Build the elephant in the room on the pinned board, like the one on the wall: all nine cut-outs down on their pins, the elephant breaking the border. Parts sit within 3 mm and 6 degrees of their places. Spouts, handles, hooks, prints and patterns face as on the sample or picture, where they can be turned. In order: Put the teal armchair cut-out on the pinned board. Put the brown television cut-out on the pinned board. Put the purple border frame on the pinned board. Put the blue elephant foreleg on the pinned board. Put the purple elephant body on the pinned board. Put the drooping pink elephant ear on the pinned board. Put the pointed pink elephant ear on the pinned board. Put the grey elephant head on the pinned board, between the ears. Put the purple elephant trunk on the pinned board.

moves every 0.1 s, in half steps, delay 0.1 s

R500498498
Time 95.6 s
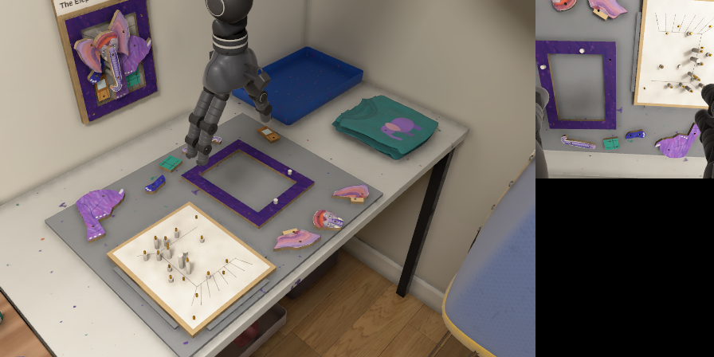C540 R483645459500600500430500428152t500408677i515590678m485590678e570527519

B500503499
R501498496 B499511495
B499522490
B498534485
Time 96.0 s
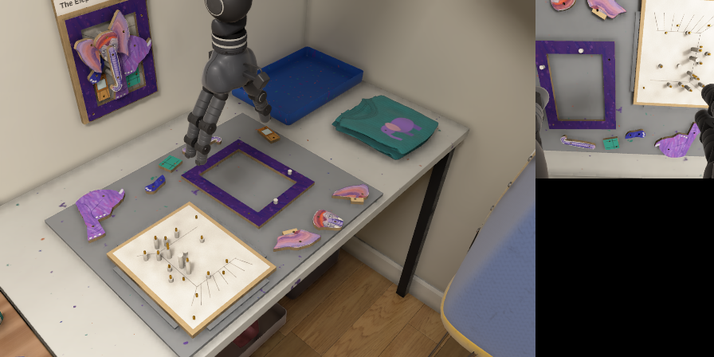C540 R483645458499600500430499429152t500408677i515590678m485590678e569527518

B498543480
B497552476
B497559474
B497564472
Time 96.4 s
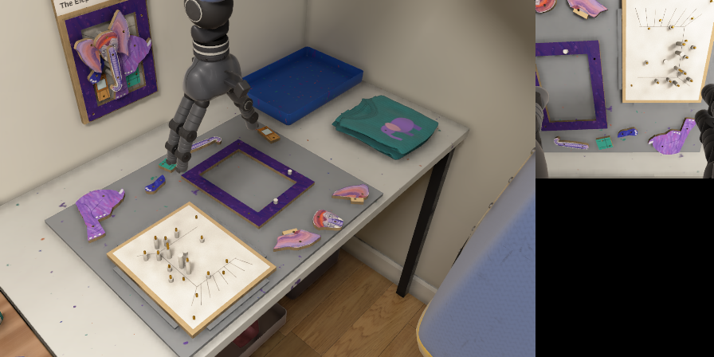C540 R474645452500600500425500433152t500408677i515590678m485590678e565527508

B498568469
B498569469
B497570469
B497566471
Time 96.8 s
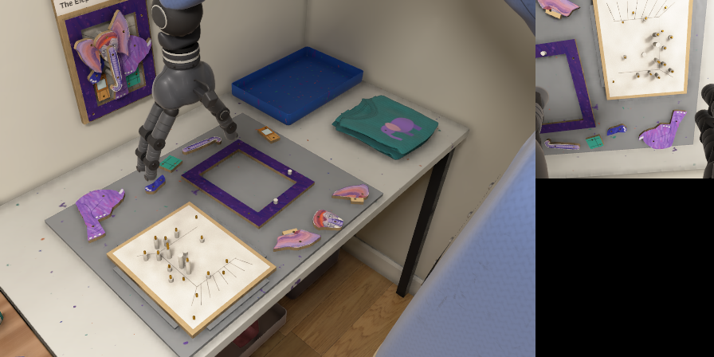C540 R462645444500600500420500440152t500408677i515590678m485590678e558527492

B497562472
B497554476
B498547479
B498538483
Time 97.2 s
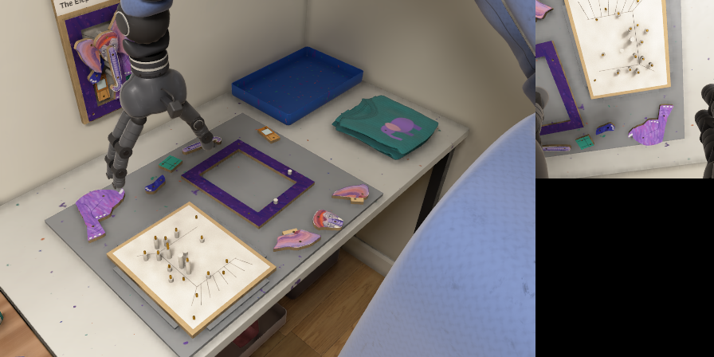C540 R451645438500600500416500447152t500408677i515590678m485590678e551527479

B499527488
B499515494
hold
hold
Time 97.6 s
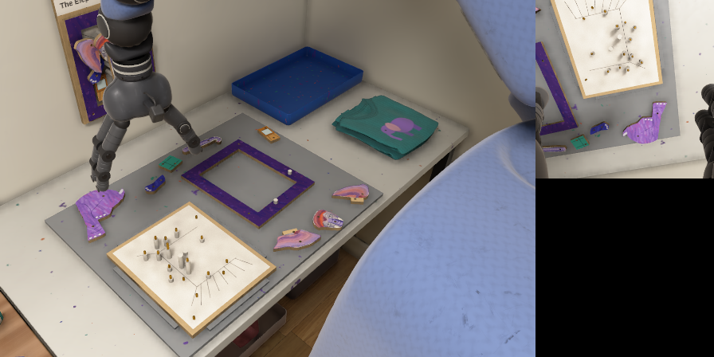C540 R446645436500600500414500449152t500408677i515590678m485590678e546527472

hold
hold
hold
R495510515500496500500t500503500i500497500m500497500
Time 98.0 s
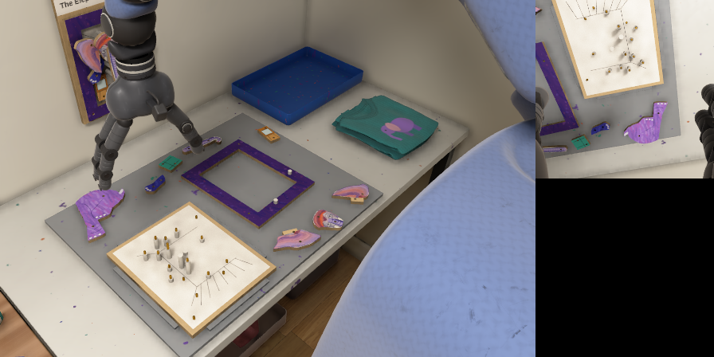C540 R447645437500600500414500449152t500408677i515590678m485590678e546527472

R495524540500492500500t500512500i500489500m500489500
R493538567500488500500i500488500m500488500
R490546582500484500500t500510499i500489499m500489499e502528518
R489552587500482500500t500508499i500490499m500490499e500530516
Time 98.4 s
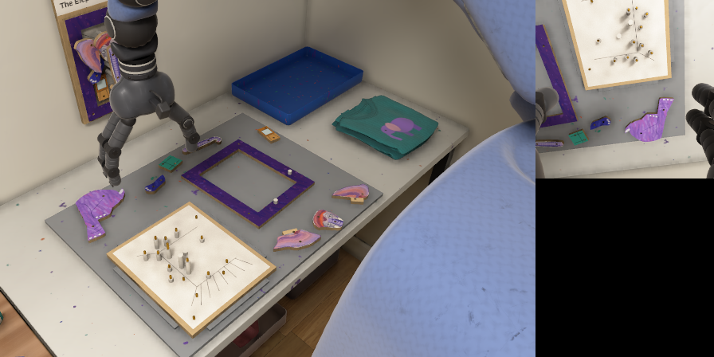C540 R446651447500600500418500443136t500419677i515579679m485579679e547531475

R489552589502482500500t500507500i500489500m500489500e497532515
R490552591502482502500t500506500i500488500m500488500e495536515
R490552591502482502500t500506500i500488500m500488500e495534515
R492550590502482502500t500507500i500488500m500488500e489536513
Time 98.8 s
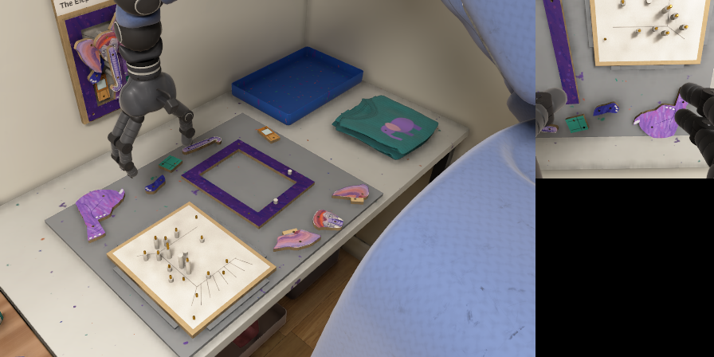C540 R444662466500600499426500433114t500428677i515565678m485565678e546537478

R489552589502482500500t500508500i500488500m500488500e486538511
R489552589502482500500t500509500i500488500m500488500e484542510
R490554591502482502500t500509500i500488500m500488500e481542508
R489556589502482502500t500509500i500488500m500488500e479544507
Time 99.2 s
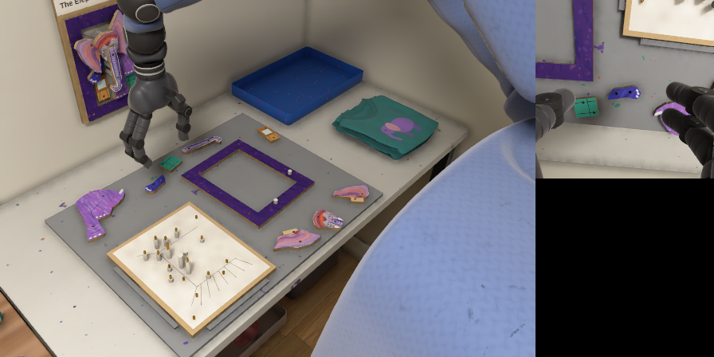C540 R442673486501600499436500424090t500438677i515551678m485551678e544544480

R490558584502482502500t500509500i500488500m500488500e474546504
R491562576502484502500t500509500i500495500m500495500e473558506
R491562568502486502500t500511500i500495500m500495500e481576515
R494554545t500512500i500496500m500496500e483572514
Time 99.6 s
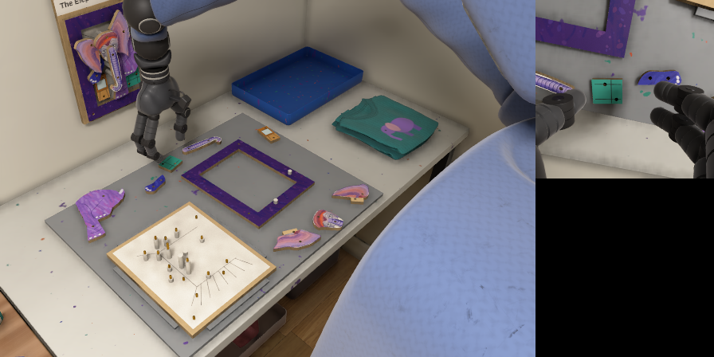C540 R440686504501600500446500416068t500449677i515539678m485539678e540553481

R497542523502496502500t500512500
R497522507502498502500t500503499i500496499m500496499
Rt500511498i500489498m500489498
R499496496t500503500i500498500m500498500
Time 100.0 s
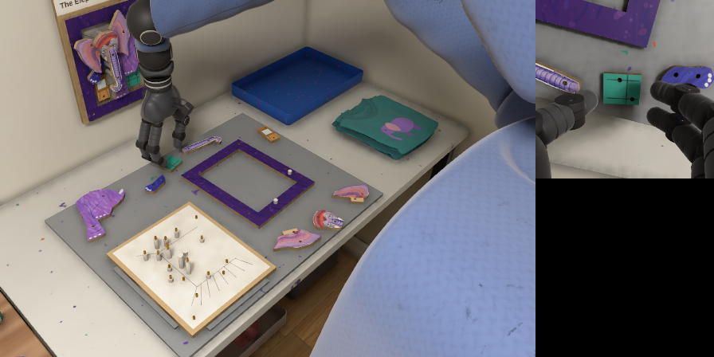C540 R439694509500600500448500414052t500460676i515535678m485535678e538563483

Rt500511498i500494499m500494499
Rt500498501i500506501m500506501
Ri500505501m500505501
R499496496
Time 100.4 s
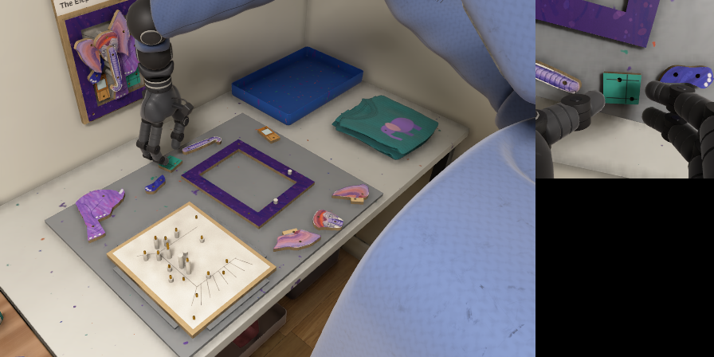C540 R439694509500600500448500414043t500466676i515532677m485532677e538563483

R499494494
hold
hold
hold
R502510500500500498500t500504500i500496500m500496500
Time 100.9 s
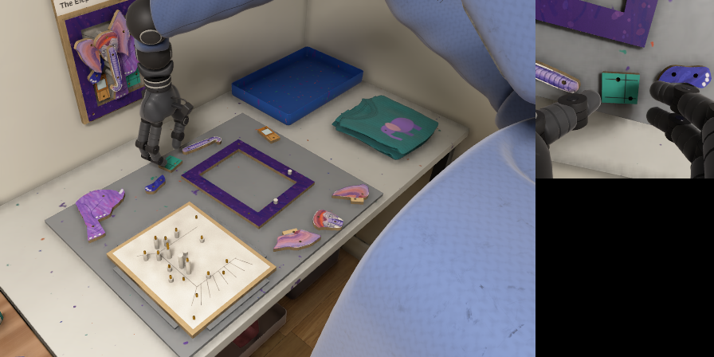C540 R439694509500600500448500414049t500463677i515535678m485535678e538562483

R502522500t500505500i500495500m500495500
R502526500t500505500i500495500m500495500
R502520500t500505500i500495500m500495500
R502516498t500505500i500495500m500495500
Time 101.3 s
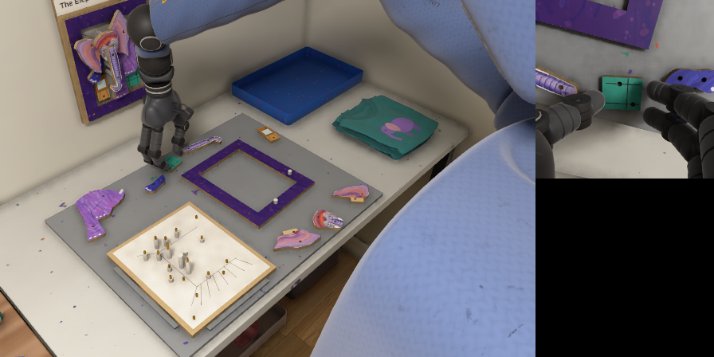C540 R440698509501600500448500414040t500468677i515530678m485530678e537565483

R499510496t500505500i500495500m500495500
R500504498t500505500i500495500m500495500
Rt500505500i500495500m500495500
Rt500505500i500495500m500495500
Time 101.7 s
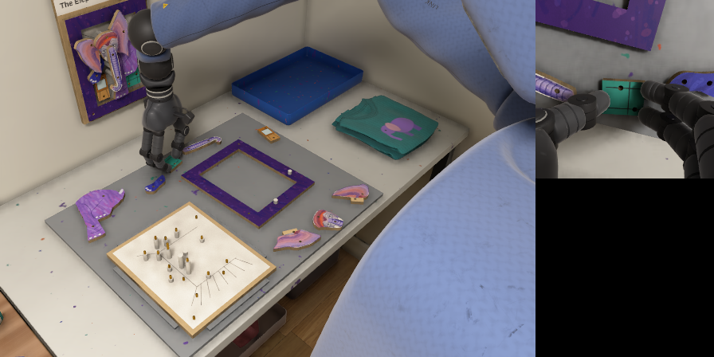C540 R440700509501600500448500414029t500474677i515525678m485526678e537567484

Rt500505500i500495500m500495500
Rt500499500i500495500m500495500
Ri500500499m500494500
Rm500494500
Rt500503499i500498499m500498499
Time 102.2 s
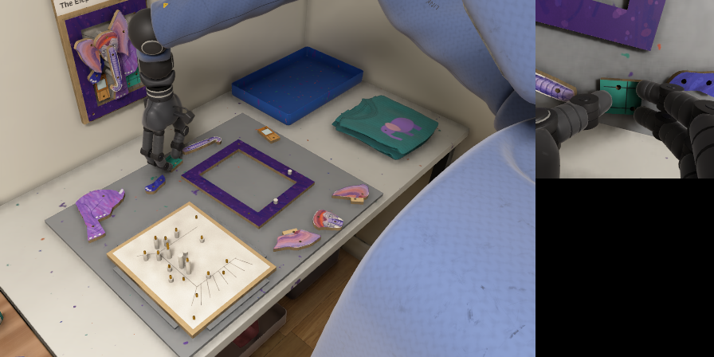C540 R440700509500600500448500414024t500475677i515521678m485521678e537567484

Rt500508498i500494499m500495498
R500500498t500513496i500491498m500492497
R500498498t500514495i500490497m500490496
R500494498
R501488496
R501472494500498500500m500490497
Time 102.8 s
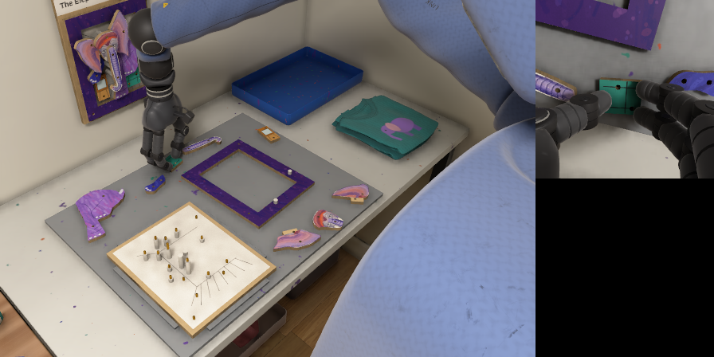C540 R440700509500600500448500414023t500475677i515521678m485521678e537567484

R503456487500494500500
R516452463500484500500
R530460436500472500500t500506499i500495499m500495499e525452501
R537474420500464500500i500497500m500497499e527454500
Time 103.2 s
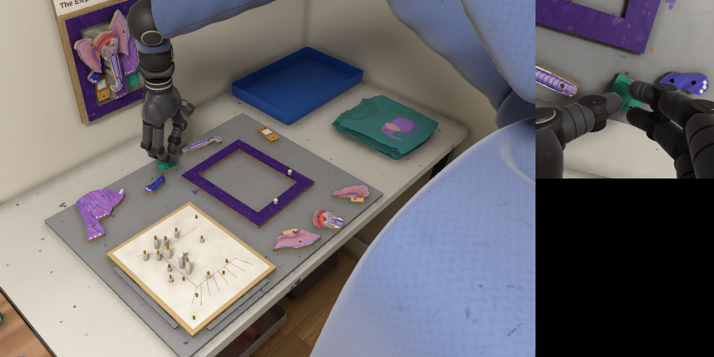C540 R441693506500600500453500412002t500487672i515512675m485512676e540561484

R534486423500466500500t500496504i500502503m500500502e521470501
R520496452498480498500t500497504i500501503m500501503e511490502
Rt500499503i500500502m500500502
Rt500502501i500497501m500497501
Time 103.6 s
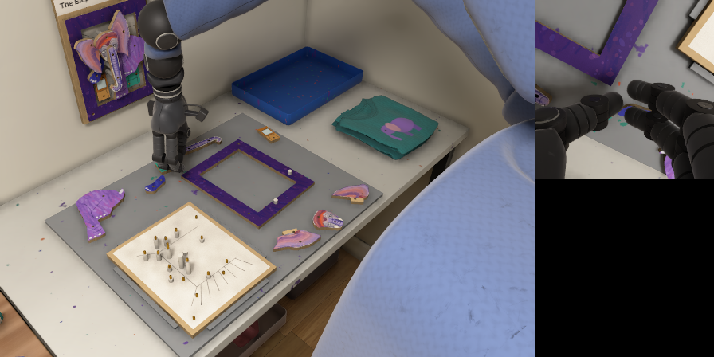C540 R448689492500600501473501404003t500486675i515512677m485511677e546553484

R498496498500502500500t500495500i500506500m500506500
R497486505502510500500t500486500i500515500m500515500
R491476512502522500500t500478500i500523500m500524500
R481478525500540500500t500482500i500519500m500520500
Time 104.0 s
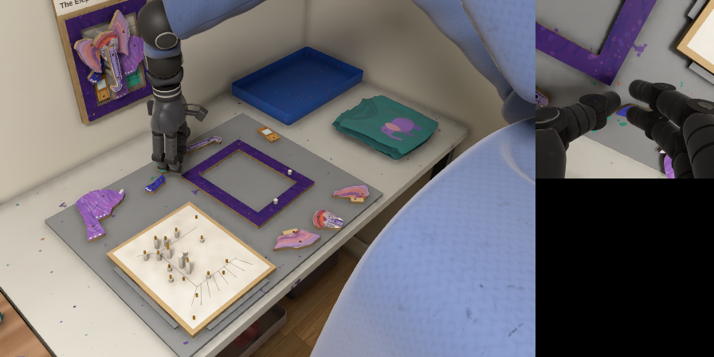C540 R447689493500600500470500404012t500481676i515516678m485516678e545552484

R475488534500554500500t500489500i500512500
R472498541500562500500
R470504540500562500500e473540498
R473514537502556500500
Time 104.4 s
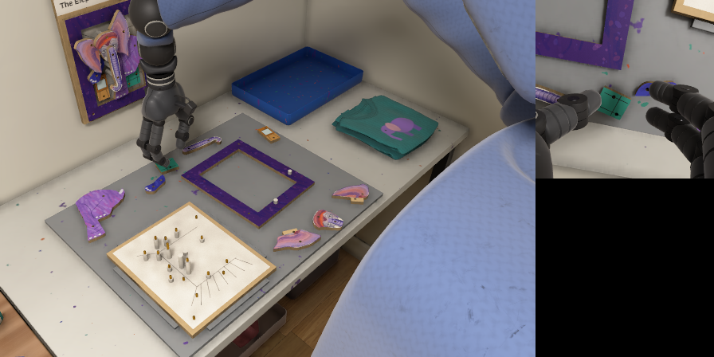C540 R443686500500600500439500421049t500464677i515535678m485535678e544557485

R478524530502548500500
R486532518502532500500
R492532510500518500500
R498518500
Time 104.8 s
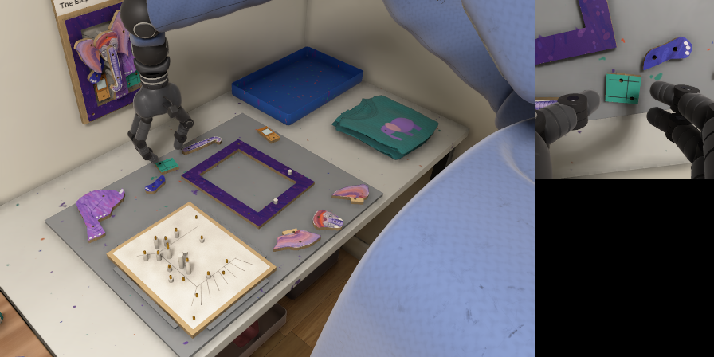C540 R438691507500600499416500446050t500463677i515535678m485536678e539566484

R500504498
hold
hold
R499510496502498502500t500504500i500496500m500496500
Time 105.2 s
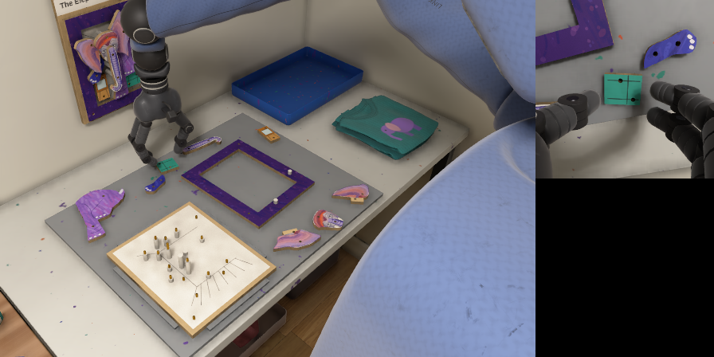C540 R438694507500600499414500449050t500463677i515535678m485536678e538568485

R499520496t500505500i500495500m500495500
R500524498t500505500i500495500
R500518498t500505500i500495500m500495500
R500514498502498500500t500505500i500495500m500495500
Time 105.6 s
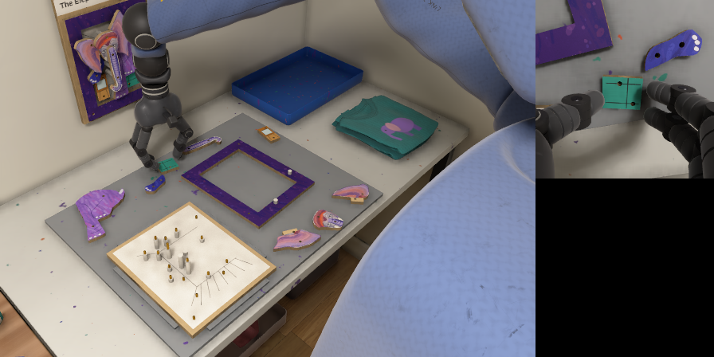C540 R438698507500600500415500448041t500468677i515531678m485531678e538570485

R501510496t500505500i500495500m500495500
Rt500505500i500495500m500495500
Rt500505500i500495500m500495500
Rt500505500i500495500m500495500
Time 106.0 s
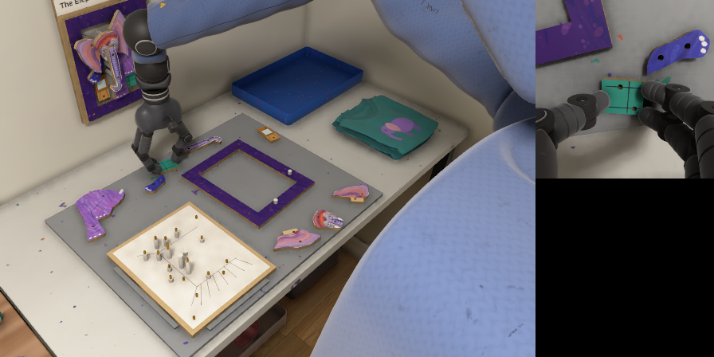C540 R438700507500600501415500447030t500473677i515526678m485526678e538572485

Rt500505500i500495500m500495500
Rt500499500i500495500m500495500
Rt500500499i500494500m500500499
Rt500504499i500498499m500498499
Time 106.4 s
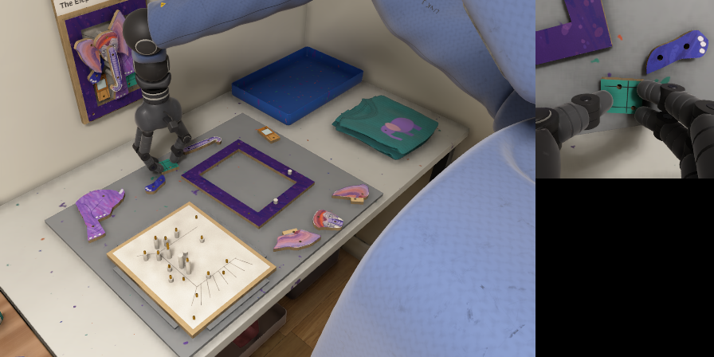C540 R438700507500600501415500447024t500475677i515521679m485522678e538572485

Rt500510497i500495498m500495498
Rt500514496i500492497m500492498
R500500498t500514495m500491497
R500498498i500491497
R500494498t500514495
R500488498
R501472496
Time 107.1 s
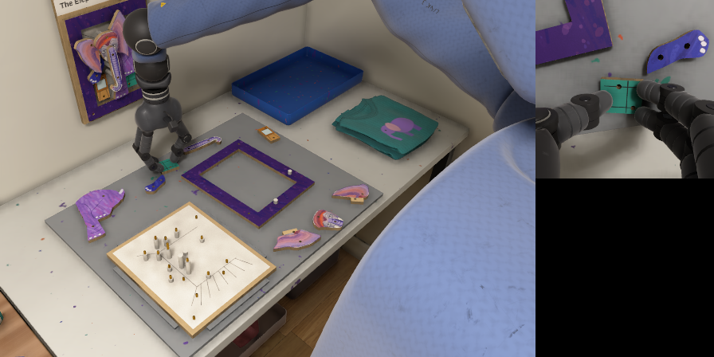C540 R438700507500600501415500447023t500476677i515522678m485522678e538572485

R504456489500496500500
R516450463500478500500e516456498
R530454434500460500500e527444500
R542466413500448500500e531448503
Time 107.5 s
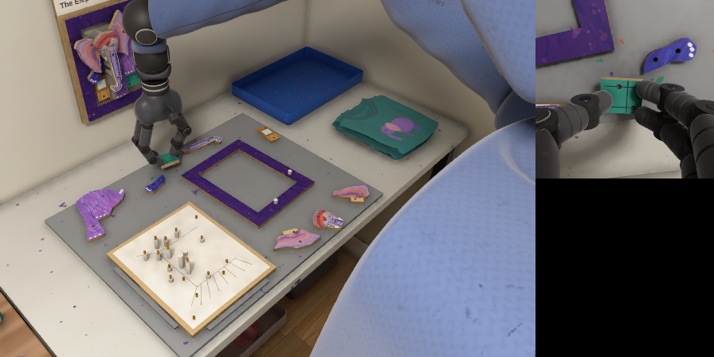C540 R439693504500600501419500442023t500476677i515522678m485522678e540565485

R548480403500440500500e531454503
R549492399498438498500
R549496399498438498500
R549498399498438498500
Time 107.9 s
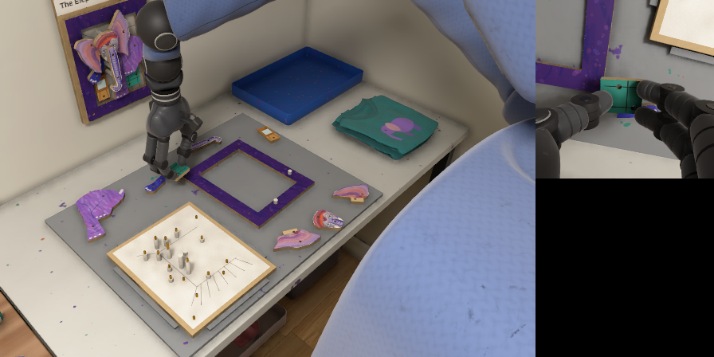C540 R448688485499600502448501415023t500476677i515522678m485522678e548554486

R549500399500438498500e511468493
R550500396500436498500e504466489
R549498399498438498500e502470489
R549498399498438498500e502472489
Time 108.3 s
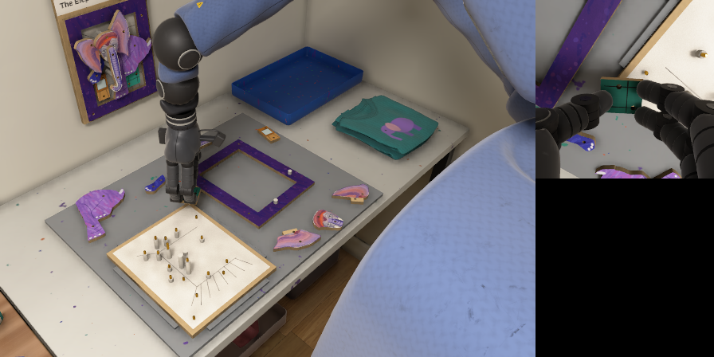C540 R459689465499600502491502400023t500476677i515522678m485522678e551546484

R547498401498438498500
R549498399498438498500
R547498401500440498500e486480485
R547502401500440498500e479480480
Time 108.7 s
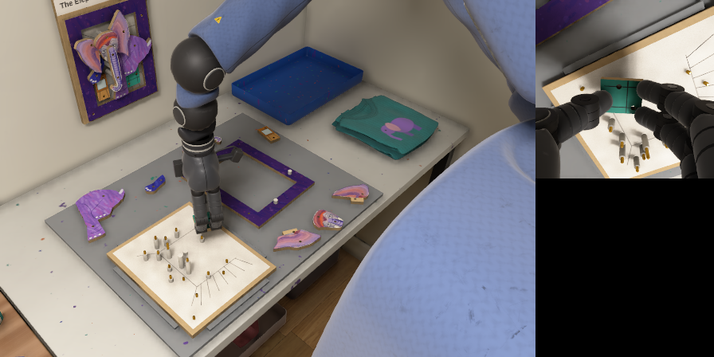C540 R469689444499600501536501407023t500476677i515522678m485522678e550541482

R543508408500444498500e476490483
R532518433498460498500e480504492
R516522463498478500500
R507520484498490500500
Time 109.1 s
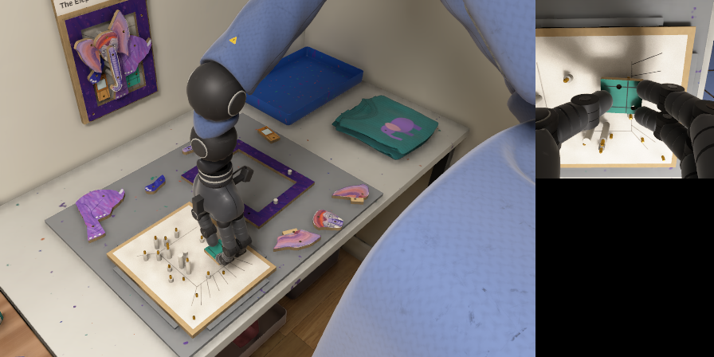C540 R478691426500600501568501427023t500476677i515522678m485522678e545537477

R501510494
hold
hold
hold
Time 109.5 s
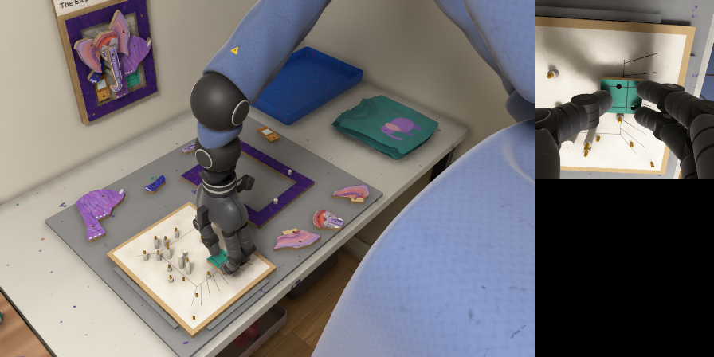C540 R479694424499600501571501430023t500476677i515522678m485522678e544539478

R500498498
hold
R502502502500500498500
R503504503
R502506502
R500504498
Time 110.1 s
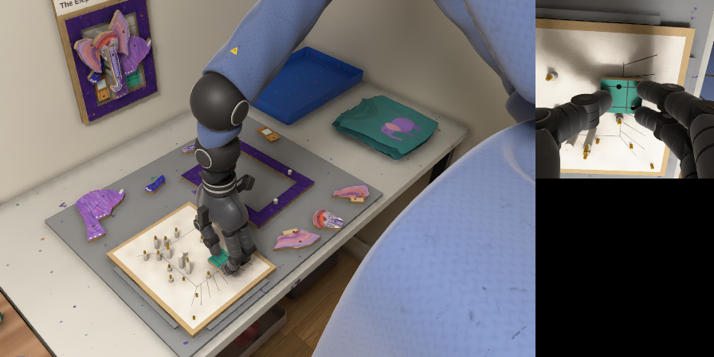C540 R479695425500600500571500430023t500476677i515522678m485522678e544540478

R499506496
R500510498
R500512498
R500510498
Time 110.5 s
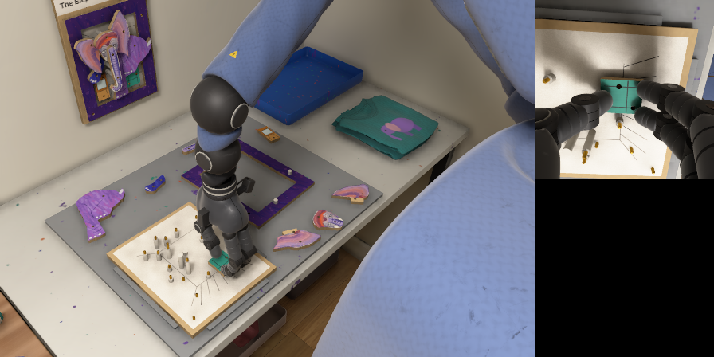C540 R479697425500600500571500430023t500476677i515522678m485522678e543542479

hold
R502502498
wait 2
Rt500512496i500492497m500492498
Rt500504498i500499498m500499499
R502500498t500495500i500506500m500506500
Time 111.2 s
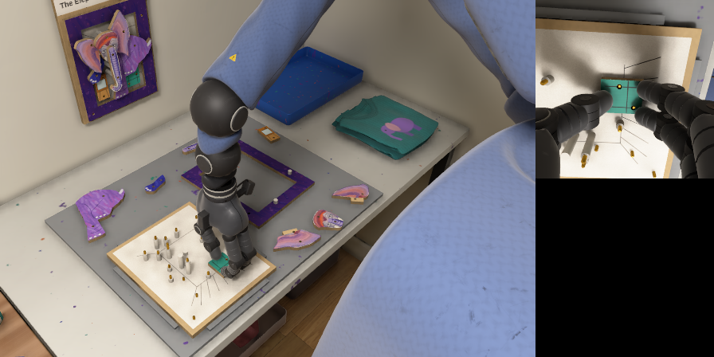C540 R479698425500600500571500430023t500476677i515522678m485522678e543543479

Rt500492500i500509500m500508500
Rt500490500m500508500
Rt500491500
Rt500495500m500502500
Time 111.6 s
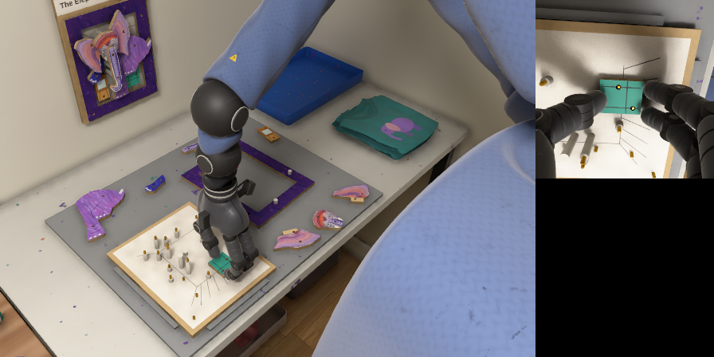C540 R479698425500600500571500430039t500468676i515530678m485530678e543543479

Rt500500501
Rt500502500
R499496496
R499492496
R500486498t500501500
R502478510500496500500
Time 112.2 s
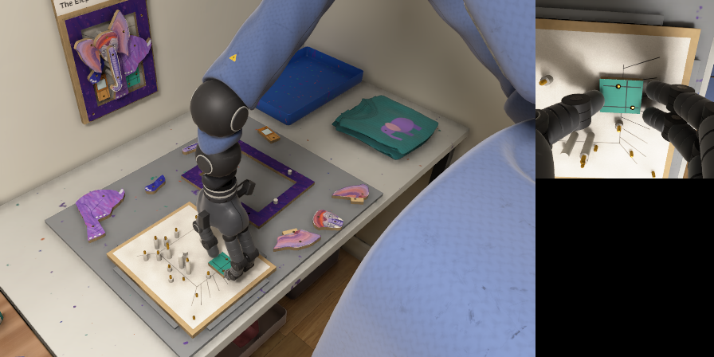C540 R479697425500600500571500430041t500467676i515531678m485531678e543542479

R504470528500490500500
R510470555500480500500e547472510
R517478584500470500500e561474517
R523488603500464500500e568482521
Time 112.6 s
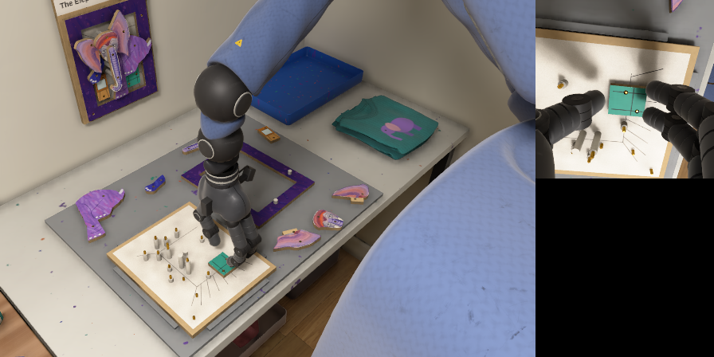C540 R480692431500600500576500436040t500468676i515531678m485531678e549538480

R523494612500462500500e570496527
R522496614500462500500e579522540
R521496612500462500500e585548550
R523498612502460500500e582550547
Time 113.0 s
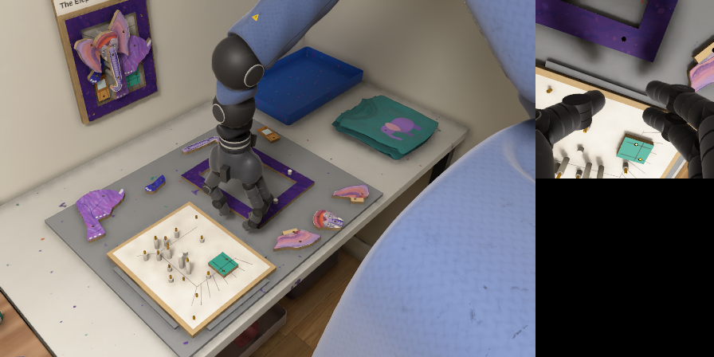C540 R485691454500600500591500458040t500468676i515531678m485531678e564537485

R525500609502460500500e572546537
R523500610502462500500e564540530
R522498608502462500500e560542527
R521496610502462500500e555542524
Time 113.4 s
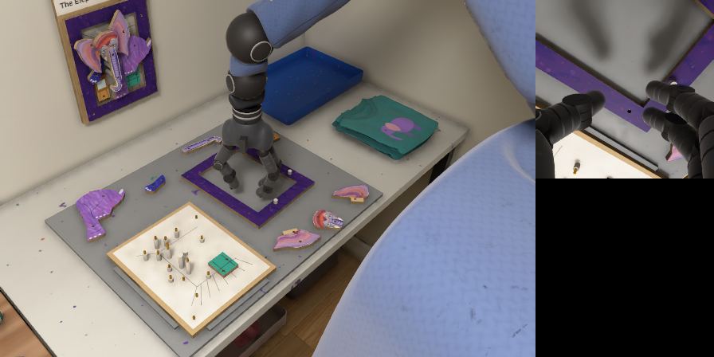C540 R491691478500600499599499485040t500468676i515531678m485531678e581546494

R523498610502462500500e550544521
R523498612502460502500e543538517
R523498612502460502500e529528512
R523498610502462500500e527532512
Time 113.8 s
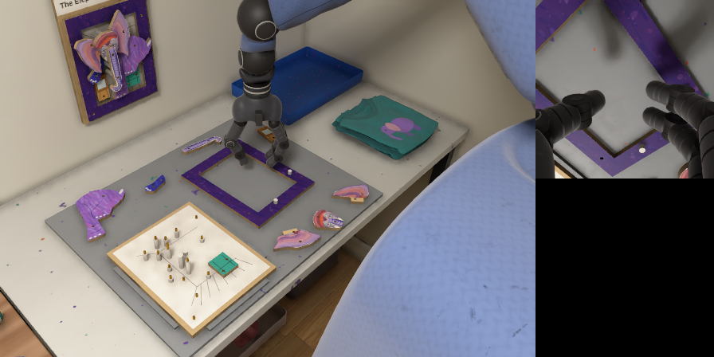C540 R496691502500600499599500514040t500468676i515531678m485531678e592554498

R523496610502462500500e519530510
R523500610502462500500e515536511
R520502604502462500500e506534509
R518508588502468500500e497528507
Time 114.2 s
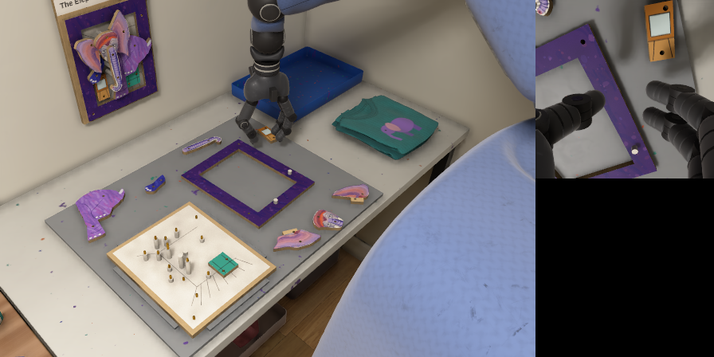C540 R501691526500600499591500541040t500468676i515531678m485531678e597559500

R513512565502476500500
R506510537502486502500
R501504512
hold
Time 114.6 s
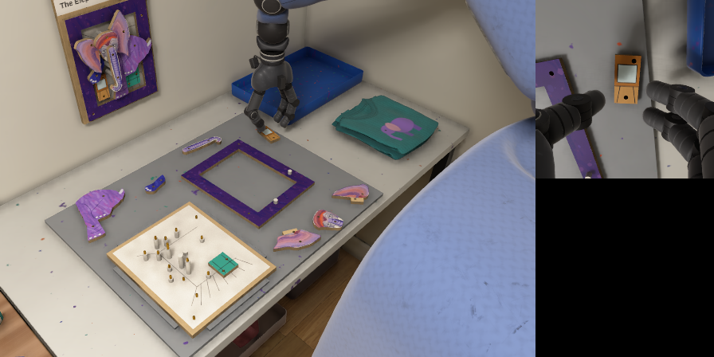C540 R504693541500600499582500557040t500468676i515531678m485531678e596563501

R499496496502500500500
hold
R500504500t500505500i500495500m500496500
R500514502
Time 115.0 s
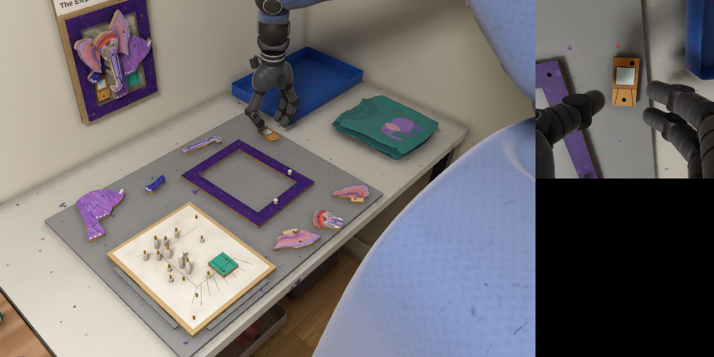C540 R504694541500600500582500557040t500468676i515531678m485531678e596563501

R501522504t500505500i500495500m500495500
R500524502t500505500i500495500m500496500
R498518500t500505500i500495500m500496500
R498512498t500505500i500495500m500496500e495528505
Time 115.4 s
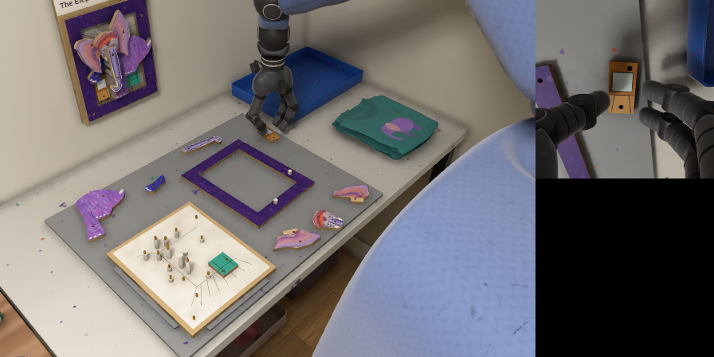C540 R504698542500600500582500557029t500474676i515525678m485526678e595566501

R499504496t500505500i500495500m500496500e499524504
R501502496t500504500i500495500m500496500e497516503
Rt500504500i500495500m500496500e494508501
Rt500504500i500495500m500496500
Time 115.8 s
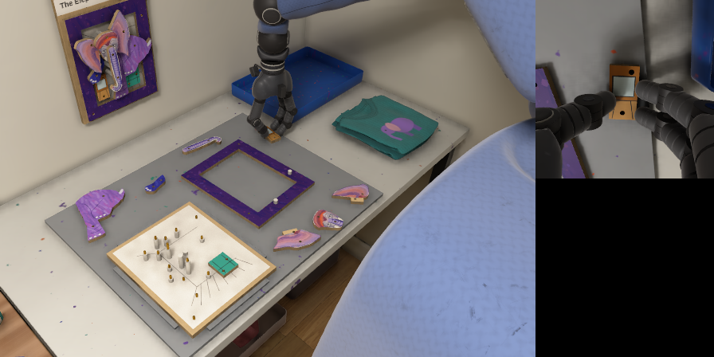C540 R504700542500600500582500557018t500480676i515520678m485521678e596569502

Rt500505500i500500499m500496500
Rt500505500m500496500
Rt500504500m500496500
Rt500499500i500501500m500499500
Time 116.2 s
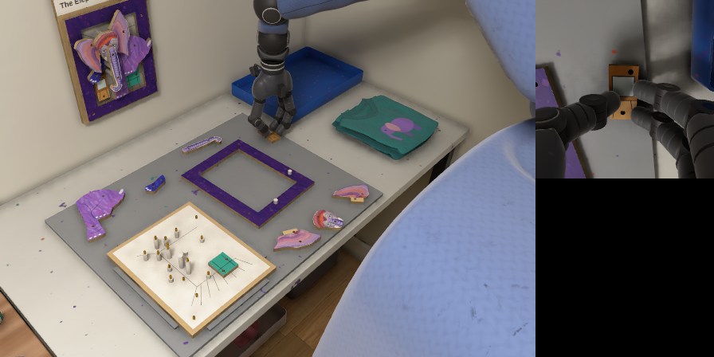C540 R504700542500600500582500557010t500484677i515518678m485517678e596568502

Rt500504499i500497500m500497499
Rt500508496i500494498m500494497
Rt500512495i500491497m500491497
hold
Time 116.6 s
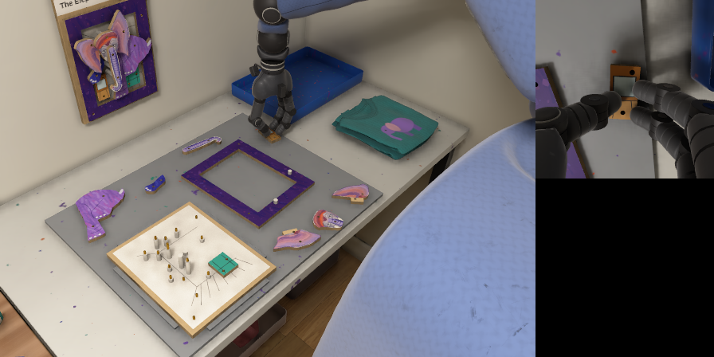C540 R504700542500600500582500557009t500485677i515517677m485517678e596568502

R500498498
R500494498
R500492498
R499480496
R499462496
R496442484
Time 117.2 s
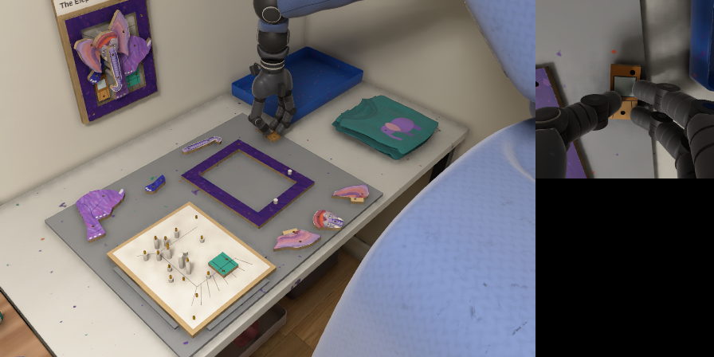C540 R504699542500600500582500557009t500485676i515517677m485517678e596568502

R490426465500498500500
R482428440
R475446417500498498500
R469468400500496498500
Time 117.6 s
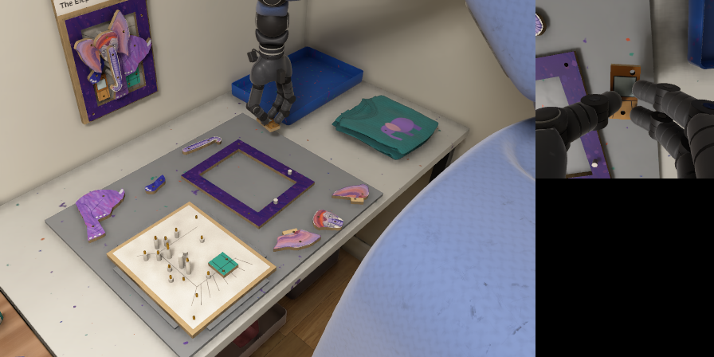C540 R502686536500600501582500558009t500485676i515517678m485517678e599560500

R466484395
R467494393498496500500
R469498392498496500500
R467498393498496500500e470496496
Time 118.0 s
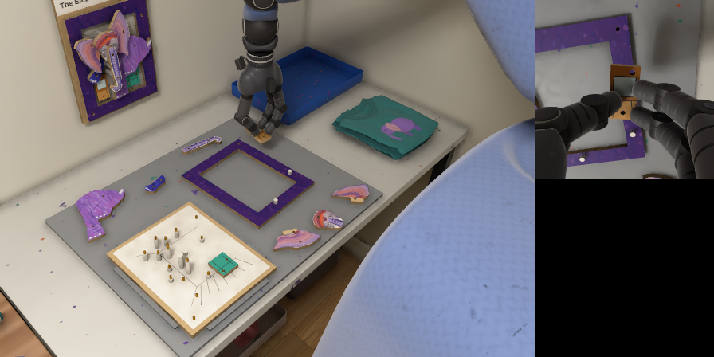C540 R496682515500600501580499560009t500485676i515517677m485517678e596557499

R467496391500496500500
R466496389500494498500
R469498390
R467498393498496500500
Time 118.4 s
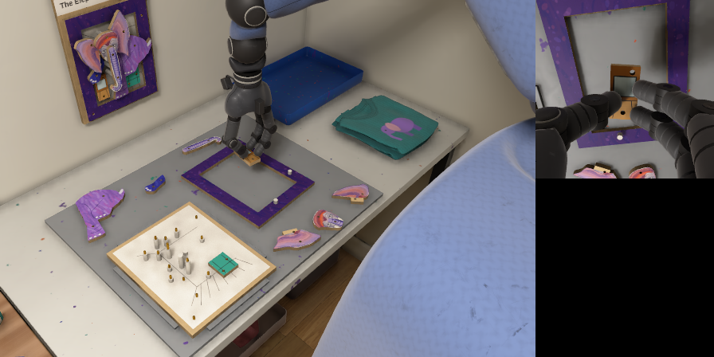C540 R489682492501600501578499562009t500485676i515517677m485517678e589555498

R467498393498496500500
R467498393498496500500
R467498391498496500500e444498488
R467496393498496500500
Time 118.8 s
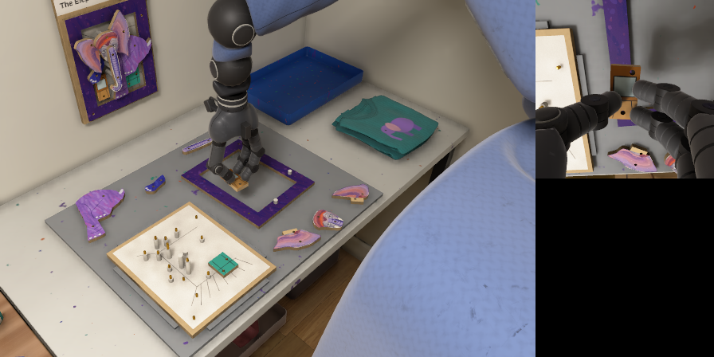C540 R482682470501600501576499564009t500485676i515517677m485517678e578556496

R469496390500496500500
R469498392500496500500
R467498391498496500500
R467500393498496500500
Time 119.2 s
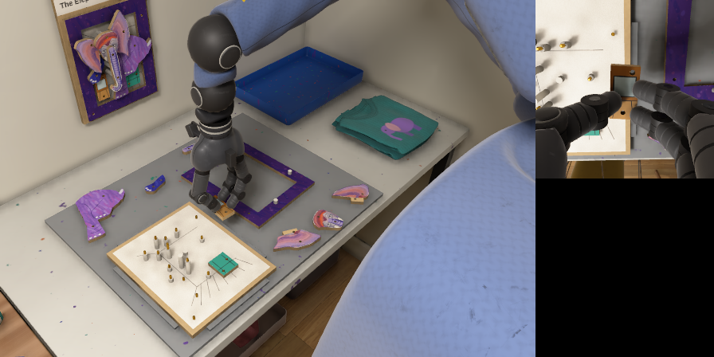C540 R476682448500600501575499567009t500485676i515517677m485517678e564555492

R467498391498496500500
R469500392500496500500e423502466
R468502395500496500500
R472516404500496500500
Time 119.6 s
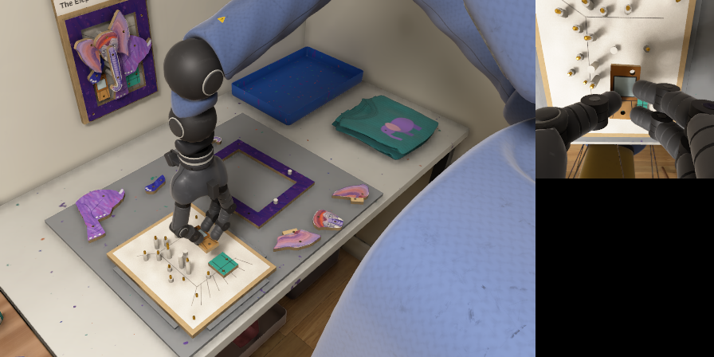C540 R469682425500600501573499569009t500485676i515517677m485517678e547556486

R478536423
R487550452498498500500
R495552479
R499538494
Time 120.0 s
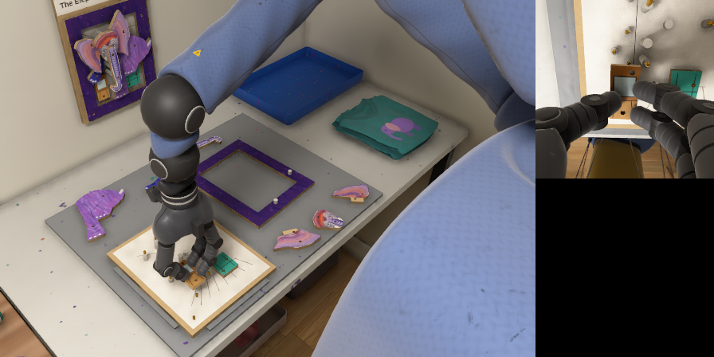C540 R464689409501600501571499570009t500485676i515517677m485517678e533561480

R500520498
R500506498
hold
hold
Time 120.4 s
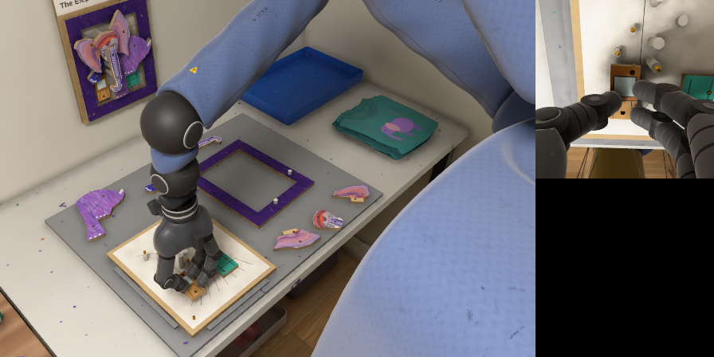C540 R464695409501600500571500570009t500485676i515517677m485517678e532565480

hold
R498498502500498500500
R499498506500496500500
R499498504
R500500500
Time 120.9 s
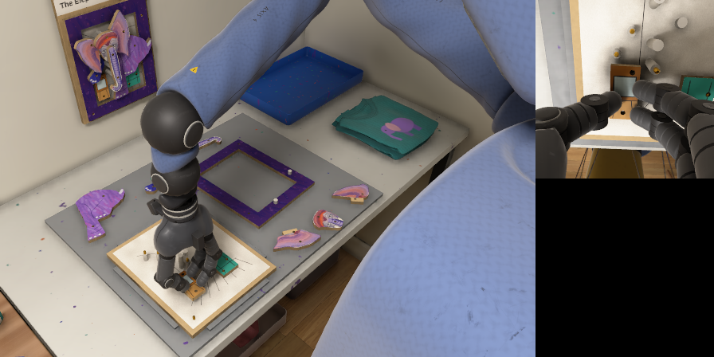C540 R464695410500600500570500571009t500485676i515517677m485517678e532565481

R500506498
R500510498
R500512498
R499510496
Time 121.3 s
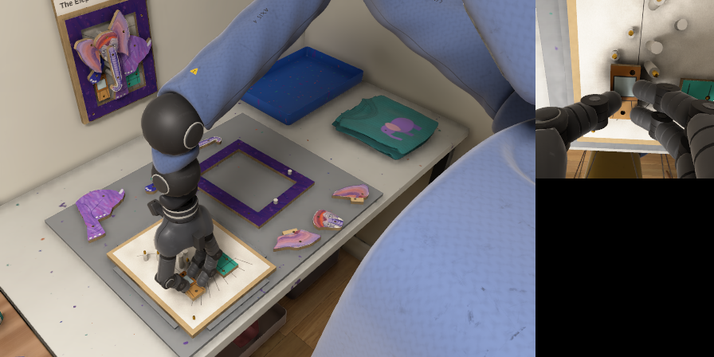C540 R464696410500600500570500572009t500485676i515517677m485517678e532566481

R499506496
hold
hold
Rt500509496i500494498m500493497
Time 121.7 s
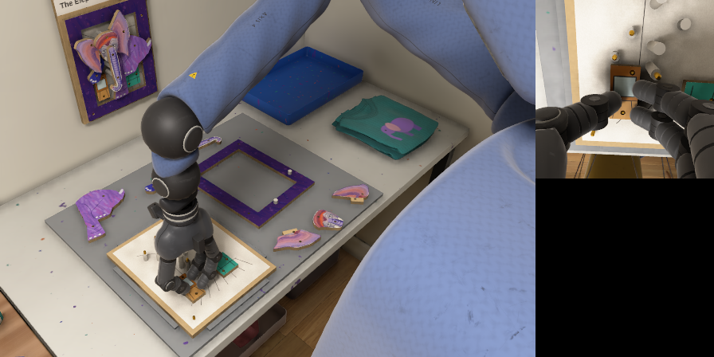C540 R464698410501600500570500572009t500485676i515517677m485517678e532568481

Rt500500498i500501499m500500498
R500498498t500490500i500508501m500508500
Rt500486501i500510501m500510501
Rt500487501i500509501m500510501
Rm500505500
Rt500498500
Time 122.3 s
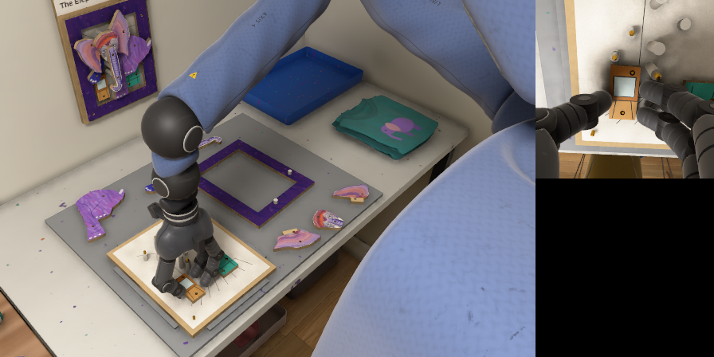C540 R464698410500600500570500572029t500473677i515525678m485525678e532568481

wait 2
R500496498
R500492498
R500488498
R500474498e506478499
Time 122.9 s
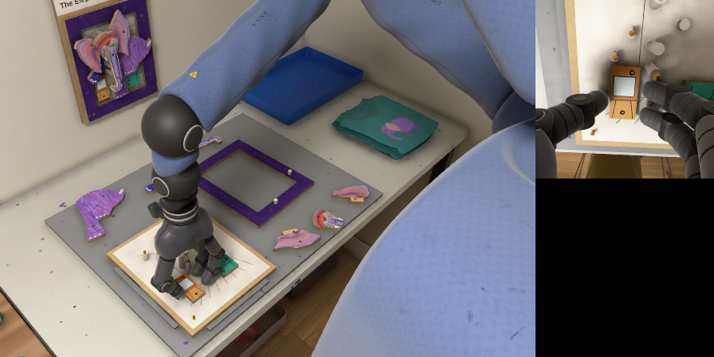C540 R464697410500600500570500572033t500471677i515527678m485527678e532567481

R500454498
R501442512
R501442539500498500500
R504456571
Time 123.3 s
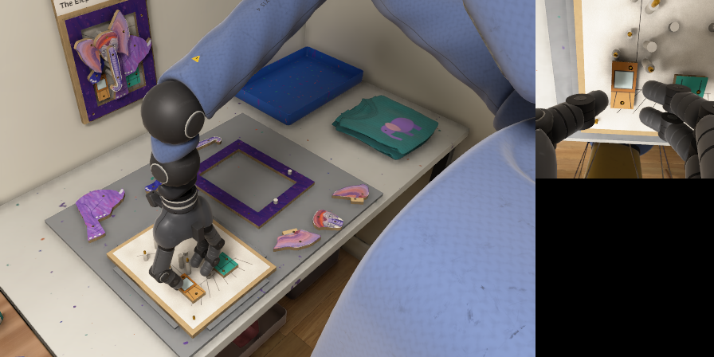C540 R464689411500600500570500572033t500471677i515527678m485527678e534561481

R503474594500498500500
R505490603
R504496608
R505498603502498500500e554496523
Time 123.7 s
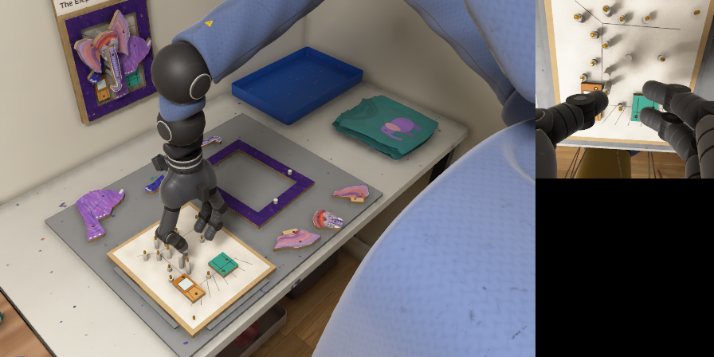C540 R465683430500600500569500573033t500471677i515527678m485527678e547556486

R503498604e550494520
R504498606502498500500e547498518
R506498607e545502518
R505502605e540502515
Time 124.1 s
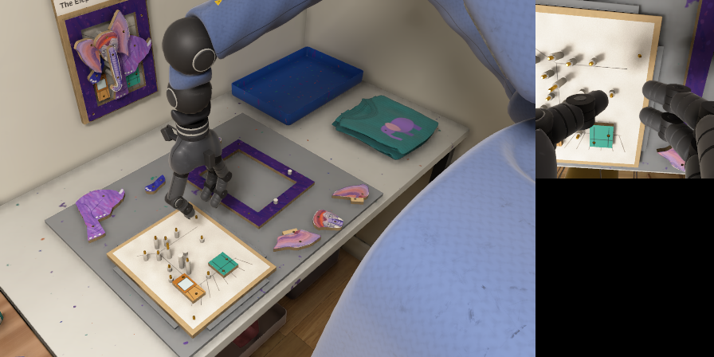C540 R466683453500600500568500573033t500471677i515527678m485527678e558555491

R504504606502498500500
R504516600
R504530591
R503542569
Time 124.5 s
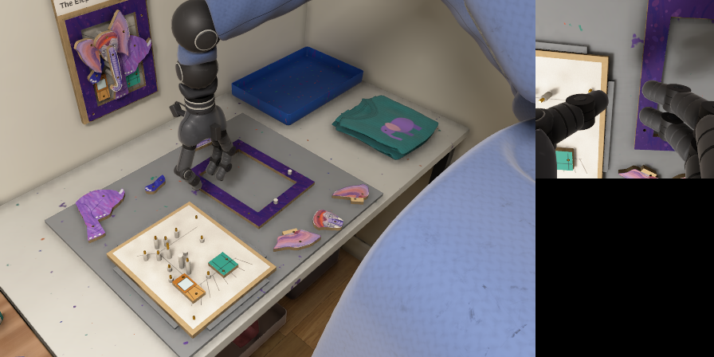C540 R467685475501600500567500574033t500471677i515527678m485527678e565556493

R502542536
R501532512502498502500
R500514500
R500500498
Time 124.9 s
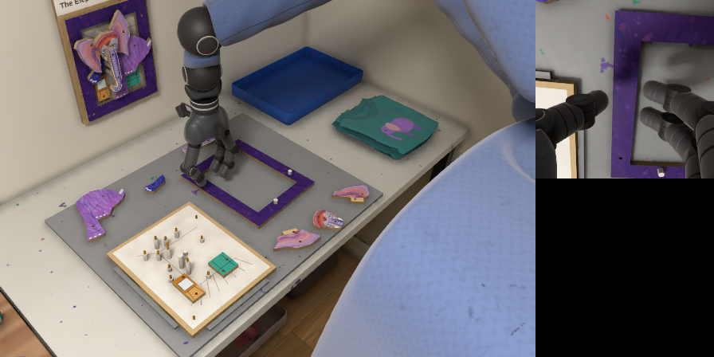C540 R468693486501600500567500575033t500471677i515527678m485527678e566562495

hold
hold
R515508484500502500500t500505500i500495500m500495500
R531520473
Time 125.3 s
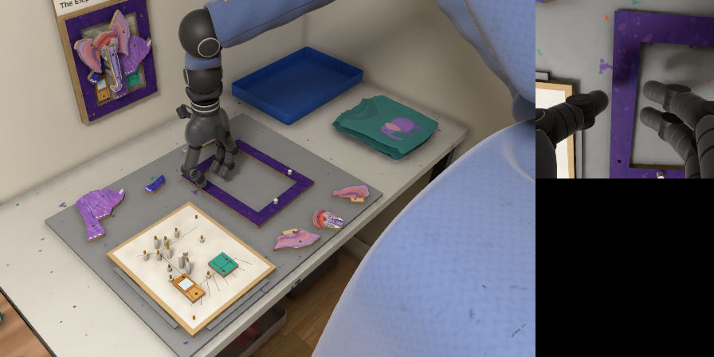C540 R468694486500600500566500575033t500471677i515527678m485527678e566562495

R531526474t500505500i500495500
R518522481t500505500i500495500m500495500
R508516490t500505500i500495500
R503512495t500505500i500495500m500495500
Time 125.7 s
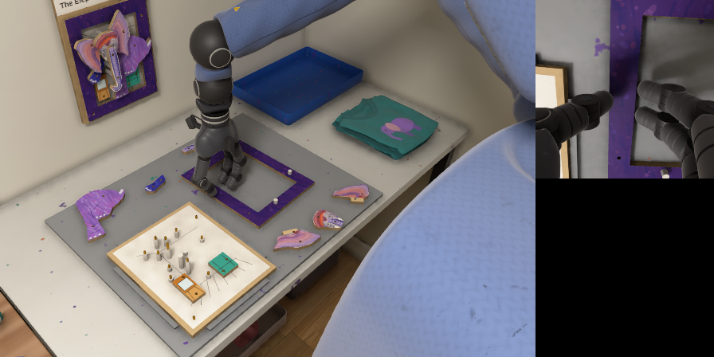C540 R473699482500600500567500574022t500477677i515522678m485522678e570565497

R500506498t500505500i500495500m500495500
Rt500505500i500495500m500495500
Rt500505500i500494500m500495500
Rt500505500i500494499m500495500
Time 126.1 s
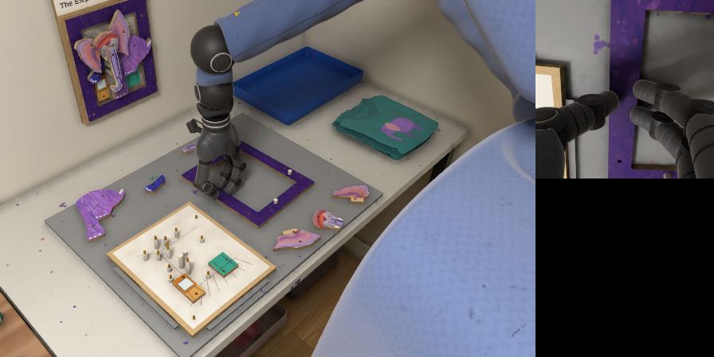C540 R473700481500600500567500574011t500483677i515517679m485516678e570566497

Rt500501500i500493499m500500499
Rt500500499i500493499m500500499
Rt500510496i500492497m500492497
Rt500520491i500486494m500485495
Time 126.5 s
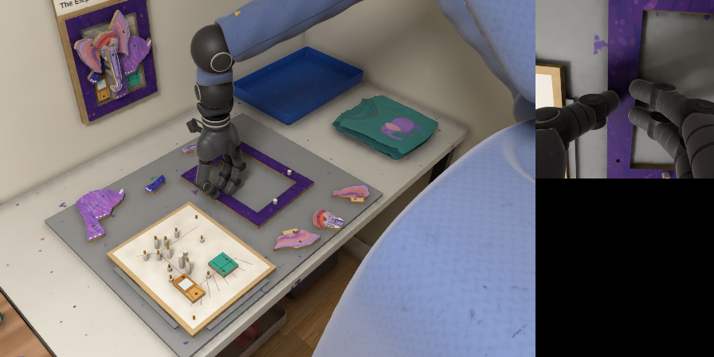C540 R473700481500600500567500574009t500482677i515514679m485515678e570566497

Rt500528486i500480490m500480492
R500498498
R500496498
R500492498
R502486498
R501472496
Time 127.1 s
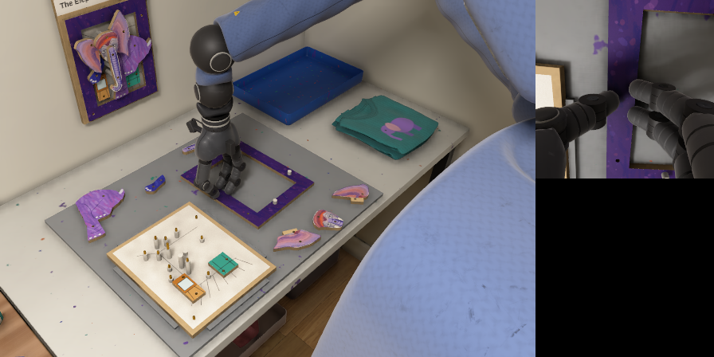C540 R473700481500600500567500574009t500483677i515514679m485514678e570566497

R499456496500502500500e507474496
R498434492500514500500e509466494
R499424488500528500500e513466495
R501438477500546498500e510480498
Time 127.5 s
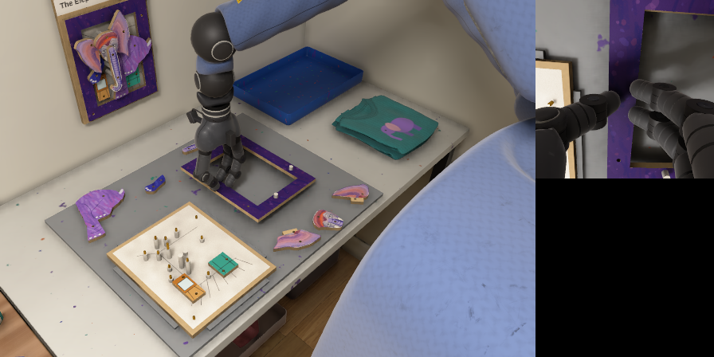C540 R474692481500600500570500571008t500484677i515515679m485515679e572561496

R502460471502560498500
R501480469502568498500
R501490469500572498500
R503496469500572498500e497516503
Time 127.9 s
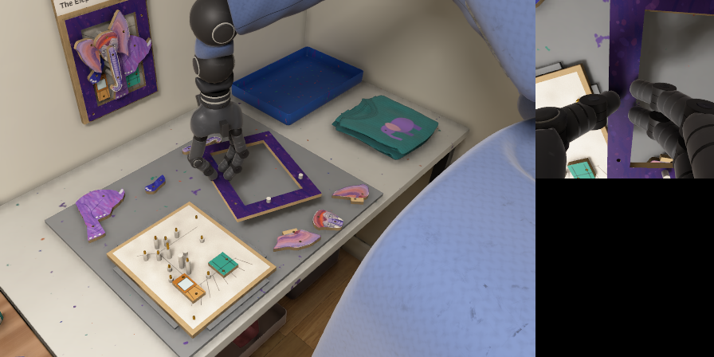C540 R474683476500600500592500538008t500484677i515515679m485515679e574559496

R503496467500572498500e490486494
R502496465502570498500e488482492
R502496465502570498500e494502499
R503498467500572498500e497520505
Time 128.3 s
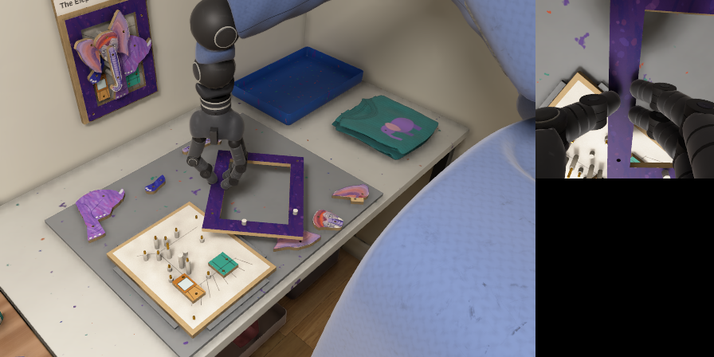C540 R475682469500600500599500487008t500484677i515515679m485515679e573558496

R503496469500572498500e497518505
R503496469500570498500e488490494
R502498465500572498500e488482492
R502496465500572498500e491500498
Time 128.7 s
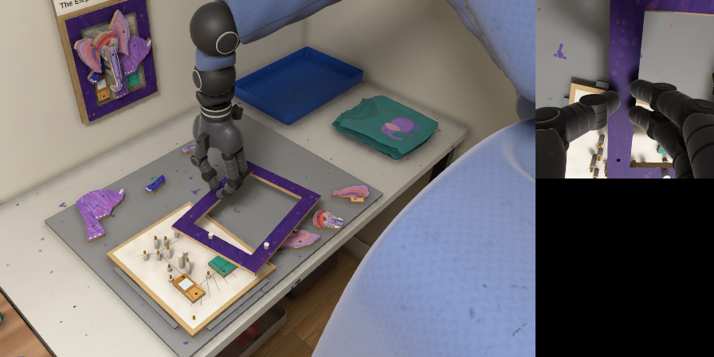C540 R475683463500600500579500439008t500484677i515515679m485515679e572559496

R503496469500572498500e497520505
R504496470500570500500e497514503
R503498467500572500500e488486492
R502498465500572498500e488482492
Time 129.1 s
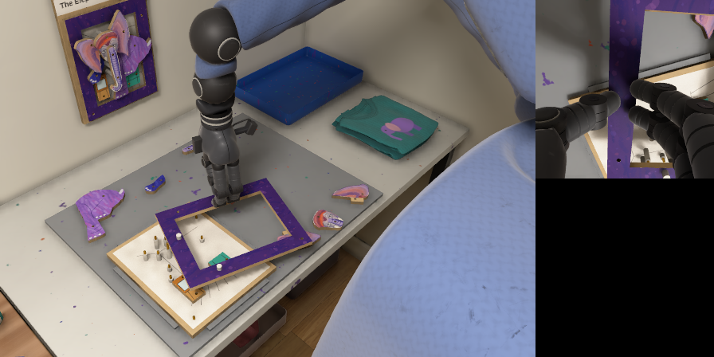C540 R476682457499600500538500408008t500484677i515515679m485515679e570559496

R502496465500572498500e491500498
R503494467498572498500e497516503
R503496469498572500500e497522505
R503500469500572500500e492514502
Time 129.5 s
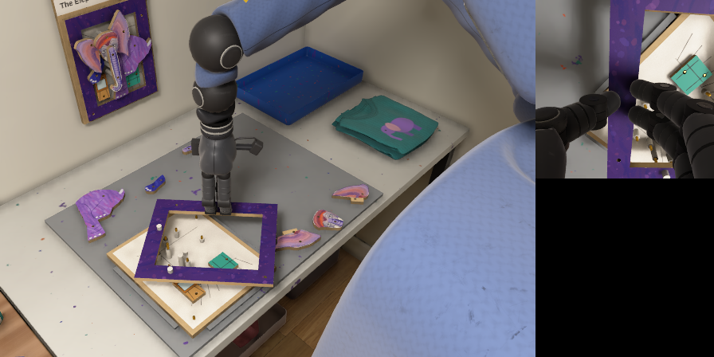C540 R477682450500600500487500401008t500484677i515515679m485515679e567558494

R501502467500570500500e484486491
R501514469500564500500e481488490
R502524473500554500500
R502536483498532500500
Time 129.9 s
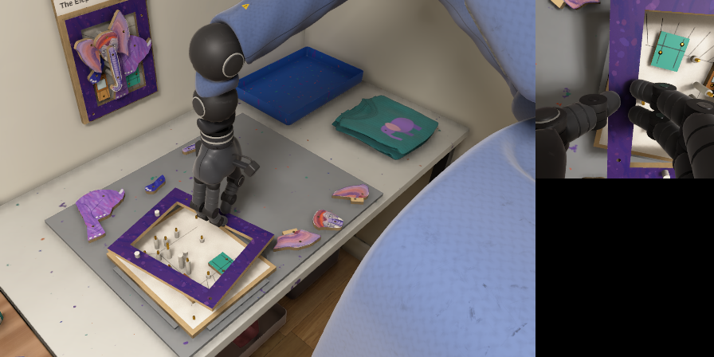C540 R477684444500600501441501420008t500484677i515515679m485515679e563557493

R501538494
R500528498
R500510498
R499500496
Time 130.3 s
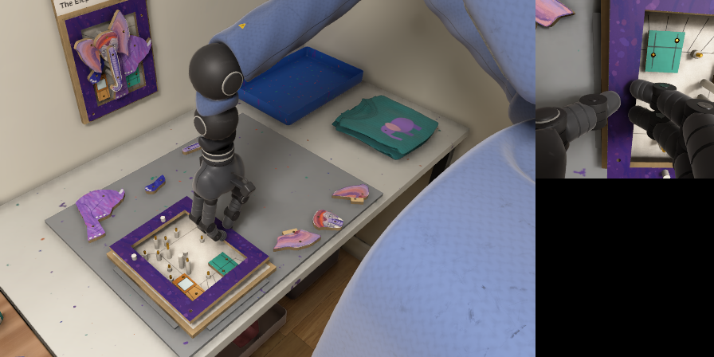C540 R477692442500600500430500429008t500484677i515515679m485515679e562563494

hold
hold
hold
R505506503499502504500
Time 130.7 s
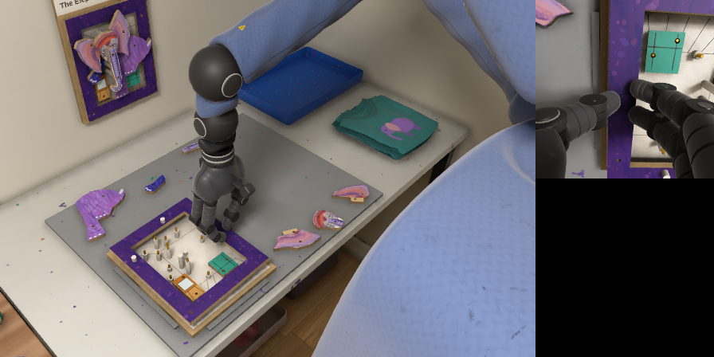C540 R477692442500600500430500429008t500484677i515515679m485515679e561564494

R508512506496502509500
R507510505
R502504500
R497504497
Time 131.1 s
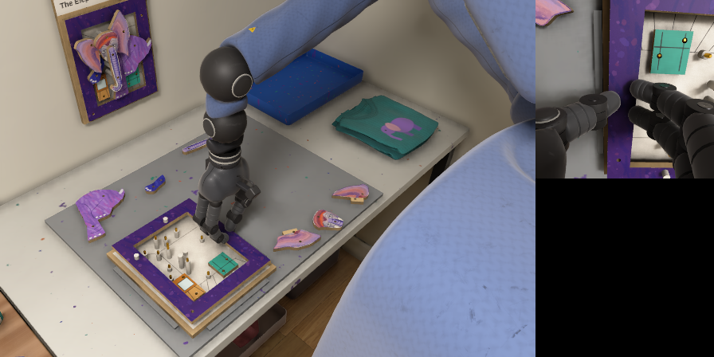C540 R479694443496600499429496429008t500484677i515515679m485515679e566566496

R497508497
R500512498
R502512500500500502500e500506500
Re498502500
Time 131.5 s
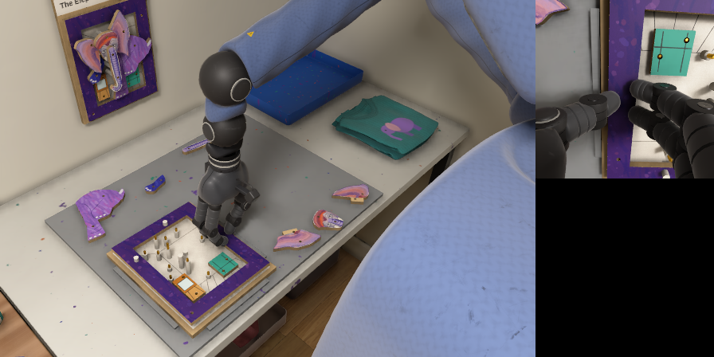C540 R478697443496600498430496429009t500484677i515515679m485515679e566568496

R500502498
hold
hold
Rt500526487i500479490
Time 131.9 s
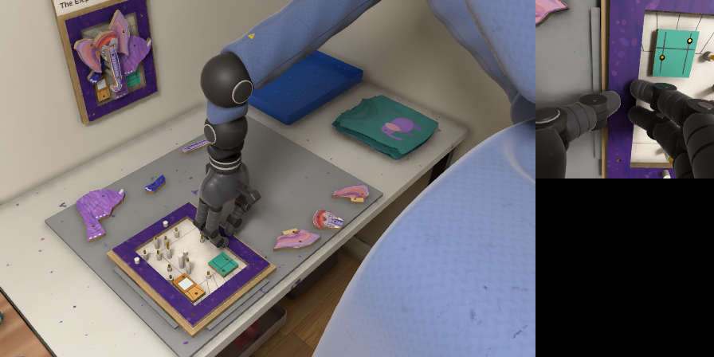C540 R478697443496600499430496429009t500484677i515515679m485515679e566568496

R500500498500500500500t500517491i500487493m500487493
R500498498t500501497i500501497m500501497
Rt500489500i500511499m500511499
Rt500486501i500512500m500512500
Ri500511501m500511501
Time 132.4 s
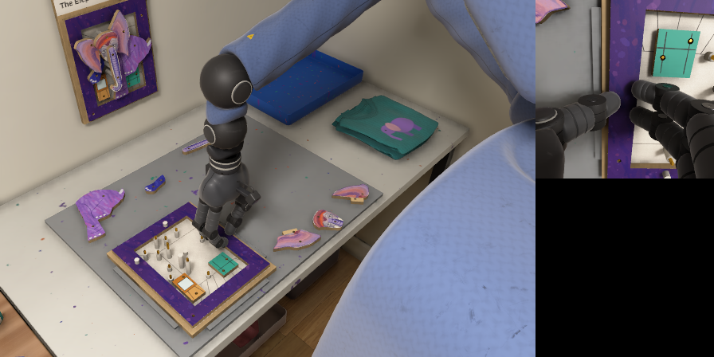C540 R478698443496600499430496429012t500483675i515517677m485518677e565568496

Ri500505500m500505500
Rt500499500i500501500m500501500
hold
R499496496
R499494496
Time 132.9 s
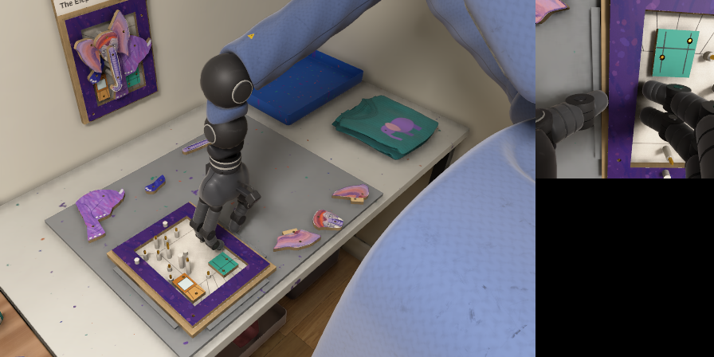C540 R478697443496600499430496429034t500471677i515527678m485528678e566568496

R500490498
R498484500500502500500
R490472509500510500500
R476464520502520498500
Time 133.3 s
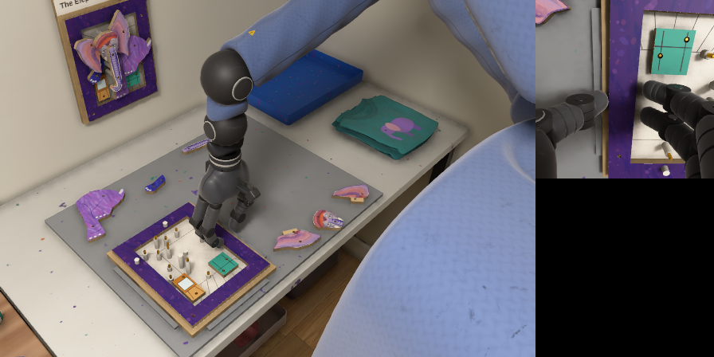C540 R478695443496600499429496430034t500471677i515527678m485528678e566567496

R454472541502538498500
R434482560502554498500
R424492571500562498500e468516493
R420496573500566498500e459516489
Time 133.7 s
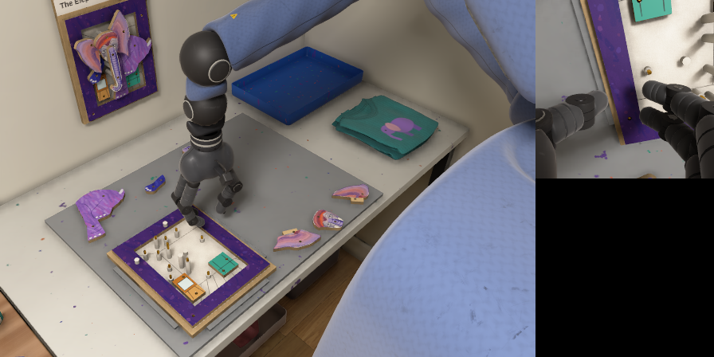C540 R468690454497600500411497454034t500471677i515527678m485527678e563566495

R421498575502568498500e454522488
R424498573502566498500e448506481
R422500573502568500500e443492474
R420500573502566500500e441506474
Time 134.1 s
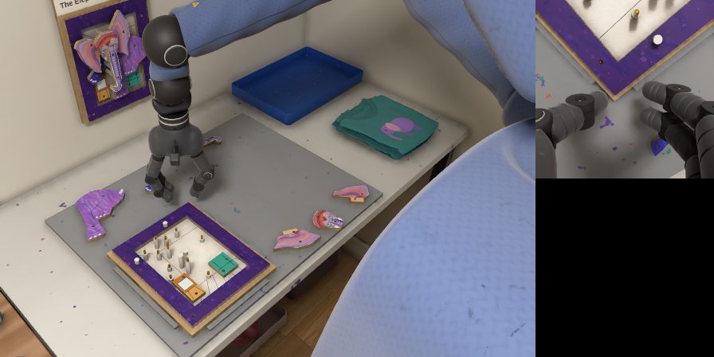C540 R451690470499600500400499502034t500471677i515527678m485527678e554568492

R424504573502564500500e442530478
R431508567502560500500e447542481
R448516549502544500500e455540484
R466518530502530500500e466532487
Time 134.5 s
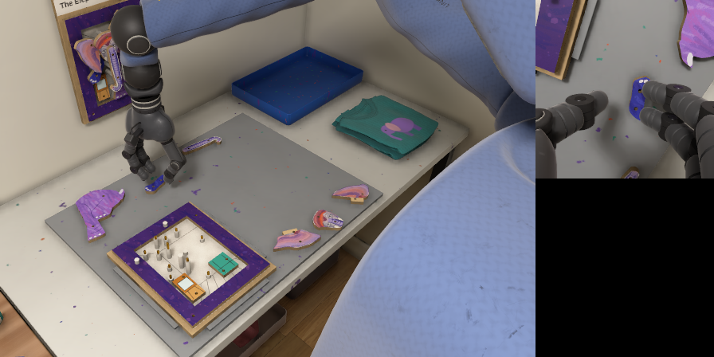C540 R436691485500600500411500545034t500471677i515527678m485527678e541571487

R483512514502514502500
hold
hold
hold
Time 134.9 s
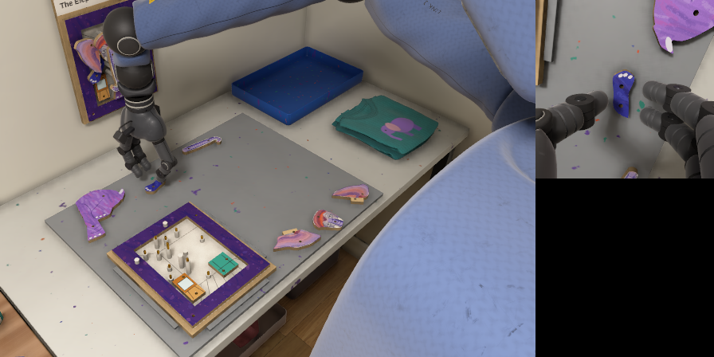C540 R433694488500600500415500553034t500471677i515527678m485527678e537575485

R499512496t500504500i500496500m500496500
R499524496t500505500i500495500m500495500
R499528494t500505500i500495500
R499522496500498500500t500505500i500495500m500495500
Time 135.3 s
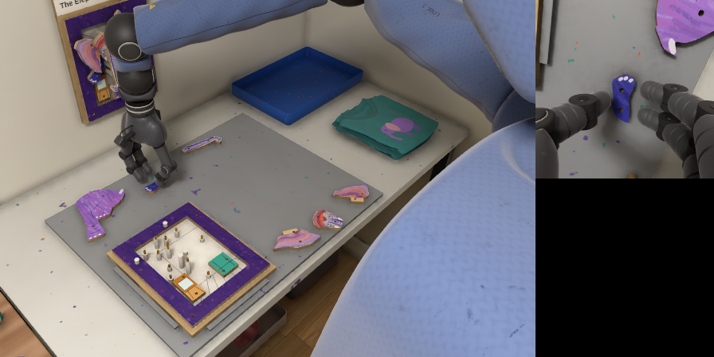C540 R433697488500600500415500553026t500475677i515524678m485524678e537577486

R502516498t500505500i500495500m500495500
R502510498t500505500i500495500m500495500
R500504498t500505500i500495500m500495500
Rt500505500i500495500m500495500
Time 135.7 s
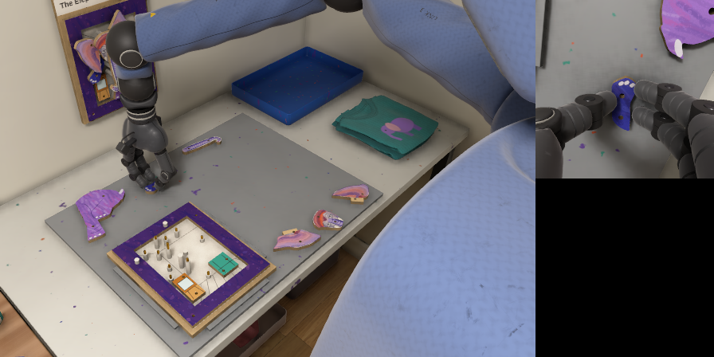C540 R433701488500600500415500552015t500481677i515518678m485519678e537580486

Rt500499500i500500499m500495500
Ri500501500m500495500
Rm500495500
Rt500501500m500499500
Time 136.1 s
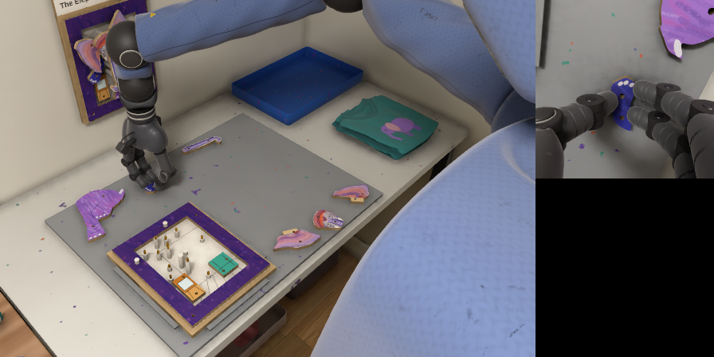C540 R433701488500600500415500552012t500481677i515518678m485513678e536580486

Rt500505499i500497499m500498499
Rt500506498i500496498
Rm500497498
Rt500503499i500497499
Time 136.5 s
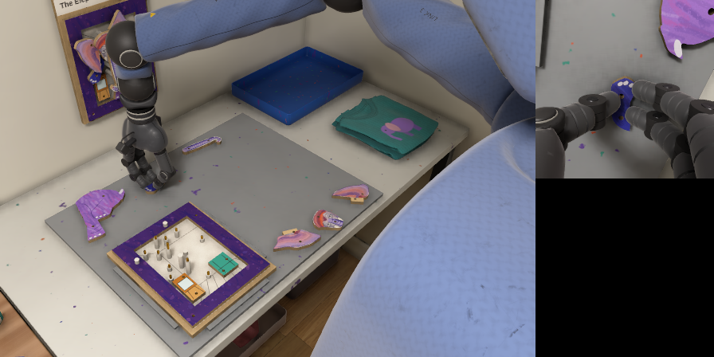C540 R433701488500600500415500552006t500485675i515516677m485511678e536580486

Rt500502499m500497499
Rt500503500i500497500
Rt500504499
Ri500496499m500497499
Rt500505498i500496499
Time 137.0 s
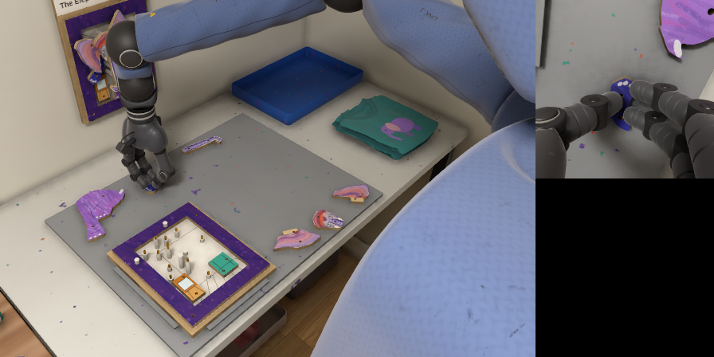C540 R433700488500600500415500552003t500486675i515514677m485509677e536580486

Rt500506497m500496498
Rt500507497i500495498m500495498
Ri500494498
Rt500508497
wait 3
R499496496
R501490496
R501472496
R502454491500498500500e499474496
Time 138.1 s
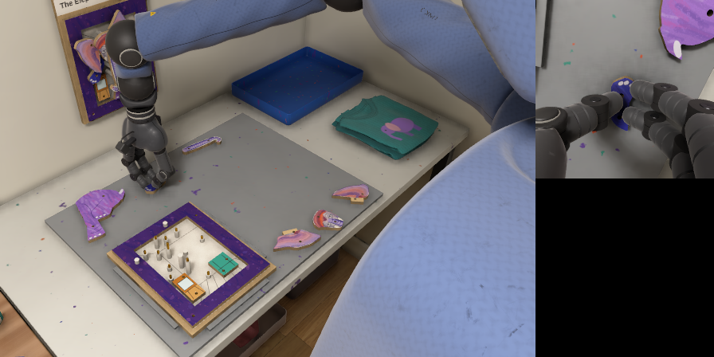C540 R433700488500600500415500552002t500487675i515515677m485509676e537579486

R506432472500492500500e503448493
R511422448502486500500e503422487
R519432422500478500500e505424487
R525456404500472498500e506450490
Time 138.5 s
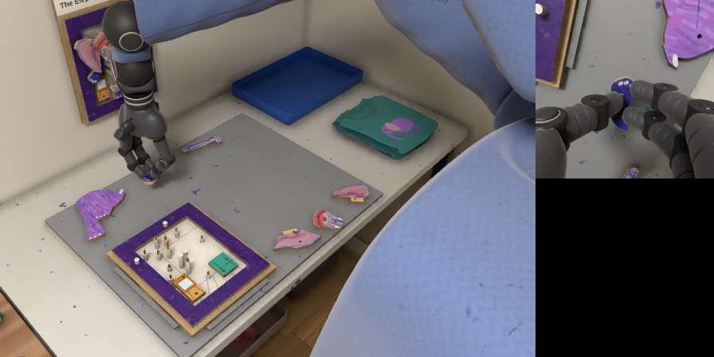C540 R435686480500600501411499546002t500487675i515515677m485509676e539568485

R527480395500468498500e505474495
R527492391498468498500e499484494
R528496387498466498500
R528496387498466498500
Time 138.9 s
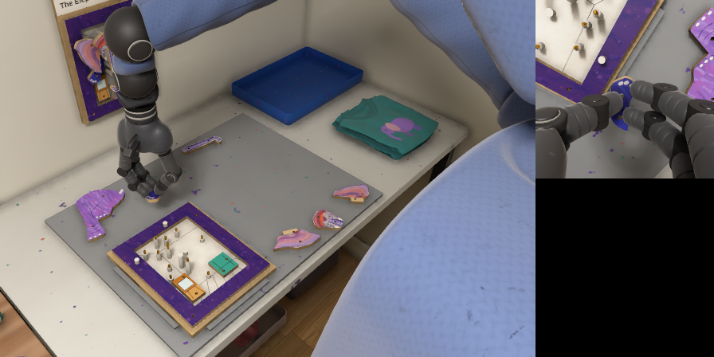C540 R441682459500600501403500525002t500487675i515515677m485509676e540559483

R527498385498466500500e485492489
R528498387500468500500e480490486
R528500389500468498500e476490483
R529504391498468498500
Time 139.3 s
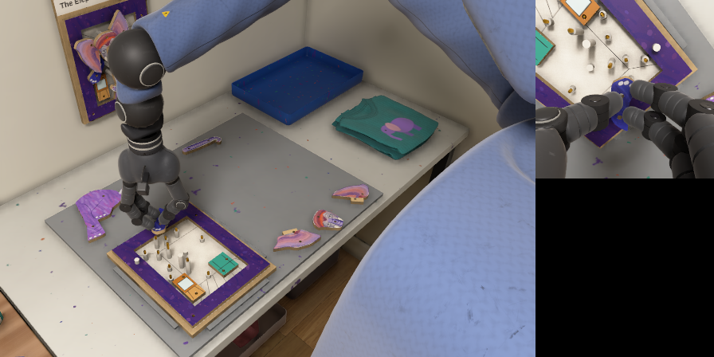C540 R447682435499600501400499500002t500487675i515515677m485509676e537556481

R525516402498470498500
R522530417498474498500
R511540450e473526492
R504542481500496500500
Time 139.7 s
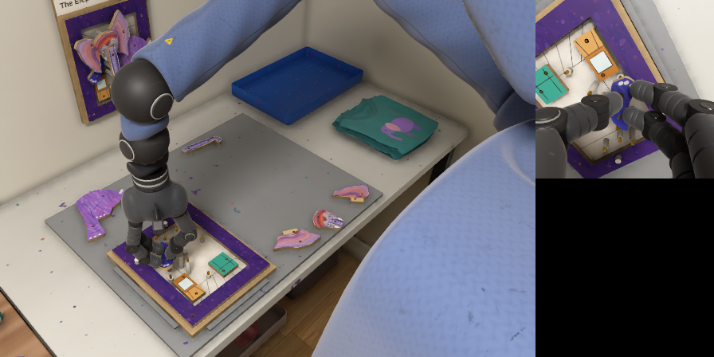C540 R452687417500600500402500480002t500487675i515515677m485509676e531557477

R499530496
R500516498
hold
hold
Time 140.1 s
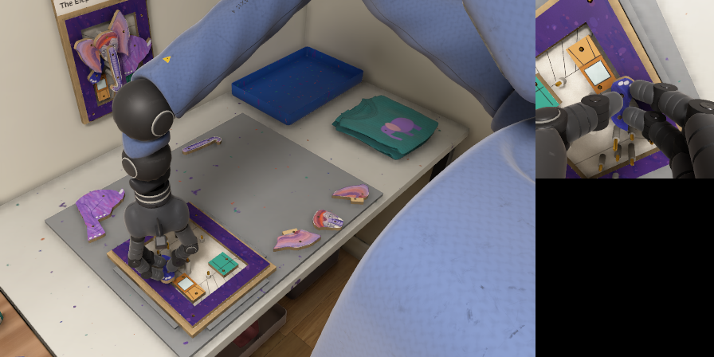C540 R452693416500600500402500480002t500487675i515515677m485509676e528561477

hold
R502498500500494500500
R504498501498490500500
R504500501498492500500
R502502500
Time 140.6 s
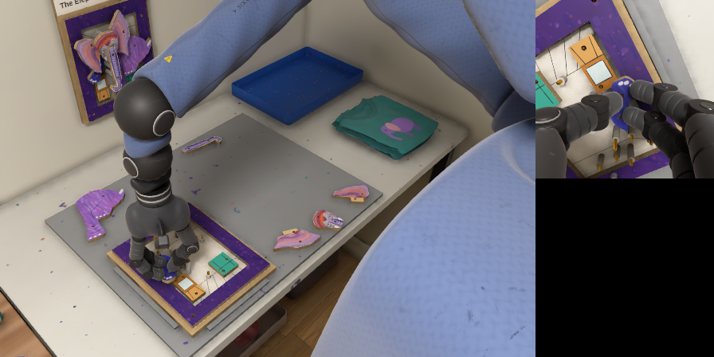C540 R452693416500600500403500476002t500487675i515515677m485509676e529561477

R500506498
R497508497
R499510496
R500510498
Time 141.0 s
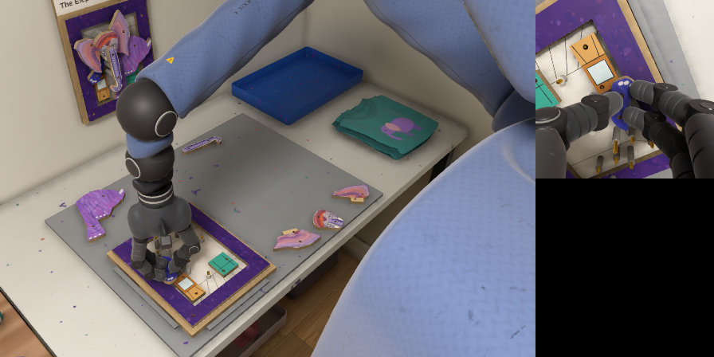C540 R452694416500600499403500475002t500487675i515515677m485509676e529562478

R500506498
hold
hold
Rt500506497i500494498m500496499
Rt500502499i500497499m500501500
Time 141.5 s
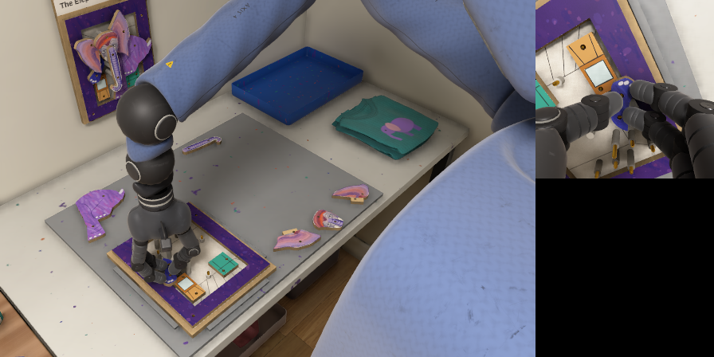C540 R452696416500600499403500475002t500487675i515515677m485509676e529563478

Rt500497501i500501500m500506501
Rt500495501i500502500m500508501
Ri500502501
Rt500495501
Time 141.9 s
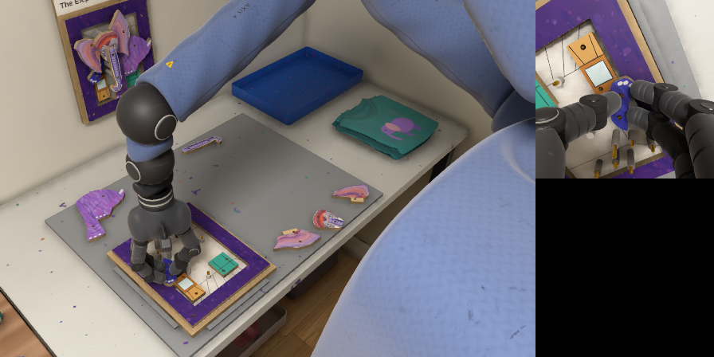C540 R452696416500600499403500475008t500484676i515516677m485514677e529563478

R499496496t500497501
hold
R500492498
R500488498t500501500
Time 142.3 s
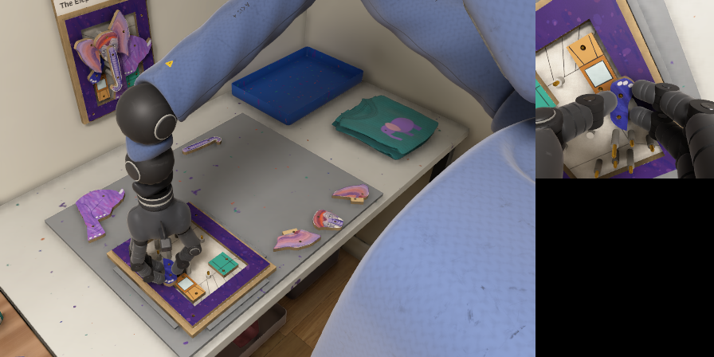C540 R452695416500600499403500475014t500480677i515517678m485517678e529563478

R498476498
R500462498
R500462498e507472494
R500478498e501484494
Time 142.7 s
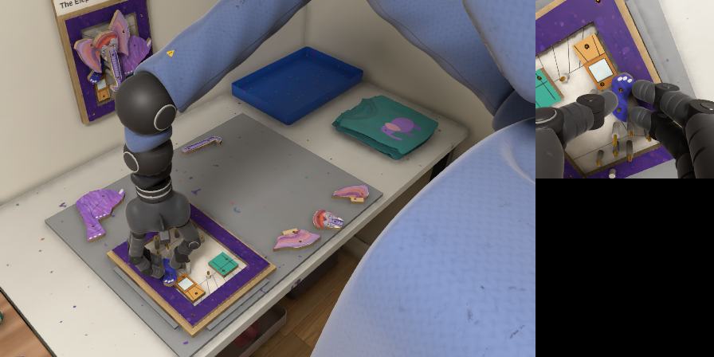C540 R452690416500600499403500475013t500481677i515517678m485517678e530560478

hold
hold
hold
hold
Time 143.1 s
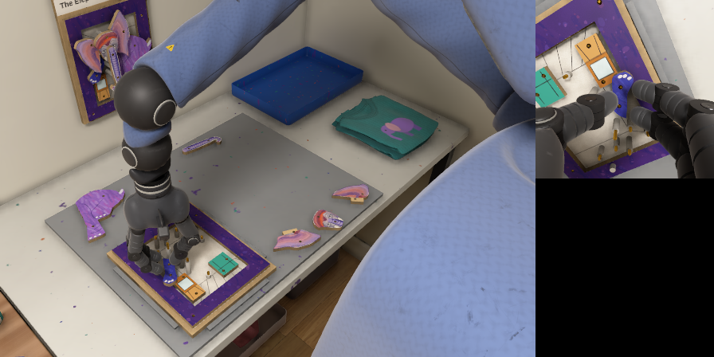C540 R452688416500600499403500475013t500481677i515517678m485517678e530558477

R493482506500490500500t500496500i500504500m500504501
R483468516500476500500t500488500i500513500m500513501
R468470532502456500500t500480500i500521500m500521500
R457482545500438500500t500475500i500525500m500526500e492472483
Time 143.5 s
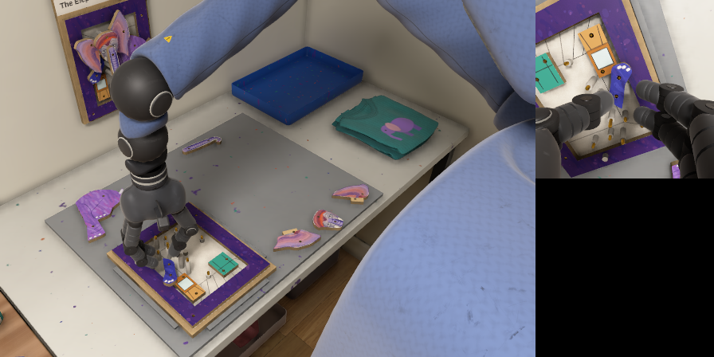C540 R450684419500600499407500464027t500474677i515524678m485524679e531555477

R448492553500428500500t500473500i500527500m500527500e487474480
R446496553500426502500t500475500i500525500m500525500e483478479
R446498553500426502500e479482478
R447498555500426502500m500509499e478482476
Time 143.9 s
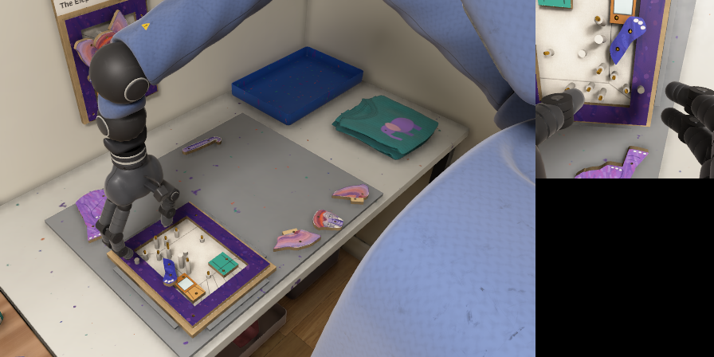C540 R439683430500600499437500423090t500442677i515555679m485555679e528549473

R447498555500426502500e473482471
R450500552500426502500
R449498555500426502500
R447498555500424502500
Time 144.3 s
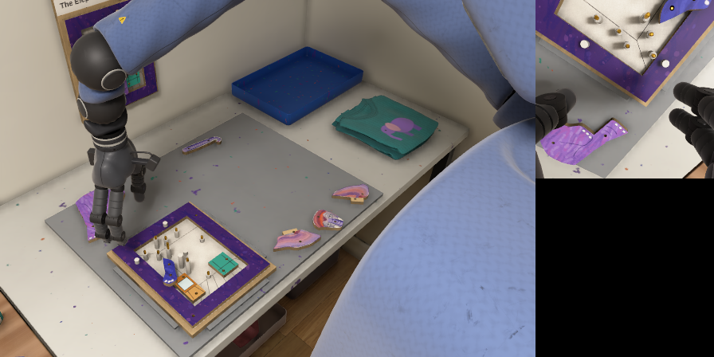C540 R429683442501600499485499401100t500438677i515560679m485561678e523545467

R447498555502426502500e462488459
R450498552502426502500e464502467
R448498553500426502500e467522481
R449500555500426502500e469538491
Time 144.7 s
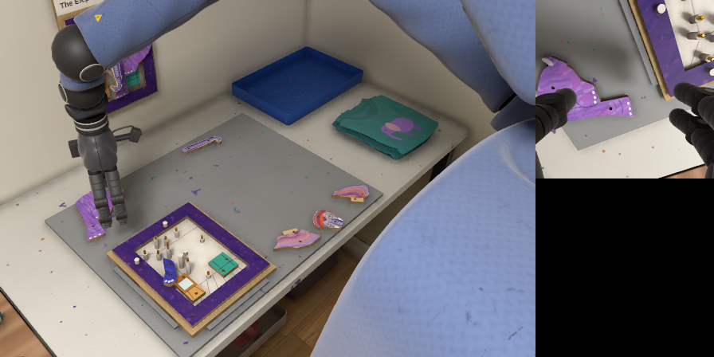C540 R418683454501600500539499408100t500438677i515560679m485561678e516543459

R447504555500426502500e467546489
R450508552500428502500e464548486
R454522549502432502500e465560490
R458538542502438502500e464580496
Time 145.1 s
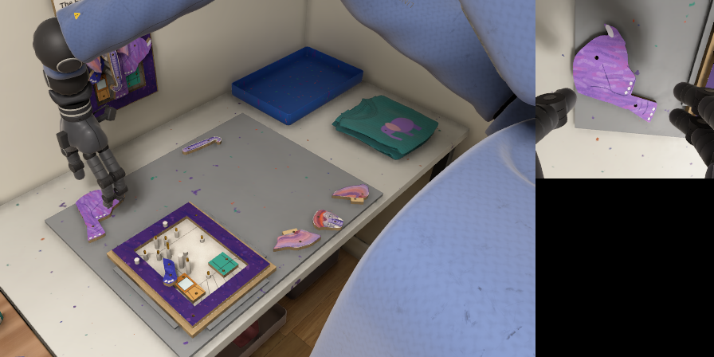C540 R407684466501600499580499440100t500438677i515560679m485561678e510550457

R473546527502460502500e474580504
R487544513502480502500e488566509
R498526502502494502500e495540507
hold
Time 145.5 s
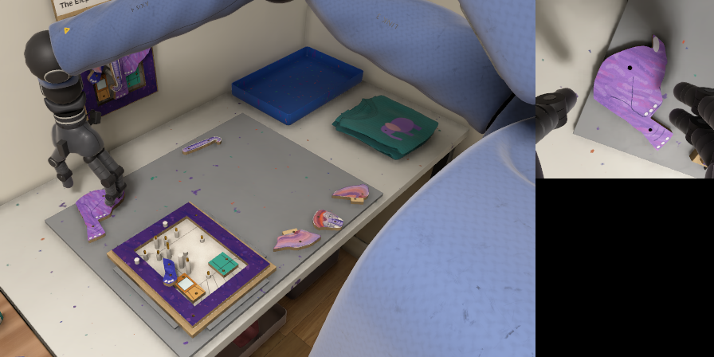C540 R402694472501600500593499463100t500438677i515560679m485561678e505564457

hold
hold
R503510497t500506499i500497499m500495500
R505522497t500507499i500496499e498534509
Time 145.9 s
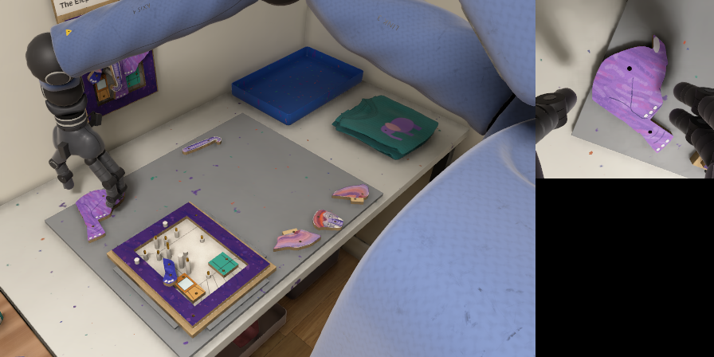C540 R402694472500600500593500463100t500438677i515560679m485561678e505566458

R505526497i500496500m500494500e501542512
R503522497t500502500i500495500m500495500e500536508
R502514498i500495500m500495500e497528503
R502508498500500500500t500501500i500495500m500495500e494522499
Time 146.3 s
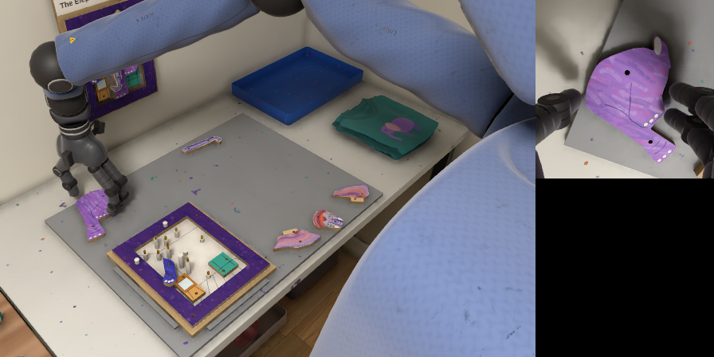C540 R403699471500600500593500463088t500444676i515555678m485554678e505571460

R500504498t500505500i500495500m500495500e495512497
Ri500495500m500495500
Rt500505500i500495500m500495500
Rt500505500i500495500m500495500
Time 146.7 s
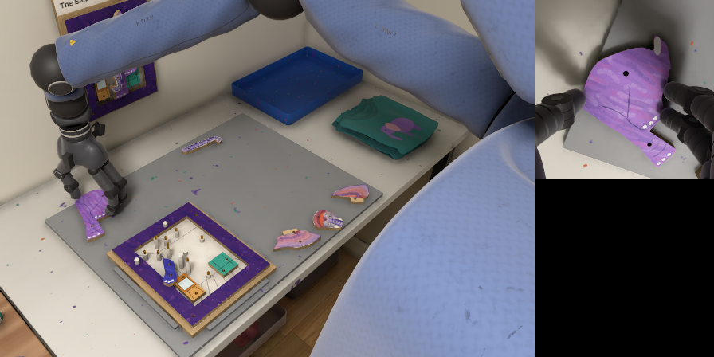C540 R403700471500600500593500463079t500448676i515549678m485550678e505573460

Rt500505500i500495500m500495500
Rt500505500i500495500
Rt500505500i500495500m500495500
Rt500505500i500495500m500495500
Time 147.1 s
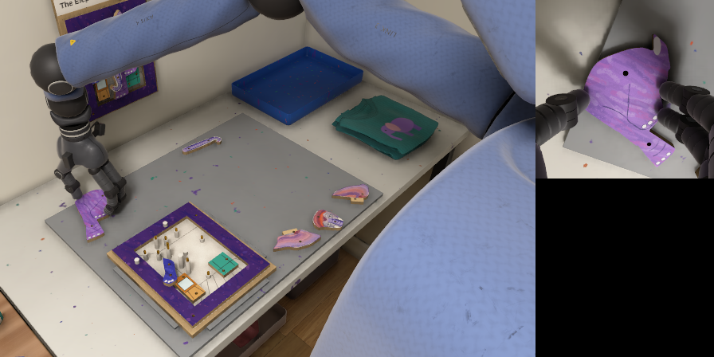C540 R403700471500600500593500462071t500452676i515545678m485547678e505572460

Rt500505500i500495500m500500501
Rt500505500i500495500
Rt500505500i500495500m500501500
Rt500505500i500499500
Ri500496499m500496499
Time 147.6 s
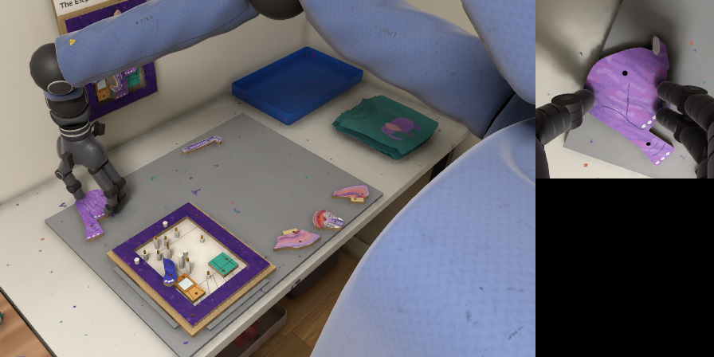C540 R402700471500600500593500462064t500458677i515543678m485546678e505572460

R502500498t500509498i500492499m500491499
R502498498t500514497i500488498m500488498
R502494498
R502488498
R502470500
R503452497
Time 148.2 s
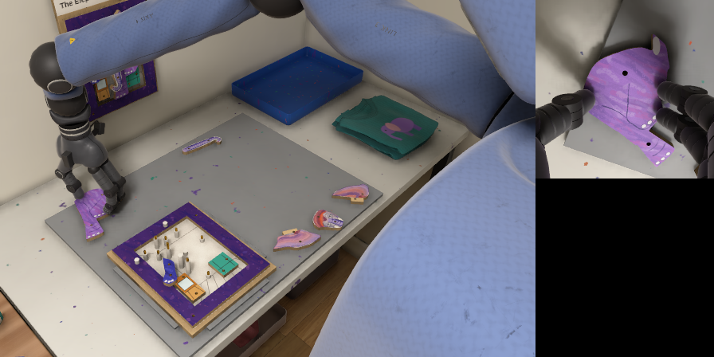C540 R403699471500600500593500463064t500457676i515543678m485546678e505572460

R518432488500498500500
R538424477500496500500
R564432465500494500500
R585456452498492500500
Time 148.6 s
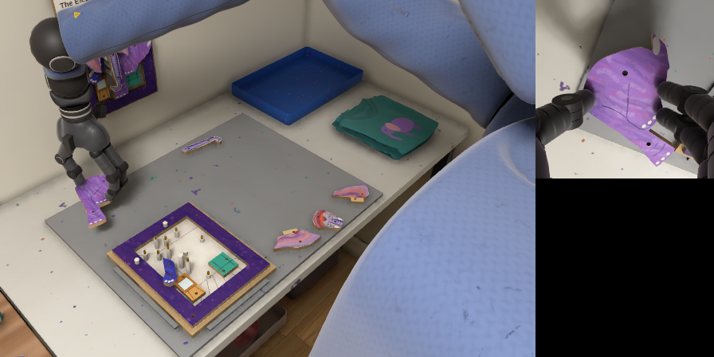C540 R408685469500600501593501464064t500457676i515543678m485546678e511562463

R598478445498490498500
R600490444498490498500
R599496441500490498500e564476537
R598498443500490498500e559478532
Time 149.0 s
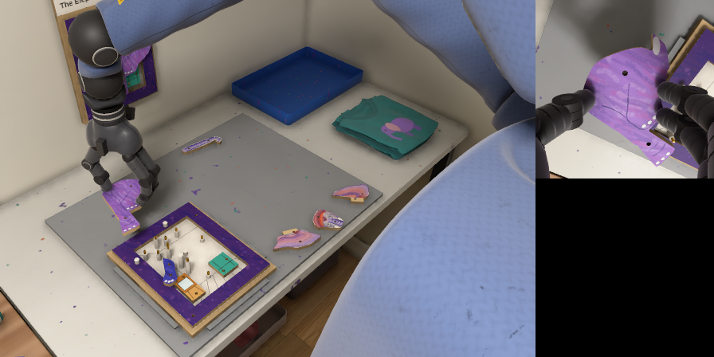C540 R428681457499600500596501470064t500457676i515543678m485546678e526553473

R597498441498488498500e556484530
R599500441498488498500e556488530
R599500441498490498500e553490527
R598504443498490498500
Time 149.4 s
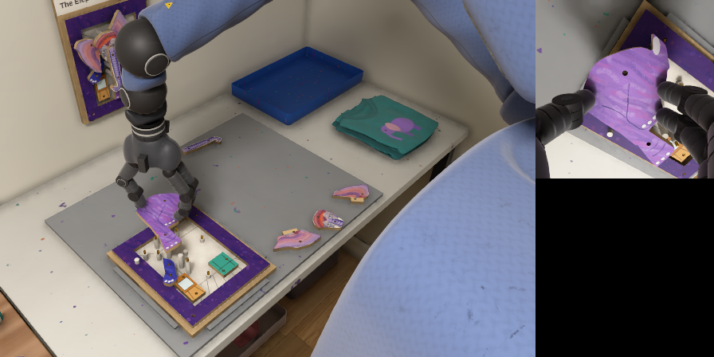C540 R448682446499600500598501478064t500457676i515543678m485546678e540548479

R587518448500492498500
R572532457499492496500
R541542472
R514544489
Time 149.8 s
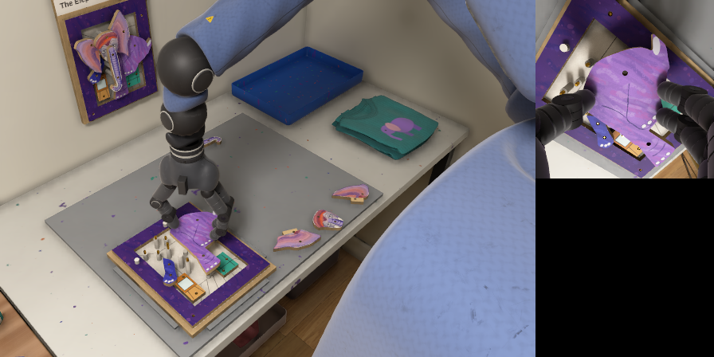C540 R465686436500600500599500484064t500457676i515543678m485546678e548548484

R499530496
R500512498
R502500498
hold
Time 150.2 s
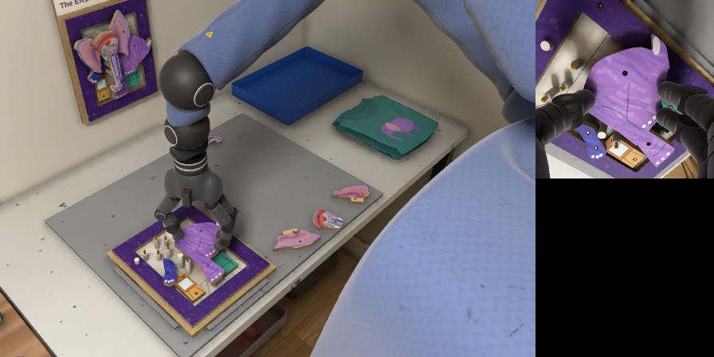C540 R466692436500600500599500484064t500457676i515543678m485546678e546553485

hold
hold
R497500497
R497502497
R497502497
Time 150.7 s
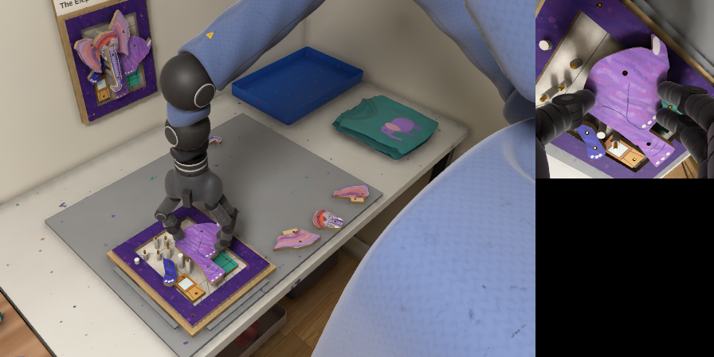C540 R466692436500600500599500484064t500457676i515543678m485546678e546553485

hold
R499504496500500502500
R500508498
R500512498e496506499
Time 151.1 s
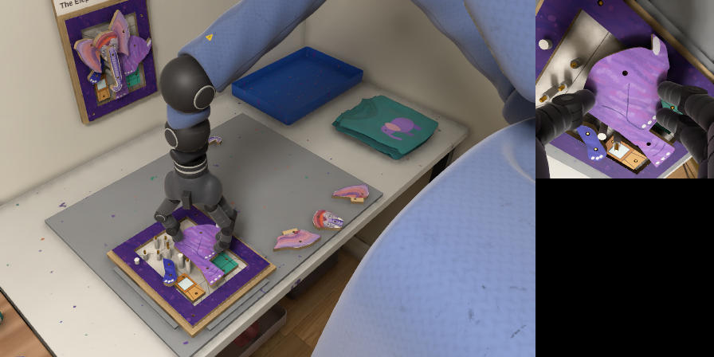C540 R465694435500600500599500484064t500457676i515543678m485546678e546554485

R500512498e493506497
Re496508499
hold
hold
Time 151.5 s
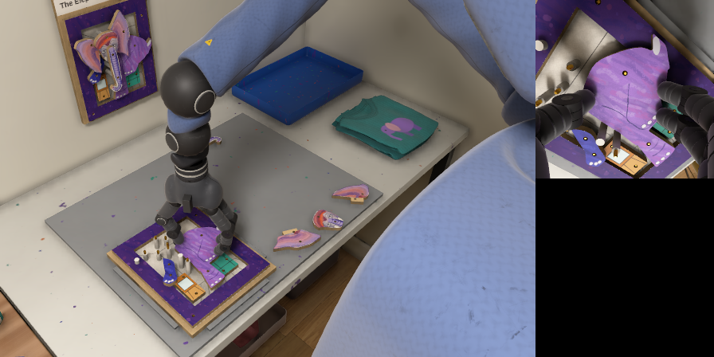C540 R466695436500600500599500484064t500457676i515543678m485546678e545554485

hold
Rt500512498i500490499m500489499
R501498496t500504499i500496499m500495499
Rt500495500i500504500m500501500
R503494497t500492500i500506500m500503500
R502488498t500491500i500508500m500504500
R504484499t500495500i500505500
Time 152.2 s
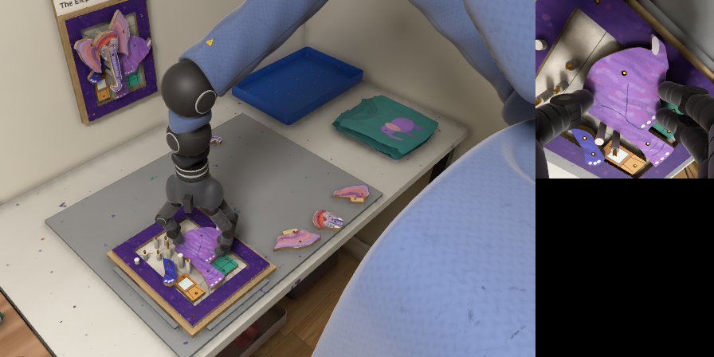C540 R466695435500600500599500484069t500454676i515545678m485546678e546554485

R518478506502506500500i500502500
R537474518502514500500
R565478532500522500500
R585488542500528498500
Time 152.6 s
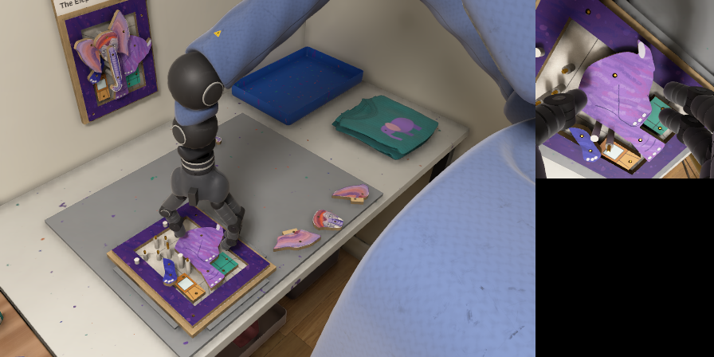C540 R470691437499600501598501480078t500449676i515550678m485549678e551551486

R597494550500532498500e603500536
R595498548500534500500e606502533
R595498548500534500500e611504530
R595498548500532498500e612506526
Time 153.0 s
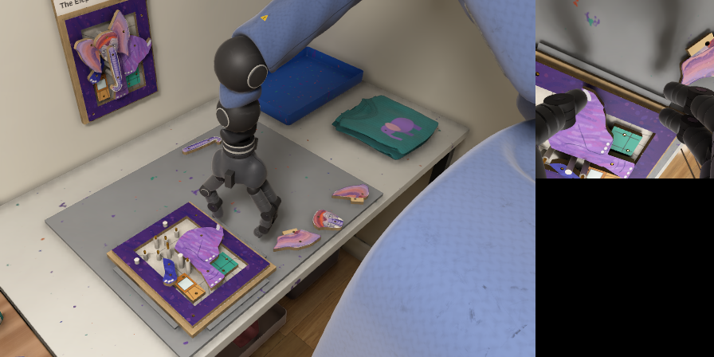C540 R489690447499600500591501458078t500449676i515550678m485549678e572551493

R597498550500532498500e616506521
R597498550500534498500e617508517
R597498550502534498500e618510512
R597498548502532498500e618512506
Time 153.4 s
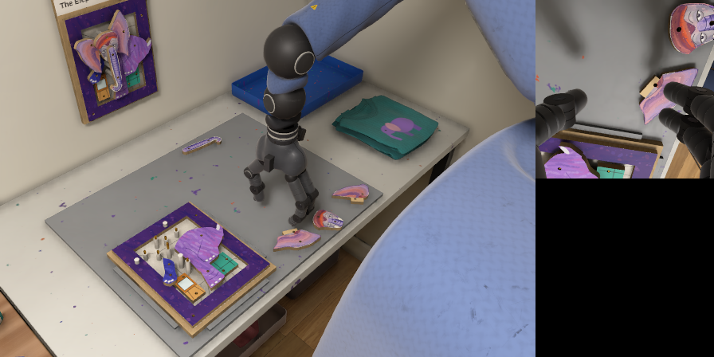C540 R509690458499600500578501438078t500449676i515550678m485549678e596552498

R597498548500532498500e621510499
R597498550500534498500e624512494
R593498549502534498500e619516491
R593500549502532498500e618518486
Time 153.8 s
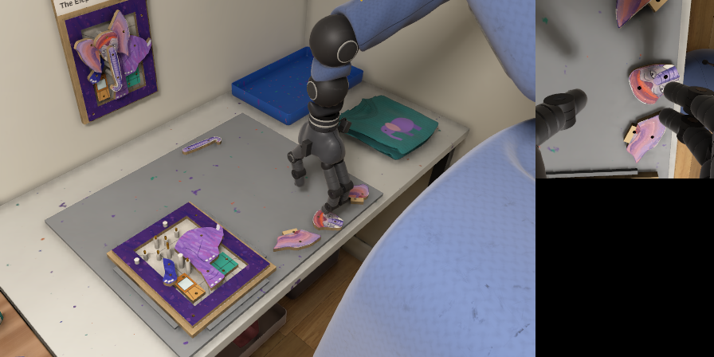C540 R530690469499600499561500421078t500449676i515550678m485549678e622554498

R593504547502532498500e617520482
R588508544500530500500e610526477
R564516530500522500500e583542485
R539520520502514498500e554554496
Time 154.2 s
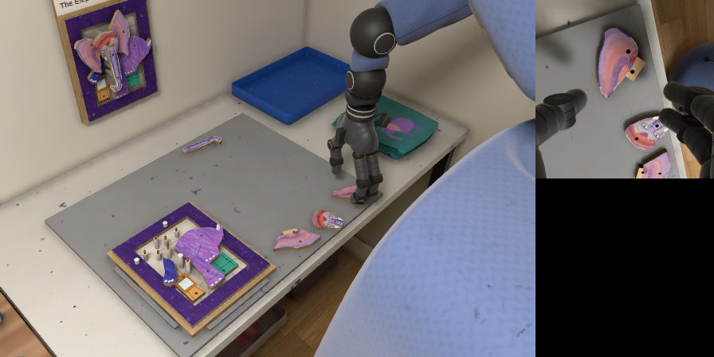C540 R550691479499600500541500409078t500449676i515550678m485549678e647558493

R518514508e525538501
Re508514500
hold
hold
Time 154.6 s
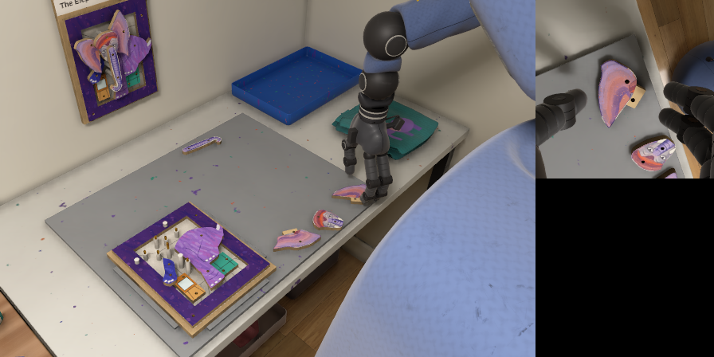C540 R556694482500600500535500406078t500449676i515550678m485549678e653564493

R500502500t500504500i500496500m500496500
R500508502t500505500i500495500m500495500
R501512504t500505500i500495500
R500512502t500505500i500495500m500495500
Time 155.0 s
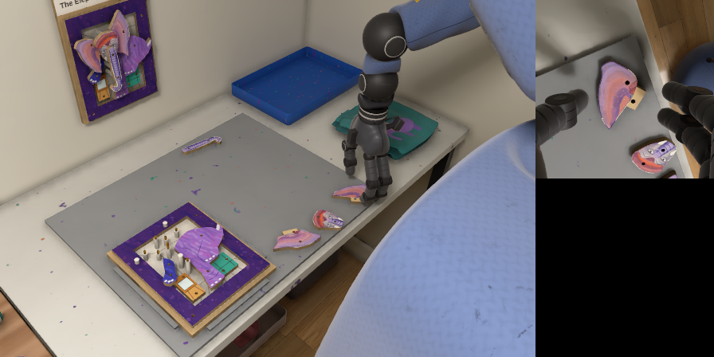C540 R556695483500600500535500406072t500452676i515547678m485546678e653565493

R500514500t500505500i500495500m500495500
R500518500t500505500i500495500m500495500
R500516500t500505500i500495500m500495500
R500510498500502500500t500505500i500495500m500495500
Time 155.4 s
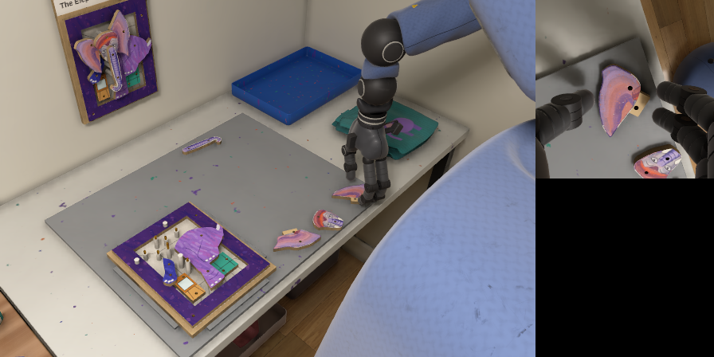C540 R556699484500600500535500406061t500457677i515541678m485541678e653567494

Rt500505500i500495500m500495500
Rt500505500i500495500m500495500
R498498498t500505500i500495500m500495500
Rt500505500i500495500m500495500
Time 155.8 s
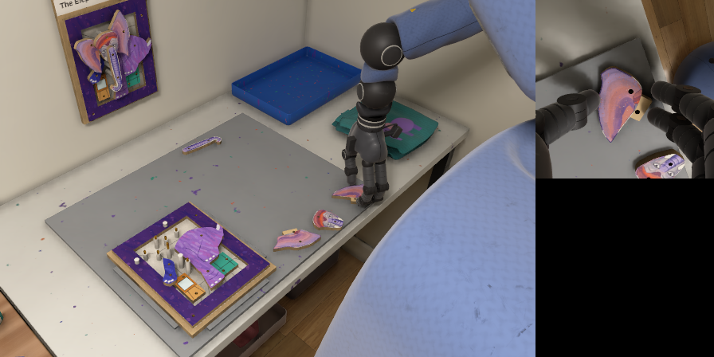C540 R556701484500600500534500406050t500463677i515536678m485535678e652568494

Rt500505500i500495500m500496500
Rt500505500i500495500m500496500
Rt500505500i500495500m500496500
Rt500505500i500495500m500500501
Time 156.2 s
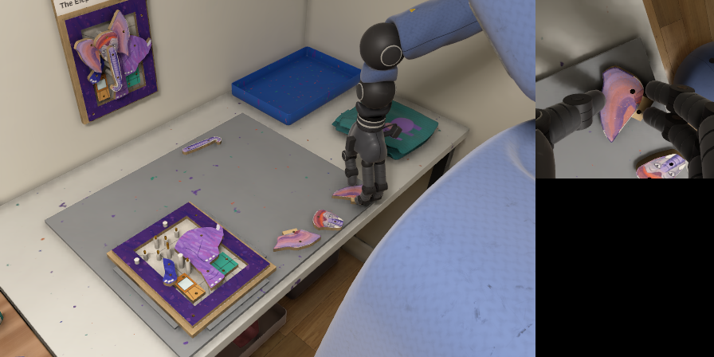C540 R556701484500600500534500406039t500469677i515530678m485531678e652568494

Rt500505500i500495500
Rt500505500i500495500
Rt500505500i500495500m500500499
Rt500505500i500495500
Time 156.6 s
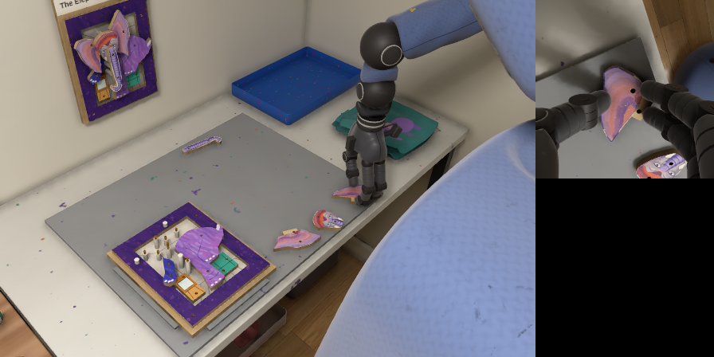C540 R556701484500600500534500406030t500475677i515524678m485531679e652568494

Rt500501500i500499500m500498499
Rt500505498i500497499m500494499
Rt500509496i500493497m500491498
R499498496t500512496i500491497m500489498
R499496496t500512496
R500492498t500511497i500492498m500490498
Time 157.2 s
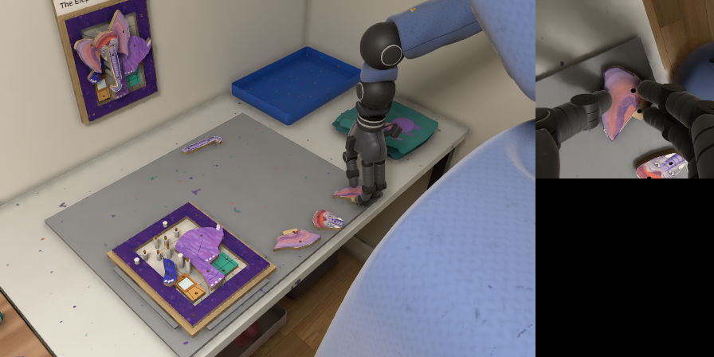C540 R556701484500600500534500406029t500476677i515523678m485531678e652568494

R500486498t500509497i500494498m500492498
R500472498
R497456495500498500500
R483434489500488500500e496464493
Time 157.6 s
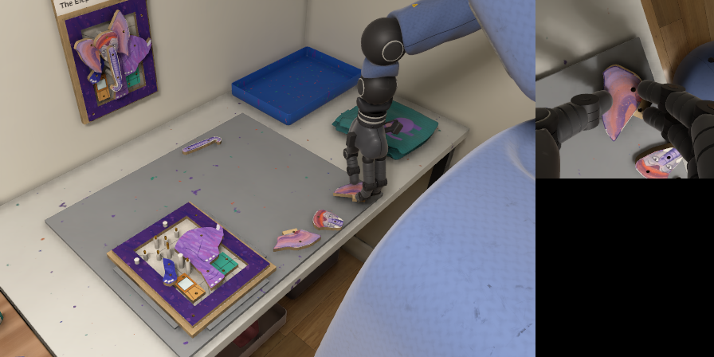C540 R556697484500600500534500406028t500476677i515522678m485531678e653567494

R463422480500478500500e477454497
R434430470502462500500e440452507
R416454457500450498500e411460516
R405476452500444498500e394470520
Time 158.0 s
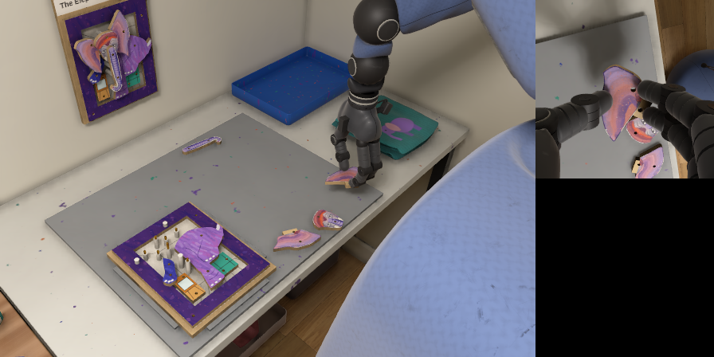C540 R546683479500600500553501415028t500476677i515522678m485531678e647558493

R401488451500442500500t500510497i500493498m500491498e387480517
R402496448498440502500t500511496i500492497m500490497e390486513
R402496448498440502500t500512496i500491497m500489497e391488508
R403496450500442502500e390490504
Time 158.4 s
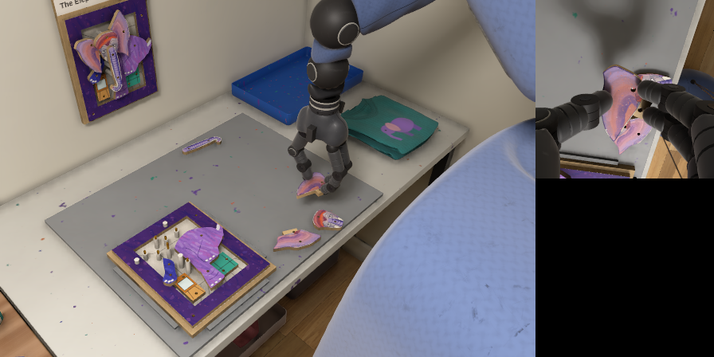C540 R526682469500600500583500444028t500476677i515522678m485531678e623552497

R400496449500440502500e389492501
R400498449498440500500e390494496
R402498448498440500500e389496490
R403498450500442502500e394496485
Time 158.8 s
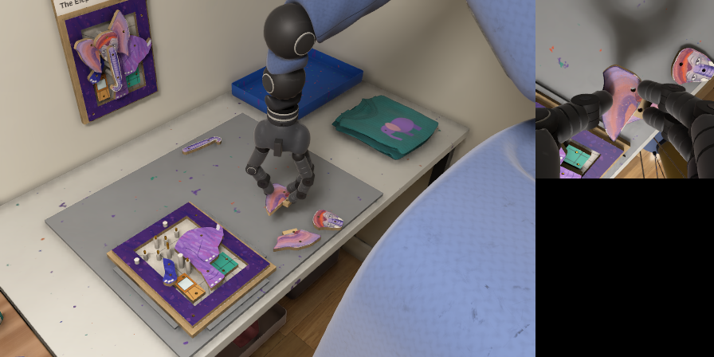C540 R505681459501600500599499485028t500476677i515522678m485531678e597549497

R403496450500442502500e395496481
R403498450500442502500e399498478
R403498450498442502500e399494472
R403498450498440502500
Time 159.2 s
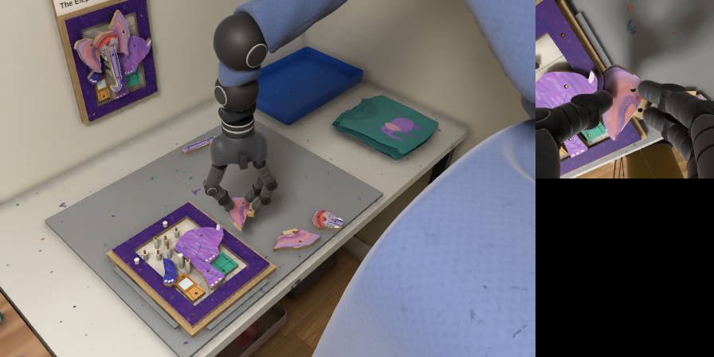C540 R484682449501600500596499528028t500476677i515522678m485531678e573547492

R400496449500440502500
R400498449500440502500
R403498450500442502500e405496454
R403498450500442502500e408494449
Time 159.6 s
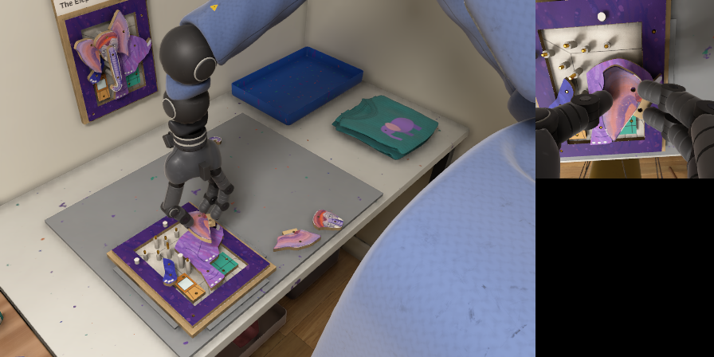C540 R463681439501600500575499566028t500476677i515522678m485531678e551545484

R403500450500442502500e410496447
R407508451498442502500e414502446
R416516457498448502500e423510450
R449528473500468502500
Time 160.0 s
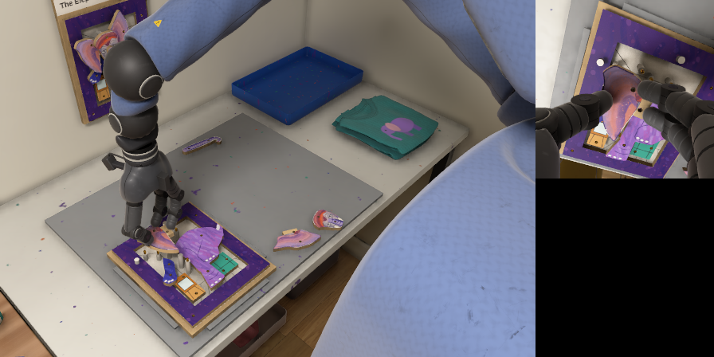C540 R444683429501600500542500591028t500476677i515522678m485531678e531544472

R481536488
R500528498
R502514500t500508497i500494498m500492498
R502502498
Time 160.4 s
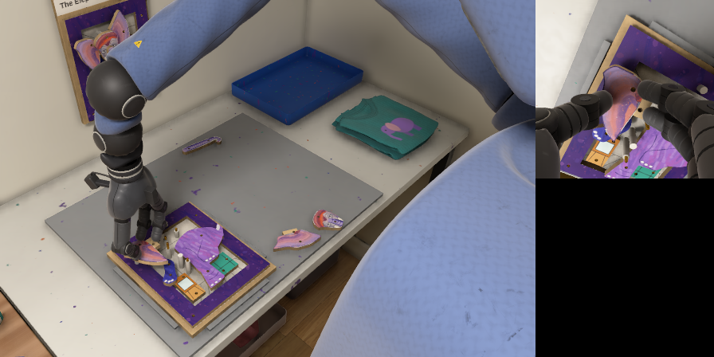C540 R439689427500600500533500594028t500476677i515522678m485531678e524548468

hold
hold
hold
R505500497500504500500
R510502498500506498500
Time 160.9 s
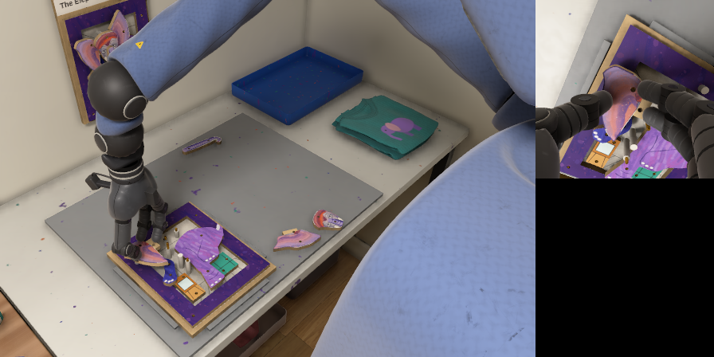C540 R439689427500600500533500594028t500476677i515522678m485531678e524548469

R508504498500506498500
hold
R500506498
R499508496
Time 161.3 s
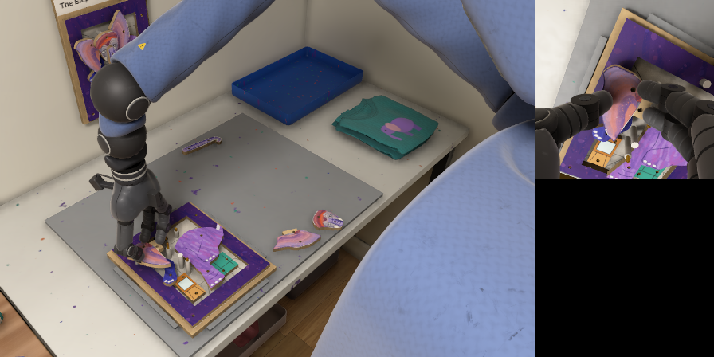C540 R440690427501600500537500593028t500476677i515522678m485531678e524549469

R501512496
R500510498
R500506498
hold
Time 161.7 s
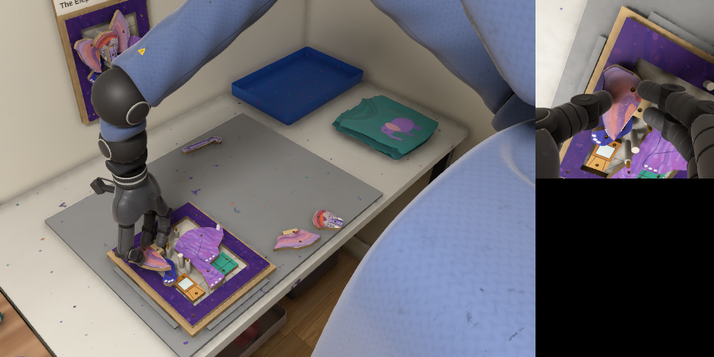C540 R440693427501600500537500593028t500476677i515522678m485531678e524551470

Rt500510497i500493498m500491498
Rt500509497i500494498m500492498
Ri500495498
Rt500504498i500499499m500495499
R500498498t500495500i500507500m500500499
Rt500489500i500512500m500504500
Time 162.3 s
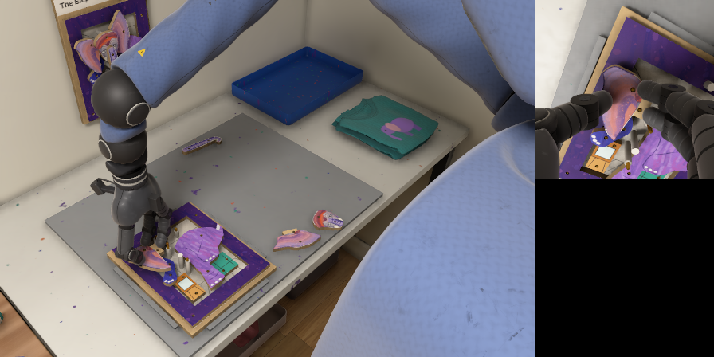C540 R440693427501600500537500593029t500475676i515522678m485531678e523551469

Rt500488501i500512501m500505500
Rt500492500
Ri500503500m500502500
hold
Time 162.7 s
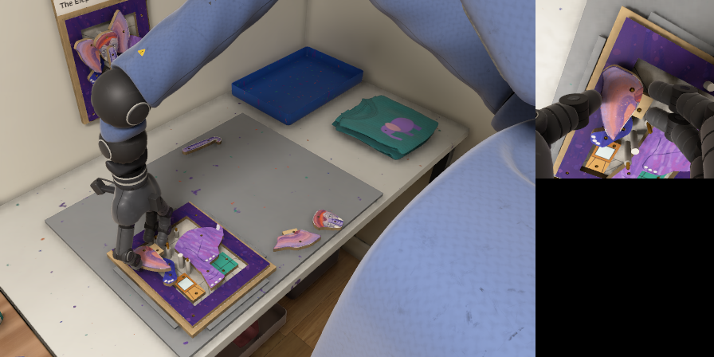C540 R440693427501600500536500593048t500464677i515534678m485535678e524551470

hold
R499496496
R499494496
R500490498
R500484498
R500476498
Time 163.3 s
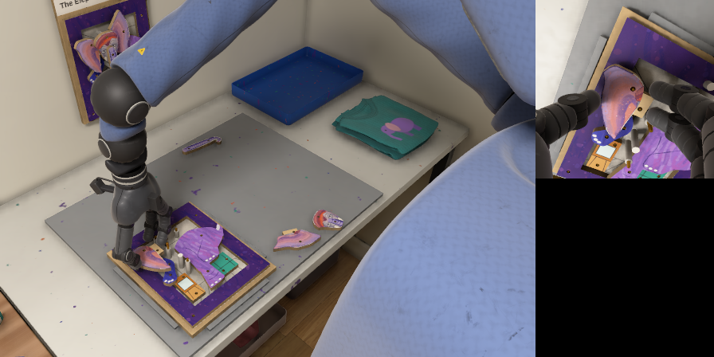C540 R440692427501600500536500593049t500463677i515535678m485535678e524550469

R500474498
R500482498
hold
hold
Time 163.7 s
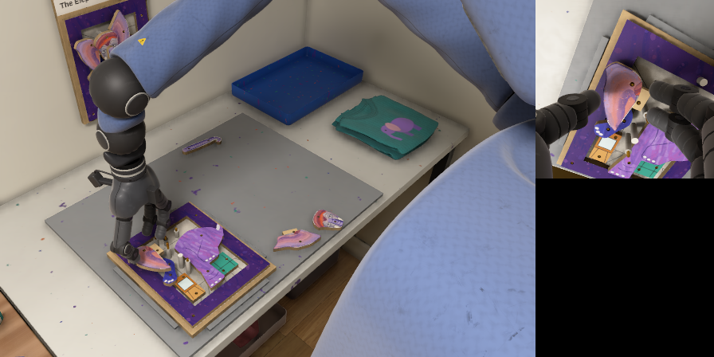C540 R440688427501600500536500593049t500463677i515535678m485535678e525548469

hold
hold
R515484501500498500500t500497500i500504500m500503500
R532470507500494500500
R561470515500490502500
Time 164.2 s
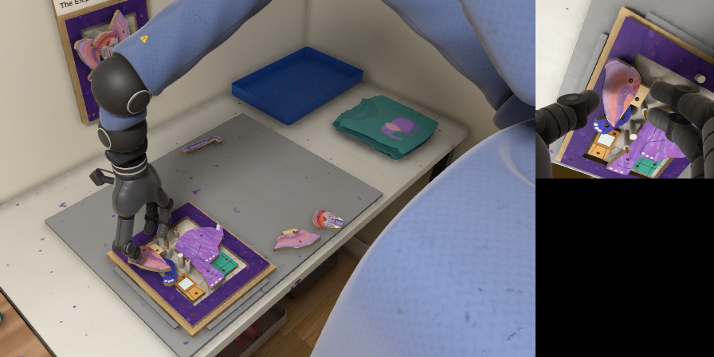C540 R442686427501600500536500593052t500462677i515536678m485536678e526547470

R584482518500486500500
R598490523500484500500e574478537
R600496524500482500500e578478536
R600496524500482500500
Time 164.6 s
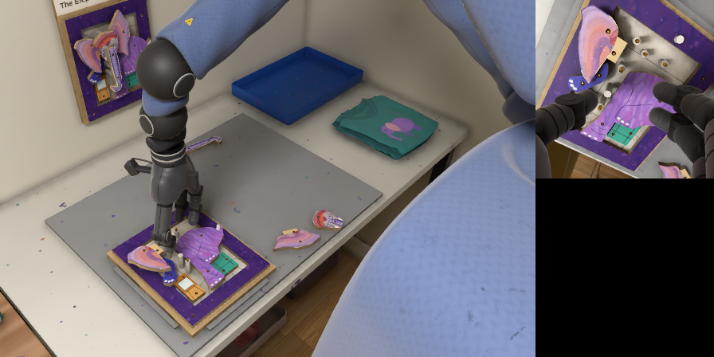C540 R460683432500600500525500597055t500461677i515538678m485538678e539541476

R599498521500482498500
R601498522500482498500
R602498524500482498500e584488528
R600498524500484498500e586488526
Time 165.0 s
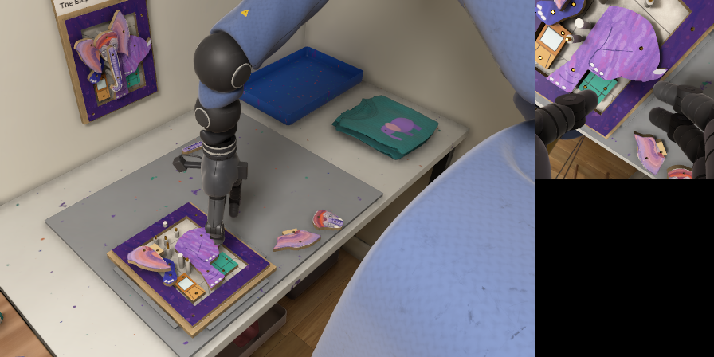C540 R481683437499600500512500599055t500461677i515538678m485538678e557538483

R599500523500484498500e588492525
R601504522500482498500e592498524
R598510523500482498500e589504523
R588524519500484498500
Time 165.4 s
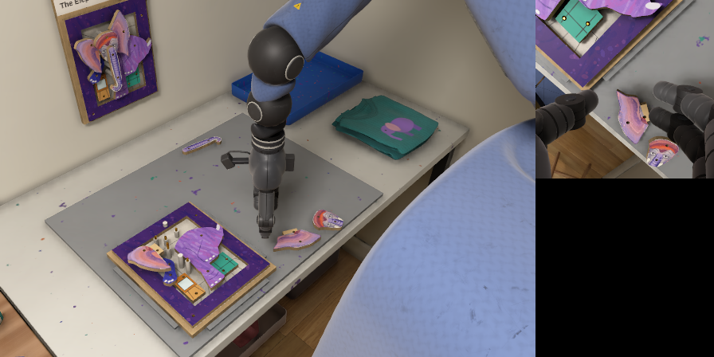C540 R502684442499600500500500600055t500461677i515538678m485538678e576535488

R573538516500488500500
R549544507502492498500
R521538503e514546524
R506522499
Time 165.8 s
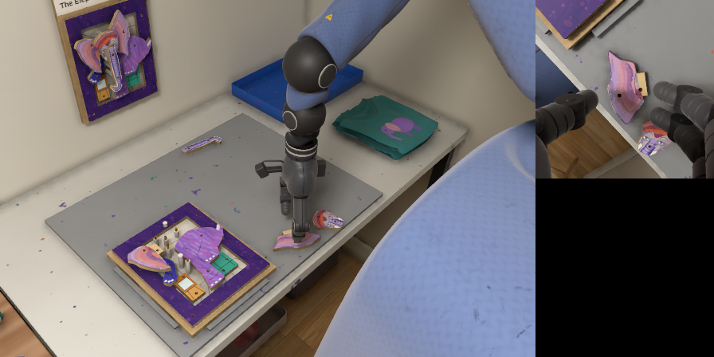C540 R516692446500600500492500600055t500461677i515538678m485538678e589540493

R502506498500500500500
R499498496
hold
R500500498t500504500i500496500m500496500
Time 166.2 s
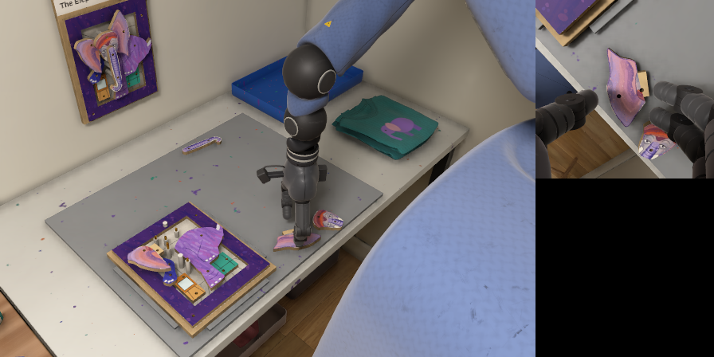C540 R517694446500600500492500600055t500461677i515538678m485538678e589545494

R500510502502502500500t500505500i500495500m500495500
R501520504502504500500t500505500i500495500m500495500e510540516
R501524504t500505500i500495500m500495500e515556521
R501524504500502500500t500505500i500495500m500495500e515554519
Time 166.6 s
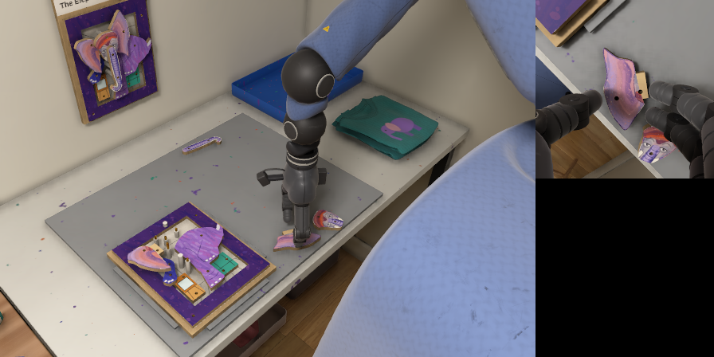C540 R517697446500600500493500600045t500465677i515534678m485533678e589548496

R500518500t500505500i500495500m500495500e509534512
R501512496t500505500i500495500m500495500
R499504496t500505500i500495500m500495500
Rt500505500i500495500m500495500
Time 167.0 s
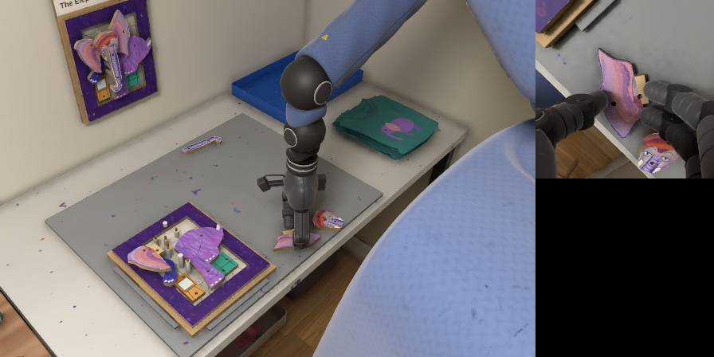C540 R517701447500600500494500600034t500471677i515528678m485528678e590555498

Rt500505500i500495500m500495500
Rt500500501i500495500m500495500
Rt500503499i500498499m500498499
Rt500507497i500495498m500495498
Rt500512496i500492497m500492497
Rt500513495i500491497m500491497
hold
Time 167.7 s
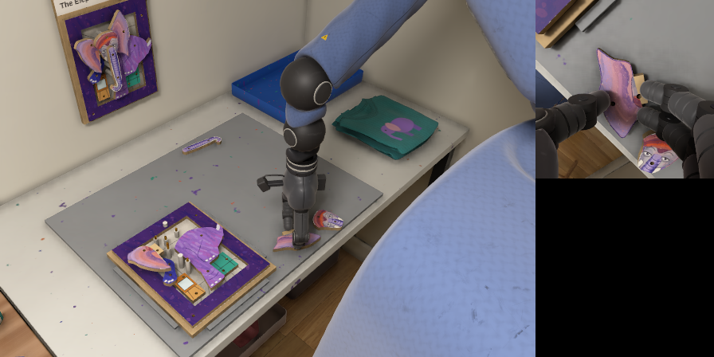C540 R517701447500600500494500600029t500473677i515525678m485525678e590555498

hold
R500498498t500513496
R500494498
R500488498
R499472496500502500500
R497454497500506500500
R487436497500520500500
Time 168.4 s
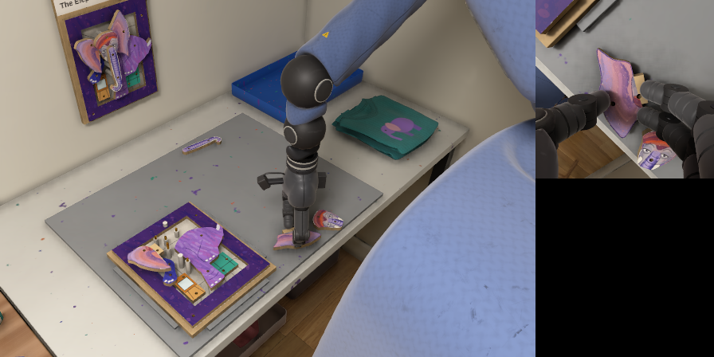C540 R517699447500600500494500600029t500473677i515525678m485525678e591554498

R479430497500538500500
R469444497502554498500e493466489
R464464496502564498500e480482492
R460482495500570500500e474498496
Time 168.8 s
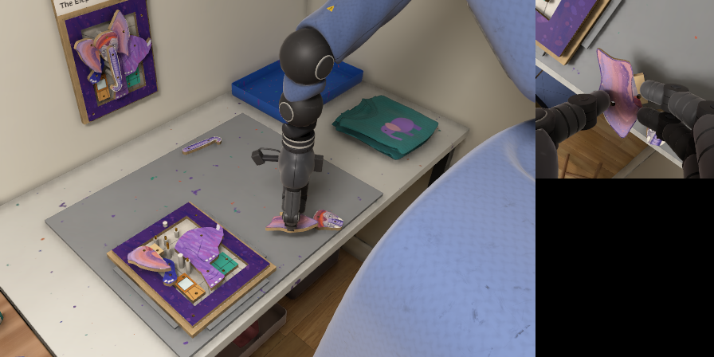C540 R513686447500600500519500598029t500473677i515525678m485525678e592546495

R460494497500574500500e475508499
R460498497500574500500
R460498495500574500500
R462498494502572500500
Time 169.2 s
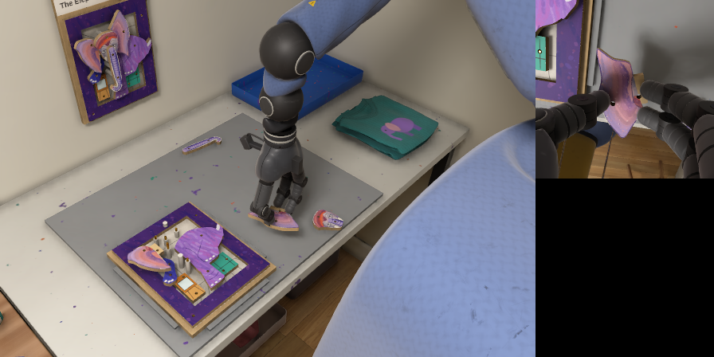C540 R505684446500600500566500575029t500473677i515525678m485525678e586546494

R460500495502574500500e469514501
R460498495502572502500e471512498
R460496497500574502500e475516499
R462498494500574500500
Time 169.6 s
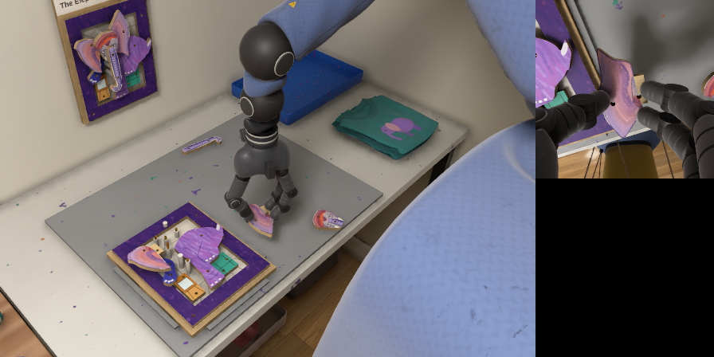C540 R496684446500600500595500531029t500473677i515525678m485525678e579548494

R460498497500574500500
R460500495502574500500
R460498495502574500500e471518498
R462498494500572500500e475516498
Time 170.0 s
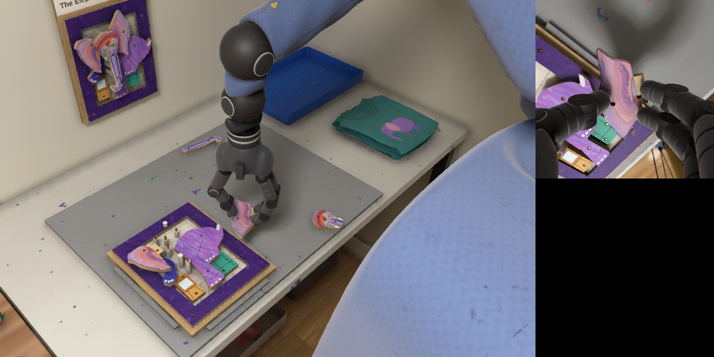C540 R488684446500600500598500478029t500473677i515525678m485525678e573552494

R460498497500574502500
R460498495502574502500
R460498495502572500500
R462498494500572500500e470522496
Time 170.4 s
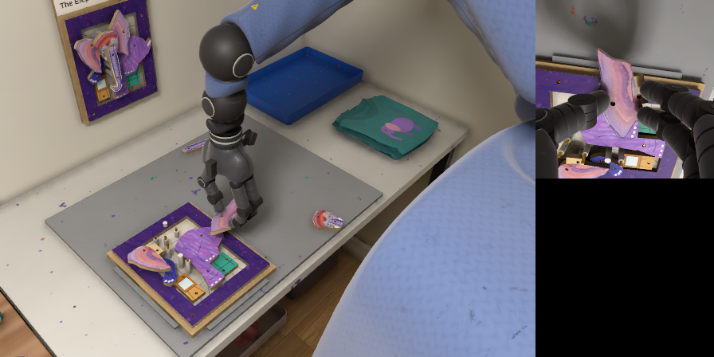C540 R480684445500600500572500431029t500473677i515525678m485525678e567556493

R460498495500574500500e472518496
R460496497502574500500
R462498496502574500500e469502489
R460498495500574502500e467486483
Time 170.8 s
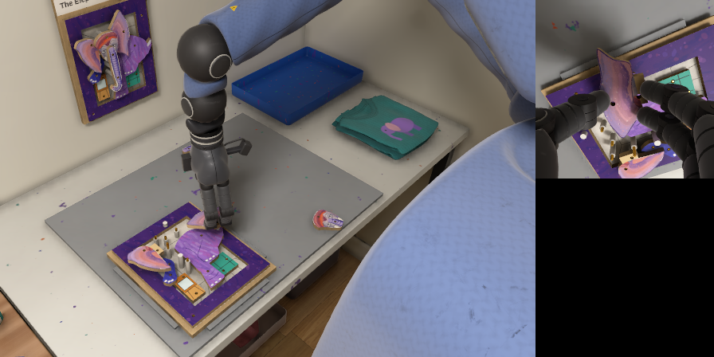C540 R472684445501600500527500404029t500473677i515525678m485525678e560559492

R460498495500574502500e470496486
R462498494500572500500e472514492
R462498494500572500500
R460498497502574500500e469508489
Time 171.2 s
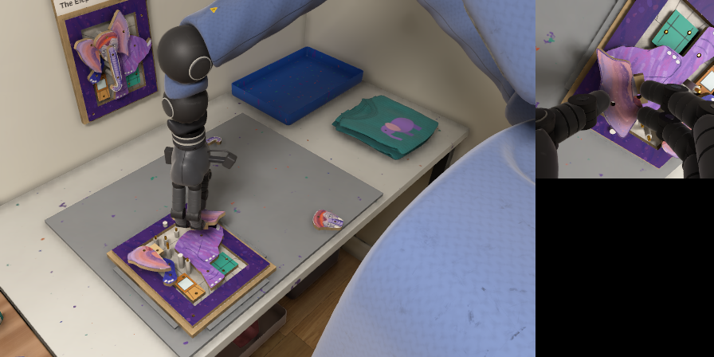C540 R464684444500600500474500403029t500473677i515525678m485525678e553559489

R462502496502574500500e465492481
R460502495502570502500e468500485
R464508494500566502500e474522494
R477518497500546500500
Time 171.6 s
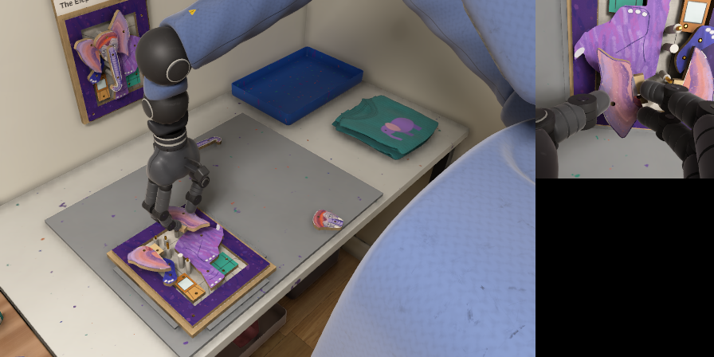C540 R455684444500600501429501430029t500473677i515525678m485525678e546559486

R487526499500526500500
R495522497
R499510496
hold
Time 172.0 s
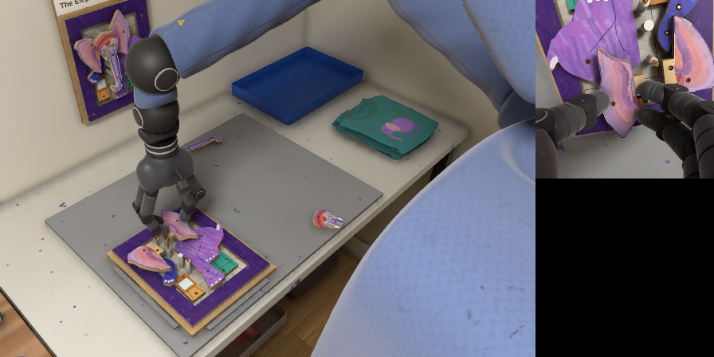C540 R452689444501600500414500449029t500473677i515525678m485525678e543564486

hold
R494502493500502500500
R491504488
R493504489
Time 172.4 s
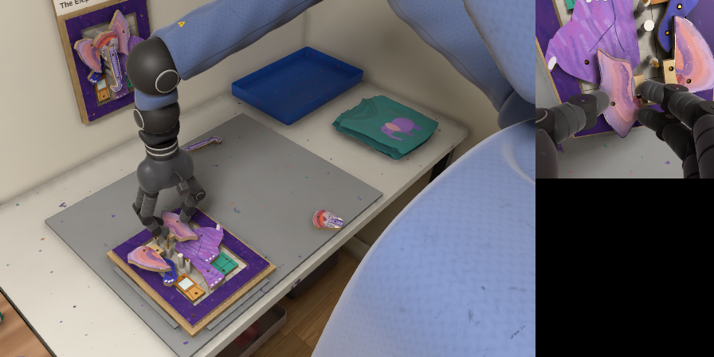C540 R452690443500600500414500449029t500473677i515525678m485525678e543565486

R497502495
R500504498
R502508498
R500510498
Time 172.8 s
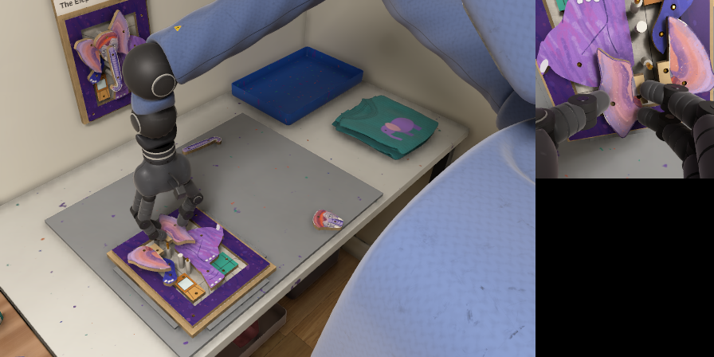C540 R451691442500600500414500449029t500473677i515525678m485525678e541566486

R500512498
hold
hold
hold
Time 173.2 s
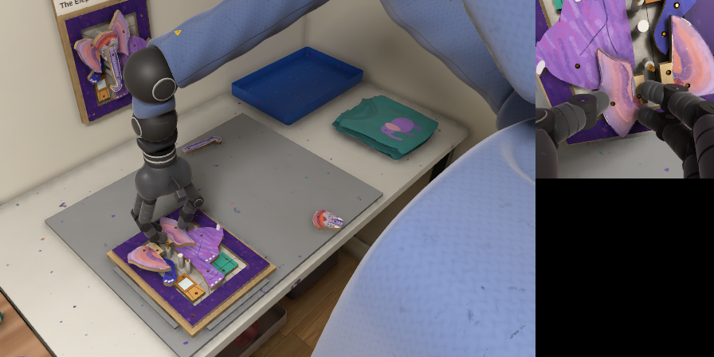C540 R451693442500600500414500449029t500473677i515525678m485525678e541567486

Rt500509497i500494498m500495498
Rt500501499i500501499m500501499
R500500498t500496500i500505500m500505500
Rt500494500i500506500m500506500
Rt500493501m500506501
Ri500502500m500503500
Rt500496500m500501500
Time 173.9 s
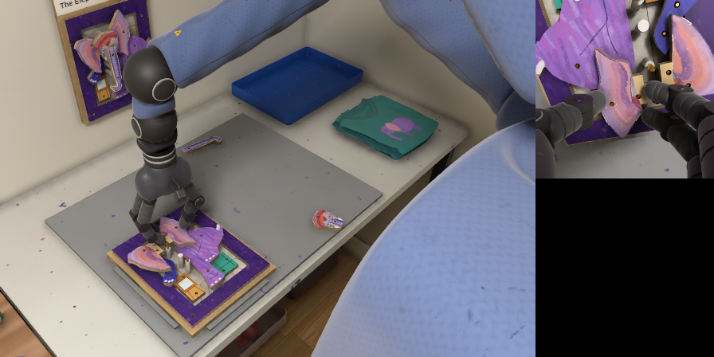C540 R451693442500600500414500449039t500469676i515530678m485530678e541567486

hold
hold
R499494496t500500501
R499488496
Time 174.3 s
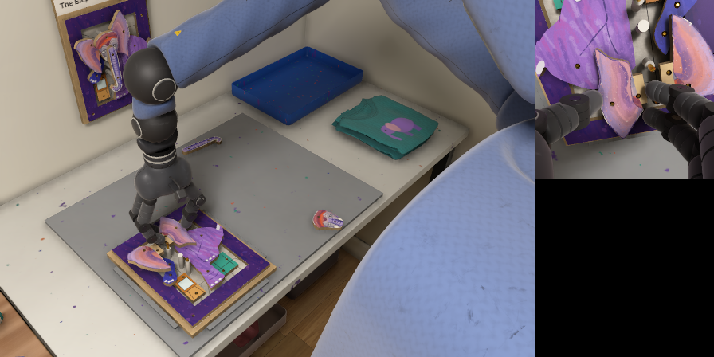C540 R451693442500600500414500449043t500465676i515531678m485531678e541567486

R500484498t500502500
R500478498
R500474498t500502499
R500480498t500501500
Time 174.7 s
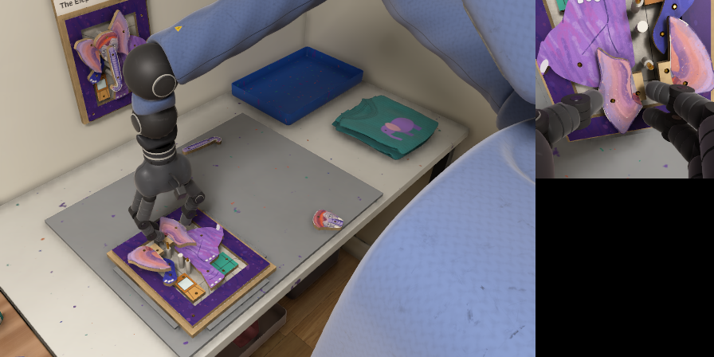C540 R451690442500600500414500449042t500467677i515531678m485531678e542566486

hold
R499498496
hold
R502496498t500496500i500505500m500504500
R513482501500496500500t500487500i500513500m500513500e513486503
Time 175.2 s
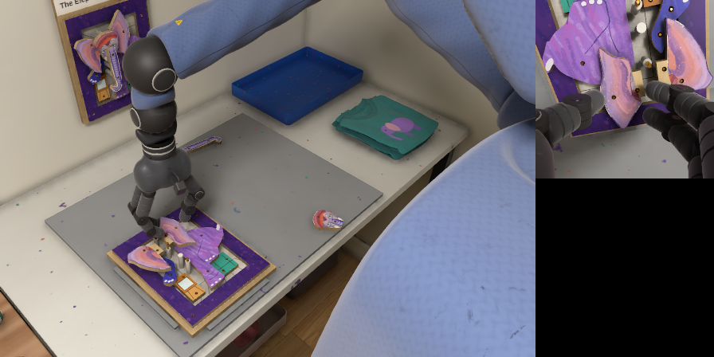C540 R451688442500600500414500449041t500468677i515531678m485531678e542565486

R530468504500488500500i500513500e530470507
R558470509500476500500
R581482514500466500500
R592490518500462500500
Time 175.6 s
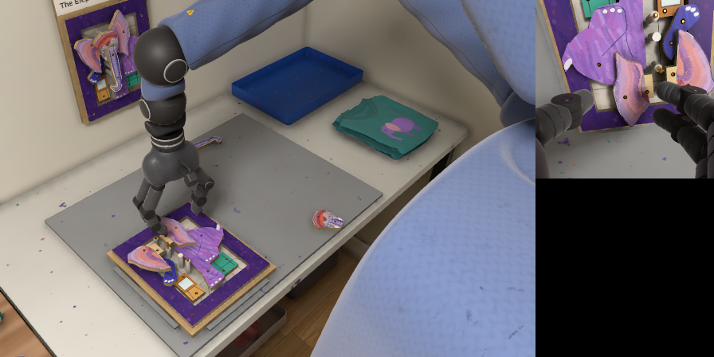C540 R457684443500600500419500442064t500456677i515543678m485543678e548560488

R595496520500460500500t500499500e582484527
R594498518500460498500e583484524
R594498516500460498500e583490522
R594498516500460498500e587492521
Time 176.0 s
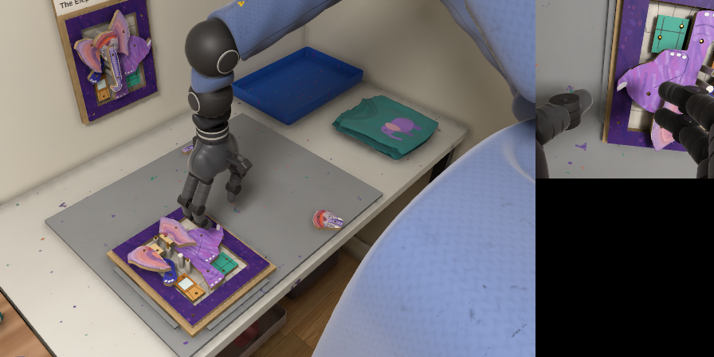C540 R477683448499600500439500421067t500455677i515544678m485544678e566556493

R592498518500460500500e590488516
R595498520500460500500
R594498518500460498500
R592496518500462498500
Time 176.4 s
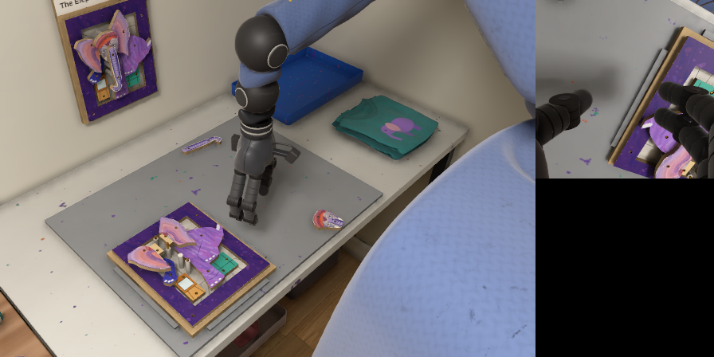C540 R497683452499600500464500407067t500454677i515544678m485544678e586553497

R592498518502462498500e596496507
R594502518502460498500e597500505
R592506516500460498500e599506502
R587522515500464498500e593518503
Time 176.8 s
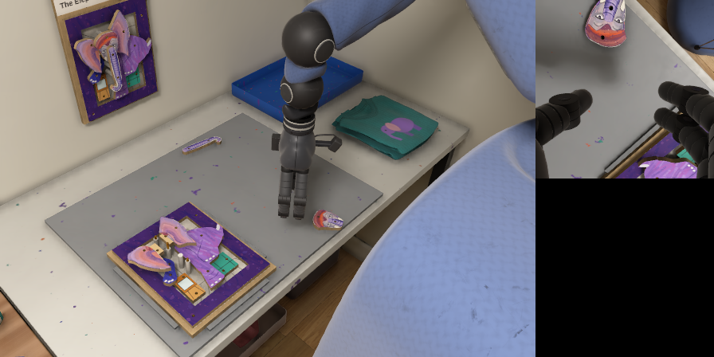C540 R517683456499600500493500400067t500454677i515544678m485544678e606553498

R577536513500468500500e580528502
R549544509500478500500
R525542502502490498500
R506526499502496498500
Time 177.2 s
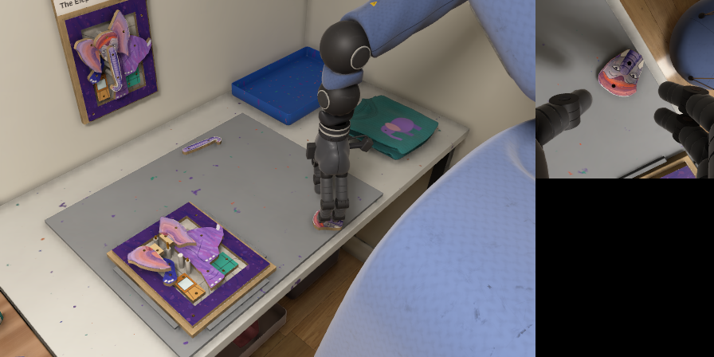C540 R533690460499600500515500401067t500454677i515544678m485544678e622557499

hold
hold
hold
R502510502t500504500i500496500m500496500
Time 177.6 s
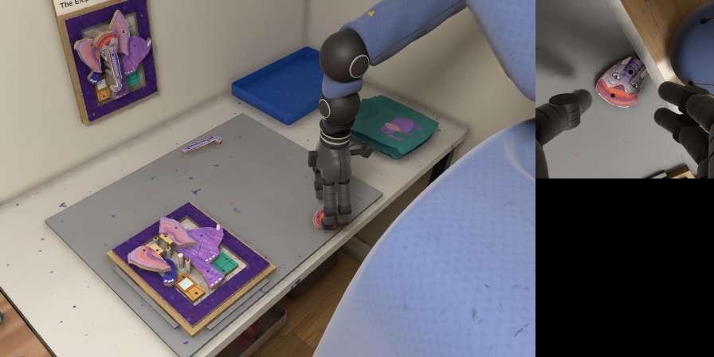C540 R534694460500600500517500402067t500454677i515544678m485544678e621560499

R503522505t500505500i500495500
R503526505500502500500t500505500m500495500
R500522502t500505500i500495500m500496500
R500516500t500505500i500495500m500495500
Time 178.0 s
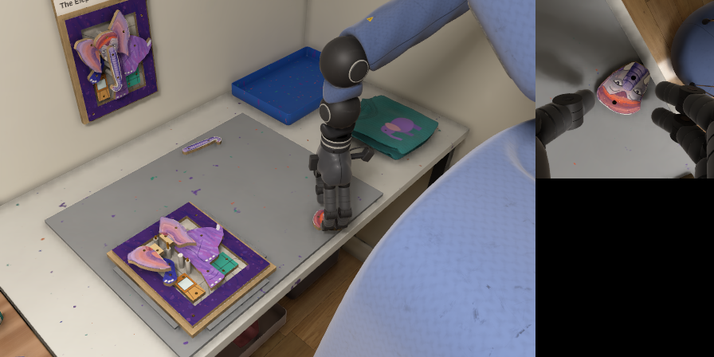C540 R534698461500600500517500401059t500459677i515540678m485540678e621563500

R500510498t500505500i500495500m500496500
R499504496t500505500i500495500m500496500
Rt500505500i500495500m500496500
Rt500505500i500495500m500496500
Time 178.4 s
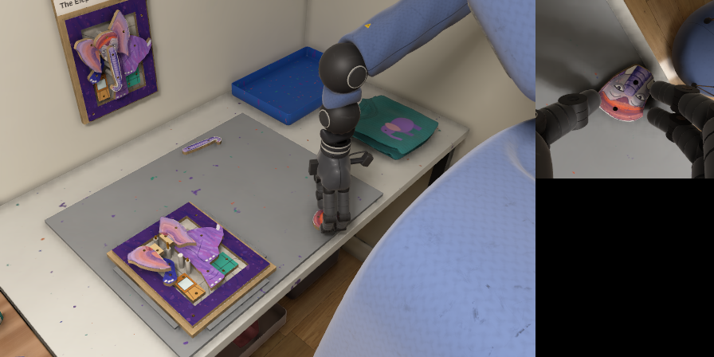C540 R534701461500600500516500401048t500464677i515535678m485535678e621565501

R500498498t500506500i500495500m500496500
Rt500506500i500495500m500496500
Rt500506500i500495500m500496500
Rt500505500i500501500m500496500
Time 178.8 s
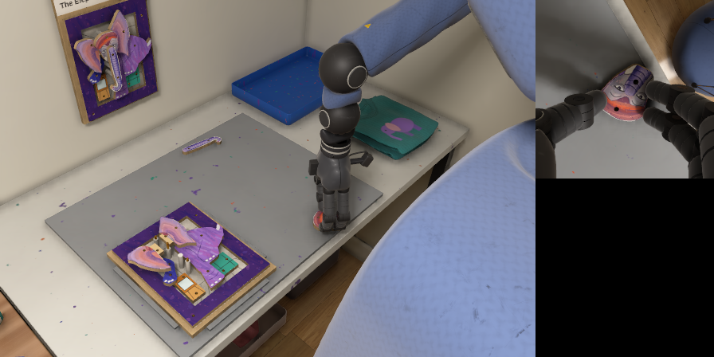C540 R534701461500600500516500401037t500471677i515530678m485531678e621565501

Rt500501500i500501500m500496501
Rm500496501
Rm500495500
Rt500504499i500498499m500498499
Rt500509497i500494498m500495498
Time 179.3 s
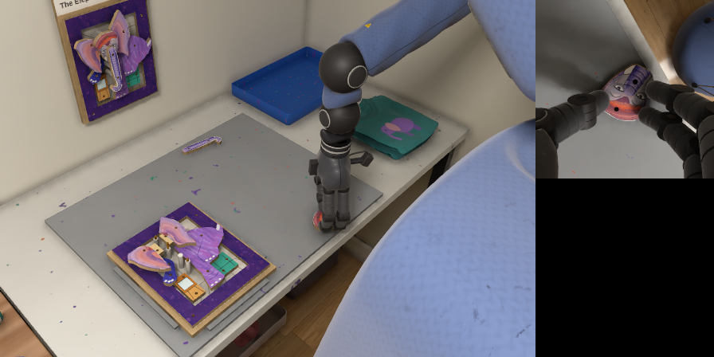C540 R534701461500600500516500401033t500472677i515530678m485526679e621565501

R500498498t500513496i500491498m500492497
R499494496t500514496i500490498m500491497
R499488496
R497472497e507478494
R491454496
R473432492500502500500
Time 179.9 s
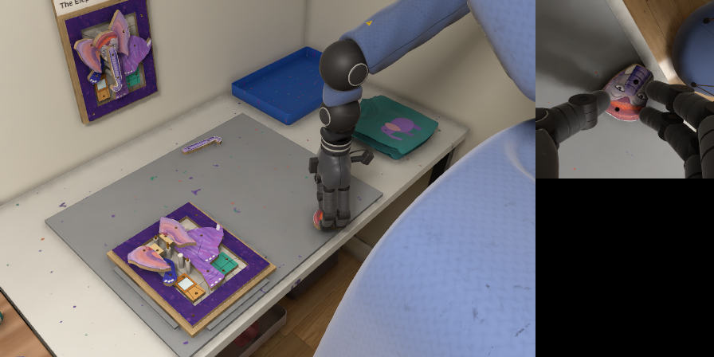C540 R534698461500600500516500401033t500474677i515531678m485527678e621563500

R453422484500506500500
R429432477500510498500
R409454471500512498500e408468494
R394476469500514500500e394480495
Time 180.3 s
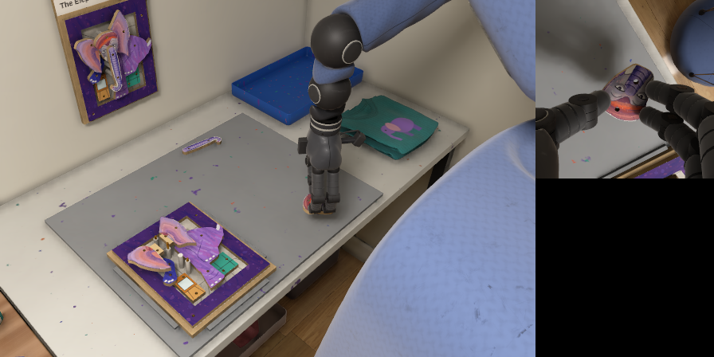C540 R525684458500600500512500401033t500474677i515531678m485527678e614554498

R392488467500514500500e392492494
R394496467500514500500e391502492
R394498467500514502500e397506489
R392498465500514502500e396510487
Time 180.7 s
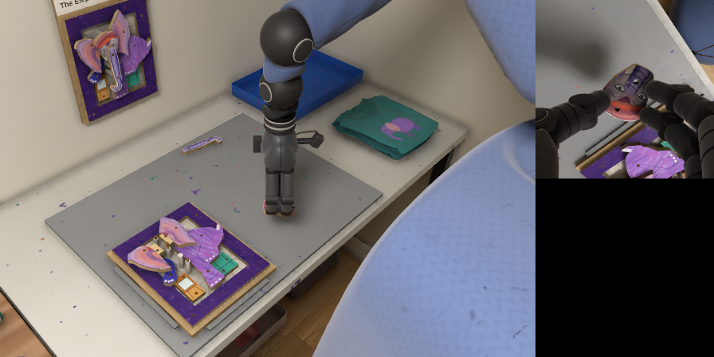C540 R503681452501600500502500400033t500474677i515531678m485527678e590550496

R394498467500514502500e399512482
R394498467500514502500e405510479
R392498465500514500500
R392498465500514500500
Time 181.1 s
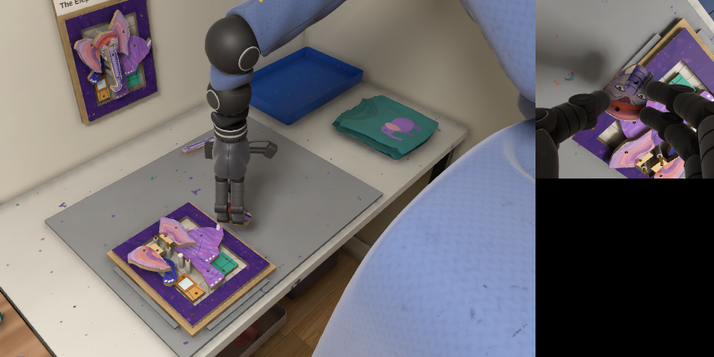C540 R481681446500600500492500400033t500474677i515531678m485527678e567551492

R392498465500514502500
R396502468500514502500e412514465
R401504469500512502500
R425510476502510502500
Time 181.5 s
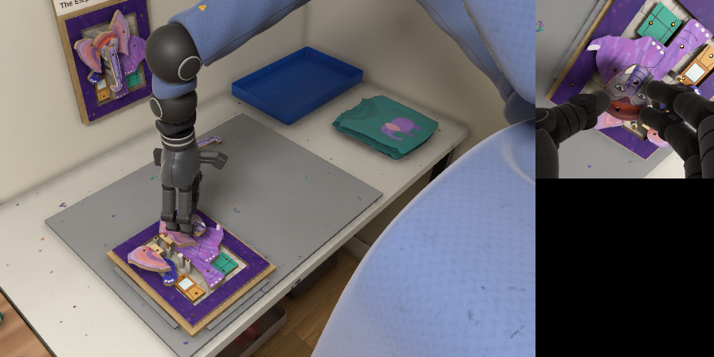C540 R458682439501600499482500402033t500474677i515531678m485527678e546554485

R451516482
R477512491500504502500
R493506495
R500500498500500502500
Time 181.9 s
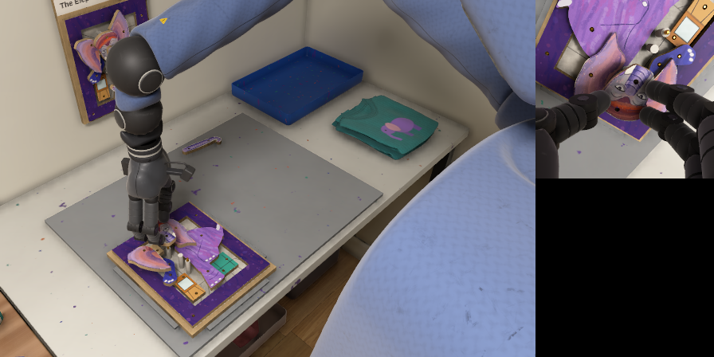C540 R446684435501600500477500403033t500474677i515531678m485527678e536557480

hold
R500498498
hold
hold
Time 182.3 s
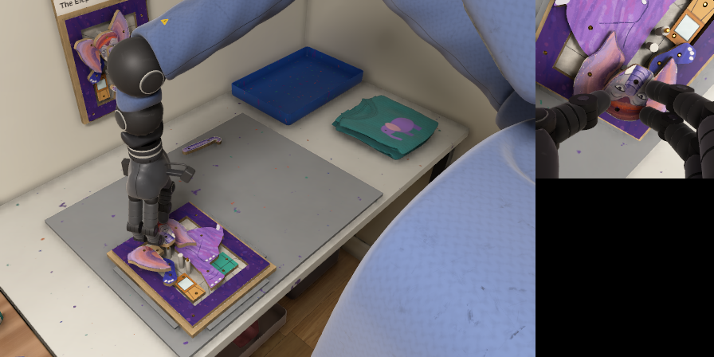C540 R446685435500600500477500403033t500474677i515531678m485527678e536558481

hold
R501502496
R503504493
R503504493
R501502496
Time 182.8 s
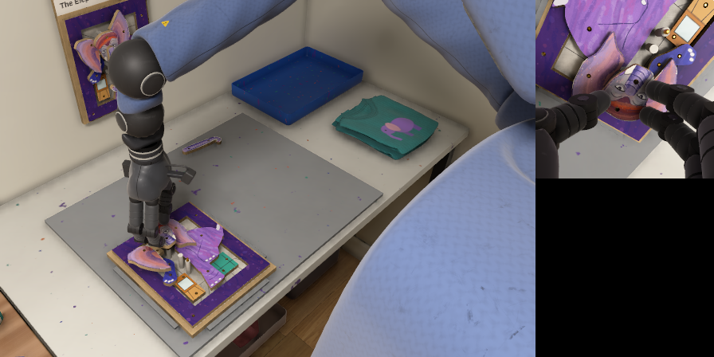C540 R446686435500600500477500403033t500474677i515531678m485527678e536558481

R500506498
R500508498
R500510498
R500510498
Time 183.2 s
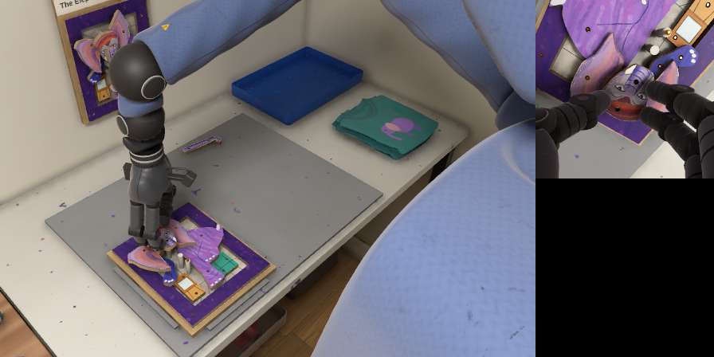C540 R447687435500600500477500403033t500474677i515531678m485527678e536559481

R499510496
R499508496
R500508498
R500508498
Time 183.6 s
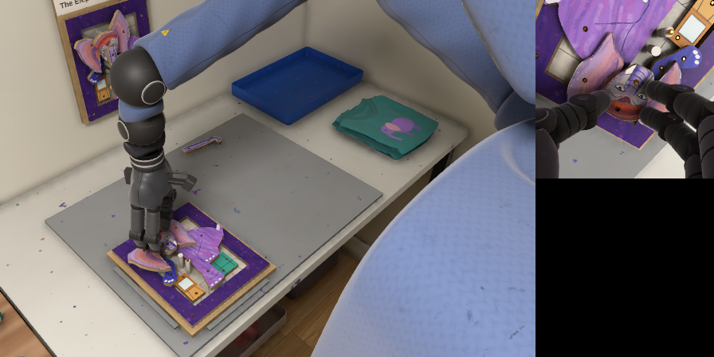C540 R447690435500600500477500403033t500474677i515531678m485527678e535561481

R500506498
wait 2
Rt500510496i500491497m500492497
R500500498t500501498i500498499m500499499
Rt500490500i500505500m500508500
Rt500486500i500508500m500511500
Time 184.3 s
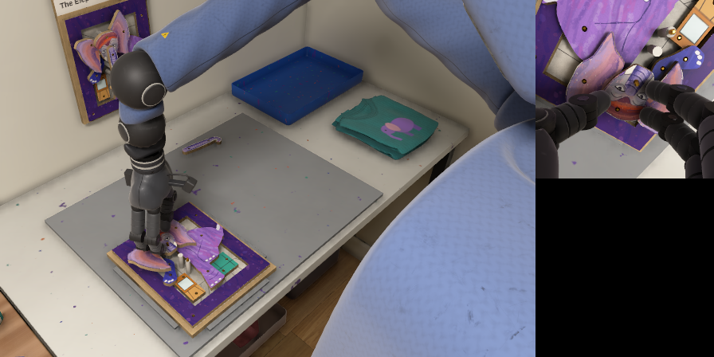C540 R447691435500600500477500403033t500474676i515531678m485528678e535562481

Rt500485500i500509500m500511500
R499498496t500491500m500506500
Rt500498500i500502500
hold
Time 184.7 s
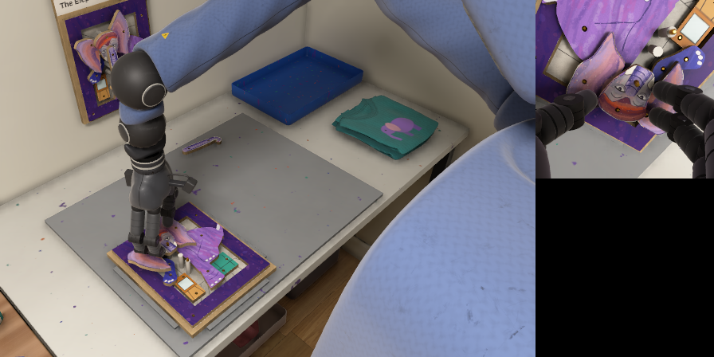C540 R447691435500600500477500403057t500459676i515539678m485538678e535562481

R500496498i500499500
hold
R500492498
R500486498
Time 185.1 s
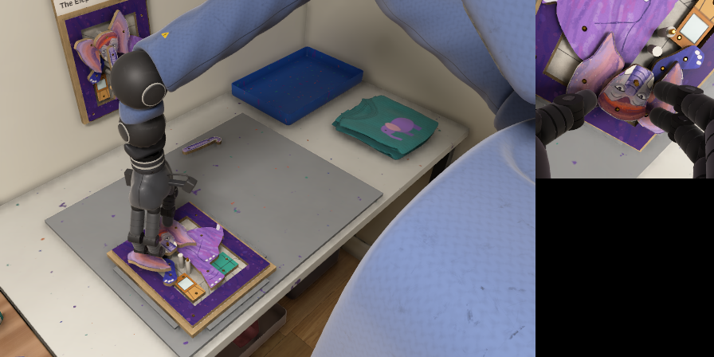C540 R447691435500600500477500403057t500459676i515539678m485539678e535562481

R500480498
R499476496
R499478496
hold
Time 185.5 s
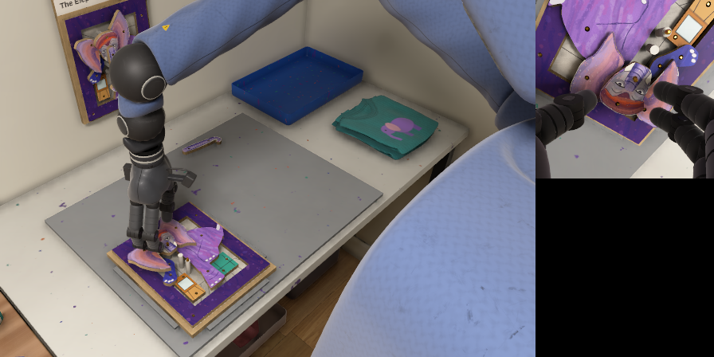C540 R446687435500600500477500403057t500459676i515539678m485539678e536560481

hold
hold
hold
R502488518500494500500t500504500i500496500m500496500e508486500
R506478544500486500500t500512500i500488500m500488500
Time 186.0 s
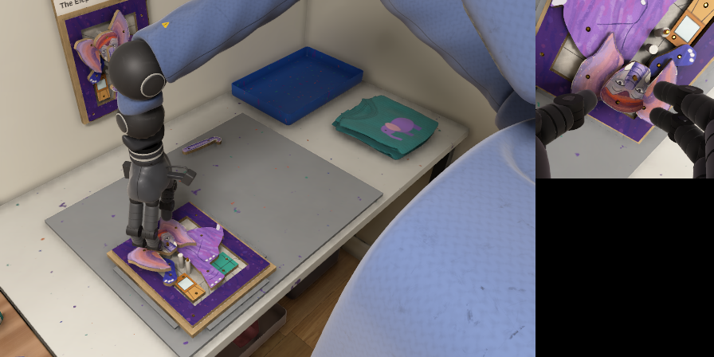C540 R446686435500600500477500403057t500459676i515539678m485539678e536559481

R508478572500478500500i500488500
R511486592500472500500t500502500i500498500m500498500
R511494604500470500500t500511497i500491498m500491498
R512496606500468500500t500503499i500497499m500497499e536488514
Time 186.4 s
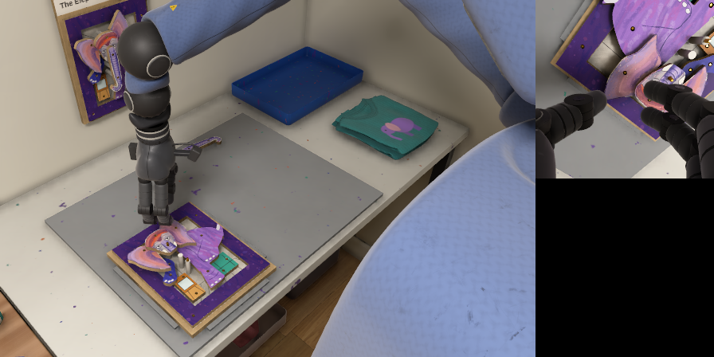C540 R448683449500600500491500400037t500469676i515529678m485529678e543555483

R514498606502468500500t500514496i500489497m500489497
R514496606502468500500t500499502i500500501m500500501
R513498604502468500500t500504500i500496500m500496500
R512498606502468500500t500494503i500504502m500504502e518494506
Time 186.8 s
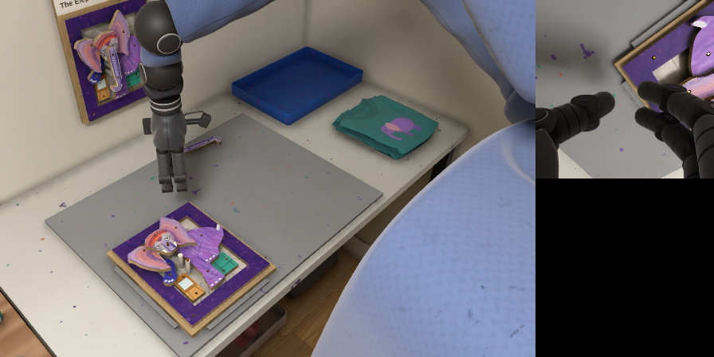C540 R451682472500600499514499401020t500479674i515522676m485522676e550552486

R511498604500468502500t500496501e513494503
R511498604500468502500
R514498606502468500500
R511498604502468500500
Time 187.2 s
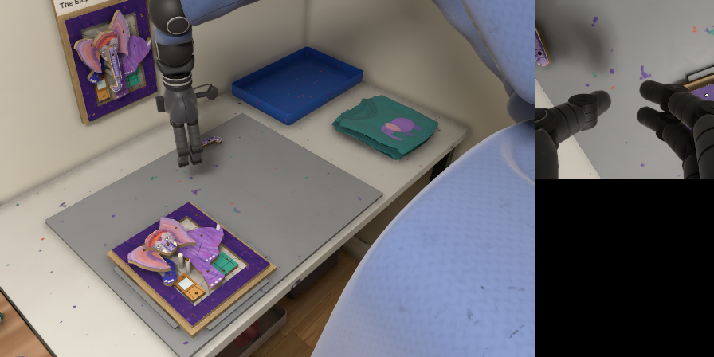C540 R454683495500600499537499407029t500473676i515525678m485525678e554550487

R511502604502468502500e501530512
R513510602502470502500e502544516
R513526595502472502500e496562519
R510542580502476500500e489562513
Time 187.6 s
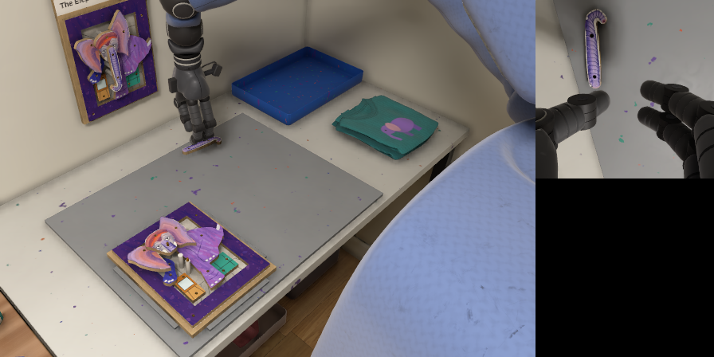C540 R457683517500600499558499418030t500473676i515525678m485525678e555554489

R507546550502484500500
R503542522502492500500
R500524502
R500506498
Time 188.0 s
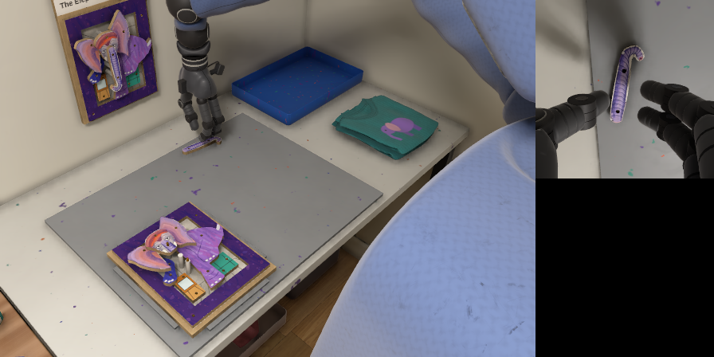C540 R458693530501600499567499426030t500473676i515525678m485525678e553564491

R499496496502500502500
hold
hold
R500510498t500504500i500496500m500496500
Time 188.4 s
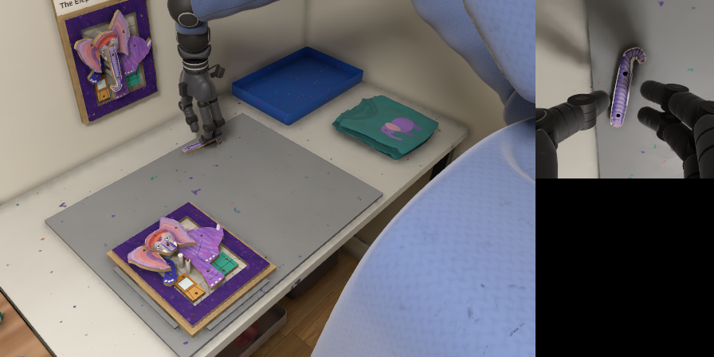C540 R458694530500600500568500426030t500473676i515525678m485525678e553564491

R500520498i500495500m500495500
R500524498t500504500i500495500m500495500
R499520496t500504500i500495500m500495500
R499516496t500504500i500495500m500495500
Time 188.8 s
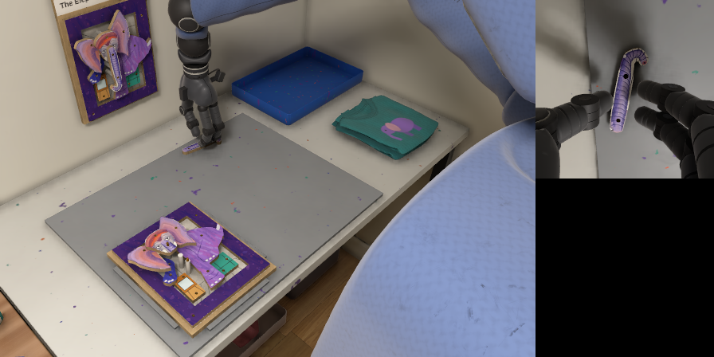C540 R458697530500600500568500426022t500477676i515521678m485521678e553567491

R500510498t500504500i500495500m500495500e495526503
Rt500504500i500495500m500495500e497522503
Rt500504500i500495500m500495500
Rt500504500i500495500m500495500
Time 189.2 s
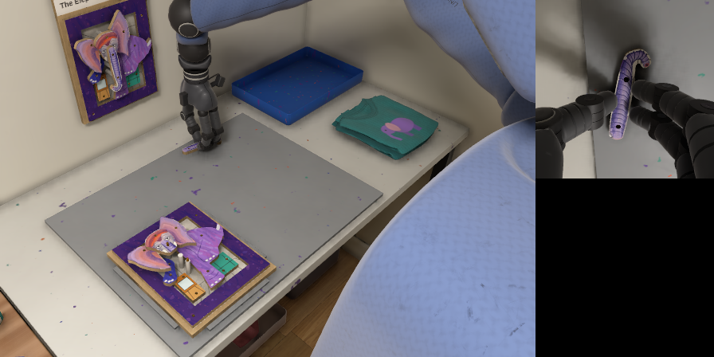C540 R458700530500600500568500426012t500481676i515516678m485516678e553570492

Rt500504500i500498500m500495500
Rt500505500i500501500m500495500
Rt500505500i500501500m500499500
Rt500505500m500501500
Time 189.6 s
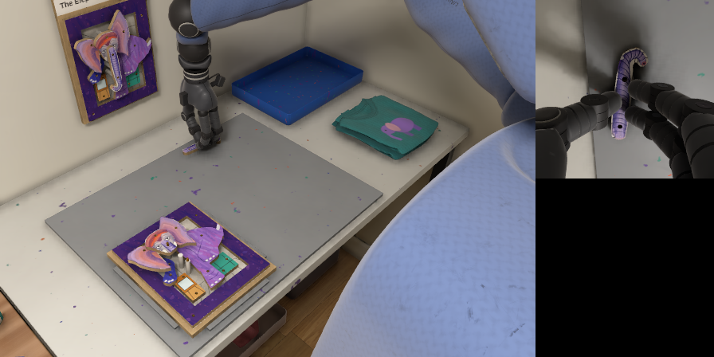C540 R458700530500600500568500426003t500486676i515513678m485510678e553570492

Rt500499500i500499499m500499499
Rt500503498i500495498m500495498
Rt500507496i500492497m500491497
R499498496t500510495i500491497m500490496
R499494496
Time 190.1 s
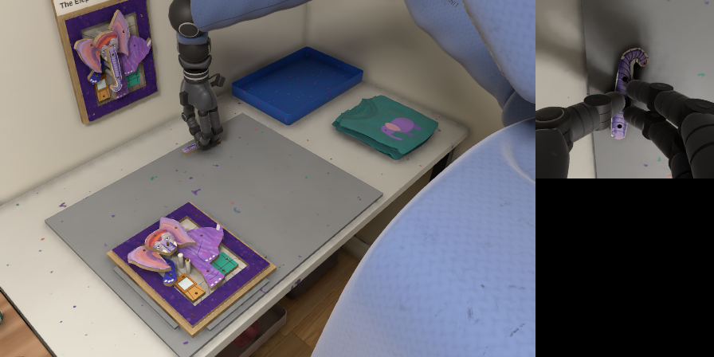C540 R458700530500600500568500426000t500489676i515510677m485509678e553570492

R499488496
R501472496500502500500
R500452490500504500500
R500430473500510500500
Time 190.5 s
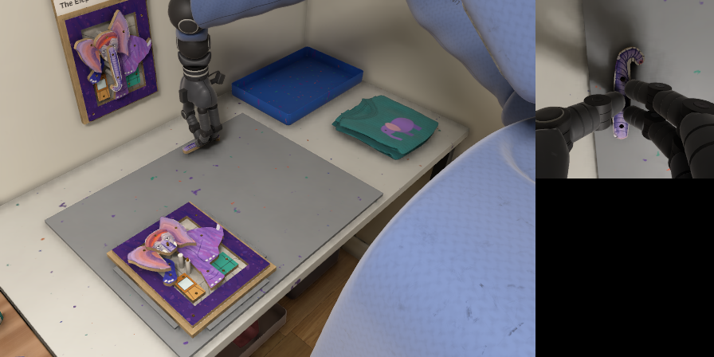C540 R458697529500600500567500426000t500489676i515509677m485510678e554568492

R497422451500518500500
R498436427500526498500
R498456408500534498500
R498478400500538498500
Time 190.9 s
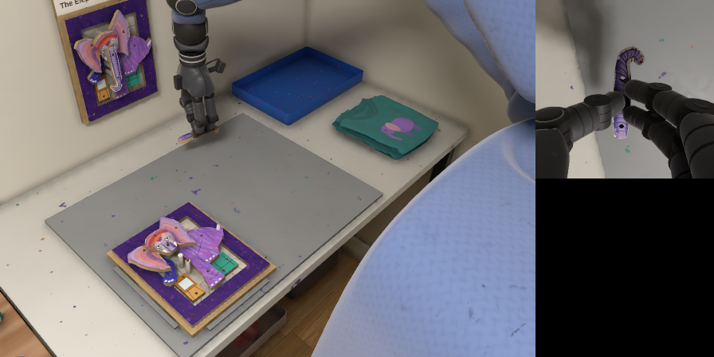C540 R458683518500600500555500417000t500489676i515509677m485510678e558560492

R499490398500540500500
R499498396498540500500e501510504
R498498394498540498500
R497496396498538498500
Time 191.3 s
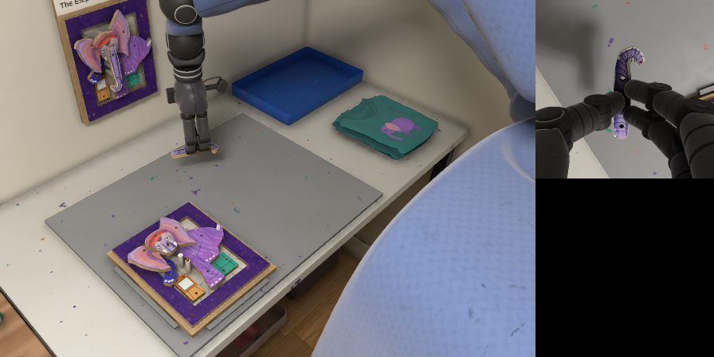C540 R458682497500600501529501404000t500489676i515509677m485510678e561560493

R499498396500538498500e487514499
R499498398500540500500e479486488
R497496396500540500500e474482485
R496496394498540500500e475498489
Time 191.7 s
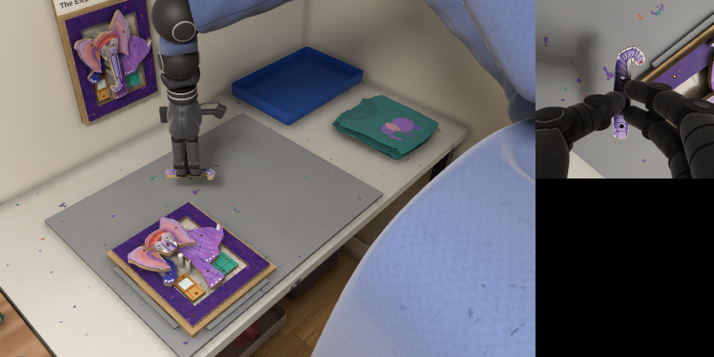C540 R458682476500600501500501400000t500489676i515509677m485510678e559560492

R499498398498540498500
R499498398498540498500e472512492
R497498398498538500500e463484480
R499498396500538500500e460480476
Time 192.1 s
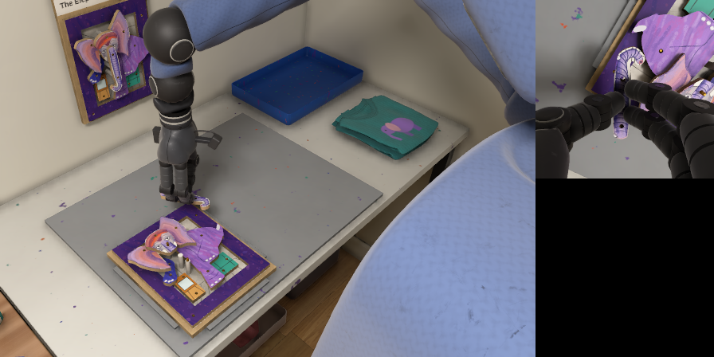C540 R457682454500600500472500404000t500489676i515509677m485510678e554559490

R499498396500538500500e459500481
R498500400498538500500e460518485
R500504408498536498500
R500512426498530498500
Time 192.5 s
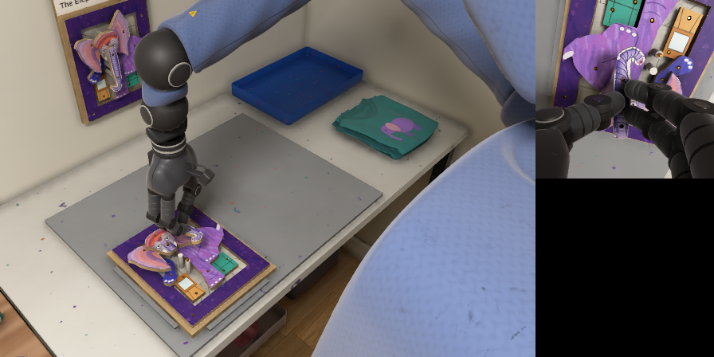C540 R457682433500600501447500415000t500489676i515509677m485510678e545557485

R499516449500520500500
R498512474
R499506488498502500500
hold
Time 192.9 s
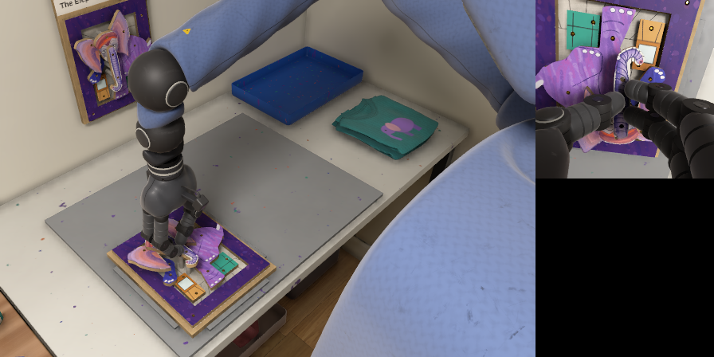C540 R457685424500600501437500422000t500489676i515509677m485510678e539561483

hold
R500498498
hold
R500498498502502500500
R500500498502508500500
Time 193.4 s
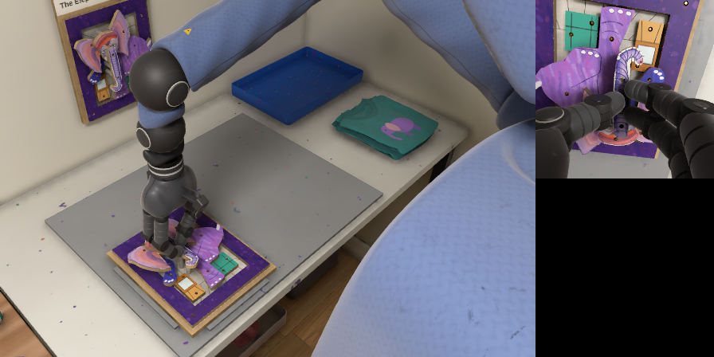C540 R457685424500600500437500423000t500489676i515509677m485510678e539562484

R500502498502514500500
R500502498500512500500
R502502498
R502506498
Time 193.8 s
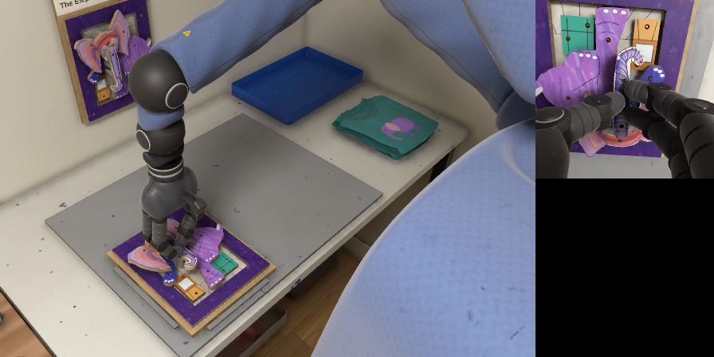C540 R457686424500600500431500428000t500489676i515509677m485510678e539563484

R500508498
R500510498
R500510498
hold
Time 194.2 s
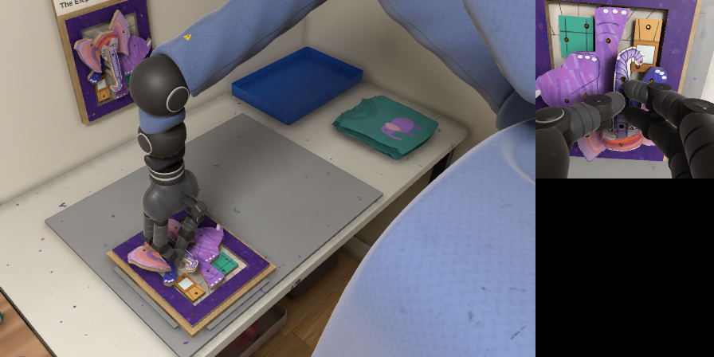C540 R457688425500600500431500428000t500489676i515509677m485510678e539564484

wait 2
R500500498
Rt500510496i500495498
Rt500496500i500508501m500505500
Rt500471502i500532503m500526502
R497498497t500454502i500541503m500546502
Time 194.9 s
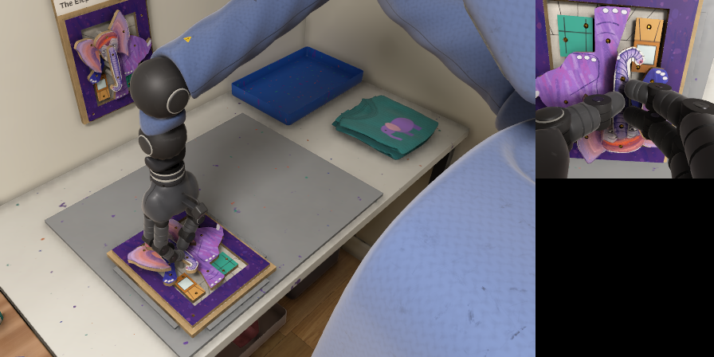C540 R457689425500600500431500428000t500489676i515509677m485510678e539565484

Rt500459501i500542500m500539501
Rt500473498i500527498m500529498
Rt500488498
Rt500495499
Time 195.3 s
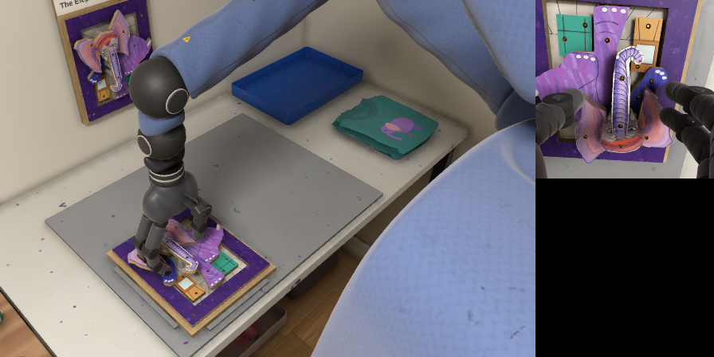C540 R457689424500600500431500428088t500443678i515555679m485553680e538565484

hold
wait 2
R500496498
R500494498
R500490498
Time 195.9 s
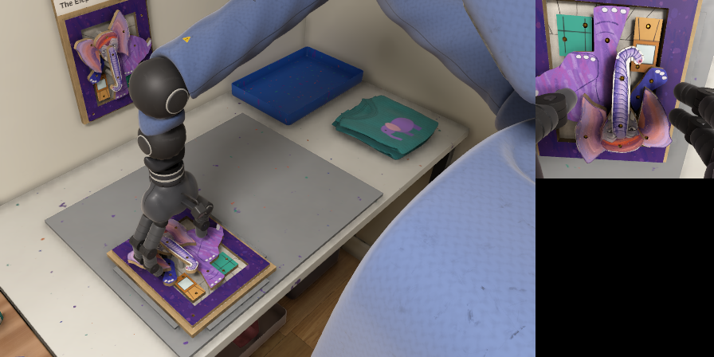C540 R457688425500600500431500428099t500438677i515560678m485560678e538565484

R502482498e498480492
R500464498e500440482
R499442496e505422478
R499416496e516424482
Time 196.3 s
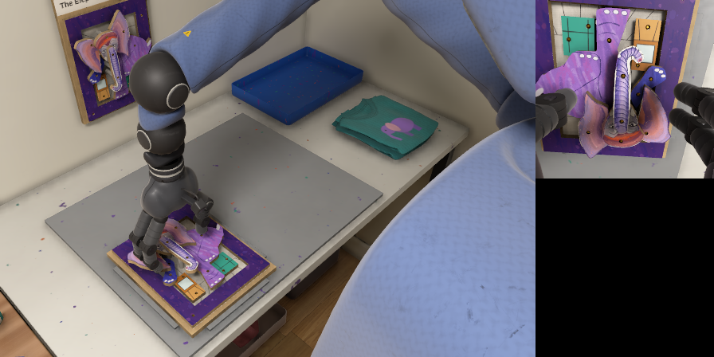C540 R457685425500600500431500428099t500438677i515560678m485560678e539559482

R500400498
R498406500
R498426498
R498460498
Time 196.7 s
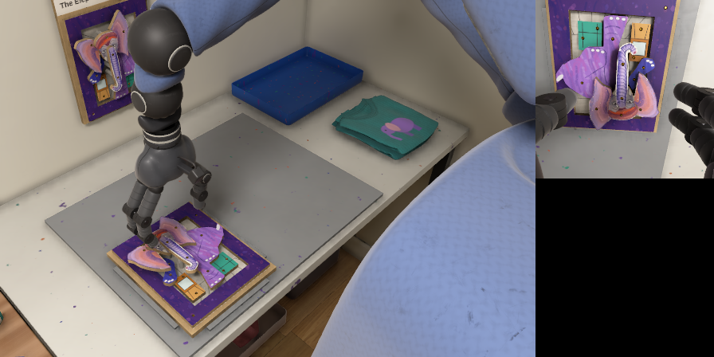C540 R457666424499600500431500428100t500438677i515560678m485560678e543544479

hold
hold
hold
hold
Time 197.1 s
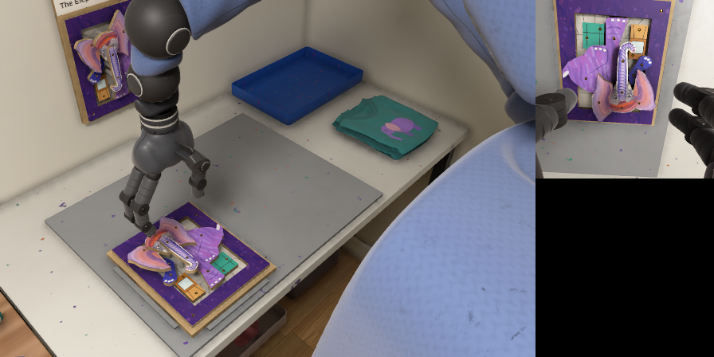C540 R457661425500600500431500428100t500438677i515560678m485560678e544541479

R501498496
hold
R501498496
hold
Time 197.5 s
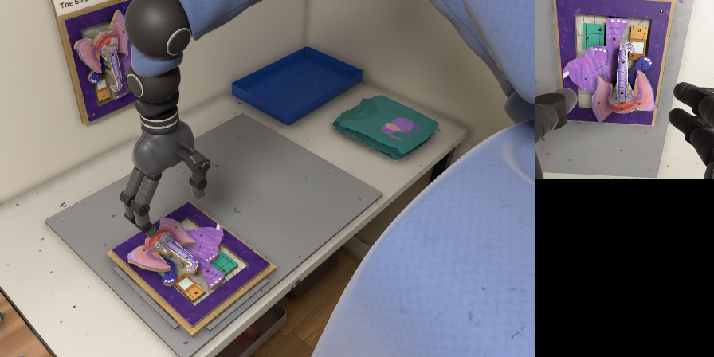C540 R457661424500600500431500428100t500438677i515560678m485560678e544541479

hold
hold
hold
hold
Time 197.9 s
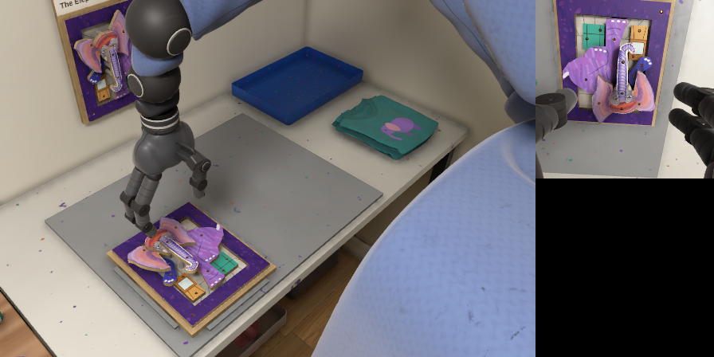C540 R457661424500600500431500428100t500438677i515560678m485560678e544541479

hold
hold
hold
hold
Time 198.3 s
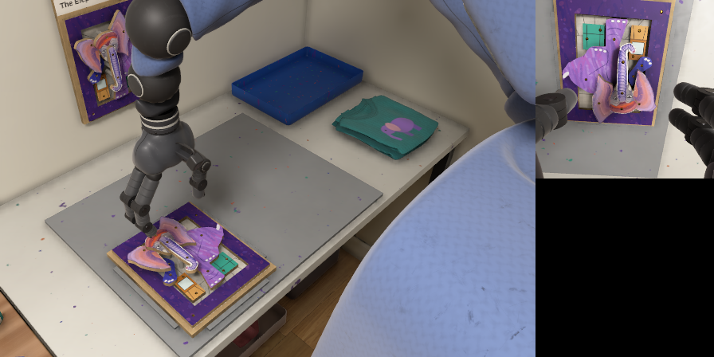C540 R457661424500600500431500428100t500438677i515560678m485560678e544541479

done
